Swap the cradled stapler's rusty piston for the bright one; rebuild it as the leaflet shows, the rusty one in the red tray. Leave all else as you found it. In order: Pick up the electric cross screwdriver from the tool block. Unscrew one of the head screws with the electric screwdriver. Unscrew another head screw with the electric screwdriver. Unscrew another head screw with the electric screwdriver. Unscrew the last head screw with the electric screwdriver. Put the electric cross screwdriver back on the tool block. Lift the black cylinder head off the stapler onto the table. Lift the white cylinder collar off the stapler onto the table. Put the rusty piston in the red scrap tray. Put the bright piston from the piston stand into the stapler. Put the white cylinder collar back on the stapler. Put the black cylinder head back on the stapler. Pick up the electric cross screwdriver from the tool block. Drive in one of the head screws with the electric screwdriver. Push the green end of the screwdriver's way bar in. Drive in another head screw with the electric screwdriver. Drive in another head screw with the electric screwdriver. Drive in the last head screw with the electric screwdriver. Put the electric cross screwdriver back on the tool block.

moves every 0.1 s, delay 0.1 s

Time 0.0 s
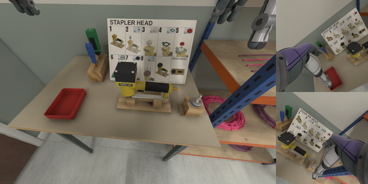C548 R535513300500600500508500600096t515488623i521606624m504606625r487607622e601495262 L436511307500600500492500400096t515512623i521394624m504394625r487393622e379509260 E505548

hold
B500501499
B499504495
B497508490
B496512484
B495516479
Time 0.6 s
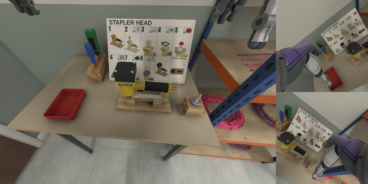C548 R535513300500600500508500600096t515488623i521606624m504606625r487607622e600495261 L436511307500600500492500400096t515512623i521394624m504394625r487393622e379509260 E505548

B494521473
B492524469
B491527465
B491530461
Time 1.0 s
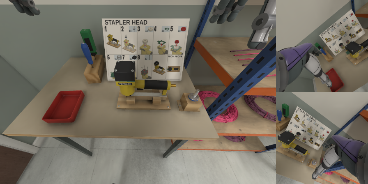C548 R535513300500600500508500600096t515488623i521606624m504606625r487607622e600495260 L436511307500600500492500400096t515512623i521394624m504394625r487393622e378509261 E505548

B490533457
B490536454
B489538452
B489540449
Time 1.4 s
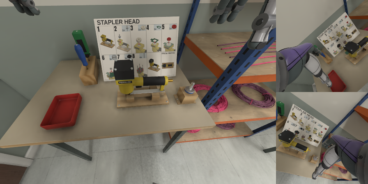C548 R535513300500600500508500600096t515488623i521606624m504606625r487607622e600495260 L436511307500600500492500400096t515512623i521394624m504394625r487393622e378509261 E505548

B488540448
B488541447
B488541448
B488542447
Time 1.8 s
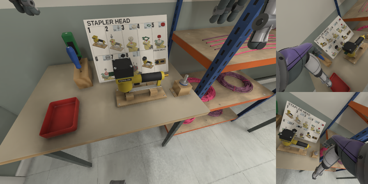C548 R535513300500600500508500600096t515488623i521606624m504606625r487607622e601495262 L436511307500600500492500400096t515512623i521394624m504394625r487393622e379509260 E505548

B488541447
B489540448
B489537451
B490536453
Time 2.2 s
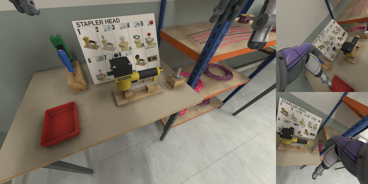C548 R535513300500600500508500600096t515488623i521606624m504606625r487607622e600495260 L436511307500600500492500400096t515512623i521394624m504394625r487393622e378509262 E505548

B490534456
B490532459
B491528464
B492525468
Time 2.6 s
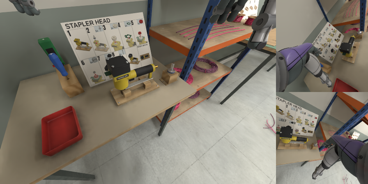C548 R535513300500600500508500600096t515488623i521606624m504606625r487607622e601495261 L436511307500600500492500400096t515512623i521394624m504394625r487393622e379509261 E505548

B493522471
B495518477
B496514482
B497510487
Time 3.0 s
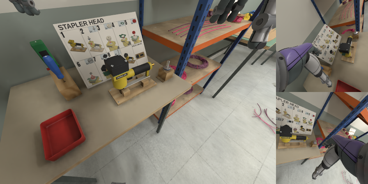C548 R535513300500600500508500600096t515488623i521606624m504606625r487607622e601495262 L436511307500600500492500400096t515512623i521394624m504394625r487393622e379509261 E505548

B498506492
hold
hold
hold
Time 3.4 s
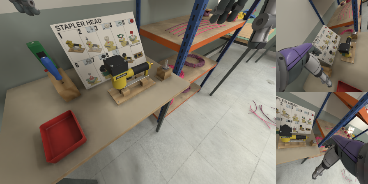C548 R535513300500600500508500600096t515488623i521606624m504606625r487607622e601495262 L436511307500600500492500400096t515512623i521394624m504394625r487393622e379509260 E505548

hold
hold
hold
R500496500e498503507 L500496500e502501506
R500488499e495503515 L500488499e504499513
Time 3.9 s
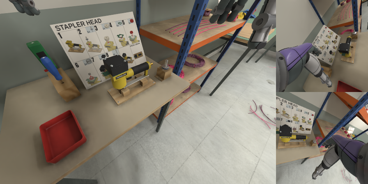C548 R535513300500600500508500600096t515488623i521606624m504606625r487607622e601495263 L436511307500600500492500400096t515512623i521394624m504394625r487393622e379509261 E505548

R500480499e492499518 L500480499e507494517
R500474500501500500500e491493516 L500474500501500500500e509490518
R500473500e492487510 L500473500e509486515
R499474500e495481503 L500474500500500500500e506481508
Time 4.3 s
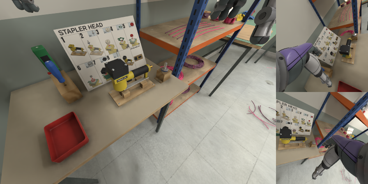C548 R535511301500600501508499600096t515488623i521606624m504606625r487607622e597500271 L436509308500600501492501400096t515512623i521394624m504394625r487393622e383512269 E505548

R500479500e498480499 L500479500e502480501
R500484500499500500500e500482498 L500483500e499480497
R500490501e501486498 L500489501e498485496
L500497502499500500500
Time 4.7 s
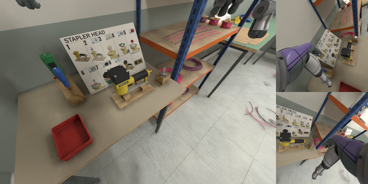C548 R535512304500600500508500600096t515488623i521606624m504606625r487607622e597502272 L437510310500600501492501400096t515512623i521394624m504394625r487393622e383514271 E505548

hold
hold
hold
R500499500
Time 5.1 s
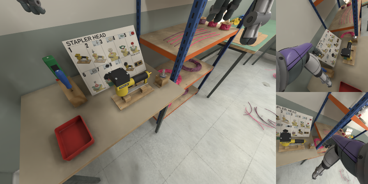C548 R535513304500600500508500600096t515488623i521606624m504606625r487607622e598503273 L437511311500600500492500400096t515512623i521394624m504394625r487393622e383515271 E505548

R499501502 L498501501t500495501i500505501m500505500r500505500
R495503505e498498501 L495505505t500490501i500510501m500511500r500511500e495500491
R489508511500499500500e496496501 L488512513t500489501i500512501m500512500r500512500e489502483
R482513518501497500500e495494502 L479519521t500487500i500512500m500512500r500512500e486507478
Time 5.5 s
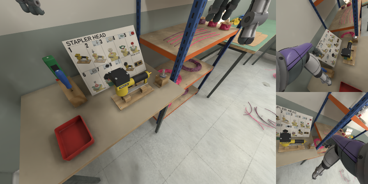C548 R534514305500600500508500600096t515488623i521606624m504606625r487607622e597502273 L435512312500600500492500400087t515504624i521403626m504402625r488401622e381515268 E505548

R477519524504493501500e496499504 L472526528t500494500i500503500m500502500r500506500e487513478
R474523528509487503500e500510505 L469530533t500490500i500505500m500503500r500506500
R475525527513482505500e506525506 L467533535t500498500i500501500r500501500
R479522522515479506500e510530502 L467533535t500497500i500504500m500505500r500504500
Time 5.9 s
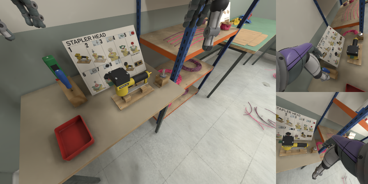C548 R523523317496599510492490599096t515488623i521606624m504606625r487607622e596506275 L422525326500600499492499400067t515492624i521412626m504409625r488411622e376521260 E505548

R483518517515478506500e515532496 L467532534501501500500i500503500m500505500
R486517515515477505500e518532491 L467532534501503500500t500490500i500505500m500502500
R488516513515477505500 L468532534501509501500t501476497i500512499m500506499
R490514512516478506500 L469530534501518501500t500502500i500500499m500501500
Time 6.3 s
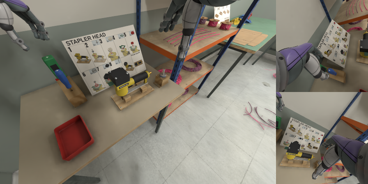C548 R516530324483595527463469588096t515488623i521606624m504606625r487607622e603518273 L408537340500600500486500401051t516482624i521419625m504414625r488414622e375525258 E505548

R492513510515478506500 L471529532500525500500i500496500
R493512509514480505500 L474525527501529500500
R495509507511484504500 L480520522501529500500
R497506505508489503500 L483516518501528501500
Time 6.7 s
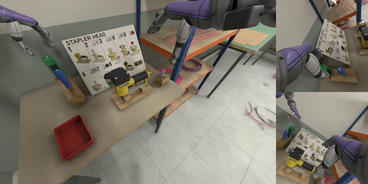C548 R512534328468587537444451567096t515488623i521606624m504606625r487607622e608528267 L398548351501600500450500413062t515491625i521415625m504414625r488414622e378528264 E505548

R498503503504494502500 L487513514501523501500
L491508509501517501500
L495504505500510501500
L498501502
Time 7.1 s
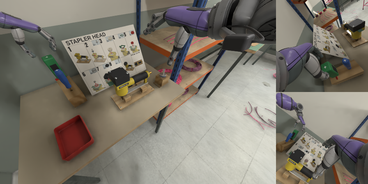C548 R511535329464585539442447562096t515488623i521606624m504606625r487607622e608530266 L394552355500600500431500428062t515492625i521415625m504414625r488414622e382528272 E505548

hold
L500500500
hold
E507496
E529484
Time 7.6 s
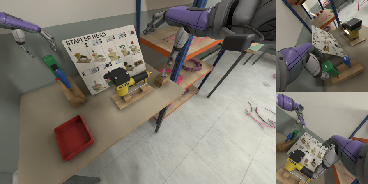C548 R512535329464585539442447562096t515488623i521606624m504606625r487607622e609530266 L394552356499600500429500429062t515492625i521415625m504414625r488414622e382528273 E506548

E559468
E581456
E583455
E563466
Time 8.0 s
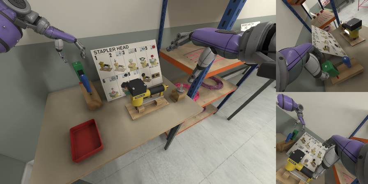C540 R537538320476585547461447575096t515488623i521606624m504606625r487607622e614533233 L430555377499600500413500451062t515492625i521415625m504414625r488414622e397531300 E521540

hold
hold
hold
hold
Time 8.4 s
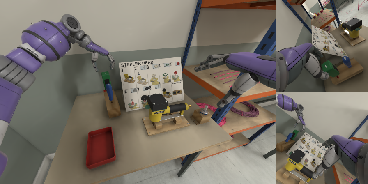C536 R548539313482585549470447580096t515488623i521606624m504606625r487607622e613534218 L449556384499600500408500462062t515492625i521415625m504414625r488414622e407532311 E528536

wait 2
L500506500t500498500i500502500m500502500r500502500
L500513499t500497500m500501500
L500526499t500491500i500505500m500502500r500502500
L500536498t500498500i500501500
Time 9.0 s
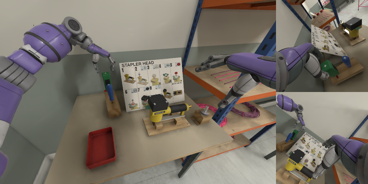C536 R548539313482585549470447580096t515488623i521606624m504606625r487607622e613534218 L449559383499600500408500462059t515489625i521416625m504416625r488416622e405534310 E528536

L499542499500499499500t500501500
L499540499t500499500i500503500m500503500r500503500
L499531499t500496500i500505500m500505500r500505500
L500520499i500505500m500505500r500505500
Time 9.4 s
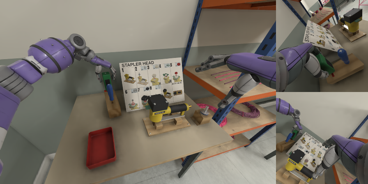C536 R548539313482585549470447580096t515488623i521606624m504606625r487607622e613534218 L449576383500600500408500461053t515487625i521420625m504418625r488418622e402539308 E528536

L501509500t500496500i500505500m500505500r500505500
Lt500496500i500505500m500505500r500505500
L500500500t500496500i500505500m500505500r500505500
Lt500496500i500505500m500505500r500505500
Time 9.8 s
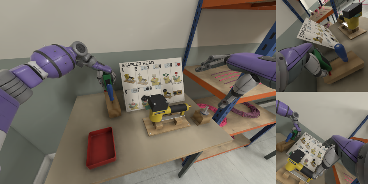C536 R548539313482585549470447580096t515488623i521606624m504606625r487607622e613534218 L449579383500600501408500461042t515481625i521425626m504425625r488425622e402540307 E528536

Lt500499500i500501500m500501500r500506500
Lt500493499i500504499m500502499
Lt501486497i500508498m500503498
Lt501483496i500510498m500505498
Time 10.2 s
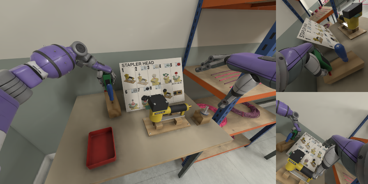C536 R548539313482585549470447580096t515488623i521606624m504606625r487607622e613534218 L449579383500600501408501461038t515479624i521427625m504426625r488430622e402540307 E528536

Lr500503499
Lt501484497i500511498m500506499
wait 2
L500494500t501480495i499513497m500507498
L500486500t502471491i499518495m500510497r500504499
L500471500t502470490i499519495e502489502
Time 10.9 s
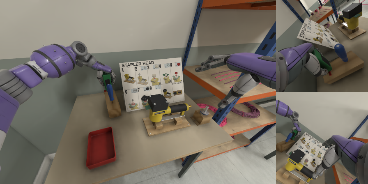C536 R548539313482585549470447580096t515488623i521606624m504606625r487607622e613534218 L449577383500600500408500461037t516478624i521427625m504426625r487432621e402540307 E528536

L500458499t502469490i499520495m500511497e504485504
L501448499e507482506
L503447498
L512449494
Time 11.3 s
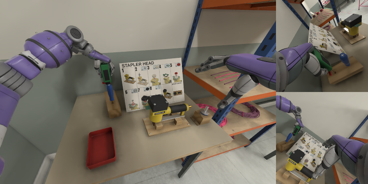C536 R548539314482585549470447580096t515488623i521606624m504606625r487607622e613534218 L450559383500600501408501461036t516478624i520427625m504427625r487432621e405534310 E528536

L523456489
L534462485
L540467482
L543471480500499500500
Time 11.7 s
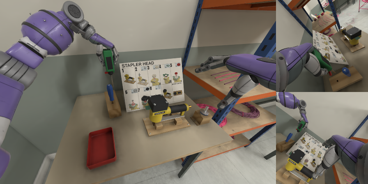C536 R548540314482585549470447580096t515488623i521606624m504606625r487607622e613534218 L464542376500600501408500461036t516478624i520427625m504427625r487432621e409529313 E528536

L545472479500498500500e514489508
L544475480500494500500e514489506
L546476479500489500500e515488506
R495500501 L547480478499483500500e516489506
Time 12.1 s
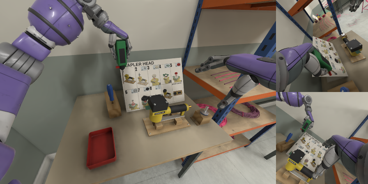C536 R548539314482585549470447580096t515488623i521606624m504606625r487607622e613534218 L483532368499600500413500451036t516478624i520427625m504427625r487432621e415525316 E528536

R489500502 L549482477500479499500e521487508
R479500505500499500500 L545487480500475499500e522486507
R469501508 L543491481500473499500
R460502511 L539493482500472499500t501469490
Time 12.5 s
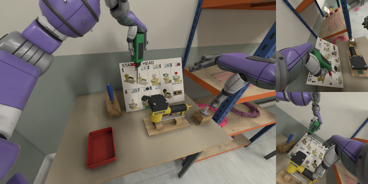C536 R538539316481585549470448580096t515488623i521606624m504606625r487607622e611534226 L501527360500600500435500424036t516478624i520427625m504427625r487432621e424519319 E528536

R454504513500501500500 L536495483500472500500
R451506513 L533496484499473500500
R454508512501502500500 L528497487500476499500
R459510511 L521498490500482499500
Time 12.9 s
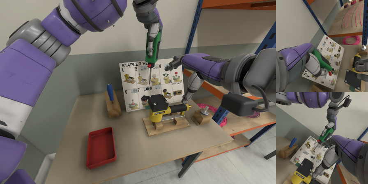C536 R519542321482585550471447580096t515488623i521606624m504606625r487607622e602536245 L514526354500600500467500406036t515478624i520427625m504427625r487432621e438513321 E528536

R464510509500502500500e477503532 L513498494500489500500
R474508507e481501523 L506498497500495500500
R484505504e489501513
Re494503506
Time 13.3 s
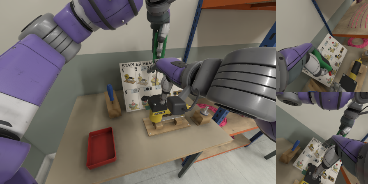C536 R510545324483585550473448581096t515488623i521606624m504606625r487607622e594537255 L516526353500600500474500404036t515478624i520427625m504427625r487432621e443512321 E528536

R498501500
Lt500469490
hold
R500500501
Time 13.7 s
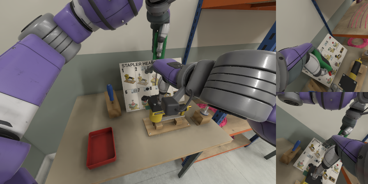C536 R509545324483585550472447581096t515488623i521606624m504606625r487607622e593537256 L516526353500600500473500404036t515478624i520427625m504427625r487432621e442512321 E528536

R502499505
R504499510
R505499514
R505499515
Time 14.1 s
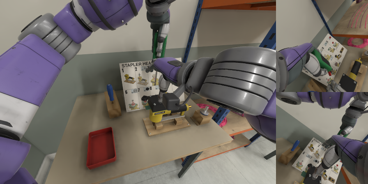C536 R510545327483585550472448581096t515488623i521606624m504606625r487607622e593537256 L516526353500600500473500404036t514478624i520427625m504427625r487432621e442512321 E528536

R504499514
R503500511
R503501501
R503501490
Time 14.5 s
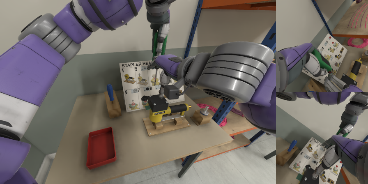C536 R512545331483585550472448581096t515488623i521606624m504606625r488606622e593537256 L516526353500600500473500404036t514478624i520427625m504427625r487432621e442512321 E528536

R508502482
R516504482
R527508494
R537513509
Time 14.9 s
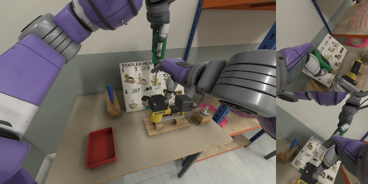C536 R518547326483585550472447580096t515488623i521606624m504606625r488607622e599539250 L516526353500600500473500404036t514478624i520427625m504427625r487432621e442512322 E528536

R542518521 L501500499500502500500
R543521527501501500500e512509480 L502500498500506500500
R539524534502501501500e505511489 L503501497499513501500
R533527538503501501500e499512498 L504502495499519501500
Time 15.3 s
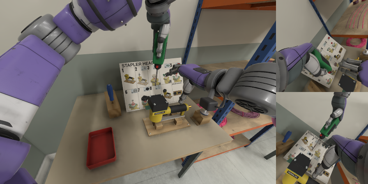C536 R534555336483584551473446580096t515488623i521606624m504606625r488607622e603543242 L517526352500600500465499406036t514478624i520427625m504427625r487432621e442513322 E528536

R525527539503501501500 L505503494500524500500
R519524536503501501500 L505504494500526500500
R512518528 L506503493500527500500
R508512519502501500500 L506503493499527500500
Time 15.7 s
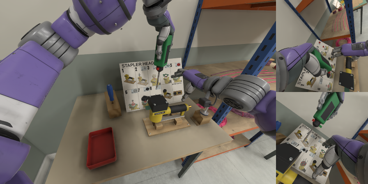C536 R543565351482583554475444579096t515488623i521606624m504606625r488607622e600547245 L519528349499600500434499425036t514478624i520427625m504427625r487432621e439517322 E528536

R503505508 L506503493499527499500
L506503493499526500500t502469490m501511497r501503500e499508501
L505503493500525500500e501505501
L505503494500523500500e503503501
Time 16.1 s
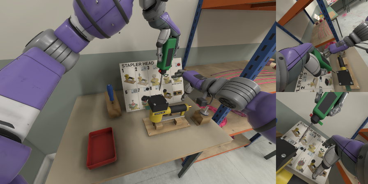C536 R544566353483582555475443578096t515488623i521606624m504606625r488607622e600548246 L522530347499600499411498454036t514478624i520427625m504427625r487432622e439520323 E528536

L504503496500516500500r501504499
L502503497500509500500
L501501498500504500500
hold
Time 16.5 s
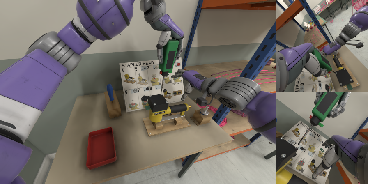C536 R544566353483582555475443578096t515488623i521606624m504606625r488607622e600548246 L523531345499600499405499469036t514478624i520428625m504427625r487432622e439521323 E528536

hold
L500502500500500499500
L500505500
L499509500
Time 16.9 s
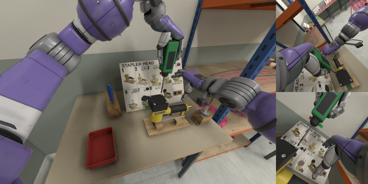C536 R544566353483582555475443578096t515488623i521606624m504606625r488607622e600548246 L523532345500600499405499470036t514478624i520428625m504427625r487432622e439522323 E528536

L499510500t503469490
L500510499
L500512500
L500513501
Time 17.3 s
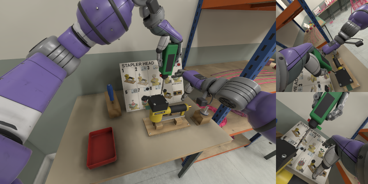C536 R544566353483582555475442578096t515488623i521606624m504606625r488607622e600548246 L523534345501600500405501470036t515478624i520428625m504427625r487432621e438524324 E528536

L500513502499500501500
hold
hold
hold
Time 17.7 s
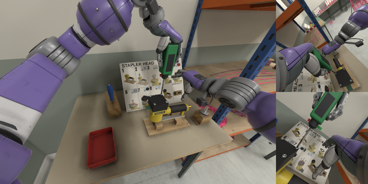C536 R544566353483582555475442578096t515488623i521606624m504606625r488607622e600548246 L523534346501600500405501470036t515478624i521428625m504427625r487432621e438524324 E528536

L500512501
hold
hold
hold
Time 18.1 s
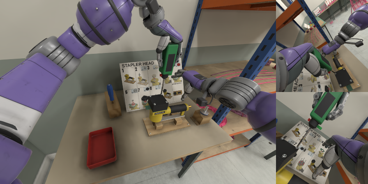C536 R544566353483582555475442578096t515488623i521606624m504606625r488607622e600548246 L523534345501600500405501470036t515478624i521428625m504427625r487432621e438524324 E528536

L500512502
hold
hold
hold
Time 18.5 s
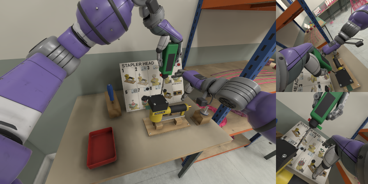C536 R544566353483582555475442578096t515488623i521606624m504606625r488607622e600548246 L523533345501600500405501470036t515478624i521428625m504427625r487432621e438524324 E528536

hold
hold
L500512502
hold
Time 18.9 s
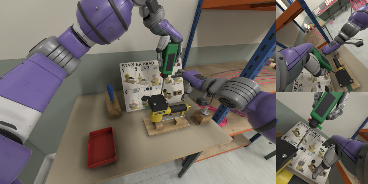C536 R544566353483582555475442578096t515488623i521606624m504606625r488607622e600548246 L523533346501600500405501470036t515478624i521428625m504427625r487432621e438523324 E528536

hold
L500512501
hold
hold
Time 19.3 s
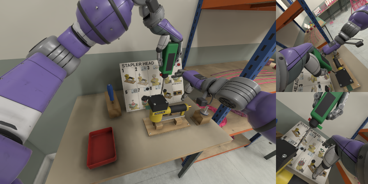C536 R544566353483582555475442578096t515488623i521606624m504606625r488607622e600548246 L523533345501600500405501470036t515478624i521428625m504427625r487432621e438523324 E528536

hold
hold
L500512502
hold
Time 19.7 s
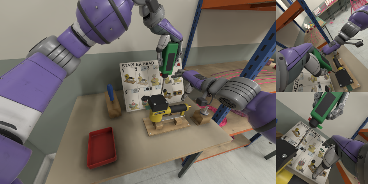C536 R544566353483582555475442578096t515488623i521606624m504606625r488607622e600548246 L523533346501600500405501470036t515478624i521428625m504427625r487432621e438523324 E528536

hold
hold
L500511501
L500506501
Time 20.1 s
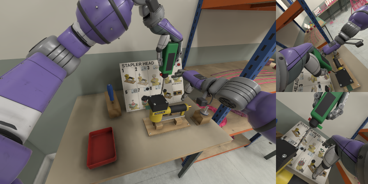C536 R544566353483582555475442578096t515488623i521606624m504606625r488607622e600548246 L523533346501600500405501470036t515478624i521428625m504427625r487432621e438523324 E528536

L501499500
L502493496
L503488489
L505490478
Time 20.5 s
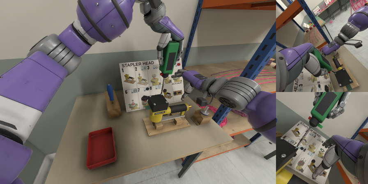C536 R544566353483582555475443578096t515488623i521606624m504606625r488607622e600548246 L523531343500600499405499469036t515478624i520428625m504427625r487433622e439522323 E528536

L508496469
L507501472
L505501481
L502501491
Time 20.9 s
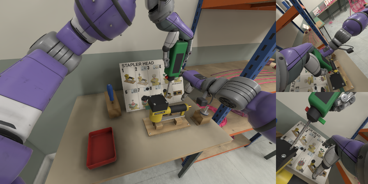C536 R544566353483582555475443578096t515488623i521606624m504606625r488607622e600548246 L526530333500600500405500469036t515478624i520428625m504427625r487433622e440521323 E528536

hold
hold
L500499500
R500500500 L500500500
L500503500
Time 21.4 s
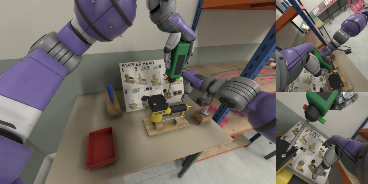C536 R544566353483582555475443578096t515488623i521606624m504606625r488607622e600548246 L526530332500600499405500470036t515478624i520428625m504427625r487433622e440521323 E528536

L500507500499500499500
L499510500
L499510500
L500510501e496504500
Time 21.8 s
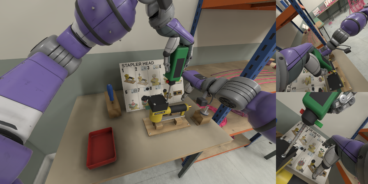C536 R544566353483582555475443578096t515488623i521606624m504606625r488607622e600548246 L526533332501600499405501470036t515478624i520428625m504427625r487433621e438523323 E528536

L500511501e497504500
L500512501e497504500
Le497504500
hold
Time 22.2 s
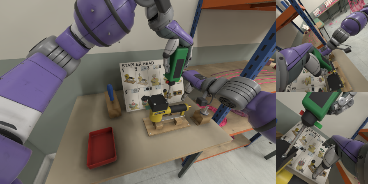C536 R544566353483582555475442578096t515488623i521606624m504606625r488607622e600548246 L526534333502600499405502470036t515478624i520428625m504427625r488433621e438523324 E528536

hold
hold
hold
hold
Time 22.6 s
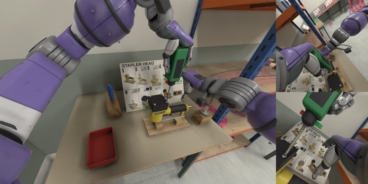C536 R544566353483582555475442578096t515488623i521606624m504606625r488607622e600548246 L526534333502600499405502470036t515478624i520428625m504427625r488433621e438523324 E528536

L500511501
hold
hold
hold
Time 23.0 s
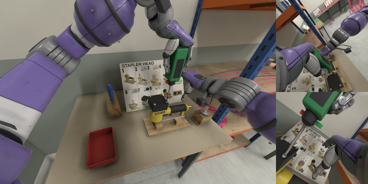C536 R544566353483582555475442578096t515488623i521606624m504606625r488607622e600548246 L526534333502600499405501470036t515478624i520428625m504427625r488433621e438523324 E528536

hold
hold
L500511501
hold
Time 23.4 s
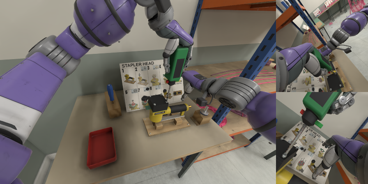C536 R544566353483582555475442578096t515488623i521606624m504606625r488607622e600548246 L526534333502600499405502470036t515478624i520428625m504427625r488433621e438523324 E528536

hold
hold
hold
L500511502
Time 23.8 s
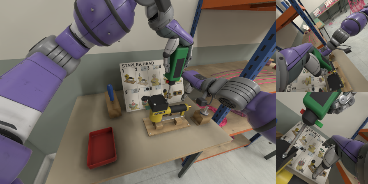C536 R544566353483582555475442578096t515488623i521606624m504606625r488607622e600548246 L526533333502600499405502470036t515478624i520428625m504427625r488433621e438523324 E528536

hold
hold
hold
L500511501
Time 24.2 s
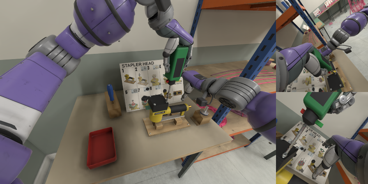C536 R544566353483582555475442578096t515488623i521606624m504606625r488607622e600548246 L526533333502600499405502470036t515478624i520428625m504427625r488433621e438523324 E528536

hold
hold
hold
L500511501
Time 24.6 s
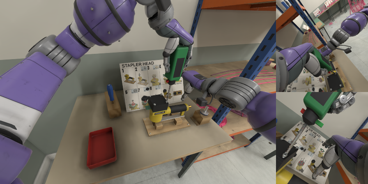C536 R544566353483582555475442578096t515488623i521606624m504606625r488607622e600548246 L526533333502600499405502470036t515478624i520428625m504427625r488433621e438523323 E528536

L500510501
L500505501
L500499501
L496492500
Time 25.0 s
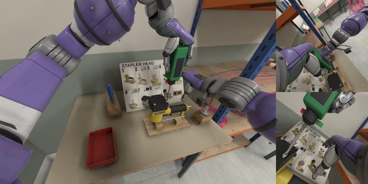C536 R544566353483582555475443578096t515488623i521606624m504606625r488607622e600548246 L526533332501600499405500470036t515478624i520428625m504427625r488433621e438522323 E528536

L489487498
L477489494
L469497491
L472501493
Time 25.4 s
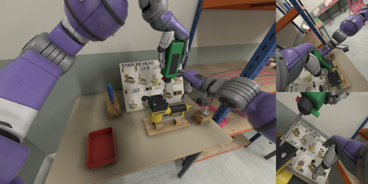C536 R544566353483582555475442578096t515488623i521606624m504606625r488607622e600548246 L517530330501600499405500469036t515478624i520428625m504427625r488433622e432522322 E528536

L481501495
L491500497
hold
hold
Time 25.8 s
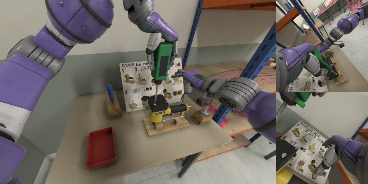C536 R544566353483582555475443578096t515488623i521606624m504606625r488607622e600548246 L513530329501600498405500470036t515478624i520428625m504427625r488433622e427523321 E528536

hold
L501504501
L500509501501500501500
L500512501
L500511500
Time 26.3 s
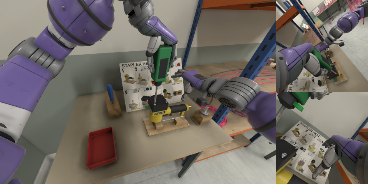C536 R544566353483582555475443578096t515488623i521606624m504606625r488607622e600548246 L513533329500600499405500469036t515478624i520428625m504427625r488433621e427525321 E528536

L500511500
L500514501
L500515502
hold
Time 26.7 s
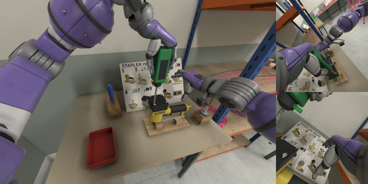C536 R544566354483582555475442578096t515488623i521606624m504606625r488607622e600548246 L513534330501600500405501470036t515478624i521428625m504427625r488433621e427525321 E528536

hold
hold
hold
hold
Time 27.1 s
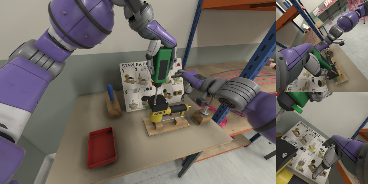C536 R544566353483582555475442578096t515488623i521606624m504606625r488607622e600548246 L513534330501600500405501470036t515478624i521428625m504427625r488433621e427525321 E528536

hold
L500512501
hold
hold
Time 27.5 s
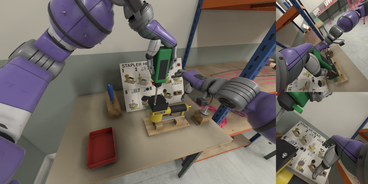C536 R544566353483582555475442578096t515488623i521606624m504606625r488607622e600548246 L513534330501600500405501470036t515478624i521428625m504427625r488433621e427525321 E528536

hold
L499512501
hold
hold
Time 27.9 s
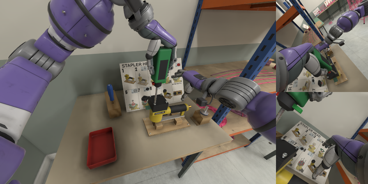C536 R544566353483582555475442578096t515488623i521606624m504606625r488607622e600548246 L513534329501600500405501470036t515478624i521428625m504427625r488433621e427525321 E528536

hold
L500512501
hold
L500512502
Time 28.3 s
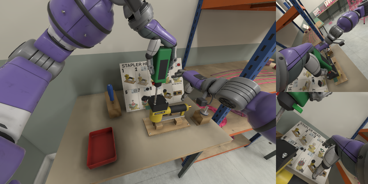C536 R544566353483582555475442578096t515488623i521606624m504606625r488607622e600548246 L513533329501600500405501470036t515478624i521428625m504427625r488433621e427525321 E528536

L500512502
L500512501
L500512501
hold
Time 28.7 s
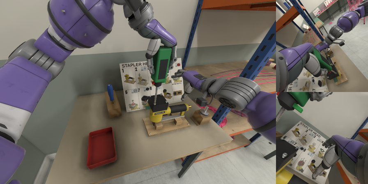C536 R544566353483582555475442578096t515488623i521606624m504606625r488607622e600548246 L513533329501600500405501470036t515478624i521428625m504427625r488433621e427525321 E528536

L500512501
hold
L500511501
hold
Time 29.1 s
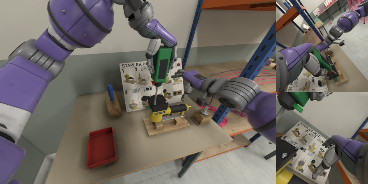C536 R544566353483582555475442578096t515488623i521606624m504606625r488607622e600548246 L513533329501600500405501470036t515478624i521428625m504427625r487433621e427525321 E528536

hold
L500510502
L499505501e497498500
L499499502
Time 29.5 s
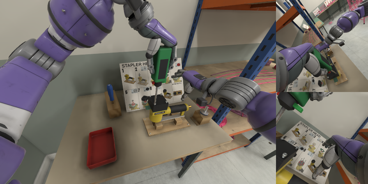C536 R544566353483582555475442578096t515488623i521606624m504606625r488607622e600548246 L513533329501600500405500470036t515478624i521428625m504427625r487433621e427524321 E528536

L499492506
L498487511i500519495m500510497r500504499
L494489521
L492497530
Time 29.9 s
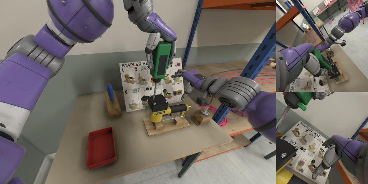C536 R544566353483582555475442578096t515488623i521606624m504606625r488607622e599548246 L512529334500600499405500470036t515478624i521428625m504427625r487434621e428523321 E528536

L493502528
L495502520
L498500509
Lr501501500
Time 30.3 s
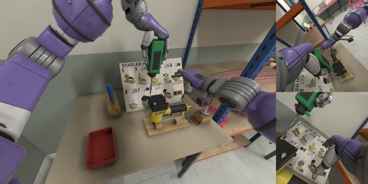C536 R544566353483582555475443578096t515488623i521606624m504606625r488607622e600548246 L510530342500600499405500470036t515478624i521428625m504427625r487435621e427524321 E528536

hold
hold
L500503498500500499500
L500508497
L499511498500500499500
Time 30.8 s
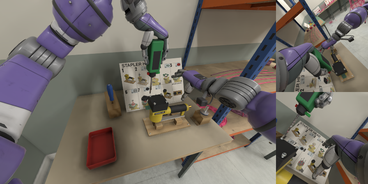C536 R544566353483582555475443578096t515488623i521606624m504606625r488607622e600548246 L510531342501600499405500470036t515478624i521428625m504427625r488434622e427525321 E528536

L499511499
L500510500
L500511500
L500511501
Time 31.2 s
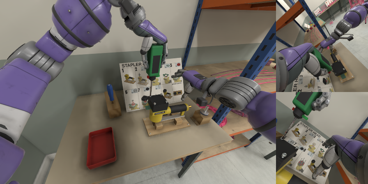C536 R544566353483582555475442578096t515488623i521606624m504606625r488607622e600548246 L510534342502600500405502470036t515478624i521428625m504427625r488434622e425527321 E528536

L500512502
hold
hold
L500511501
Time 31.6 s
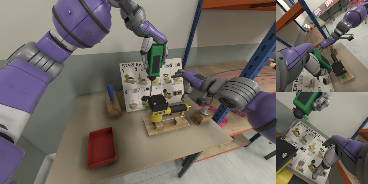C536 R544566353483582555475442578096t515488623i521606624m504606625r488607622e600548246 L510534342502600500405502470036t515478624i521428625m504427625r488434622e425527321 E528536

hold
hold
hold
hold
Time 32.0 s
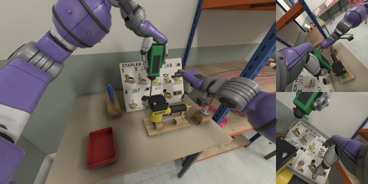C536 R544566353483582555475442578096t515488623i521606624m504606625r488607622e600548246 L510534342502600500405502470036t515478624i521428625m504427625r488434622e425527321 E528536

L500511502
hold
hold
L500511501
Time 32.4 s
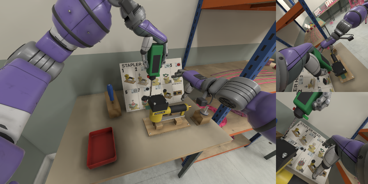C536 R544566353483582555475442578096t515488623i521606624m504606625r488607622e600548246 L510534342502600500405502470036t515478624i521428625m504427625r488434622e425526321 E528536

hold
hold
hold
hold
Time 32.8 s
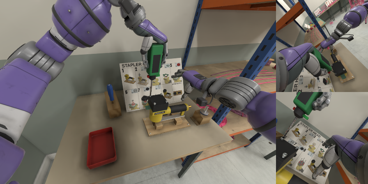C536 R544566353483582555475442578096t515488623i521606624m504606625r488607622e600548246 L510533342502600500405502470036t515478624i521428625m504427625r488434622e425526321 E528536

L500511502
hold
hold
L500511501
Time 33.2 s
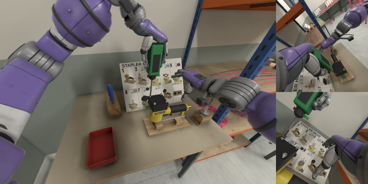C536 R544566353483582555475442578096t515488623i521606624m504606625r488607622e600548246 L510533342502600500405502470036t515478624i521428625m504427625r488434622e426526321 E528536

hold
hold
hold
hold
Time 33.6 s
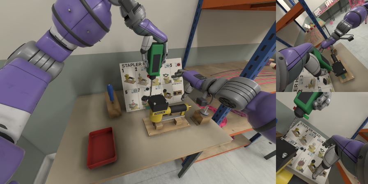C536 R544566353483582555475442578096t515488623i521606624m504606625r488607622e600548246 L510533342502600500405502470036t515478624i521428625m504427625r488434622e426526321 E528536

L500511501
hold
hold
L500510501
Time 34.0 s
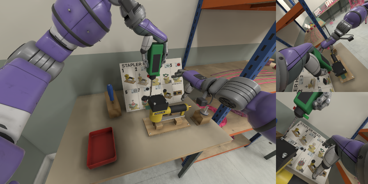C536 R544566353483582555475442578096t515488623i521606624m504606625r488607622e600548246 L510533342502600500405502470036t515478624i521428625m504427625r488434622e426526321 E528536

L500505501
L500498502
L498489503
L494481504
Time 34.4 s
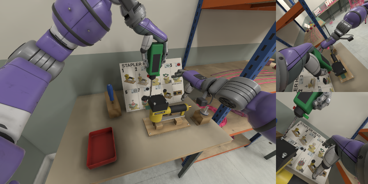C536 R544566353483582555475443578096t515488623i521606624m504606625r488607622e600548246 L510532342501600499405501470036t515478624i521428625m504427625r488434622e427525321 E528536

L484483510e493491496
L474494518
L462501526
L457503530
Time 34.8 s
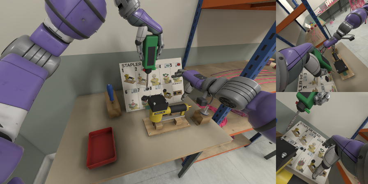C536 R544566353483582555475443578096t515488623i521606624m504606625r488607622e600548246 L502528347501600499405501470036t515478624i521428625m504427625r488434622e422524319 E528536

L455507531
L457511530500499500500
L458515530
L459519529e482505491
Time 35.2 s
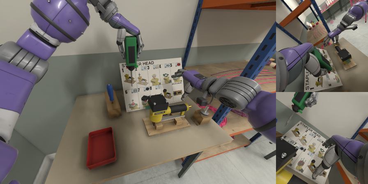C536 R544566353483582555475443578096t515488623i521606624m504606625r488607622e600548246 L484531360502600499405501469036t515478624i521428625m504427625r488434622e414527316 E528536

L459522528500498501500e484505491
L459524528
L462525527501498500500
L462526527501497500500
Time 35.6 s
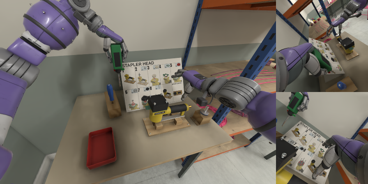C536 R544566353483582555475443578096t515488623i521606624m504606625r488607622e600548246 L465543373501600499406501467036t515478624i521428625m504427625r488434622e409530313 E528536

L463525526
L467526523500498500500
L476528517
L485528510
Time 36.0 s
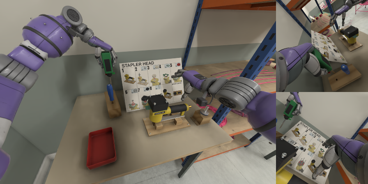C536 R544566353483582555475443578096t515488623i521606624m504606625r488607622e600548246 L452552381502600499407502464036t515478624i521428625m504427625r488434622e407534312 E528536

L494522504
L498516501
L500508499
hold
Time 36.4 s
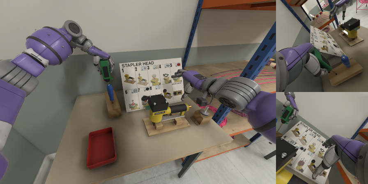C536 R544566353483582555475443578096t515488623i521606624m504606625r488607622e600548246 L449561383502600499407501464036t515478624i521428625m504427625r488434622e406536311 E528536

hold
L501498500
L501499500
L502502501500500501500
L502506501
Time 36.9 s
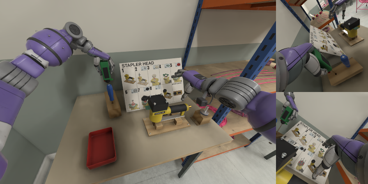C536 R544566353483582555475443578096t515488623i521606624m504606625r488607622e600548246 L450561383502600499407501464036t515478624i521428625m504427625r488434622e406536311 E528536

L502509501
L500510500499500500500
L500508500
L500505500
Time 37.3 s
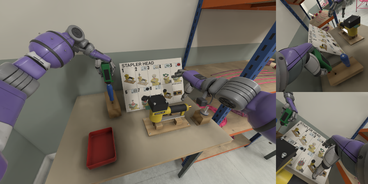C536 R544566353483582555475443578096t515488623i521606624m504606625r488607622e600548246 L450565383501600499407500464036t515478624i521428625m504427625r488434622e406538311 E528536

hold
hold
hold
L500505500
L500513500e496500497
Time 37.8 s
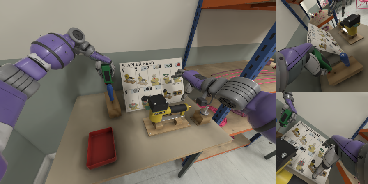C536 R544566353483582555475443578096t515488623i521606624m504606625r488607622e600548246 L450567383501600498407500464036t515478624i521428625m504427625r488434622e406538311 E528536

L500524500e495504496
L500528500
L500525500
L500516500
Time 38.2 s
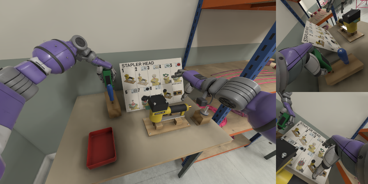C536 R544566353483582555475443578096t515488623i521606624m504606625r488607622e600548246 L450577383501600498407500464036t515478624i522428625m504427625r488434622e405540310 E528536

L500507500
hold
L501499500
hold
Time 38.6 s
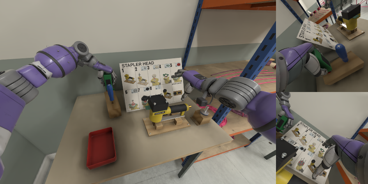C536 R544566353483582555475443578096t515488623i521606624m504606625r488607622e600548246 L450580384501600498407500464036t515478624i522428625m504427625r488434622e405541309 E528536

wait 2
R497495498t500505501i500495501m500495500r500495500 Lt501484496i499510498m500505498r500501500
R493490496498500500500 Lt500501500i500501500m500501500r500501500
R484482492495500499500t500504501i500495501m500495500r500495500 L500498500i500499500m500499500r500499500
R474478488490501497500t500504500i500496500m500495500r500495500 Lt500501500i500498500m500498500r500498500
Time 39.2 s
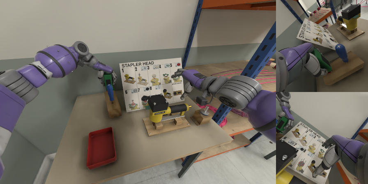C536 R542564352483583553475444579094t515493624i521601625m504602625r488602622e599545247 L450580384501600498407500464039t515481624i521427626m504426625r487434622e405541309 E528536

R466482485483501495500t500509502i500496501m500498500 L499497500t500501500i500498500m500497500r500497500
R461490483477502493500t500502500i500499500m500498500r500499500 L499497500t500501500i500497500m500497500r500496500
R462498483474502492500t500506501i500497500m500498500r500499500 L500494500t500508500i500492500m500492500r500488500
R464503484474502492500t500514501i500492501m500495500 L500488500t500511500i500490500m500490500r500484500
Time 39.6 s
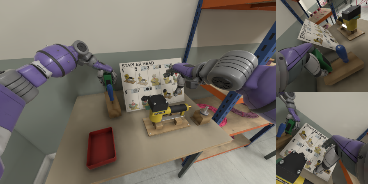C536 R528558345491595531473468591085t515498625i521597626m504598625r488598622e591532258 L450578384501600499407500464044t514482624i521424626m504422625r487430622e405541310 E528536

R471508487478502494500t500501500i500501500m500499500 L500475500501500500500t500508500m500494500r500487500
R476511490482501495500t500493499m500501500 L500464499
R487513494489501497500 L500460499501500501500
R493513497 L501460500t501500500
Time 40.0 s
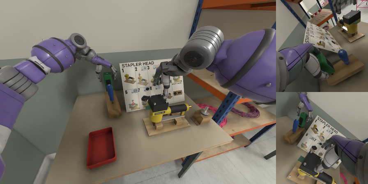C536 R517562339499600502474498596082t515499625i521596626m504597625r488597622e581526266 L450567383501600500407501464062t514492624i522415626m504415625r487415622e406537311 E528536

R499509499499500500500 L501470500
L501480500
R500500500500500500500 L499491500
hold
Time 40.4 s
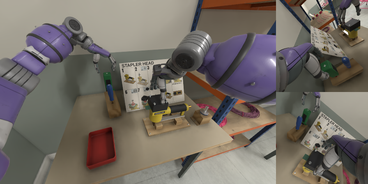C536 R516565338500600500474500597086t515496625i521597626m504597625r488597622e580527267 L450556383500600500407500464062t515492624i522415626m504415625r487415622e408534312 E528536

hold
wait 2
Lt500502500i500497500m500499500r500501499
Lt500509501i501490501m500493501r500515496
Lt500515500i501485500m501486501r501536479
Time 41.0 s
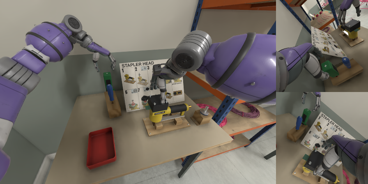C536 R516565338500600500474500597086t515496625i521597626m504597625r488597622e580527267 L450556383500600500407500464064t515493624i522413626m504414625r487416621e408534312 E528536

Lt500517498i502487499m502482499r503541456
Li501490498m502486499r503526453
Lr502508472
Lr500501491
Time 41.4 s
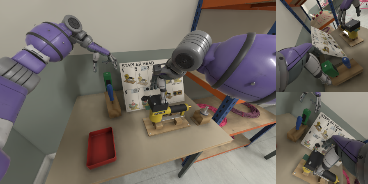C536 R516565338500600500474500597086t515496625i521597626m504597625r488597622e580527267 L450556383500600500407500464096t515511623i523395625m506395625r490460573e408534312 E528536

Lt500501500r500500495
hold
R500502500t500502500i500498500m500497500r500497500 Lt500490502i500504501m500504500
R500506500i500499500m500499500 Lt500484502i500509501m500510500
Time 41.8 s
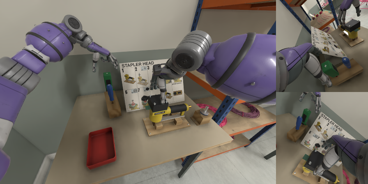C536 R516565338500600500474500597086t515497625i521597626m504597625r488597622e580527267 L450556383500600500407500464096t515512623i523394624m506394626r490460566e408534312 E528536

R500512501t500499500i500502500r500499500 L500499500t500485501i500512501m500511500
R500520501t500499500i500501500m500499500r500499500 L500498500t500490500i500512500m500511500
R500524501500499500500t500507501i500496500m500497500r500496500 Lt500498500i500511500m500512500
R501521500t500502500i500498500r500497500 L501499500t500497500i500504500m500505500
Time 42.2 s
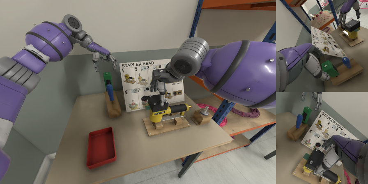C536 R516571338500600500474500597084t515497625i521597626m504595625r488595622e581531267 L450555383500600500407500464071t515494625i523410626m506407626r490460566e408534312 E528536

R501513500t500502499i500498499m500495500r500495500 L501499500i501503500m500505500
Rt500496499i500498499m500495500r500495500 Lt500497500i500501500m500501500
R499502500i500497500m500495500r500495500 Lt500502500i500499500
Ri500494500m500495500r500495500 Lt500500499i500501500m500501500
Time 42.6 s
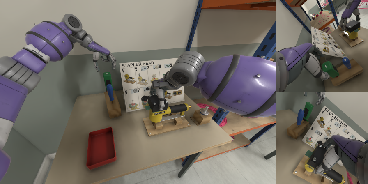C536 R517576338500600500473500596077t515499624i521593625m504589625r488588622e581533267 L450555383500600500407500464064t515492625i524414626m506413626r490460566e408534312 E528536

R500500500m500495500r500495500 Lt500491499i500505500m500506499r500499498
Rt500499500i500495500m500495500r500495500 Lt500501500i500499500m500501500r500500499
Ri500495500m500495500r500495500 Lt500501500i500499500r500500501
Ri500495500m500495500r500495500 Li500499500
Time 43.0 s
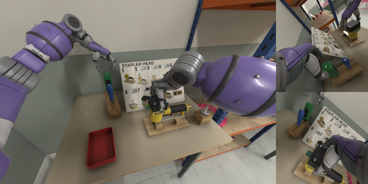C536 R517576338500600500473500596073t515496624i521586625m504583625r488582622e581533267 L450555383500600500407500464060t515490624i524415626m506416625r490460565e408534312 E528536

Ri500495500m500495500r499500500 Lr500500501
Ri500495500m500495500r500502500
Ri500495500m500501500
Ri500495500m500501500
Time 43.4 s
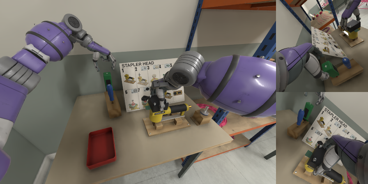C536 R517576339500600500473500596069t515496624i521580625m504580626r488582622e581533266 L450555383500600500407500464062t515492624i524415626m506415626r490460566e408534312 E528536

Rt500508501i500496500m500497499r500499500
Rt500518502i500492499m500494499r500498500
Rt501525501i500487498m500492498r500497500
Rr500497500
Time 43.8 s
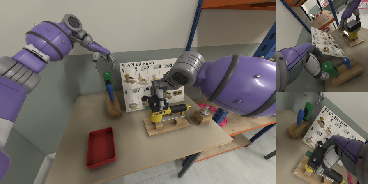C536 R517576339500600500473500596064t515501625i521579625m504580625r488581622e581533267 L450555383500600500407500464062t515492624i524415626m506415626r490460566e408534312 E528536

Ri500486498m500491498r500497500
Rt501521500r500497500
hold
Rr500497499
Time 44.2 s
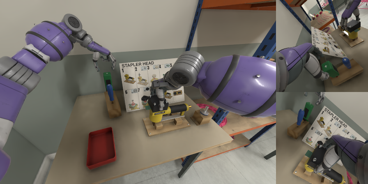C536 R517576338500600500473500596063t515501625i521579625m504579625r488580622e581533266 L450555383500600500407500464062t515492624i524415626m506415626r490460566e408534312 E528536

hold
hold
hold
hold
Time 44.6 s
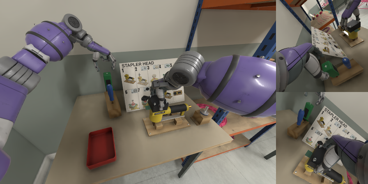C536 R517576339500600500473500596063t515501625i521579625m504579625r488580621e581533266 L450555383500600500407500464062t515492624i524415626m506415626r490460566e408534312 E528536

hold
R500493500
R500485500
R500472499
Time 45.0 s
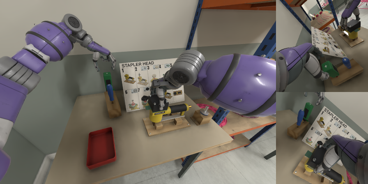C536 R517573338500600500473500596063t516501625i521579625m504579625r488579621e581531266 L450555383500600500407500464062t515492624i524415626m506415626r490460566e408534312 E528536

R501465498
R506466494
R512476488
R523486477500499500500
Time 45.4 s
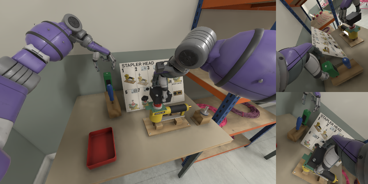C536 R519561336500600500473500596063t516501625i521579625m504579625r488579621e583525265 L450555383500600500407500464062t515492624i524415626m506415626r490460566e408534312 E528536

R532493468t499521500 L501499499
R539498461500498500500 L505499498
R540502459499498500500 L512500495
R536514463499498500500 L524502491501499500500
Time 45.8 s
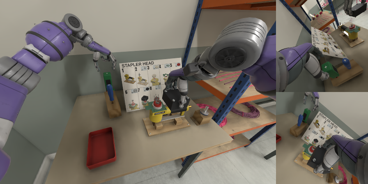C536 R534559322500600501471499596063t515501625i521579625m504579625r488579621e597526251 L452555383500600500407500464062t515492624i524415626m506415626r490460566e408534312 E528536

R528527472 L534503488501499499500e496501497
R517543483499499500500 L541507485501499497500
R508552492 L545510484501498496500
R503558497 L546515483502498494500
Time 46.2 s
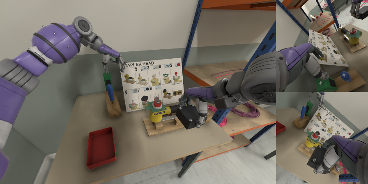C536 R542578313500600500470500595063t515501625i521579625m504579625r488579621e605536240 L471558376504600502408504462062t515492624i523415626m506415626r490460566e407536312 E528536

R502557498e501527494 L545518483503497493500
R501557498e499527495 L543522483504496491500
R501556499e498528495 L542523484504496490500
R501552499e496527496 L538524486504496490500
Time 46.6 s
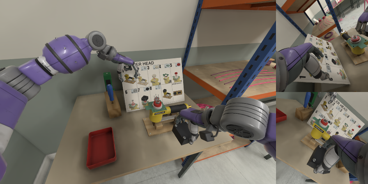C536 R543602313500600500470500595063t515501625i521579625m504579625r488579621e605548238 L489567370515599508411517457062t515492624i523415626m506414626r490460566e406540310 E528536

R501544499e496522497 L533522487504497492500
R500532499 L525517490503498494500
R500519500 L515510494502499496500
R500508500 L507504497
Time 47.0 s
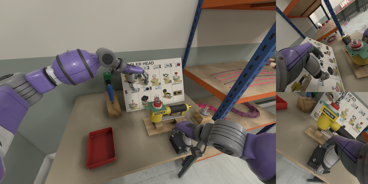C536 R542613313500600500470500595063t515501625i521579625m504579625r488579621e603555237 L498573367522597512414525456062t515492624i523415626m506414626r490460566e406544310 E528536

R500503500 L502501499500500499500
hold
hold
Rt500516501i499491499m500494499r500498500
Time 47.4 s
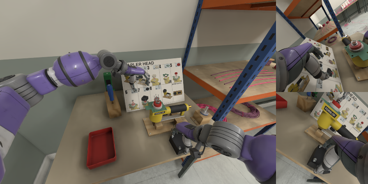C536 R543614313500600500470500595066t515498625i521580625m504580625r488580621e603555237 L499573367523597512414526456062t515492624i523415626m506414626r490460566e406544310 E528536

Rt500505501i500497500m500498500r500499500
R500500500t500499500i500501500m500501500r500501500
Rt500499500m500501500r500502500
R500499499t500499500i500502500m500502500r500502500
R500498499t500498500i500502500m500502500r500503500
Rt500495500i500507500m500507500r500507500
R500498501t500491499i500517500m500518500r500516500
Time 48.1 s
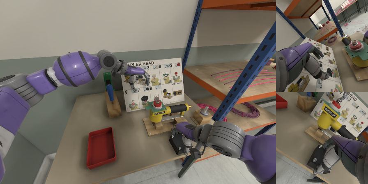C536 R542613312500600500470500595073t515495625i521583626m504583625r488584621e603555237 L499573367523597512414526456062t515492624i523415626m506414626r490460566e406544310 E528536

Ri500515500m500517500
R500497500i500511500r500511500
R500493499t501500500
R501485500t500505501i500497500m500497500r500499500
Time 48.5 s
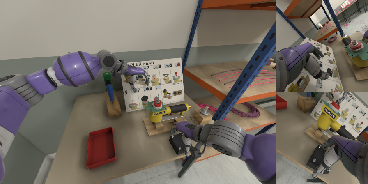C536 R542612312500600500470500595096t515490623i521601626m504600625r487600621e603554237 L499573367523597512414526456062t515492624i523415626m506414626r490460566e406544310 E528536

R500471501t500508501i500496500m500496500r500497500
R499458501
R498449501t500504501i500501500m500499500
R498444502t500510501i500496500m500497500
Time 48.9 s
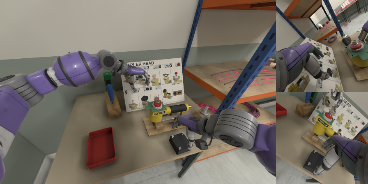C536 R542596313500600500470500595084t515497625i521597626m504596625r488597621e605547238 L499573367523597512414526456062t515492624i523415626m506414626r490460566e406544310 E528536

R498443503t500501500i500501500m500499500
R496443504t500507500i500497500m500498500
R493449509t500495499i500501499m500501500
R488453516t500496499e488473521
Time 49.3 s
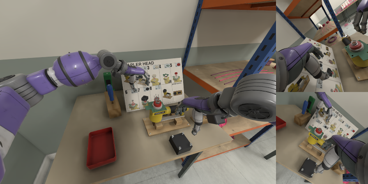C536 R540571316500600500470500595078t515501625i521595625m504595625r488597621e604535242 L499573367523597512414526456062t515492624i523415626m506414626r490460566e406544310 E528536

R479469527501501499500e480478530
R471482537501502499500i500501500m500501500
R467496541501503499500
R468503541
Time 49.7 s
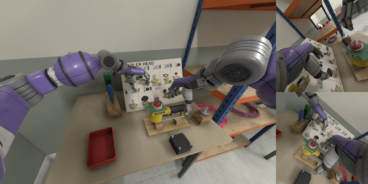C536 R530565328501600500472500596083t515498624i521596625m504596625r488597621e593529256 L499574367523597512414526456062t515492624i523415626m506414626r490460566e406544310 E528536

R474511533501502500500
R483517523501502500500
R491520512
R497516505
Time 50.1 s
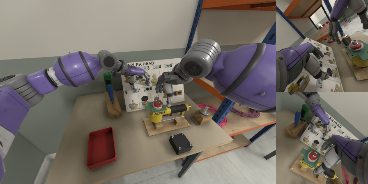C536 R522571338501600501474500597083t515498624i521596625m504596625r488597621e584531264 L499574367523597512414526456062t515492624i523415626m506414626r490460566e406544310 E528536

R500511501501500500500
hold
hold
hold
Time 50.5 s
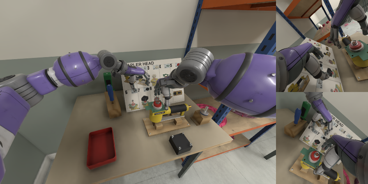C536 R522573339501600501474499597083t515498624i521596625m504596625r488597621e584533264 L499573367523597512414526456062t515492624i523415626m506414626r490460566e406544310 E528536

R500503500t500503500i500498500m500499500r500498500
R501507500t500507501i500496501m500498500
R501513500t500503500i500498500m500499500r500498500
R501517500t500502500i500498500m500498500r500497500
R500516499t500503500i500497500m500495500r500495500
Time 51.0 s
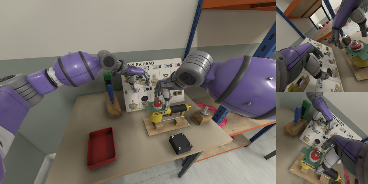C536 R522578339501600501474499597076t515503624i521593626m504594625r488594621e584535264 L499574367523597512414526456062t515492624i523415626m506414626r490460566e406544310 E528536

R500511500t500505500i500496500r500495500
Ri500496500m500495500r500495500
R500502500t500504500i500496500m500495500r500495500
Rt500499500i500496500m500495500r500495500
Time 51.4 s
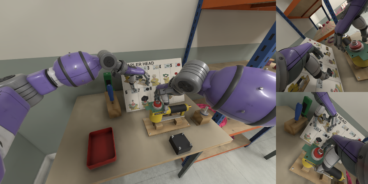C536 R522581339501600502474499597067t515506624i521588626m504589625r488588621e584537264 L499574367523597512414526456062t515492624i523415626m506414626r490460566e406544310 E528536

Ri500496500m500499500r500495500
Rt500503500i500499500
Rt500508500i500499500m500499500
Rt500507500
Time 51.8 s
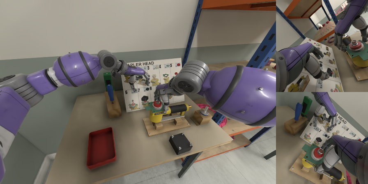C536 R522581339501600502474499597065t515507624i521587625m504588625r488583621e584537264 L499574367523597512414526456062t515492624i523415626m506414626r490460566e406544310 E528536

Rt500506500i500497500m500497500r500499500
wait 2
R500495500
R500488500
R499480500
R500475500
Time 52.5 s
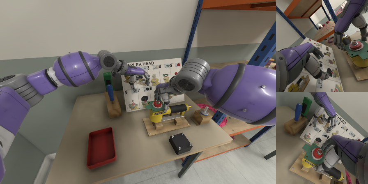C536 R522578339501600502474499597065t515507624i521587625m504587626r488582621e584534264 L499574367523597512414526456062t515492624i523415626m506414626r490460566e406544310 E528536

R504475499
R509478497500501500500 L500499500t500499500i500501500m500501500
R521489492500503500500 L501494498
R532498488499504500500 L504488495500500501500
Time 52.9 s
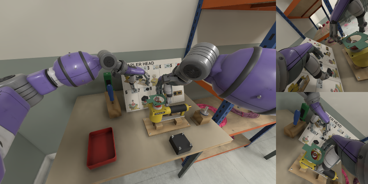C536 R524568338501600502475499597065t515507624i521587625m504587626r488582621e587530262 L499573367523597512414526456062t515491624i523415626m506415626r490460566e406544310 E528536

R543504485499505501500 L511481485499502503500
R547506484499505501500 L518477474498504505500
R547507483499505501500 L525482464497506508500
R542506484499505500500 L530491457496508511500
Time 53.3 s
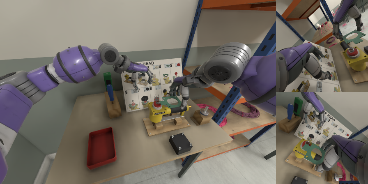C536 R542570332501600501482499598065t515507624i521587625m504587626r488582621e598532251 L504566359518598510412521458061t515491624i523415626m506415626r490460566e410542313 E528536

R531504489499504500500 L532498455495509512500e531494517
R520503493 L529501458495508511500e530493515
R509502497500501500500 L521505469497506507500
L514508480498503504500
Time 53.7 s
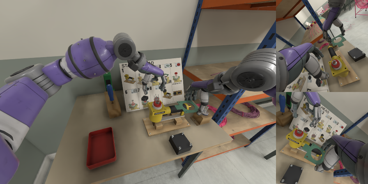C536 R553571327500600500486500599065t515507624i521587625m504587626r488582621e602533244 L516565342504600502405504468061t515491624i523415626m506415626r490460566e422539319 E528536

L507512490
L503513496499501501500
L500509499
hold
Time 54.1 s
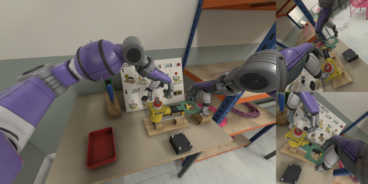C536 R553571327500600500487500599065t515507624i521587625m504587626r488582621e602533244 L518569338501600501405501470061t515491624i523415626m506415626r490460566e424541320 E528536

hold
hold
L500504500t500499500
L500510500t500494500i500502500m500503500r500500499
L499516500t500498500i500501500m500502500r500500499
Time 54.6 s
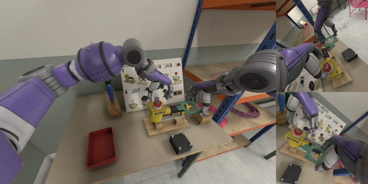C536 R553571327500600500487500599065t515507624i521587625m504587626r488582621e602533244 L518571338501600501405501470060t515490624i523416626m506415626r490460566e423542319 E528536

L499519500t500498500
L499518500t500494499i500504499m500504499r500500499
L500513500t500496500i500504500m500505500r500500501
L500507500t500496500i500505500m500505500
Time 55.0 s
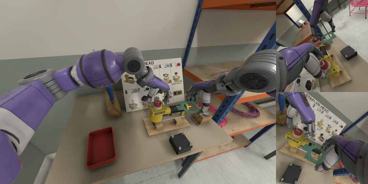C536 R553571327500600500487500599065t515507624i521587625m504587626r488582621e602533244 L518577338501600501405501470051t515485624i523419625m506419625r490460565e422545319 E528536

Lt500497500i500505500m500505500
Lt500496500i500505500m500505500
Li500505500m500505500
Lt500501500i500505500m500505500
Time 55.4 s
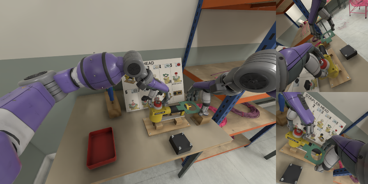C536 R553571328500600500487500599065t515507624i521587625m504587626r488582621e602533244 L518579338501600501405501470042t515483624i523425625m506426625r490460566e422545319 E528536

Li500505500m500505500
Li500502500m500501500
Lt500494500m500501500r500500499
Lt500489499i500501499m500502499r500500497
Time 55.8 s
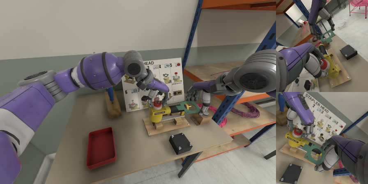C536 R553571328500600500487500599065t515507624i521587625m504587626r488582621e602533244 L518578338501600501405501470040t515483624i524428625m506429626r490460566e422545319 E528536

Lt500486498i500503499m500505498
Li500504499r500500497
Lt501488498i499506499m500507498r500500497
Lr500500497
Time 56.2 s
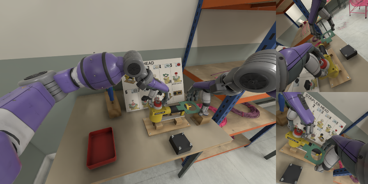C536 R553571328500600500487500599065t515507624i521587625m504587626r488582621e602533244 L518579338501600501405501470038t515481624i524428625m506429625r490460562e422545319 E528536

L500498500t501490499i499505500m500506499r500500497
L500495500t501492499i500504500m500505499r500499497
L500491500
L500488500r500499498
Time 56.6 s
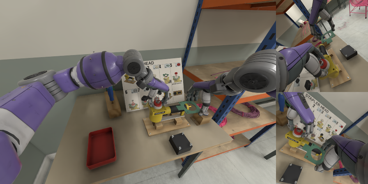C536 R553571327500600500487500599065t515507624i521587625m504587626r488582621e602533244 L518577338501600501405501470038t516482624i524429626m506429626r490459558e422545319 E528536

L500483500r500499498
L500479500
L500480500e502489502
L501485499
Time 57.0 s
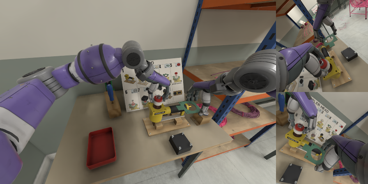C536 R553571328500600500487500599065t515507624i521587625m504587626r488582621e602533244 L518569338501600501405501470038t516482624i524429626m506429626r490458556e423541319 E528536

L500492500
R500500500
hold
hold
L496496496
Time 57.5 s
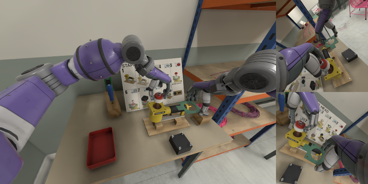C536 R553571327500600500487500599065t515507624i521587625m504587626r488582621e602533244 L518567338501600501405501470038t516482624i524429626m506429626r490458556e423540320 E528536

L491493491
L480492481500500499500
R499500500 L470495472499500499500
R494499502500499500500 L462499465499500499500
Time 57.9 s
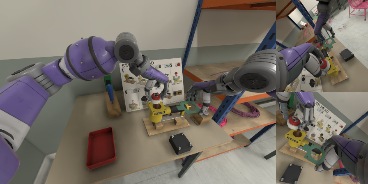C536 R553571328500600500487500599065t515507624i521587625m504587626r488582621e602533244 L511565330502600501405502470038t516482624i524429626m506429626r490458556e415539316 E528536

R488498504500498500500 L460504463499500499500t501490499i499504499r500499500
R477496508500496500500 L465517467499500499500t501489499i499505499m500506498
R467495512501494500500 L473531475498500499500t501488498
R458496516501493500500 L484545485t501490498r500500499
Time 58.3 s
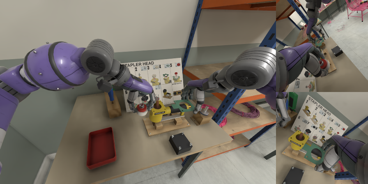C536 R545570331500600500481500598065t515507624i521587625m504587626r488582621e598533250 L497571317504600500405504470037t516481625i524429626m506429625r490457556e399539305 E528536

R453497518501494500500e475493529 L492554493t500492499i499504499m500505499
R456500517501496500500e474496528 L497557498
R461502514e475498524 L498557499t500490498e498512496
R471504510 L499555499t501488498m500505498e499512498
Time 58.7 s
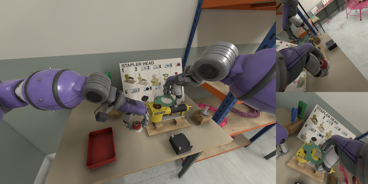C536 R527570337500600501475499597065t515507624i521587625m504587626r488582621e588531261 L495593315504600499405503470038t516482624i523429625m506430626r490457555e395543301 E528536

R482501506 L499550499t501487498i499505499m500506498
R493503503 L499541499t501488498
L500528499
L500518500
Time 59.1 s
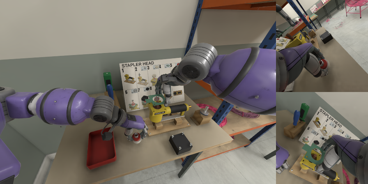C536 R522571339500600502475498597065t515507624i521587625m504587626r488582621e584531264 L494611315504600499405503470037t516481624i523429625m507429625r490457555e396549301 E528536

L500512500t501492499i500504500m500504499
hold
L500502500t500492499i500504499r500500501
hold
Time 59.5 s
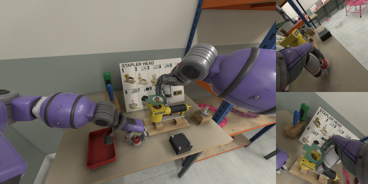C536 R522571339500600502475498597065t515507624i521587625m504587626r488582621e584531264 L494614315504600499405504470038t516482624i524429625m507429626r490457556e397550301 E528536

hold
R500506500501499501500 Lt500494499i499503499m500504499
R501512499502499502500 L500501500t500498500i500501500m500501500
R501520499 Lt500501500i500499500m500499500
R501522500 Lt500501500i500499500m500498500
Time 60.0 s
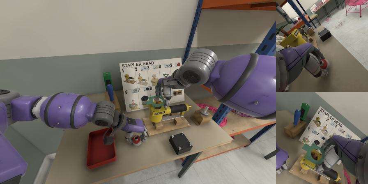C536 R522575339498600504474496597065t515507624i521587625m504587626r488582621e586534263 L494614315504600499405503470040t516483624i524428625m507428626r490457556e397550301 E528536

R500519500 L500500500t500502500i500498500m500498500
R500513500t500504500 L500498500t500502500i500497500m500498500
R500506500t500501500i500499500m500499500 L500493500t500505500i500493500m500493500r500501501
Rt500499500i500501500m500501500r500501500 L500487500t500507500i500491500m500490500r500502505
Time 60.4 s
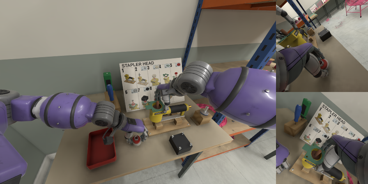C536 R522581339498600503474496597065t515507624i521587625m504587626r488582621e586537263 L494613315504600499405504470046t516485624i524424625m507425626r490458557e396550301 E528536

Rt500499500i500502500m500502500r500502500 L500475500t499504500r500501505
Rt500498500i500502500m500502500r500503500 L500463500t499494500i500504500m500505499r500501508
Rt500497500i500503500m500503500r500503500 L501453501t499489500i500511500m500510499
R500499500t500494500i500506500m500506500r500507500 L501448501t500496500i500501500m500501500
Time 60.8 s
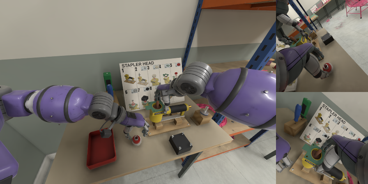C536 R522581339498600503474496597070t515505624i521590625m504590626r488585621e586537263 L495599315504600499405504470045t515483625i524424626m507424625r490460565e395545301 E528536

R500494500i500505500m500505500r500510500 L502447501500500500500t501492499i499502499m500502499r500500499
R500486500 L503447502t500497500i500504500m500505500r500500501
R500476500 L505449504t500496500i500505500m500505500r500500501e507487509
R501470500t500503500i500497500m500498500r500496500 L509450508i500504500m500504500r500500501e514488514
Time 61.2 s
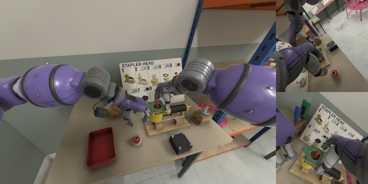C536 R522576339498600503474496597079t515500624i521594625m504595626r488594621e586535263 L496578316504600499405504470035t515478624i524428625m507428625r490460566e396540303 E528536

R508474501500502500500t500509500i500492500m500492500r500490500 L517461516500500501500t500496500i500501500m500501500r500500499e523493521
R518484503500505500500t500512500i500488500m500488500r500488500 L526474524t500499500i500501500r500500499
R533495505499508500500t500511500i500488500m500488500r500488500 L534489532500500502500t500497500i500502500m500502500
R544500506499511500500t500511500i500488500m500488500r500488500 L537498535501500502500t500501500i500501500m500501500r500500501
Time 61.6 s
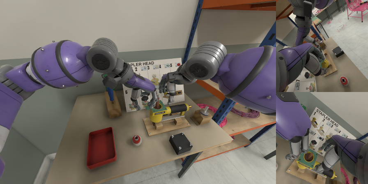C536 R529568340498600503480497598056t515511624i521582625m504583626r488581622e588531261 L505566325503600499405502470031t515476624i524430625m507430625r490460565e409538312 E528536

R551502507499513500500t500510500i500488500m500488500r500490500 L535503534501500502500
R554503507499514500500t500509500i500495500m500494500r500495500 L531506530501500502500i500499500m500499500
R553503507499513499500t500502500i500496500m500495500r500497500 L520509520
R554504508499513499500t500503500i500498500 L510511510
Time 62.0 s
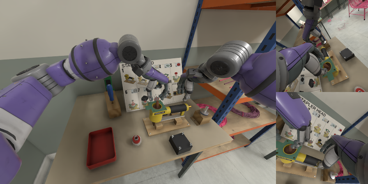C536 R551569343499600502499498600036t515521625i521572626m504572626r488572622e594531255 L517568337500600499405500470032t515476624i524430625m507430625r490460566e423541320 E528536

R554504508499514499500t500502499i500496499m500497499 L503508503
R553506507499513500500t500502500i500499500m500499500
R551513507499511500500 L500500500
R548522506499508499500
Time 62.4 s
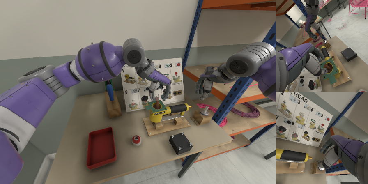C536 R573572346499600500517500599032t515523624i521570625m504570626r488571622e597533252 L518570338500600500405500470032t515477624i524430625m507430625r490460566e424542320 E528536

R538529505500505499500
R530533504
R517527502
R508520501
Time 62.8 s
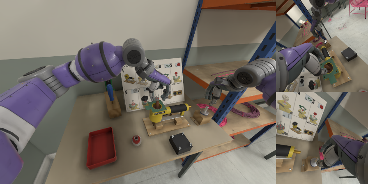C536 R585584348500600500521500598032t515523625i521570626m504570626r488571622e598538250 L518570338500600500405500470032t515477624i524430625m507430625r490460566e424542320 E528536

hold
R499503500
R499500500500500500500
R500500500
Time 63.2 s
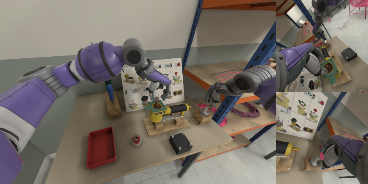C536 R586587348500600500521500598032t515523625i521570626m504570626r488571622e598539250 L518570338500600500405500470032t515477624i524430625m507430625r490460566e424542320 E528536

hold
R500500500t500503500i500497500m500497500r500497500 L500501500t500497500i500502500m500502500
R499504500t500504499m500498499r500496500 L500504500i500501500m500501500r500500499
R499508500t500508498i500495499m500497499r500497500 L499508499t500493499i500503500m500503500r500500498
R499514500t500501500i500499500m500499500 L499512499t500499500i500500501m499500500r500501500
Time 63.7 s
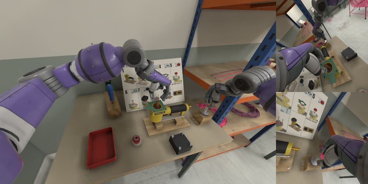C536 R586588348500600500521500598024t515528624i521567625m504568625r488568622e598540250 L518571338500600500405500470027t515473624i524431625m507431625r490460565e423542319 E528536

R500517500t500503500i500498500m500498500r500495500 L499516499t500496499i500502499m500502499r500500499
R500516500t500498501r500498500 L499515499t500500501i500502500m500502501r500500501
R500512500t500503500i500495500m500495500r500495500 L499511500t500497501i500505500m500504501
Ri500495500r500495500 Lt500497500m500504500
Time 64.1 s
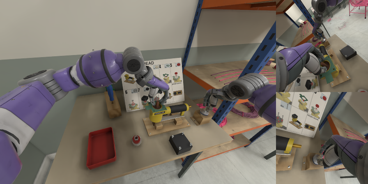C536 R585594348500600500521500598021t515529624i521564625m504565625r488564622e597543250 L517577337500600500405500470022t515471625i524434625m506434626r490460566e422545319 E528536

R500503499t500504500i500495500m500495500r500495500 L500502500t500495500i500505500m500506500
Ri500495500m500495500r500495500 Lt500495500i500506500m500506500
Rt500503500i500495500m500495500r500495500 Lt500496500i500506500m500505500
Rt500503500i500495500m500495500r500495500 Lt500495500i500506500m500506500
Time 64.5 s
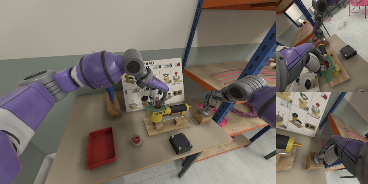C536 R585595348500600500521500598010t515533624i521558626m504558625r488557622e597543250 L517577337500600500405500470009t515465625i524441626m506441626r490460566e422545319 E528536

Rt500504500i500494500m500495500r500495500 Lt500495500i500506500m500506500
Ri500499500m500495500r500495500 Lt500499499i500502499m500501499
Rt500502499i500498498m500500499 Lt500494498i499502499m500502498r500500499
Rt500506498i499496498m500499499 Lt501489496i499503498m500504497r500500497
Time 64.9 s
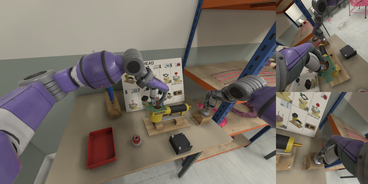C536 R586595348500600500521500598006t515534624i521555626m504555626r488551622e597543250 L517577337500600500405500470006t515464625i524444626m506443625r490460566e422545319 E528536

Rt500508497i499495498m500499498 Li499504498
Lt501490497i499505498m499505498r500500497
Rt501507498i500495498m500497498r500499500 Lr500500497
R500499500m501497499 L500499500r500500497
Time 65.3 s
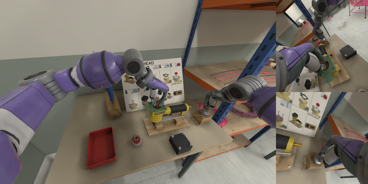C536 R585595347500600500521500598005t515536624i521555625m504556625r488550622e597543250 L517577337500600500405500470005t515463624i524444625m506443625r490460562e422545319 E528536

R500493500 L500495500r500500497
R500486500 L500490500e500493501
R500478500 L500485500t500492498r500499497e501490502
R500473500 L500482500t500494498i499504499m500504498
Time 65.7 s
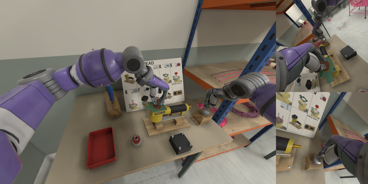C536 R585590347500600500521500598005t515535624i521555625m504556625r488550622e598541250 L517574337500600500405500470004t516462624i524444625m506443625r490459559e422543319 E528536

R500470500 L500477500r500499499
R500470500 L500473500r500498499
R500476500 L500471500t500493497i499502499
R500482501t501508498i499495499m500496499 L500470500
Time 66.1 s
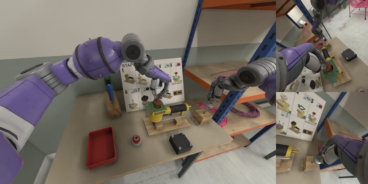C536 R585578348500600500521500598005t515535624i521555625m504556625r488550622e598536251 L517562337500600500405500470004t516463624i523445625m506443625r490457557e424538320 E528536

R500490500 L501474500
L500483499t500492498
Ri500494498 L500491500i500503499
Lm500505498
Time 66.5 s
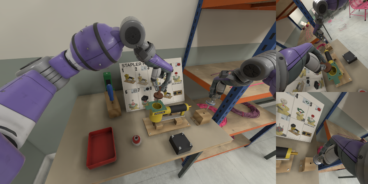C536 R585576348500600500521500598005t515535624i521555626m504556626r488550622e598534251 L517556337500600500405500470004t516463624i524445625m506443625r490457556e426535321 E528536

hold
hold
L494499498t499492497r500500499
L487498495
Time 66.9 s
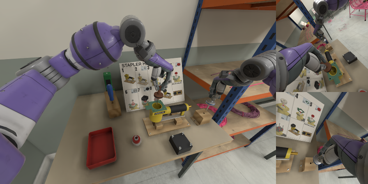C536 R585576347500600500521500598004t515535624i521554626m504555626r488550622e598534251 L517556337500600500405500470004t516462624i524445625m506443625r490457556e425535321 E528536

L474496490t499491497i499504499m500506497
L463495485
L455497482501500498500
L450502480501502495500t500491497e441497464
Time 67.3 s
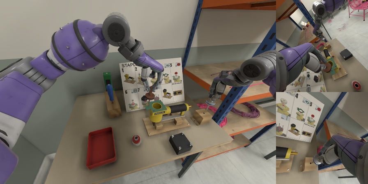C536 R585576347500600500521500598004t515535624i521554626m504555626r488550622e598534251 L503554331501600501405502470004t515463624i524445625m506443625r490457556e411535314 E528536

L449511480501504491500
R500498500 L449519481501505487500
R498493500 L452527481501506484500
R497485500 L454532482502507482500
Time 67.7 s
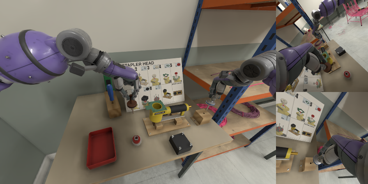C536 R585575348500600500521500598004t515535624i521554626m504555626r488550622e598534251 L484561323518598503404518477004t515463624i524445625m506443625r490457556e385532289 E528536

R495473499 L456532485503506482500e466483428
R492462499 L457532487503506481500e476499437
R483457498500499500500 L458532487503506481500e485514449
R472459497 L457535486503507481500e489525455
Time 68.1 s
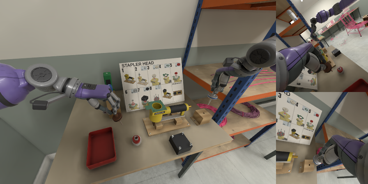C536 R582561347500600500521500598004t515535624i521554626m504555626r488550622e596527252 L467574317543590504411543486004t515463624i524445625m506443625r490457556e374529262 E528536

R460469495500497500500 L459533485503507481500
R450484493500496500500 L463531485503507483500
R444495492500495501500 L471525489503505487500e502537477
R443498492500495501500 L481517492502504492500e504538482
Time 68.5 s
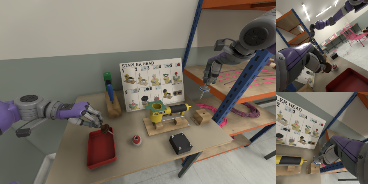C536 R562553344500600501516499599004t515535624i521554626m504555626r488550622e593523255 L453586312564577505424564495004t515463624i524445625m506443625r490457556e373543249 E528536

R444500492500496501500 L492508496500502496500
R443500492500496501500
R442501492500495501500t502508498i499495498m500496498
R444501492500495501500
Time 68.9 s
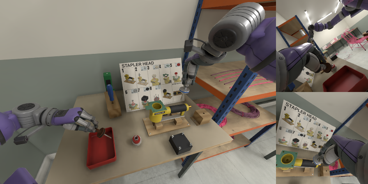C536 R539553341499600501510499600004t515535624i521554626m504555626r488550622e587521261 L451588311567574503426567496004t515463624i524445625m506443625r490457556e374549247 E528536

R446504493500495501500
R452507493500496501500
R463510495
R478510497
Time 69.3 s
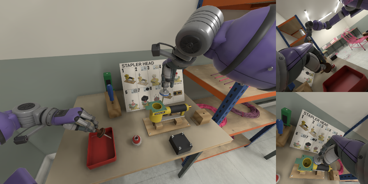C536 R519556338498600501504499600004t516535624i521554626m504555625r488550622e579521267 L451588311567574503426567496004t515463624i524445625m506443625r490457556e374548247 E528536

R491507499
hold
R500501500
hold
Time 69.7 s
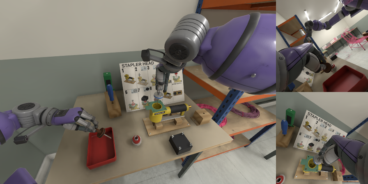C536 R517558338497600501504499600004t516535624i521554626m504555625r488550622e577522268 L451588311567574503426567496004t515463624i524445625m506443625r490457556e374548247 E528536

hold
R500505500500499499500 L500503499
R500510500500499497500 L500507499
R500515500500500497500 L501513499
R500516500 L501518499
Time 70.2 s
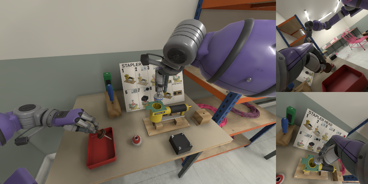C536 R517561338500600501504499600004t516535624i521554626m504555625r488550622e577523268 L451591310567574503426567497004t515463624i524445625m506443625r490457556e374549247 E528536

R500516500t500508497 L500519498
R500513500 L500518499e502509502
R500508500 L500514500e503512501
L500511500e503512499
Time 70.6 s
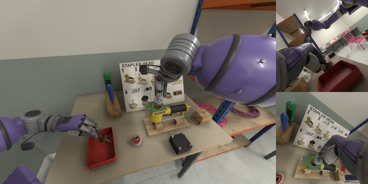C536 R517567337501600501504499600004t516535624i521554625m504555625r488550622e577526268 L451598310567574503426567497004t515463624i524445625m506443625r490457556e375553248 E528536

L500506499e502507499
Le501503499
Lt499491497
L500500501
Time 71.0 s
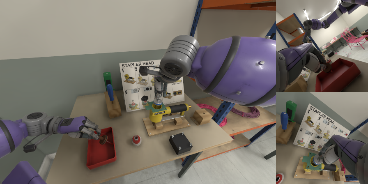C536 R517567338501600501504499600004t516535624i521554625m504555625r488550622e577526268 L451599310567574503426567497004t515463624i524445625m506443625r490457556e375555248 E528536

Lt499492498i499503499m500505498
R500504500 L500500500t500497499i500501499m500502499
R500510500 Lt501500500i500499500m500499500
R500514500 Lt500501500m500499500
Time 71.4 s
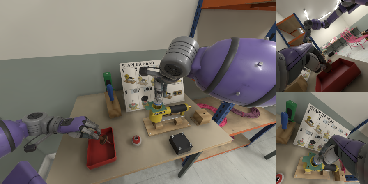C536 R517568338501600501504499600004t516535624i521554625m504555625r488550622e578527268 L451600310567574503426567496005t515463624i524445625m506442625r490457556e375555248 E528536

R500515500 Lt500502500i500498500m500498500
R500514500 Lt500502500i500498500m500498500
R500514500 Lt500504500i500495500m500496500
R500512500 Lt500510500i500489500m500491500r500502505
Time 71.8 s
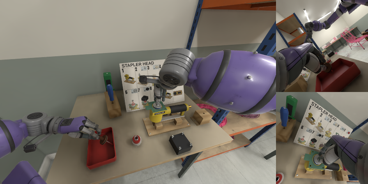C536 R517574338501600501504499600004t516535624i521554625m504555625r488550622e578530269 L451600310567574503426567497011t515467624i524442625m506439625r490457556e375555248 E528536

R500511499 Lt500514500i500484500m500486500r500503506
R500507500 Lt500517500i500482500m500483500r500503507
Lt500515500i500484500m500485500r500501505
Lr500500504
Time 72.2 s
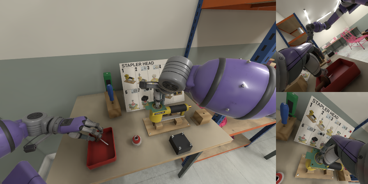C536 R517578338501600501504499600004t516535624i521554625m504555625r488550622e578531269 L451600310567574503426567496049t515485624i524421625m506420626r490460563e375555248 E528536

Lt500505500
hold
hold
R500499500t499507498i500496499 L498495500
Rt500503499i500498499m500499499 L497488500
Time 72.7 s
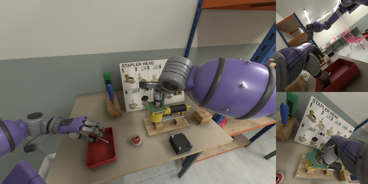C536 R517577338501600501504499600004t516535624i521554626m504555625r488550622e578531269 L451599310567574503426567497058t515490624i524417625m506416625r490460566e375554248 E528536

R500498500t500499500i500501500m500501500 L496480500
Rm500501500r500501500 L498474500
R500498500t500498500i500502500m500502500r500503500 L507474501500500501500
R500497500t500498500i500502500m500502500r500504500 L519478502500499503500
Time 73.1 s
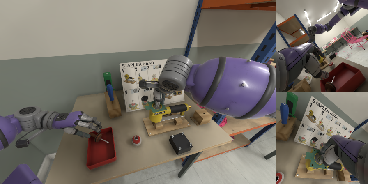C536 R517577338501600501504499600008t515533624i521556626m504557625r488551622e578531269 L451589310566575504425566496058t515490624i524417625m506416625r490460566e375551246 E528536

R500493500t500496500i500505500m500505500r500506500 L534484504498497510500
R501487500t500498500i500505500m500504500r500507500 L544489505497494517500m501500500
R502481498t500493500i500509500m500508500r500510500 L545493506497493520500
R503477497t500488501i500513500m500512500r500513500 L541496507497493520500
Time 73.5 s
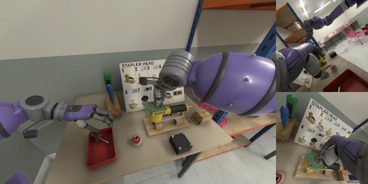C536 R517572337500600501504499600018t515529624i521562625m504563625r488559622e578528268 L466585312549587504414549489058t515490624i524417625m506416625r490460566e373540257 E528536

R506478494499499500500t500484501i500516500m500515500r500516500 L537499507497493519500
R510484489499497500500t500482500i500517500m500517500r500518500 L538501507497493517500
R514491485500496500500t500482500i500517500m500517500r500520500 L537503507497494516500
R520495481500494500500t500482500i500517500m500517500r500520500 L537509506498494517500
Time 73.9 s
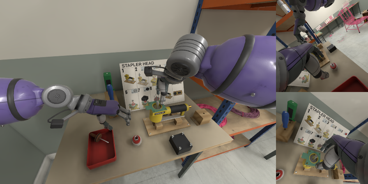C536 R521565333501600500501500600060t515508625i521584626m504583626r488582622e583525265 L480586315525597503405525480058t515490624i524417625m507416625r490460566e379533279 E528536

R528499473500489500500t500486500i500514500m500514500r500516500 L538520504498492518500
R535506465499486500500t500494500 L536530502498492516500
R538511461499484500500 L527536500499494511500
R536519464499485501500e536513453 L516536498500497507500
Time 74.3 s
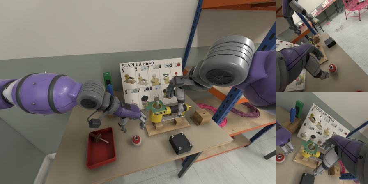C536 R534567320501600500483500599086t515496625i521598626m504597626r488597622e598528250 L493597316504600501404504471058t515490624i524417625m507416625r490460566e394539301 E528536

R527531472499488501500 L507527498
R518543481499492500500 L502516499
R510552490 L500508500
R504552496
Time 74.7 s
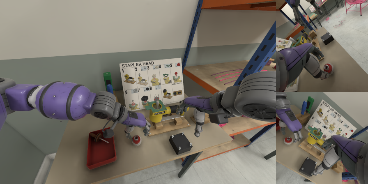C536 R543583312500600500471500596086t515496625i521598626m504597626r488598622e606537238 L495605315501600501405502470058t515490624i524417625m507416625r490460566e398543304 E528536

R501550499500500500500
R500542500
R499530500
R499519500
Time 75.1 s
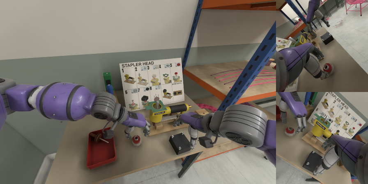C536 R543601311500600500471500596086t515496625i521598626m504597626r488598622e605547237 L495605315501600501405502470058t515490624i524417625m507416625r490460566e398543304 E528536

hold
hold
hold
R501505500t500502500i500497500m500497500r500497500 L499504500t500499500i499501500m500501500
R500511500t500503500 L499510499t500494499i499504500m500503499r500500499
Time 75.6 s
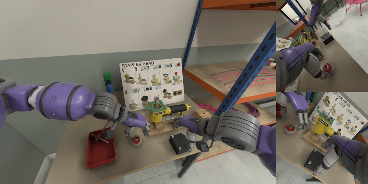C536 R543602312500600500471500596086t515496625i521598626m504597626r488597622e605548237 L495605315501600501405502470058t515490624i524417625m507416625r490460566e398543303 E528536

R500520500t500499500i500501500m501500500 L498517499t500498500i500502500m500502500r500500501
R499524500500499500500t500504500i500499500m500499500r500496500 L498520499t500497500i500502500m500502500r500499500
R500521500t500500499m500498500r500499500 L499518499i500502500m500502500r500500501
R500515500t500502500i500497500m500495500r500496500 L500514499t500496500i500505500m500505500
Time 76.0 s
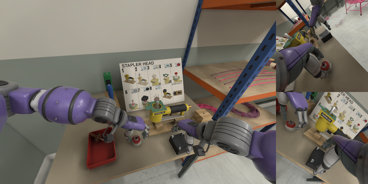C536 R543610311500600500470500595081t515499625i521595626m504595626r488593622e604553236 L494612315501600501405502470052t515486624i524420625m507419625r490460566e398545303 E528536

R500508500t500502500i500497500m500495500r500496500 Lt500496500m500505500
Rt500504500i500497500m500495500r500496500 L500502500t500496500i500505500m500505500
Ri500497500m500495500r500496500 Lt500496500i500504500m500505500
Rt500502500i500497500m500495500r500496500 Lt500496500i500504500m500505500
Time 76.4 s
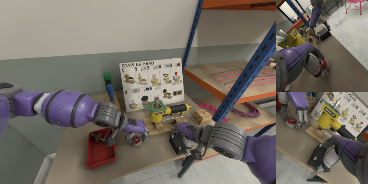C536 R543613312500600500470500595073t515502625i521591626m504589626r488589622e604554236 L494614315501600501405502470042t515482624i524425625m507425625r490460566e398546304 E528536

Rt500503500i500497500m500495500r500495500 Lt499500500i500504500m500505500
Rt500504500i500497500m500495500r500495500 Lt500499500i500499500m500501500
Rt500499500i500497500m500495500r500495500 Lt500494499i500501500m500501499r500500499
Ri500497500m500500499r500500499 Lt501488498i500503499m500503498r500500497
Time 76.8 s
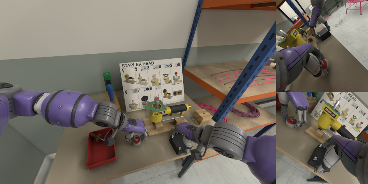C536 R543613311500600500470500595067t516504625i521588626m504584626r488584622e604554236 L494614315501600501405502470040t515482625i524427625m507428626r490460566e398546304 E528536

Ri500497500r500501500 Lt501488498i499505499m499505498
Rt499499500i500496500 Lr500500497
Lt501489498i499505499m500506499r500500497
Ri500496500 Lr500500497
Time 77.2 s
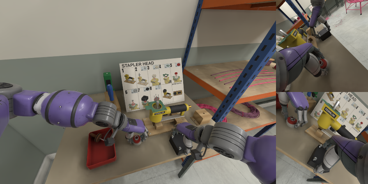C536 R543613312500600500470500595068t515501625i521584626m504584625r488584622e604554236 L494614315501600501405502470037t515479624i523428625m506427625r490460563e398546304 E528536

Rt500501500i500501500 Lr500500497
Rt500508500i500497499m500498500r500499500
Rt501517500i500493499m500495500r500498500 Lt500489498r500499497
Rt501524500i500488499m500493500r500497500
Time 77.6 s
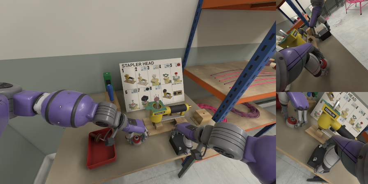C536 R543613312500600500470500595064t515504625i521583625m504583625r488583622e604554236 L494614315501600501405502470037t515479624i523428625m507427625r490460559e398546304 E528536

Rt501522499i500487499m500494499r500497499
R500499500t501523498i499485498m500491498r500497499 L500499500r500499499
R500493500m500491499r500497500 L500494500
R500484500r500497500 L500487500
R500468500t500524498m500493499e504480502 L500474500r499499499
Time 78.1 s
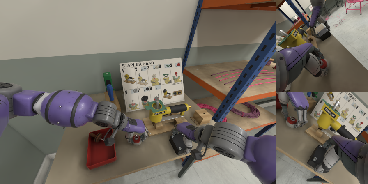C536 R543611311500600500470500595063t515504625i521582625m504582625r487582622e604552236 L494613315501600501405502470037t515479624i523428625m507427625r490458557e398545303 E528536

R501455501 L501462500
R502445502500501500500 L502451501
R503443503500502500500 L502447501
R508450506500507500500 L502445501
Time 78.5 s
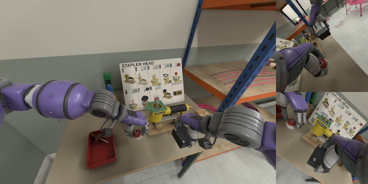C536 R543593312500600500471500596063t515504625i520582625m503582625r487582622e606541237 L495596315501600501405502470037t515479624i523428625m507427625r489457556e396540303 E528536

R515461510500512500500 L502445502
R523478515499518500500 L503445503
R526492518500521500500 L507448506
R522503516500518500500 L516458515
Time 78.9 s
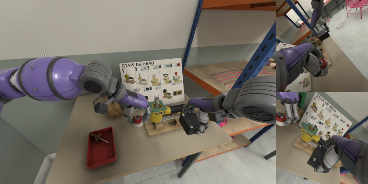C536 R550580317500600499489501599063t515504625i520582625m503582625r487582622e606536239 L496574316501600501405502470037t515479624i523428625m507427625r489457556e398534305 E528536

R515507510500512500500 L525469523e530489523
R507506505e499500502 L533483531e535492525
Re500497500 L537494535
Rt499524499i500486499r500497500 L535504534
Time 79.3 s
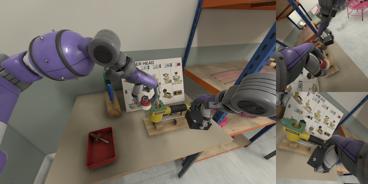C536 R555581320500600500504500600063t515504625i520582625m503582625r487582622e605536240 L506562326501600501405501470037t515479624i523428625m507427625r489457556e412530315 E528536

L531510530
L521513521
L512513512
hold
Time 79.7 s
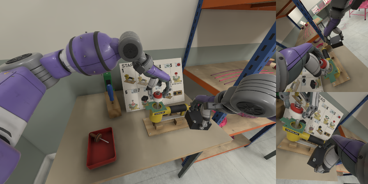C536 R555582320500600500504500600063t515504625i521582625m503582625r487582622e605536240 L517566337501600501405501470037t515479624i523428625m507427625r489457556e421533319 E528536

L500503501
hold
L500501500
hold
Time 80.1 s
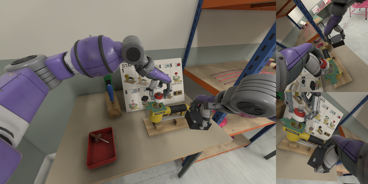C536 R555581320500600500504500600063t514504625i521582625m503582625r487582622e605536240 L518568338501600501405502470037t515479624i523428625m507427625r489457556e422533319 E528536

hold
L499502499500500499500
L498503498500500498500
L498505498
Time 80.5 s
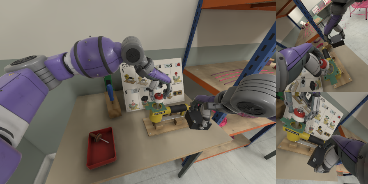C536 R555582320500600500504500600063t514504625i521582625m503582625r487582622e605536240 L518568337502600501405503470037t515479624i523428625m507427625r489457556e421534319 E528536

L500506499
L500507500
L500507500
L500507500
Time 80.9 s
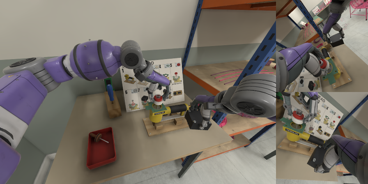C536 R555582320500600500504500600063t514504625i521582625m503582625r487582622e605536240 L517571337503600501405503470037t515479624i523428625m507427625r489457556e420535319 E528536

L501508500
L501508500
L500508500
L499506500
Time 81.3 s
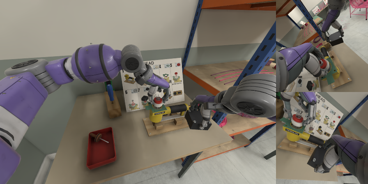C536 R555582320500600500504500600063t514504625i521582625m503582625r487582622e605536240 L518574337503600501405503470037t515479624i523428625m507427625r489457556e420537319 E528536

L499505500
hold
Lt502489498m499507498
hold
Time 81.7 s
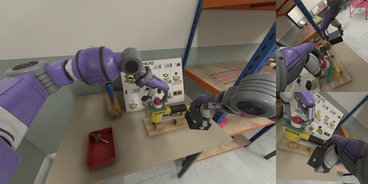C536 R555581320500600500504500600063t514504625i521582625m503582625r487582622e605536240 L518576337503600501405503470037t515479624i523428625m506427625r489457556e420537318 E528536

hold
L499501500499500498500
L499501500499500496500
L499502500499500496500
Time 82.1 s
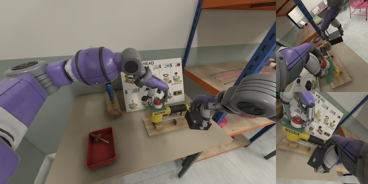C536 R555582320500600500504500600063t514504625i521582625m503582625r487582622e605536240 L517576337506600500405505470037t516479624i523428625m506428625r489457556e418538318 E528536

L499502500t499489498
Rt500524498m501492498 L499503500
L499502499500500501500
L500502500499500503500
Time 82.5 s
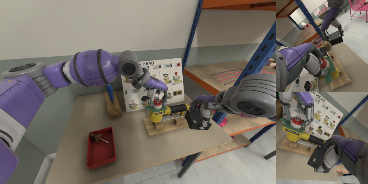C536 R555582320500600500504500600063t514504625i521581625m504582625r487582622e605536240 L517577337507600500405507470037t515479624i523428625m506428625r489457556e417538317 E528536

L501502500499500505500
hold
hold
hold
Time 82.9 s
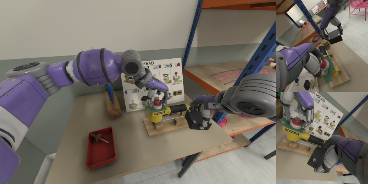C536 R555582320500600500504500600063t514504625i521581625m504581625r487582622e605536240 L517578337503600499405502470037t515479624i523428625m506428625r489457556e420538318 E528536

L500501500
L501503500
hold
hold
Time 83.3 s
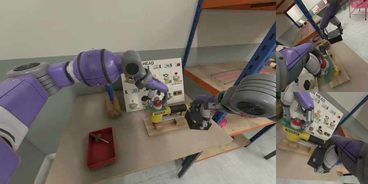C536 R555581320500600500504500600063t514504625i521581625m504581625r487582622e605536240 L518578337503600499405502470037t515480624i523428625m506428625r489457556e420538318 E528536

L500501500
hold
Lt500492499i500504500m500505499
L500500500t500497500i500501500m500502500
L500499500t500501500i500499500m500499500
Lt500501500i500499500m500499500
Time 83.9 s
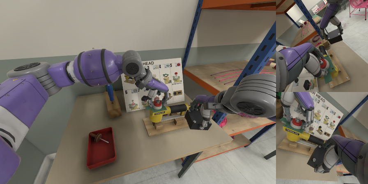C536 R555582320500600500504500600063t514504625i521581625m504581625r487582622e605536240 L517578337502600499405502470040t515481624i524427625m506427625r489457556e420538318 E528536

L500498500t500499500i500501500m500501500
L500497500t500499500i500499500m500500499
L500495500t500502500i500498500m500498500
L500492500t500508500i500491500m500490500r500501503
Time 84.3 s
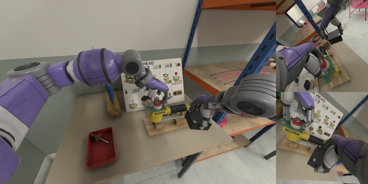C536 R555581320500600500504500600063t514504625i521581625m504581625r487582622e605536240 L517577337503600499405502470041t515482624i524426625m506426625r489457556e420538318 E528536

R500499500 L500487500t500509500m500490500r501502506
R499493500 L500479500t500506500m500494500r501502506e501488501
R498485501 L499472502t500502500i500498500r500501506
R496472502 L494471510r500500504
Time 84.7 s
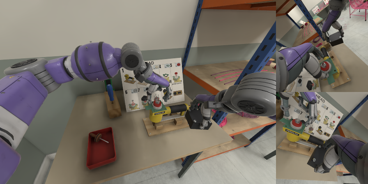C536 R555579321500600500504500600063t514504625i521581625m504581625r487582622e605535240 L517569337503600499405502470057t515490624i524418625m506417625r490460563e420534319 E528536

R494461503 L488477520500499499500r500500503
R485457507500497500500 L481490530501497496500m501500500
R474462512500494500500 L477503535503495493500
R462475518500491500500 L474515538505493492500
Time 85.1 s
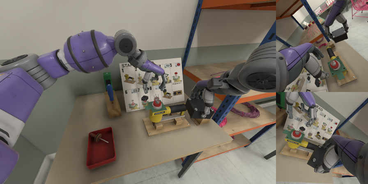C536 R547562324500600500498500600063t514504625i521581625m504581625r487582622e601527245 L510564350509600502407509465058t515490624i524418625m507417625r490460566e416534317 E528536

R455487522501489500500 L475519538506491491500
R450496523501487500500 L476520536505491490500
R451499523501487500500 L479517531504493491500
R454503522501488500500 L485512523504495494500
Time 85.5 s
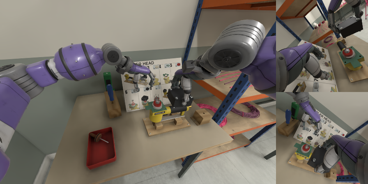C536 R530560332500600500483500599063t514504625i521581625m504581625r487582622e590525259 L502571363520598509412522457058t515490624i524418625m507417625r490460566e407539311 E528536

R459506520501490500500 L491508514503497496500
R471509513501494500500 L496504506e497498498
R484508507501497500500
R494506503
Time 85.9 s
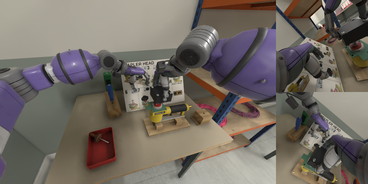C536 R517563338500600501473499596063t514504625i521581625m504581625r487582622e581527266 L499573367523596513414526456058t515490624i524418625m507417625r490460566e405539310 E528536

hold
hold
hold
R500503500499500500500
R500508500498500500500
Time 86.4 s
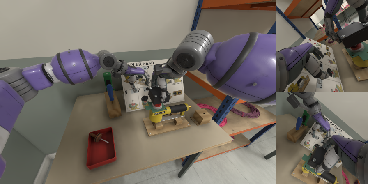C536 R517564339500600502473498596063t514504625i521581625m504581625r487582622e581527266 L499573367523597512414526456058t515490624i524418625m507417625r490460566e405539310 E528536

R500514500498500500500
R500516500
R500515499
R500511499
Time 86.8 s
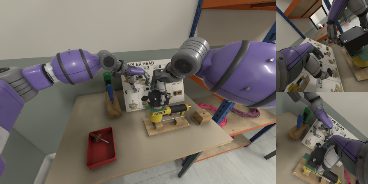C536 R516570338500600499473501596063t514504625i521581625m504581625r487582622e581530267 L499573367523597512414526456058t515490624i524418625m507417625r490460566e405539310 E528536

R500508500
R500506500
R500504500
R500502500
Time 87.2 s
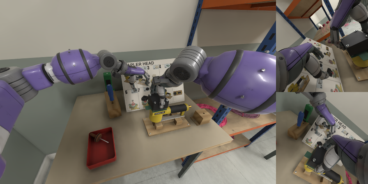C536 R517573338500600499473501596063t514504625i521581625m504581625r487582622e581532267 L499573367523597512414526456058t515490624i524418625m507417625r490460566e405539310 E528536

R500501500t501525498
R500501500500501500500
R500501499
hold
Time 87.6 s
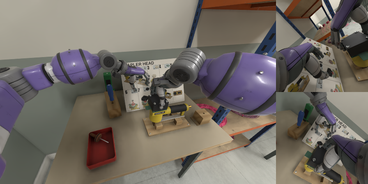C536 R517574338500600500474501596063t515504625i521581625m504581625r487582622e581532267 L499573367523597512414526456058t515490624i524418625m507417625r490460566e405539310 E528536

R501500500
hold
R501500501
R500500501
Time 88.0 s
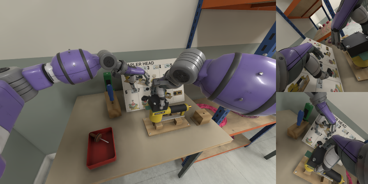C536 R517574338500600500474501596063t515504625i521581625m504582625r487582622e581532267 L499573367523597512414526456058t515490624i524418625m507417625r490460566e405539310 E528536

R499500501
hold
R499501500
R500502499
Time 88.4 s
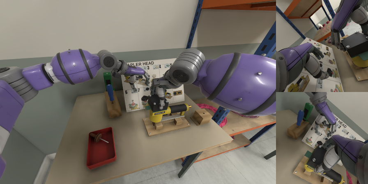C536 R517574339500600500474500596063t515504624i521581625m504581625r487582622e581533267 L499573367523597512414526456058t515490624i524418625m507417625r490460566e405539310 E528536

hold
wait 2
Li500498500
Lt500505500i500493501m499496500r500501505
Lt500513501i498488501m499489501r499498527
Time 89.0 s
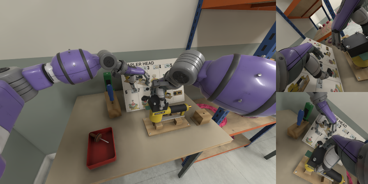C536 R517575338500600499474501596063t515504624i521581625m504581625r487582622e581533267 L499573367523597512414526456060t515491624i524415626m506416625r490460567e405539310 E528536

Lt500519499i498482499m498482500r498471551
Lt501517498i498484498m498482500r498443548
Lr499443526
Lt500504499r500468505
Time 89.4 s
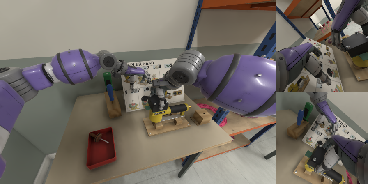C536 R517575338500600499474501596063t515504624i521581625m504581625r487582622e581533267 L499573367523597512414526456096t515511623i521394624m504395626r488410624e405539310 E528536

Lr500484498
Lr500491498
Rt500513500i500493499m500496499r500499500 L500497500t500495501i500505501m500505499r500502498
Rt499500500i500499500m500499500r500499500 L500491500t500489501i500511501m500511499r500510499
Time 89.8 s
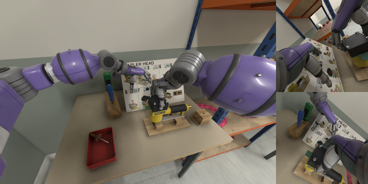C536 R517575338500600499474501596063t515504624i521581625m504582625r487582622e581533267 L499573367523597512414526456096t515511623i521396625m504396626r488396622e405539310 E528536

R500499500t500499500i500501500m500501500r500501500 L500480500t500487501i500512501m500511500r500511500
R500498500t500499500i500502500m500502500r500502500 L501466500t500487500i500512500m500512500r499512500
Rt500499500i500502500m500503500r500503500 L500456500t500498500i500501500m500501500r500505500
R500498500t500498500i500503500m500503500r500503500 L498450501t500494500i500503500m500503500r500505500
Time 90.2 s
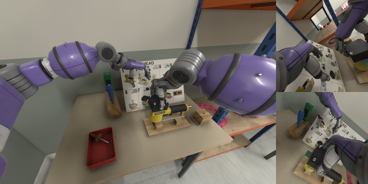C536 R517574338500600500474500596068t515501624i521584625m504584625r487584622e581533267 L499561367523597513414526456072t515496624i521410626m504409625r487411622e406536311 E528536

R500496500t500493500i500512500m500511500r500513500 L491453503499501502500i500504500m500504500r500503500
R500491500t500492500i500514500m500514500r500514500 L481462507499502503500i500504500
R500481500t500495500 L470479511498503504500t499500500i500499500m500501500
R499470500t501500500m500505500 L459495515497504506500t500495500i500502500m500501500e494494496
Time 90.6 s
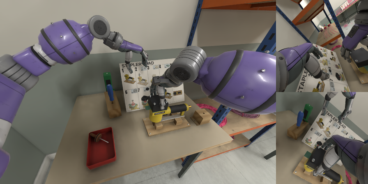C536 R517570338500600500474500596090t515493624i521597626m504597625r487598622e581530267 L492546369520597511412522457066t515493624i521412626m504412625r488414622e407531312 E528536

R502464497t501500500i500503500m500503500r500504500 L453507517497505507500t500499500i500502500m500502500e493497495
R508464493 L450513519497505507500t500498500i500501500m500501500e494500496
R517466487t500499500m500502500 L451515518497505507500t500501500i500501500m500502500e497499499
R524466481501500500500 L452516518497505508500t500501500
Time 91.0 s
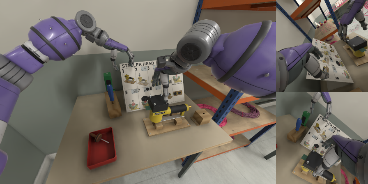C536 R521555335500600500474500596093t515493624i521601626m504600625r487601622e583523264 L469551377510599504407511464062t515491624i521414626m504414625r487414622e405531310 E528536

R530468475506499502500 L454514517498505508500
R535470470512498504500 L457513516498505507500t500501500
R538478467518497506500e547510446 L466511513498504506500
R539482466523496507500e547517435 L477507509
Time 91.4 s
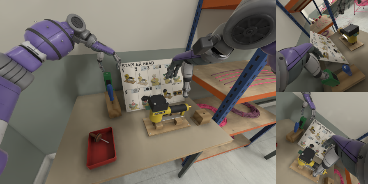C536 R533544325495599516472484595093t515493624i521600626m504601625r487601622e599522248 L454555382502600501405502469062t515491624i521414626m504415625r487414622e407530311 E528536

R535488469524495508500 L488504504499501503500
R531491472522496508500
R524496479517497506500 L498501501
R516497486512498504500
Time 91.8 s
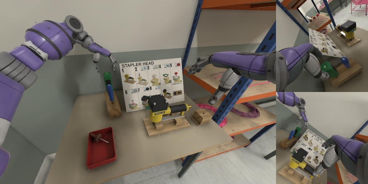C536 R546539315484588544470453583093t515493624i521600626m504601625r487601622e612532223 L451556383500600500405500470062t515491624i521414626m504415625r487414622e408530312 E528536

R508499493507498502500
hold
hold
hold
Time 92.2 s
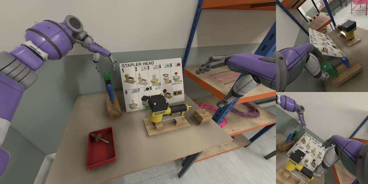C536 R548539313481585550470447579093t515493624i521600626m504601625r487601622e613534218 L451556383500600500405500470062t515491624i521414626m504415625r487414622e408530312 E528536

R500500500 L500506500t500499500r500503500
L500514500t500494500i500502500m500502500
L500527500500499500500t500498500r500502500
L499537501501498500500t500497500
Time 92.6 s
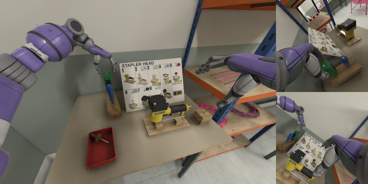C536 R548539313481585549470447579093t515493624i521600626m504601625r487601622e613534218 L451564383499600500405500469057t515488624i521416626m504416625r488417622e407532311 E528536

L499542501500498500500t500501500i500501500m500501500
L499540500500498500500t500498500i500502500m500503500r500503500
L500531500t500496500i500505500m500505500r500505500
L500520500m500505500r500505500
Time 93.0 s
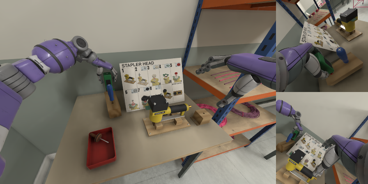C536 R548539313481585549470447579093t515493624i521600626m504601625r487601622e613534218 L450579383499600500406500467051t515486625i521420626m504420625r488420622e404538309 E528536

L500509500t500496500i500505500m500505500r500505500
Lt500496500i500505500m500505500r500505500
L500500500t500496500i500506500m500505500r500505500
Lt500496500i500506500m500505500r500505500
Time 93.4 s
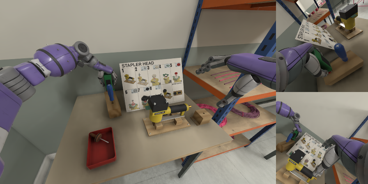C536 R548539313481585549470447579093t515493624i521600626m504601625r487601622e613534218 L450580383499600500406500467042t515482625i521425626m504425625r488426622e404539309 E528536

Lt500499500i500506500m500505500r500505500
Lt500498500i500502500m500501500r500505500
Lt500490498i500504499m500502499
Lt501483497i500508498m500503499
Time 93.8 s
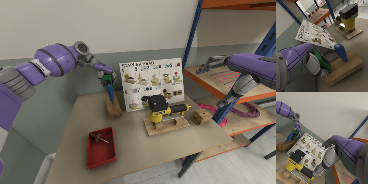C536 R548539313481585549470447579093t515493624i521600626m504601625r487601622e613534218 L450580383500600500406500467039t515480624i521428626m504427626r488431622e404539309 E528536

Lt501482496i500509497m500505498r500503499
Lt501482496i499511497m500507498
Li499511498
hold
L500499500t501479495i500513497m500507498
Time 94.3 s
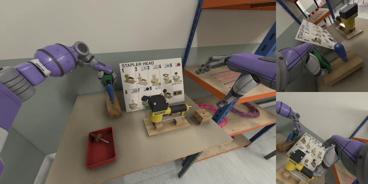C536 R548539313481585549470447579093t515493624i521600626m504601625r487601622e613534218 L450580383499600500406500467037t515480624i521428625m504427625r487432621e404539309 E528536

L500493500t502470491i500518495m500510497r501504499
L501484500t502469490i500519495e501491502
L502469500t502468490m500511497
L502455500
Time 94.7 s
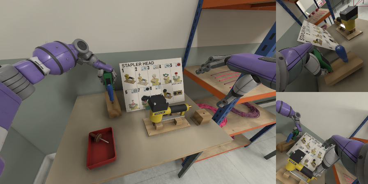C536 R548539313481585549470447579093t515493624i521600626m504601625r487601622e613534218 L450574383499600500406499467036t516479624i521428625m504428625r488432621e404536309 E528536

L504447499
L507443497
L517448491
L528455483
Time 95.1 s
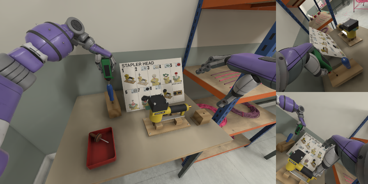C536 R548539313482585549470447579093t515493624i521600626m504601625r487601622e613534218 L454553382500600500406500467036t516479624i521428625m504428625r488432621e408530312 E528536

L537463477e504488502
L541468474e506489502
L543471474500501499500e508489503
L544473473500503499500e512491506
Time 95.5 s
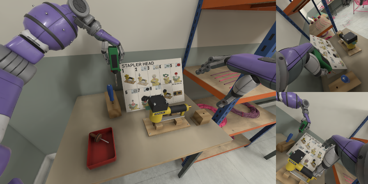C536 R548539313481585549470447579093t515493624i521600626m504601625r487601622e613534218 L470539372499600501405500467036t516479624i521428625m504428625r488432621e410525313 E528536

L546474472500507499500e518488508
L547478471499512499500
L546483472499516499500
R499498501 L547483471500521498500
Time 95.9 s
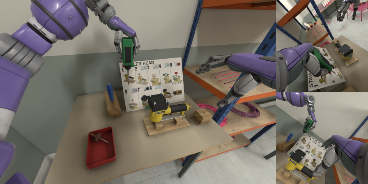C536 R548538313481585549470447579093t515493624i521600626m504601625r487601622e613534218 L491529359501600500401501486036t516479624i521428625m504428625r488432621e419520317 E528536

R497500504 L546489472500525499500
R494501509 L547491472499528499500e538493510
R488502517 L543495475499527499500e538493508
R482505525500498500500 L537496478499525498500
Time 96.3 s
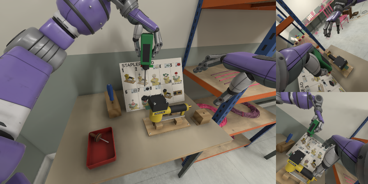C536 R545539317481585549470447579093t515493624i521600626m504601625r487601622e612534223 L508527350502600499402502519036t516479624i521428625m504428625r488432621e434518322 E528536

R479509529500497500500 L526498484500519499500
R480509528501496500500 L517496490500512499500
R485510520501496500500 L507498494
R491508512500497500500 L502499498
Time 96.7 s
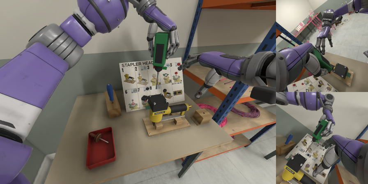C536 R537543328479585548465447577093t515493624i521600626m504601625r487601622e607537235 L516526344503600498408503538036t516479624i521428625m504428625r488432621e443517323 E528536

R496503506 L500499499500500499500
L500500500
hold
hold
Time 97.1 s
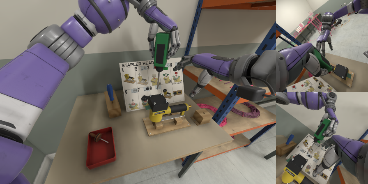C536 R536543329478585548465447577093t515493624i521600626m504601625r487601622e607537237 L516526345504600498408504538036t516479624i521428625m504428625r488432621e442517323 E528536

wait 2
R495501501
R491502503
R487502504
R487501505
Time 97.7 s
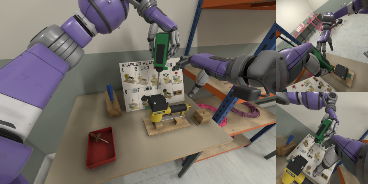C536 R534544330478585548465447577093t515493624i521600626m504601625r487601622e605537239 L516526345504600498408504538036t516479624i521428625m504428625r488432621e442517323 E528536

R487500505
R491500504
R499500500
R511500495e506497489
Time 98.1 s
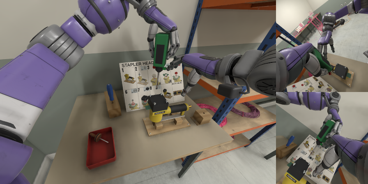C536 R529544331478585548465447577093t515493624i521600626m504601625r487601622e603538242 L516526345503600498408504538036t516479624i521429625m504428625r488433621e443517323 E528536

R524502492e513497476
R533505493
R537514505 L500499500
R534522519
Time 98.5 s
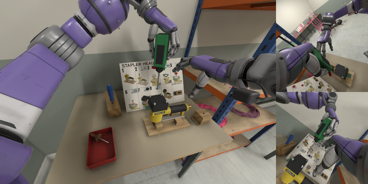C536 R540546329478585548465447577093t515493624i521600626m504601625r487601622e608538233 L516526345504600498408504538036t516479624i521429625m504428625r488433621e442518323 E528536

R521530532501503501500 L501499501500497501500
R509534540502505501500 L502500500500492501500
R497535541503507501500 L505501500500485500500
R491529537504507501500 L506503500501479500500
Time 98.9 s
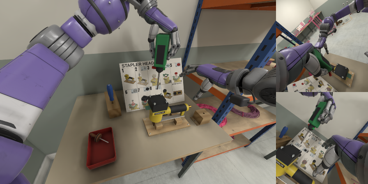C536 R547558343479584550469446578093t515493624i521600626m504601625r487601622e604546240 L517527345503600499405503531036t516479624i521429625m504428625r488433621e441518323 E528536

R490521527503506501500 L508504500501474501500
R492513518502504500500 L509503500500471501500
R496506509 L509503500500471500500e489495497
L508503499501475500500e492493497
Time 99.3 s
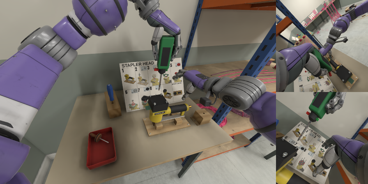C536 R544566353482582554475443578093t515493624i521600626m504601625r487601622e598552246 L520528345502600500400502494036t516479624i521429625m504428625r488433621e436517322 E528536

L506504499501481500500t501468490i499519495m501510497e496494498
L504503499500488500500e498497499
L502502501500494500500
hold
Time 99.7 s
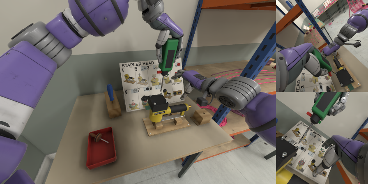C536 R544566353483582554475443578093t515493624i521600626m504601625r487601622e598552246 L522530345501600501404502470036t515479624i521429625m504428625r488433621e435516321 E528536

hold
hold
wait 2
L501501500499500500500
L501504500498500500500
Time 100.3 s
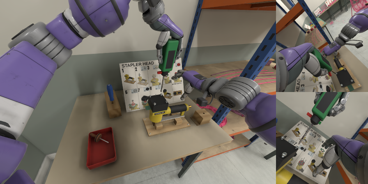C536 R544567353483582554475443578093t515493624i521600626m504601625r487601622e598553246 L523531345501600501405502470036t515479624i521429625m504428625r488433621e435516321 E528536

L501508500498500500500
L500510500
L500509500
L500509500
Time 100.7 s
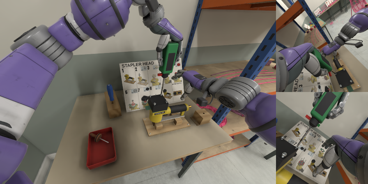C536 R544566354483582555475443578093t515493624i521600626m504601625r487601622e598553246 L523533345502600500405502470036t515479624i521429625m504428625r488433621e435517322 E528536

L500510501
hold
hold
L500510501
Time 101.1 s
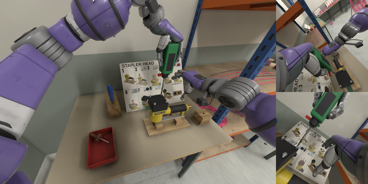C536 R544566354483582555475443578093t515493624i521600626m504601625r487601622e598553246 L523533345502600500405502470036t515479624i521429625m504428625r488433621e435518322 E528536

L500511501r500502500
hold
L499511502
hold
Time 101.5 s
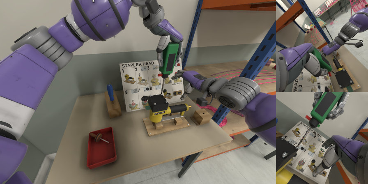C536 R544566354483582555475443578093t515493624i521600626m504601625r487601622e598553246 L523533345502600500405502470036t515479624i521428625m504428625r488433621e434518322 E528536

L499511502
L500512502t503468490r500504499
hold
L500512501
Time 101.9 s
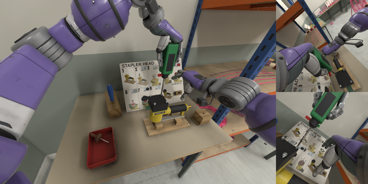C536 R544566354483582555475443578093t515493624i521600626m504601625r487601622e598553246 L523534345502600500405502470036t516479624i521428625m504428625r487434621e434518322 E528536

hold
hold
L499512502
hold
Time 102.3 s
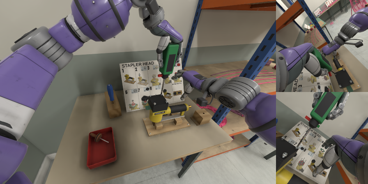C536 R544566354483582555475443578093t515493624i521600626m504601625r487601622e598553246 L523534345502600500405502470036t517479624i521428625m504428625r487434621e434518322 E528536

L499513502
L500513502
L500513502
hold
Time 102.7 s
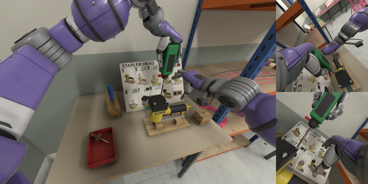C536 R544566354483582555475443578093t515493624i521600626m504601625r487601622e598553246 L523534345503600500405502470036t517479624i521428625m504428625r487434621e434518322 E528536

hold
hold
hold
hold
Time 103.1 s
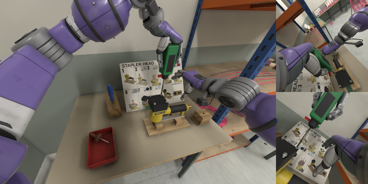C536 R544566354483582555475443578093t515493624i521600626m504601625r487601622e598553246 L523534345502600500405502470036t517479624i521428625m504428625r487435621e434518322 E528536

hold
hold
Lt492469490m500505499r500502500
hold
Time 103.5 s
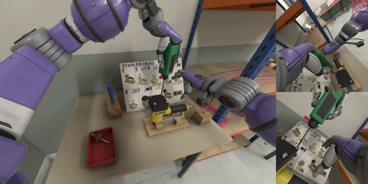C536 R544566354483582555475443578093t515493624i521600626m504601625r487601622e599553246 L523534346503600500405503468034t527478624i519428625m504432624r487438620e434518322 E528536

hold
Lt492469490m501506498r500498501
hold
L501511500499501501500
L501509500499495501500
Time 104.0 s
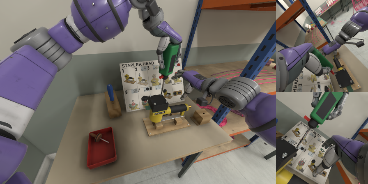C536 R544566354483582555475443578093t515493624i521600626m504601625r487601622e599553246 L523534346502600500406502467034t527478624i519428625m504432624r487436621e434518322 E528536

L501506500499488501500
L501503501499484501500
L500501501499483500500
L500499501499484500500t497469490e500492498
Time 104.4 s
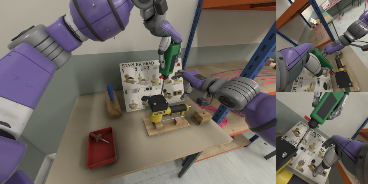C536 R544566353483582554475443578093t515493624i521600626m504601625r487601622e598553246 L523534345502600500416501446036t521479624i521427626m504429625r487435622e434516321 E528536

L500497500500486500500
L500491500500491500500t502469490m500510497r500502499
L499486498500498500500
L493488489500506500500
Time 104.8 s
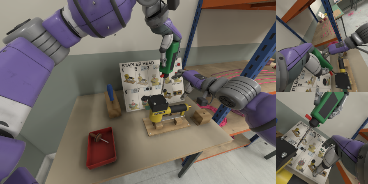C536 R544566353483582554475443578093t515493624i521600626m504601625r487601622e598552246 L523530345502600499421501439035t522478624i521427626m504429625r487436621e434513320 E528536

L487493479500514500500t502469490
L481497469500520500500
L479500465500523500500t503469490e473507494
L482502470500519500500
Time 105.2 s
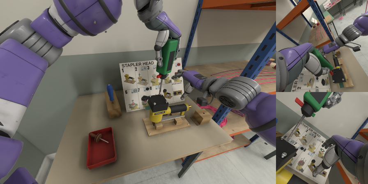C536 R544566353483582554475443578093t515493624i521600626m504601625r487601622e598552246 L516530333502600500407502462035t525478624i521427626m504430625r487436621e427515319 E528536

L488501480500513500500
L495500490
L498500497499502500500
hold
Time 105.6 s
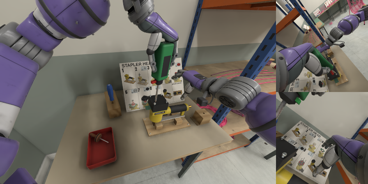C536 R544566353483582554475443578093t515493624i521600626m504601625r487601622e598552246 L513530329502600500405502470035t526478624i521427626m504430625r487436621e423516318 E528536

L500499500
Lt501469490
hold
L500500502
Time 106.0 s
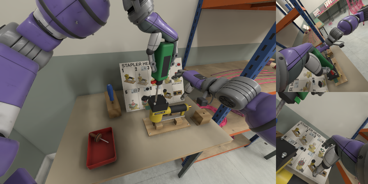C536 R544566353483582554475443578093t515493624i521600626m504601625r487601622e598553246 L513530329502600499405501470034t527478624i521427626m504431625r487436621e423516318 E528536

L499503505499500500500
L498506506
L499509503
L500510500
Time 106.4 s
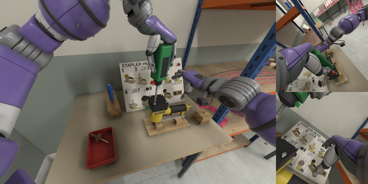C536 R544566353483582554475443578093t515493624i521600626m504601625r487601622e598553246 L513533330502600498405501470034t527478624i521427626m504431625r487436621e422518318 E528536

L500508500
L499509501t501470490i499520495
hold
L500509501
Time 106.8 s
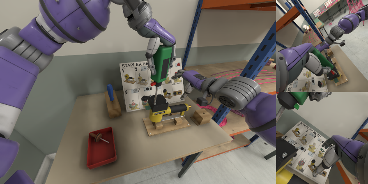C536 R544566353483582555475443578093t515493624i521600626m504601625r487601622e598553246 L513533331503600498405502470033t529478624i519428626m504432624r487436621e422518318 E528536

L500509501
L500510501
Lt497470491
hold
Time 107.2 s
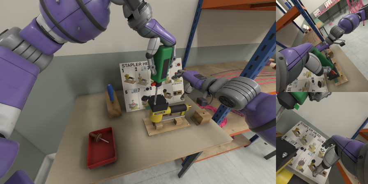C536 R544566353483582555475443578093t515493624i521600626m504601625r487601622e598553246 L513533331503600498405502470033t530478624i519428625m504432624r487436621e422518318 E528536

L499510501
L499511501
hold
Lt490470491i501520495m500506498
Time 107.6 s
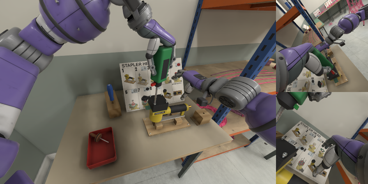C536 R544566353483582555475443578093t515493624i521600626m504601625r487601622e598553246 L513533330503600498405502470033t529478624i519428625m504432624r487436621e422519318 E528536

L500511501
hold
L500512502
hold
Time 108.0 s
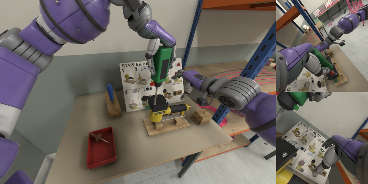C536 R544566353483582555475443578093t515493624i521600626m504601625r487601622e598553246 L513534330503600498405502470035t523478624i520428626m504430625r487436621e422519318 E528536

R500501501 L499512502
hold
L499512502
hold
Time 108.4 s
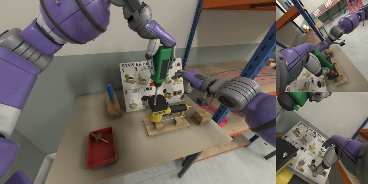C536 R544566353483582555475443578093t515493624i521600626m504601625r487601622e598553246 L513534330503600498405502470035t523478624i520428626m504430625r487436621e422519318 E528536

L500513502
hold
hold
hold
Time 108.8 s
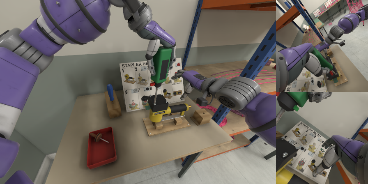C536 R544566353483582555475443578093t515493624i521600626m504601625r487601622e598553246 L513534330503600498405502470035t523478624i520428626m504430625r487436621e422519318 E528536

hold
hold
hold
L499511501
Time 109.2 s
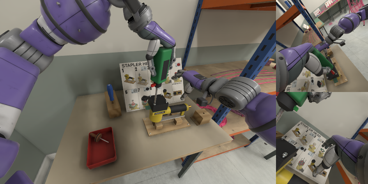C536 R544566353483582555475443578093t515493624i521600626m504601625r487601622e598553246 L513534330503600498405502469033t529478624i518428625m504433624r487436621e422519318 E528536

hold
hold
L499508501500495501500
L499505501500488501500
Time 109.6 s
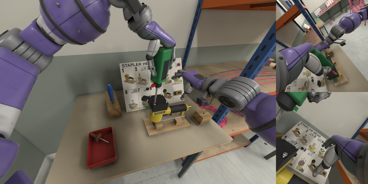C536 R544566353483582555475443578093t515493624i521600626m504601625r487601622e598553246 L513534330503600498406502465033t529478624i519428625m504432624r487436621e422519318 E528536

L499503501500483501500
L499501501500483501500
L499499501500484500500t496469490i501519495
L499497500501486500500e500491498
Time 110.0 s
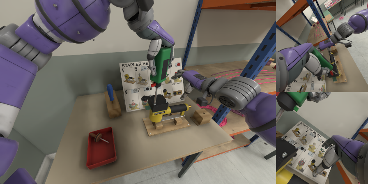C536 R544566353483582554475443578093t515493624i521600626m504601625r487601622e598553246 L513534330502600498417501444035t522478624i520427626m504430625r487436621e422516318 E528536

L499491500501491500500t501469490m500510497r501502500
L501486500501498500500
L509488502500506500500t502469490
L517493504500513500500t502469490i500520495r500499500
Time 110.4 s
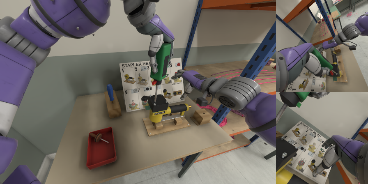C536 R544566353483582554475443578093t515493624i521600626m504601625r487601622e598553246 L514530331503600499420501441035t524478624i520427626m503430625r488436621e424513318 E528536

L525498506500519500500
L529501507500523500500
L525501506500519500500t501469490m501508497r500501500
L517501504500513499500
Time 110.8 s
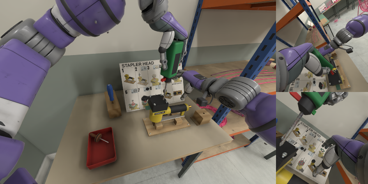C536 R544566353483582554475443578093t515493624i521600626m504601625r487601622e598553246 L525530333502600498406501467034t526478624i520427626m504431625r488436621e434515321 E528536

L507500502501506499500
hold
Lt501470490r500499500
hold
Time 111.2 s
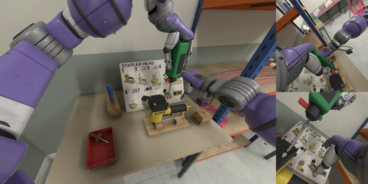C536 R544566353483582554475443578093t515493624i521600626m504601625r487601622e598553246 L526530334502600499405502470034t527478624i520427626m504431625r488436621e435516321 E528536

hold
L500502500
L500505500500500501500
L500508500t500470490r500501500
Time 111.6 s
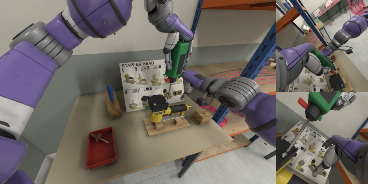C536 R544566353483582554475443578093t515493624i521600626m504601625r487601622e598553246 L526531334502600499405501470034t528478624i520427626m504431625r488436621e435516321 E528536

L500510500e498502500
L500509500e496500499
L499509500e497503500
L500509500t500470490r500499500e499505501
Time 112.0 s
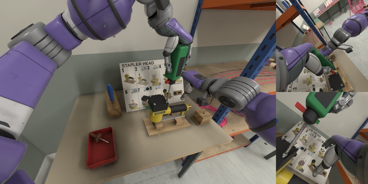C536 R544566353483582555475443578093t515493624i521600626m504601625r487601622e599553246 L526533334502600499405502470034t529478624i520427626m504432624r488437621e434516321 E528536

L500509501499500501500e500504501
L500510501e498502500
Le497503500
L500510500r500501500
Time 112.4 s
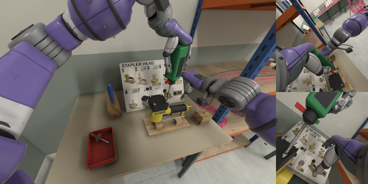C536 R544566353483582554475443578093t515493624i521600626m504601625r487601622e598553246 L526533334502600499405502470033t530478624i520427626m504432624r488436621e434516321 E528536

hold
L500511500
hold
Lr500499500
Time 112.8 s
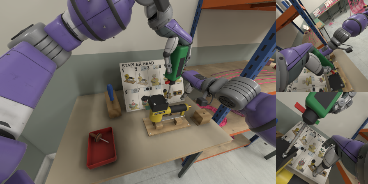C536 R544566353483582555475443578093t515493624i521600626m504601625r487601622e599553246 L526533334502600499405502470033t530478624i520427626m504432624r488437621e434516321 E528536

L500511501t490470490m500506498
hold
L499511501
L499512502r500501500
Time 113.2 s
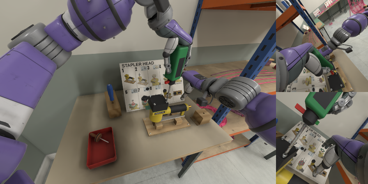C536 R544566353483582555475443578093t515493624i521600626m504601625r487601622e598553246 L526533334502600499405502470035t524478624i520427626m504430625r488435621e434516322 E528536

hold
L500512501
hold
L500512501
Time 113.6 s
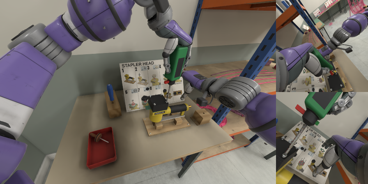C536 R544566353483582555475443578093t515493624i521600626m504601625r487601622e598553246 L526534334502600498405502470035t523479624i520428626m504430625r488436622e434517322 E528536

L499513502
hold
L499513502
hold
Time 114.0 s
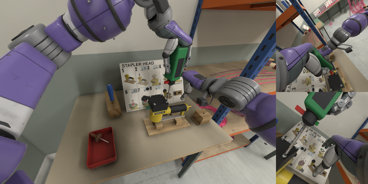C536 R544566353483582555475443578093t515493624i521600626m504601625r487601622e599553246 L526534334502600498405502470035t523479624i520428626m504430625r488436622e434517322 E528536

hold
hold
hold
hold
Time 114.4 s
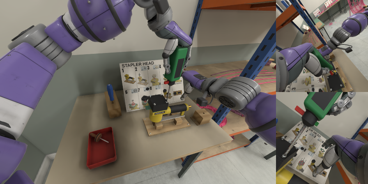C536 R544566353483582555475443578093t515493624i521600626m504601625r487601622e598553246 L526534334502600498405502470034t525478624i519427626m504431624r488436621e434517322 E528536

Lt494469491r500499500
hold
hold
L499508501500494501500r500501500
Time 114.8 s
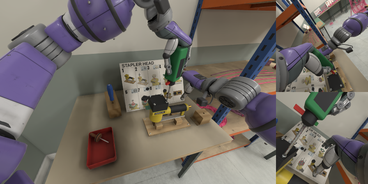C536 R544566353483582555475443578093t515493624i521600626m504601625r487601622e598553246 L526534334502600498405502468033t529478624i518427625m504433624r488435621e434517322 E528536

L499506501500487501500
L499503500500484501500
L499501500500483501500t493470490r500499500
L499499501500484501500
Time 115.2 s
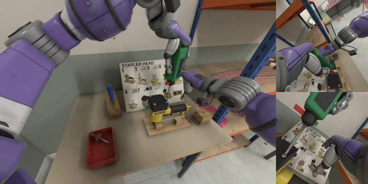C536 R544566353483582554475443578093t515493624i521600626m504601625r487601622e598553246 L526534334502600498414501449035t523478624i520427626m504430625r488435622e434514321 E528536

L499497501500486500500t499469490m501509497r500501499
L499491500500491500500t501469490i500519495r500503499
L498486500501498500500
L490487506501506500500t502469490r500503499
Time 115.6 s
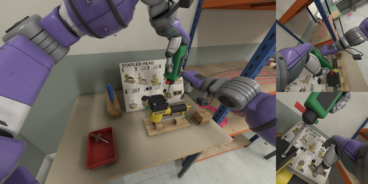C536 R544566353483582554475443578093t515493624i521600626m504601625r487601622e598553246 L525531334502600499422501438035t523478624i520427626m504429625r487436621e435512320 E528536

L479493513500514500500t502469490r500501500
L469498519500520500500e473511496
L466500521500522500500
L472501517500518500500t501469490i500520495m500509497r500499500
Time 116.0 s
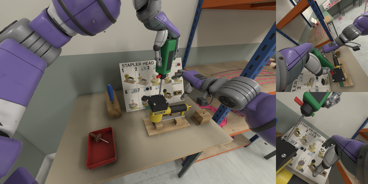C536 R544566353483582554475443578093t515493624i521600626m504601625r487601622e599553246 L514530340502600499409501459035t525478624i520427626m504430625r487436621e426515319 E528536

L482501511500512500500
L492500505500506500500
Lt501470490r500501500
L500499500
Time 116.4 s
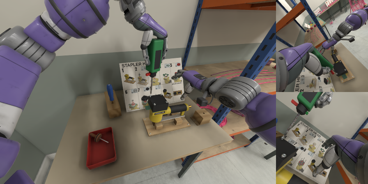C536 R544566353483582554475443578093t515493624i521600626m504601625r487601622e598553246 L509530343502600498405501470034t527478624i519427626m504431625r487436621e424518318 E528536

hold
hold
L500502500501500501500t500470490r500498500
L500505500
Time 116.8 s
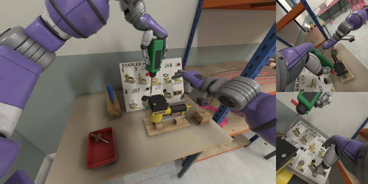C536 R544566353483582554475443578093t515493624i521600626m504601625r487601622e598553246 L509531343501600499405500470034t528478624i519427626m504431625r487436621e424518318 E528536

L500509500501500501500
L500510500r500503499
L500509500
L500509500
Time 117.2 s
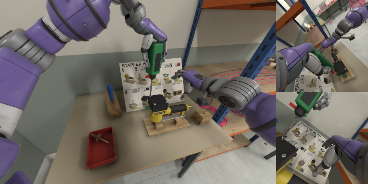C536 R544566353483582555475443578093t515493624i521600626m504601625r487601622e598553246 L510533344501600500405501470034t529478624i519427626m504432625r487437620e423519319 E528536

L500510501r500499500
L500510501
hold
L500510501t499470490r500501500
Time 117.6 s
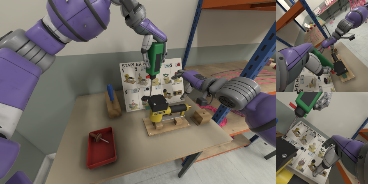C536 R544566353483582555475443578093t515493624i521600626m504601625r487601622e598553246 L510533344501600500405501469033t529478624i519428626m504432624r487437620e423519319 E528536

L500511501
hold
Lt490470490m500506498r500499501
L499511501
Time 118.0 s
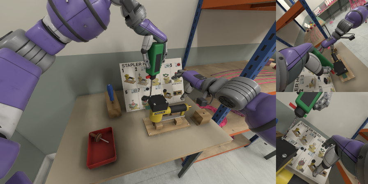C536 R544566353483582555475443578093t515493624i521600626m504601625r487601622e598553246 L510533343501600500405501470033t528478624i519428626m504432624r487437621e423519319 E528536

L499511501
Lt495469490r500498500
Lt495469490i501520495
L500512503
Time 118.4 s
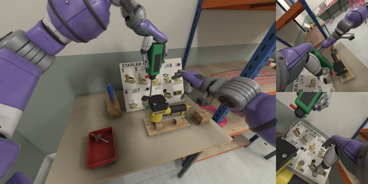C536 R544566353483582555475443578093t515493624i521600626m504601625r487601622e598553246 L510534343501600500405501470035t523478624i520427626m504430625r487435621e423520319 E528536

Lr500503499
L499512502
hold
L499512502
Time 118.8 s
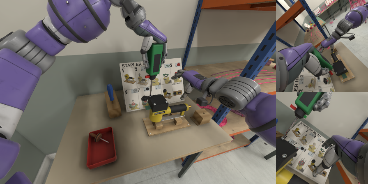C536 R544566353483582555475443578093t515493624i521600626m504601625r487601622e598553246 L510534343501600500405501470035t521478624i520428626m504429625r487436621e423520319 E528536

L500513502
hold
L499513502
L499513502
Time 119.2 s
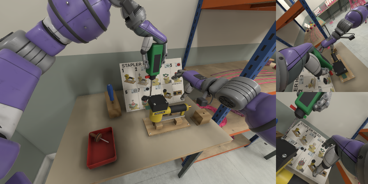C536 R544566353483582555475443578093t515493624i521600626m504601625r487601622e598553246 L510534343501600500405501470035t521479624i520428626m504429625r487436621e423520319 E528536

hold
hold
hold
hold
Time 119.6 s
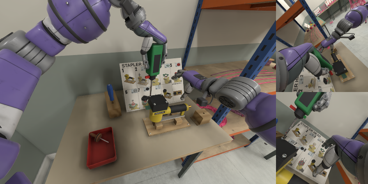C536 R544566353483582555475443578093t515493624i521600626m504601625r487601622e598553246 L510534343501600500405501470035t521479624i520428626m504429625r487436621e423520319 E528536

hold
hold
hold
Lr501500500
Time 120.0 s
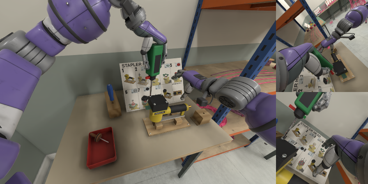C536 R544566353483582555475443578093t515493624i521600626m504601625r487601622e598553246 L510534344501600500405501468033t529478624i519428625m504432624r487438620e423520319 E528536

hold
hold
L499509501500495501500
L499506501500488501500
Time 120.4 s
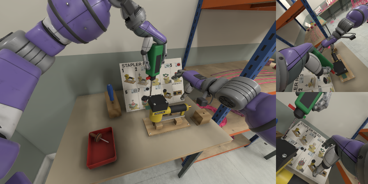C536 R544566353483582555475443578093t515493624i521600626m504601625r487601622e598553246 L510534343501600500406501465033t528478624i519428625m504432624r488437621e422520319 E528536

L499503501500484501500
L498501501500483501500t493469491e498494498
L498500501500484501500t496469491r500502500
L499497501500486500500t499469490i500519495m501509497
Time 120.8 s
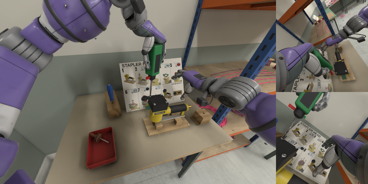C536 R544566353483582554475443578093t515493624i521600626m504601625r487601622e598553246 L509534343500600499419500442035t522479624i520427626m504430625r488435621e422518318 E528536

L500491500500491500500
L499485500t501469490m500509497r500501499
L493484504
L485487510t502469490
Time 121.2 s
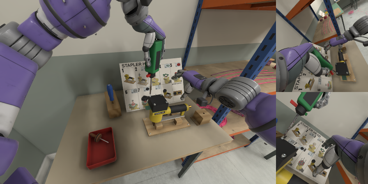C536 R544566353483582554475443578093t515493624i521600626m504601625r487601622e598553246 L508530344500600500422500438035t523479624i520427626m504430625r488436621e423515317 E528536

L472493520r500503499e483501493
L462498528e477505491
L455504532500501500500t501469490e475509490
L453508533500503500500t501469490r500500501
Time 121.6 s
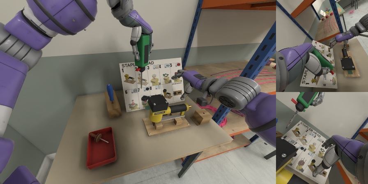C536 R544566353483582555475443578093t515493624i521600626m504601625r487601622e598553246 L494529354501600500421500438035t525478624i520427626m504430625r488437620e415517314 E528536

L454513532500506501500
L454516532501509501500
L455522531500512500500t501469490i500520495r500497500
L457524530500514500500
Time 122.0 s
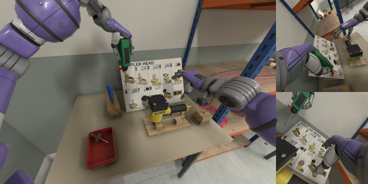C536 R544566353483582554475443578093t515493624i521600626m504601625r487601622e598553246 L475535367500600500415500448034t527478624i520427626m504431625r488436621e408523311 E528536

L458527530500515500500
L460527529501515500500t500470490r500504499e502506502
L460528529501515501500e508503506
L462528527501514501500e514503509
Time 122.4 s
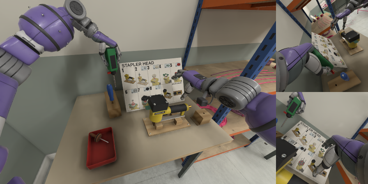C536 R544566353483582554475443578093t515493624i521600626m504601625r487601622e598553246 L458547379501600500406500467034t528478624i520427626m504431625r488437621e408526312 E528536

L472529520500511501500t500470490r500498500e513505508
L483529512500507501500
L493524505
L498518502t500470490r500502500
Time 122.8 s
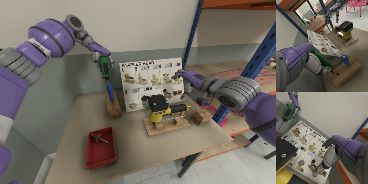C536 R544566353483582554475443578093t515493624i521600626m504601625r487601622e598553246 L449559385500600499403500478034t528478624i520427626m504431625r488436621e411529314 E528536

L500509500
hold
Lr500498501
hold
L500500500
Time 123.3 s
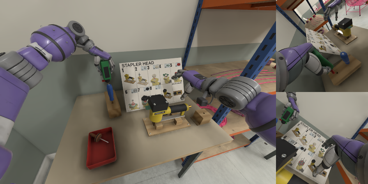C536 R544566353483582554475443578093t515493624i521600626m504601625r487601622e598553246 L449561385499600500403499478034t528478624i520427626m504431625r488436621e411530314 E528536

L500503499502500500500
L501506498503500500500
L501509498
L500509499
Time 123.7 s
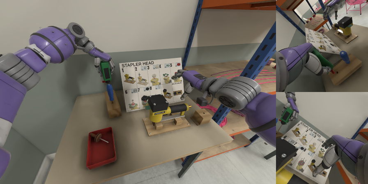C536 R544566353483582554475443578093t515493624i521600626m504601625r487601622e598553246 L450564385499600502403500477034t529478624i520427626m504431625r488436622e408532312 E528536

L500508500
L500505500
L500502500
hold
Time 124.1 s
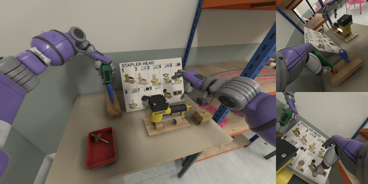C536 R544566353483582554475443578093t515493624i521600626m504601625r487601622e598553246 L449566385499600502403500478034t529478624i520427626m504431625r488436622e408533312 E528536

hold
L500506500500501500500
L500514500500502500500
L500526500500503500500
L499538500499504500500t490470490m501506498
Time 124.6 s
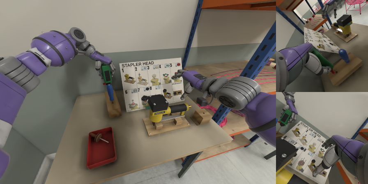C536 R544566353483582555475443578093t515493624i521600626m504601625r487601622e598553247 L450567385501600503402501479033t530478624i519428625m504432624r488436622e408534313 E528536

L498544502
L500524503500501500500
L501505499t497470490m500509497
hold
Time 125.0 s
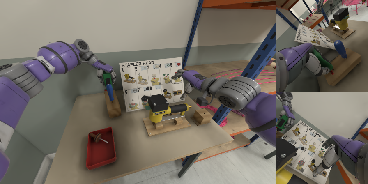C536 R544566353483582554475443578093t515493624i521600626m504601625r487601622e598553246 L450580385500600502402500482035t522479624i520427626m504430625r488435622e408538312 E528536

Lt501469490
hold
R500499499 L500500500t501476494i500515497m500507498
R502495497 L500499500t499492498i500505499m500502499
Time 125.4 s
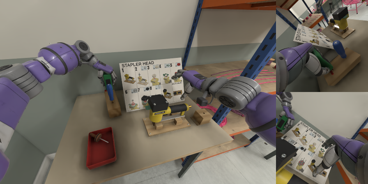C536 R544566353483582554475443578093t515493624i521600626m504601625r487601622e598552246 L450580385500600502402500482035t524479624i520427626m504430625r488435622e408538312 E528536

R504489494500501500500 L500498500t499500500i500499500m500499500r500499500
R506479487499501500500 L500498500t499501500i500499500m500498500r500498500
R509470478497502500500 Lt499501500i500498500m500498500r500497500
R512465469493505500500 L500497499t499501500i500498500m500498500r500497500
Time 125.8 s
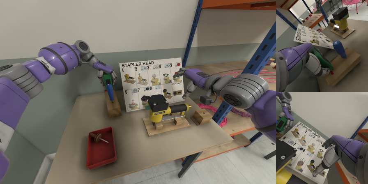C536 R546560350483583554475444579093t515493624i521600626m504601625r487601622e602548243 L450580385500600502402500482040t523481625i520426626m504428625r488434622e408538312 E528536

R513466463488508499500 L500497499t498505500i500495500m500495500r500493500
R512471459483511499500 L500493500t495510500i501491500m500490500r500484500
R512475455480513498500 L499487500t495510500i501491500m500489500r500484500
R512480453477515498500 L500474500t495506500e502487502
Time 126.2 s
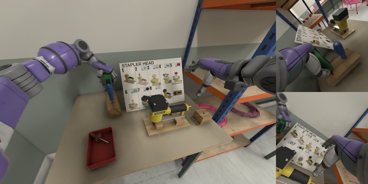C536 R552547331492593537488462592093t515493624i521600626m504601625r487601622e606535237 L450576385500600502402500482058t519490625i520416626m504418625r487419622e408537312 E528536

R513482454477516498500 L500462500
R512483456478515498500 L500453499t498500500
R510487462480513498500 L500453495
R507490472484510499500 L501455484499499500500t499500500
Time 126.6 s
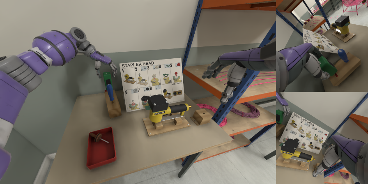C536 R557541314499599512505488599093t515493624i521600626m504601625r487601622e607523235 L450562384500600503402500482062t516492625i521414626m504415625r487415622e410530313 E528536

R504494483490506499500 L501464473499498500500
R502497491495503499500 L500469466499498500500
L500474465499498500500
R500500500 L500481473499498500500
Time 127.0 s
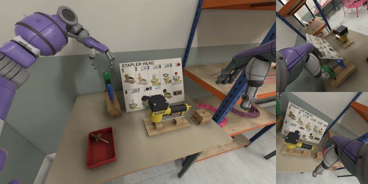C536 R559539307500600500513500599093t515493624i521600626m504601625r487601622e606520235 L450547373499600502402500480063t515492625i521414626m504415625r487415622e402528307 E528536

L500488483
hold
L500499498499500499500
hold
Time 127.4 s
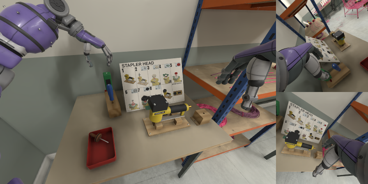C536 R559539308501600500513500599093t515493624i521600626m504601625r487601622e606520235 L450543367499600501402500478063t515492625i521414626m504415625r487415622e399528305 E528536

hold
hold
hold
hold
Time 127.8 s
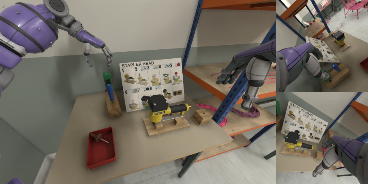C536 R559539308501600500513500599093t515493624i521600626m504601625r487601622e606520235 L450543367500600501402500478063t515492625i521414626m504415625r487415622e399528305 E528536

hold
hold
hold
hold
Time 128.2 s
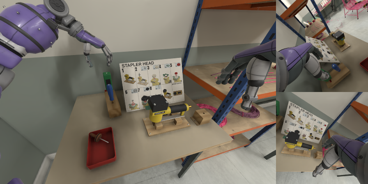C536 R559539308501600500513500599093t515493624i521600626m504601625r487601622e606520235 L450543367500600501402500478063t515492625i521414626m504415625r487415622e399528305 E528536

hold
hold
hold
hold
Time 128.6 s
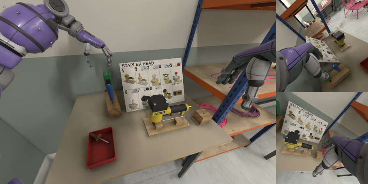C536 R559539308501600500513500599093t515493624i521600626m504601625r487601622e606520235 L450543367500600501402500478063t515492625i521414626m504415625r487415622e399528305 E528536

done
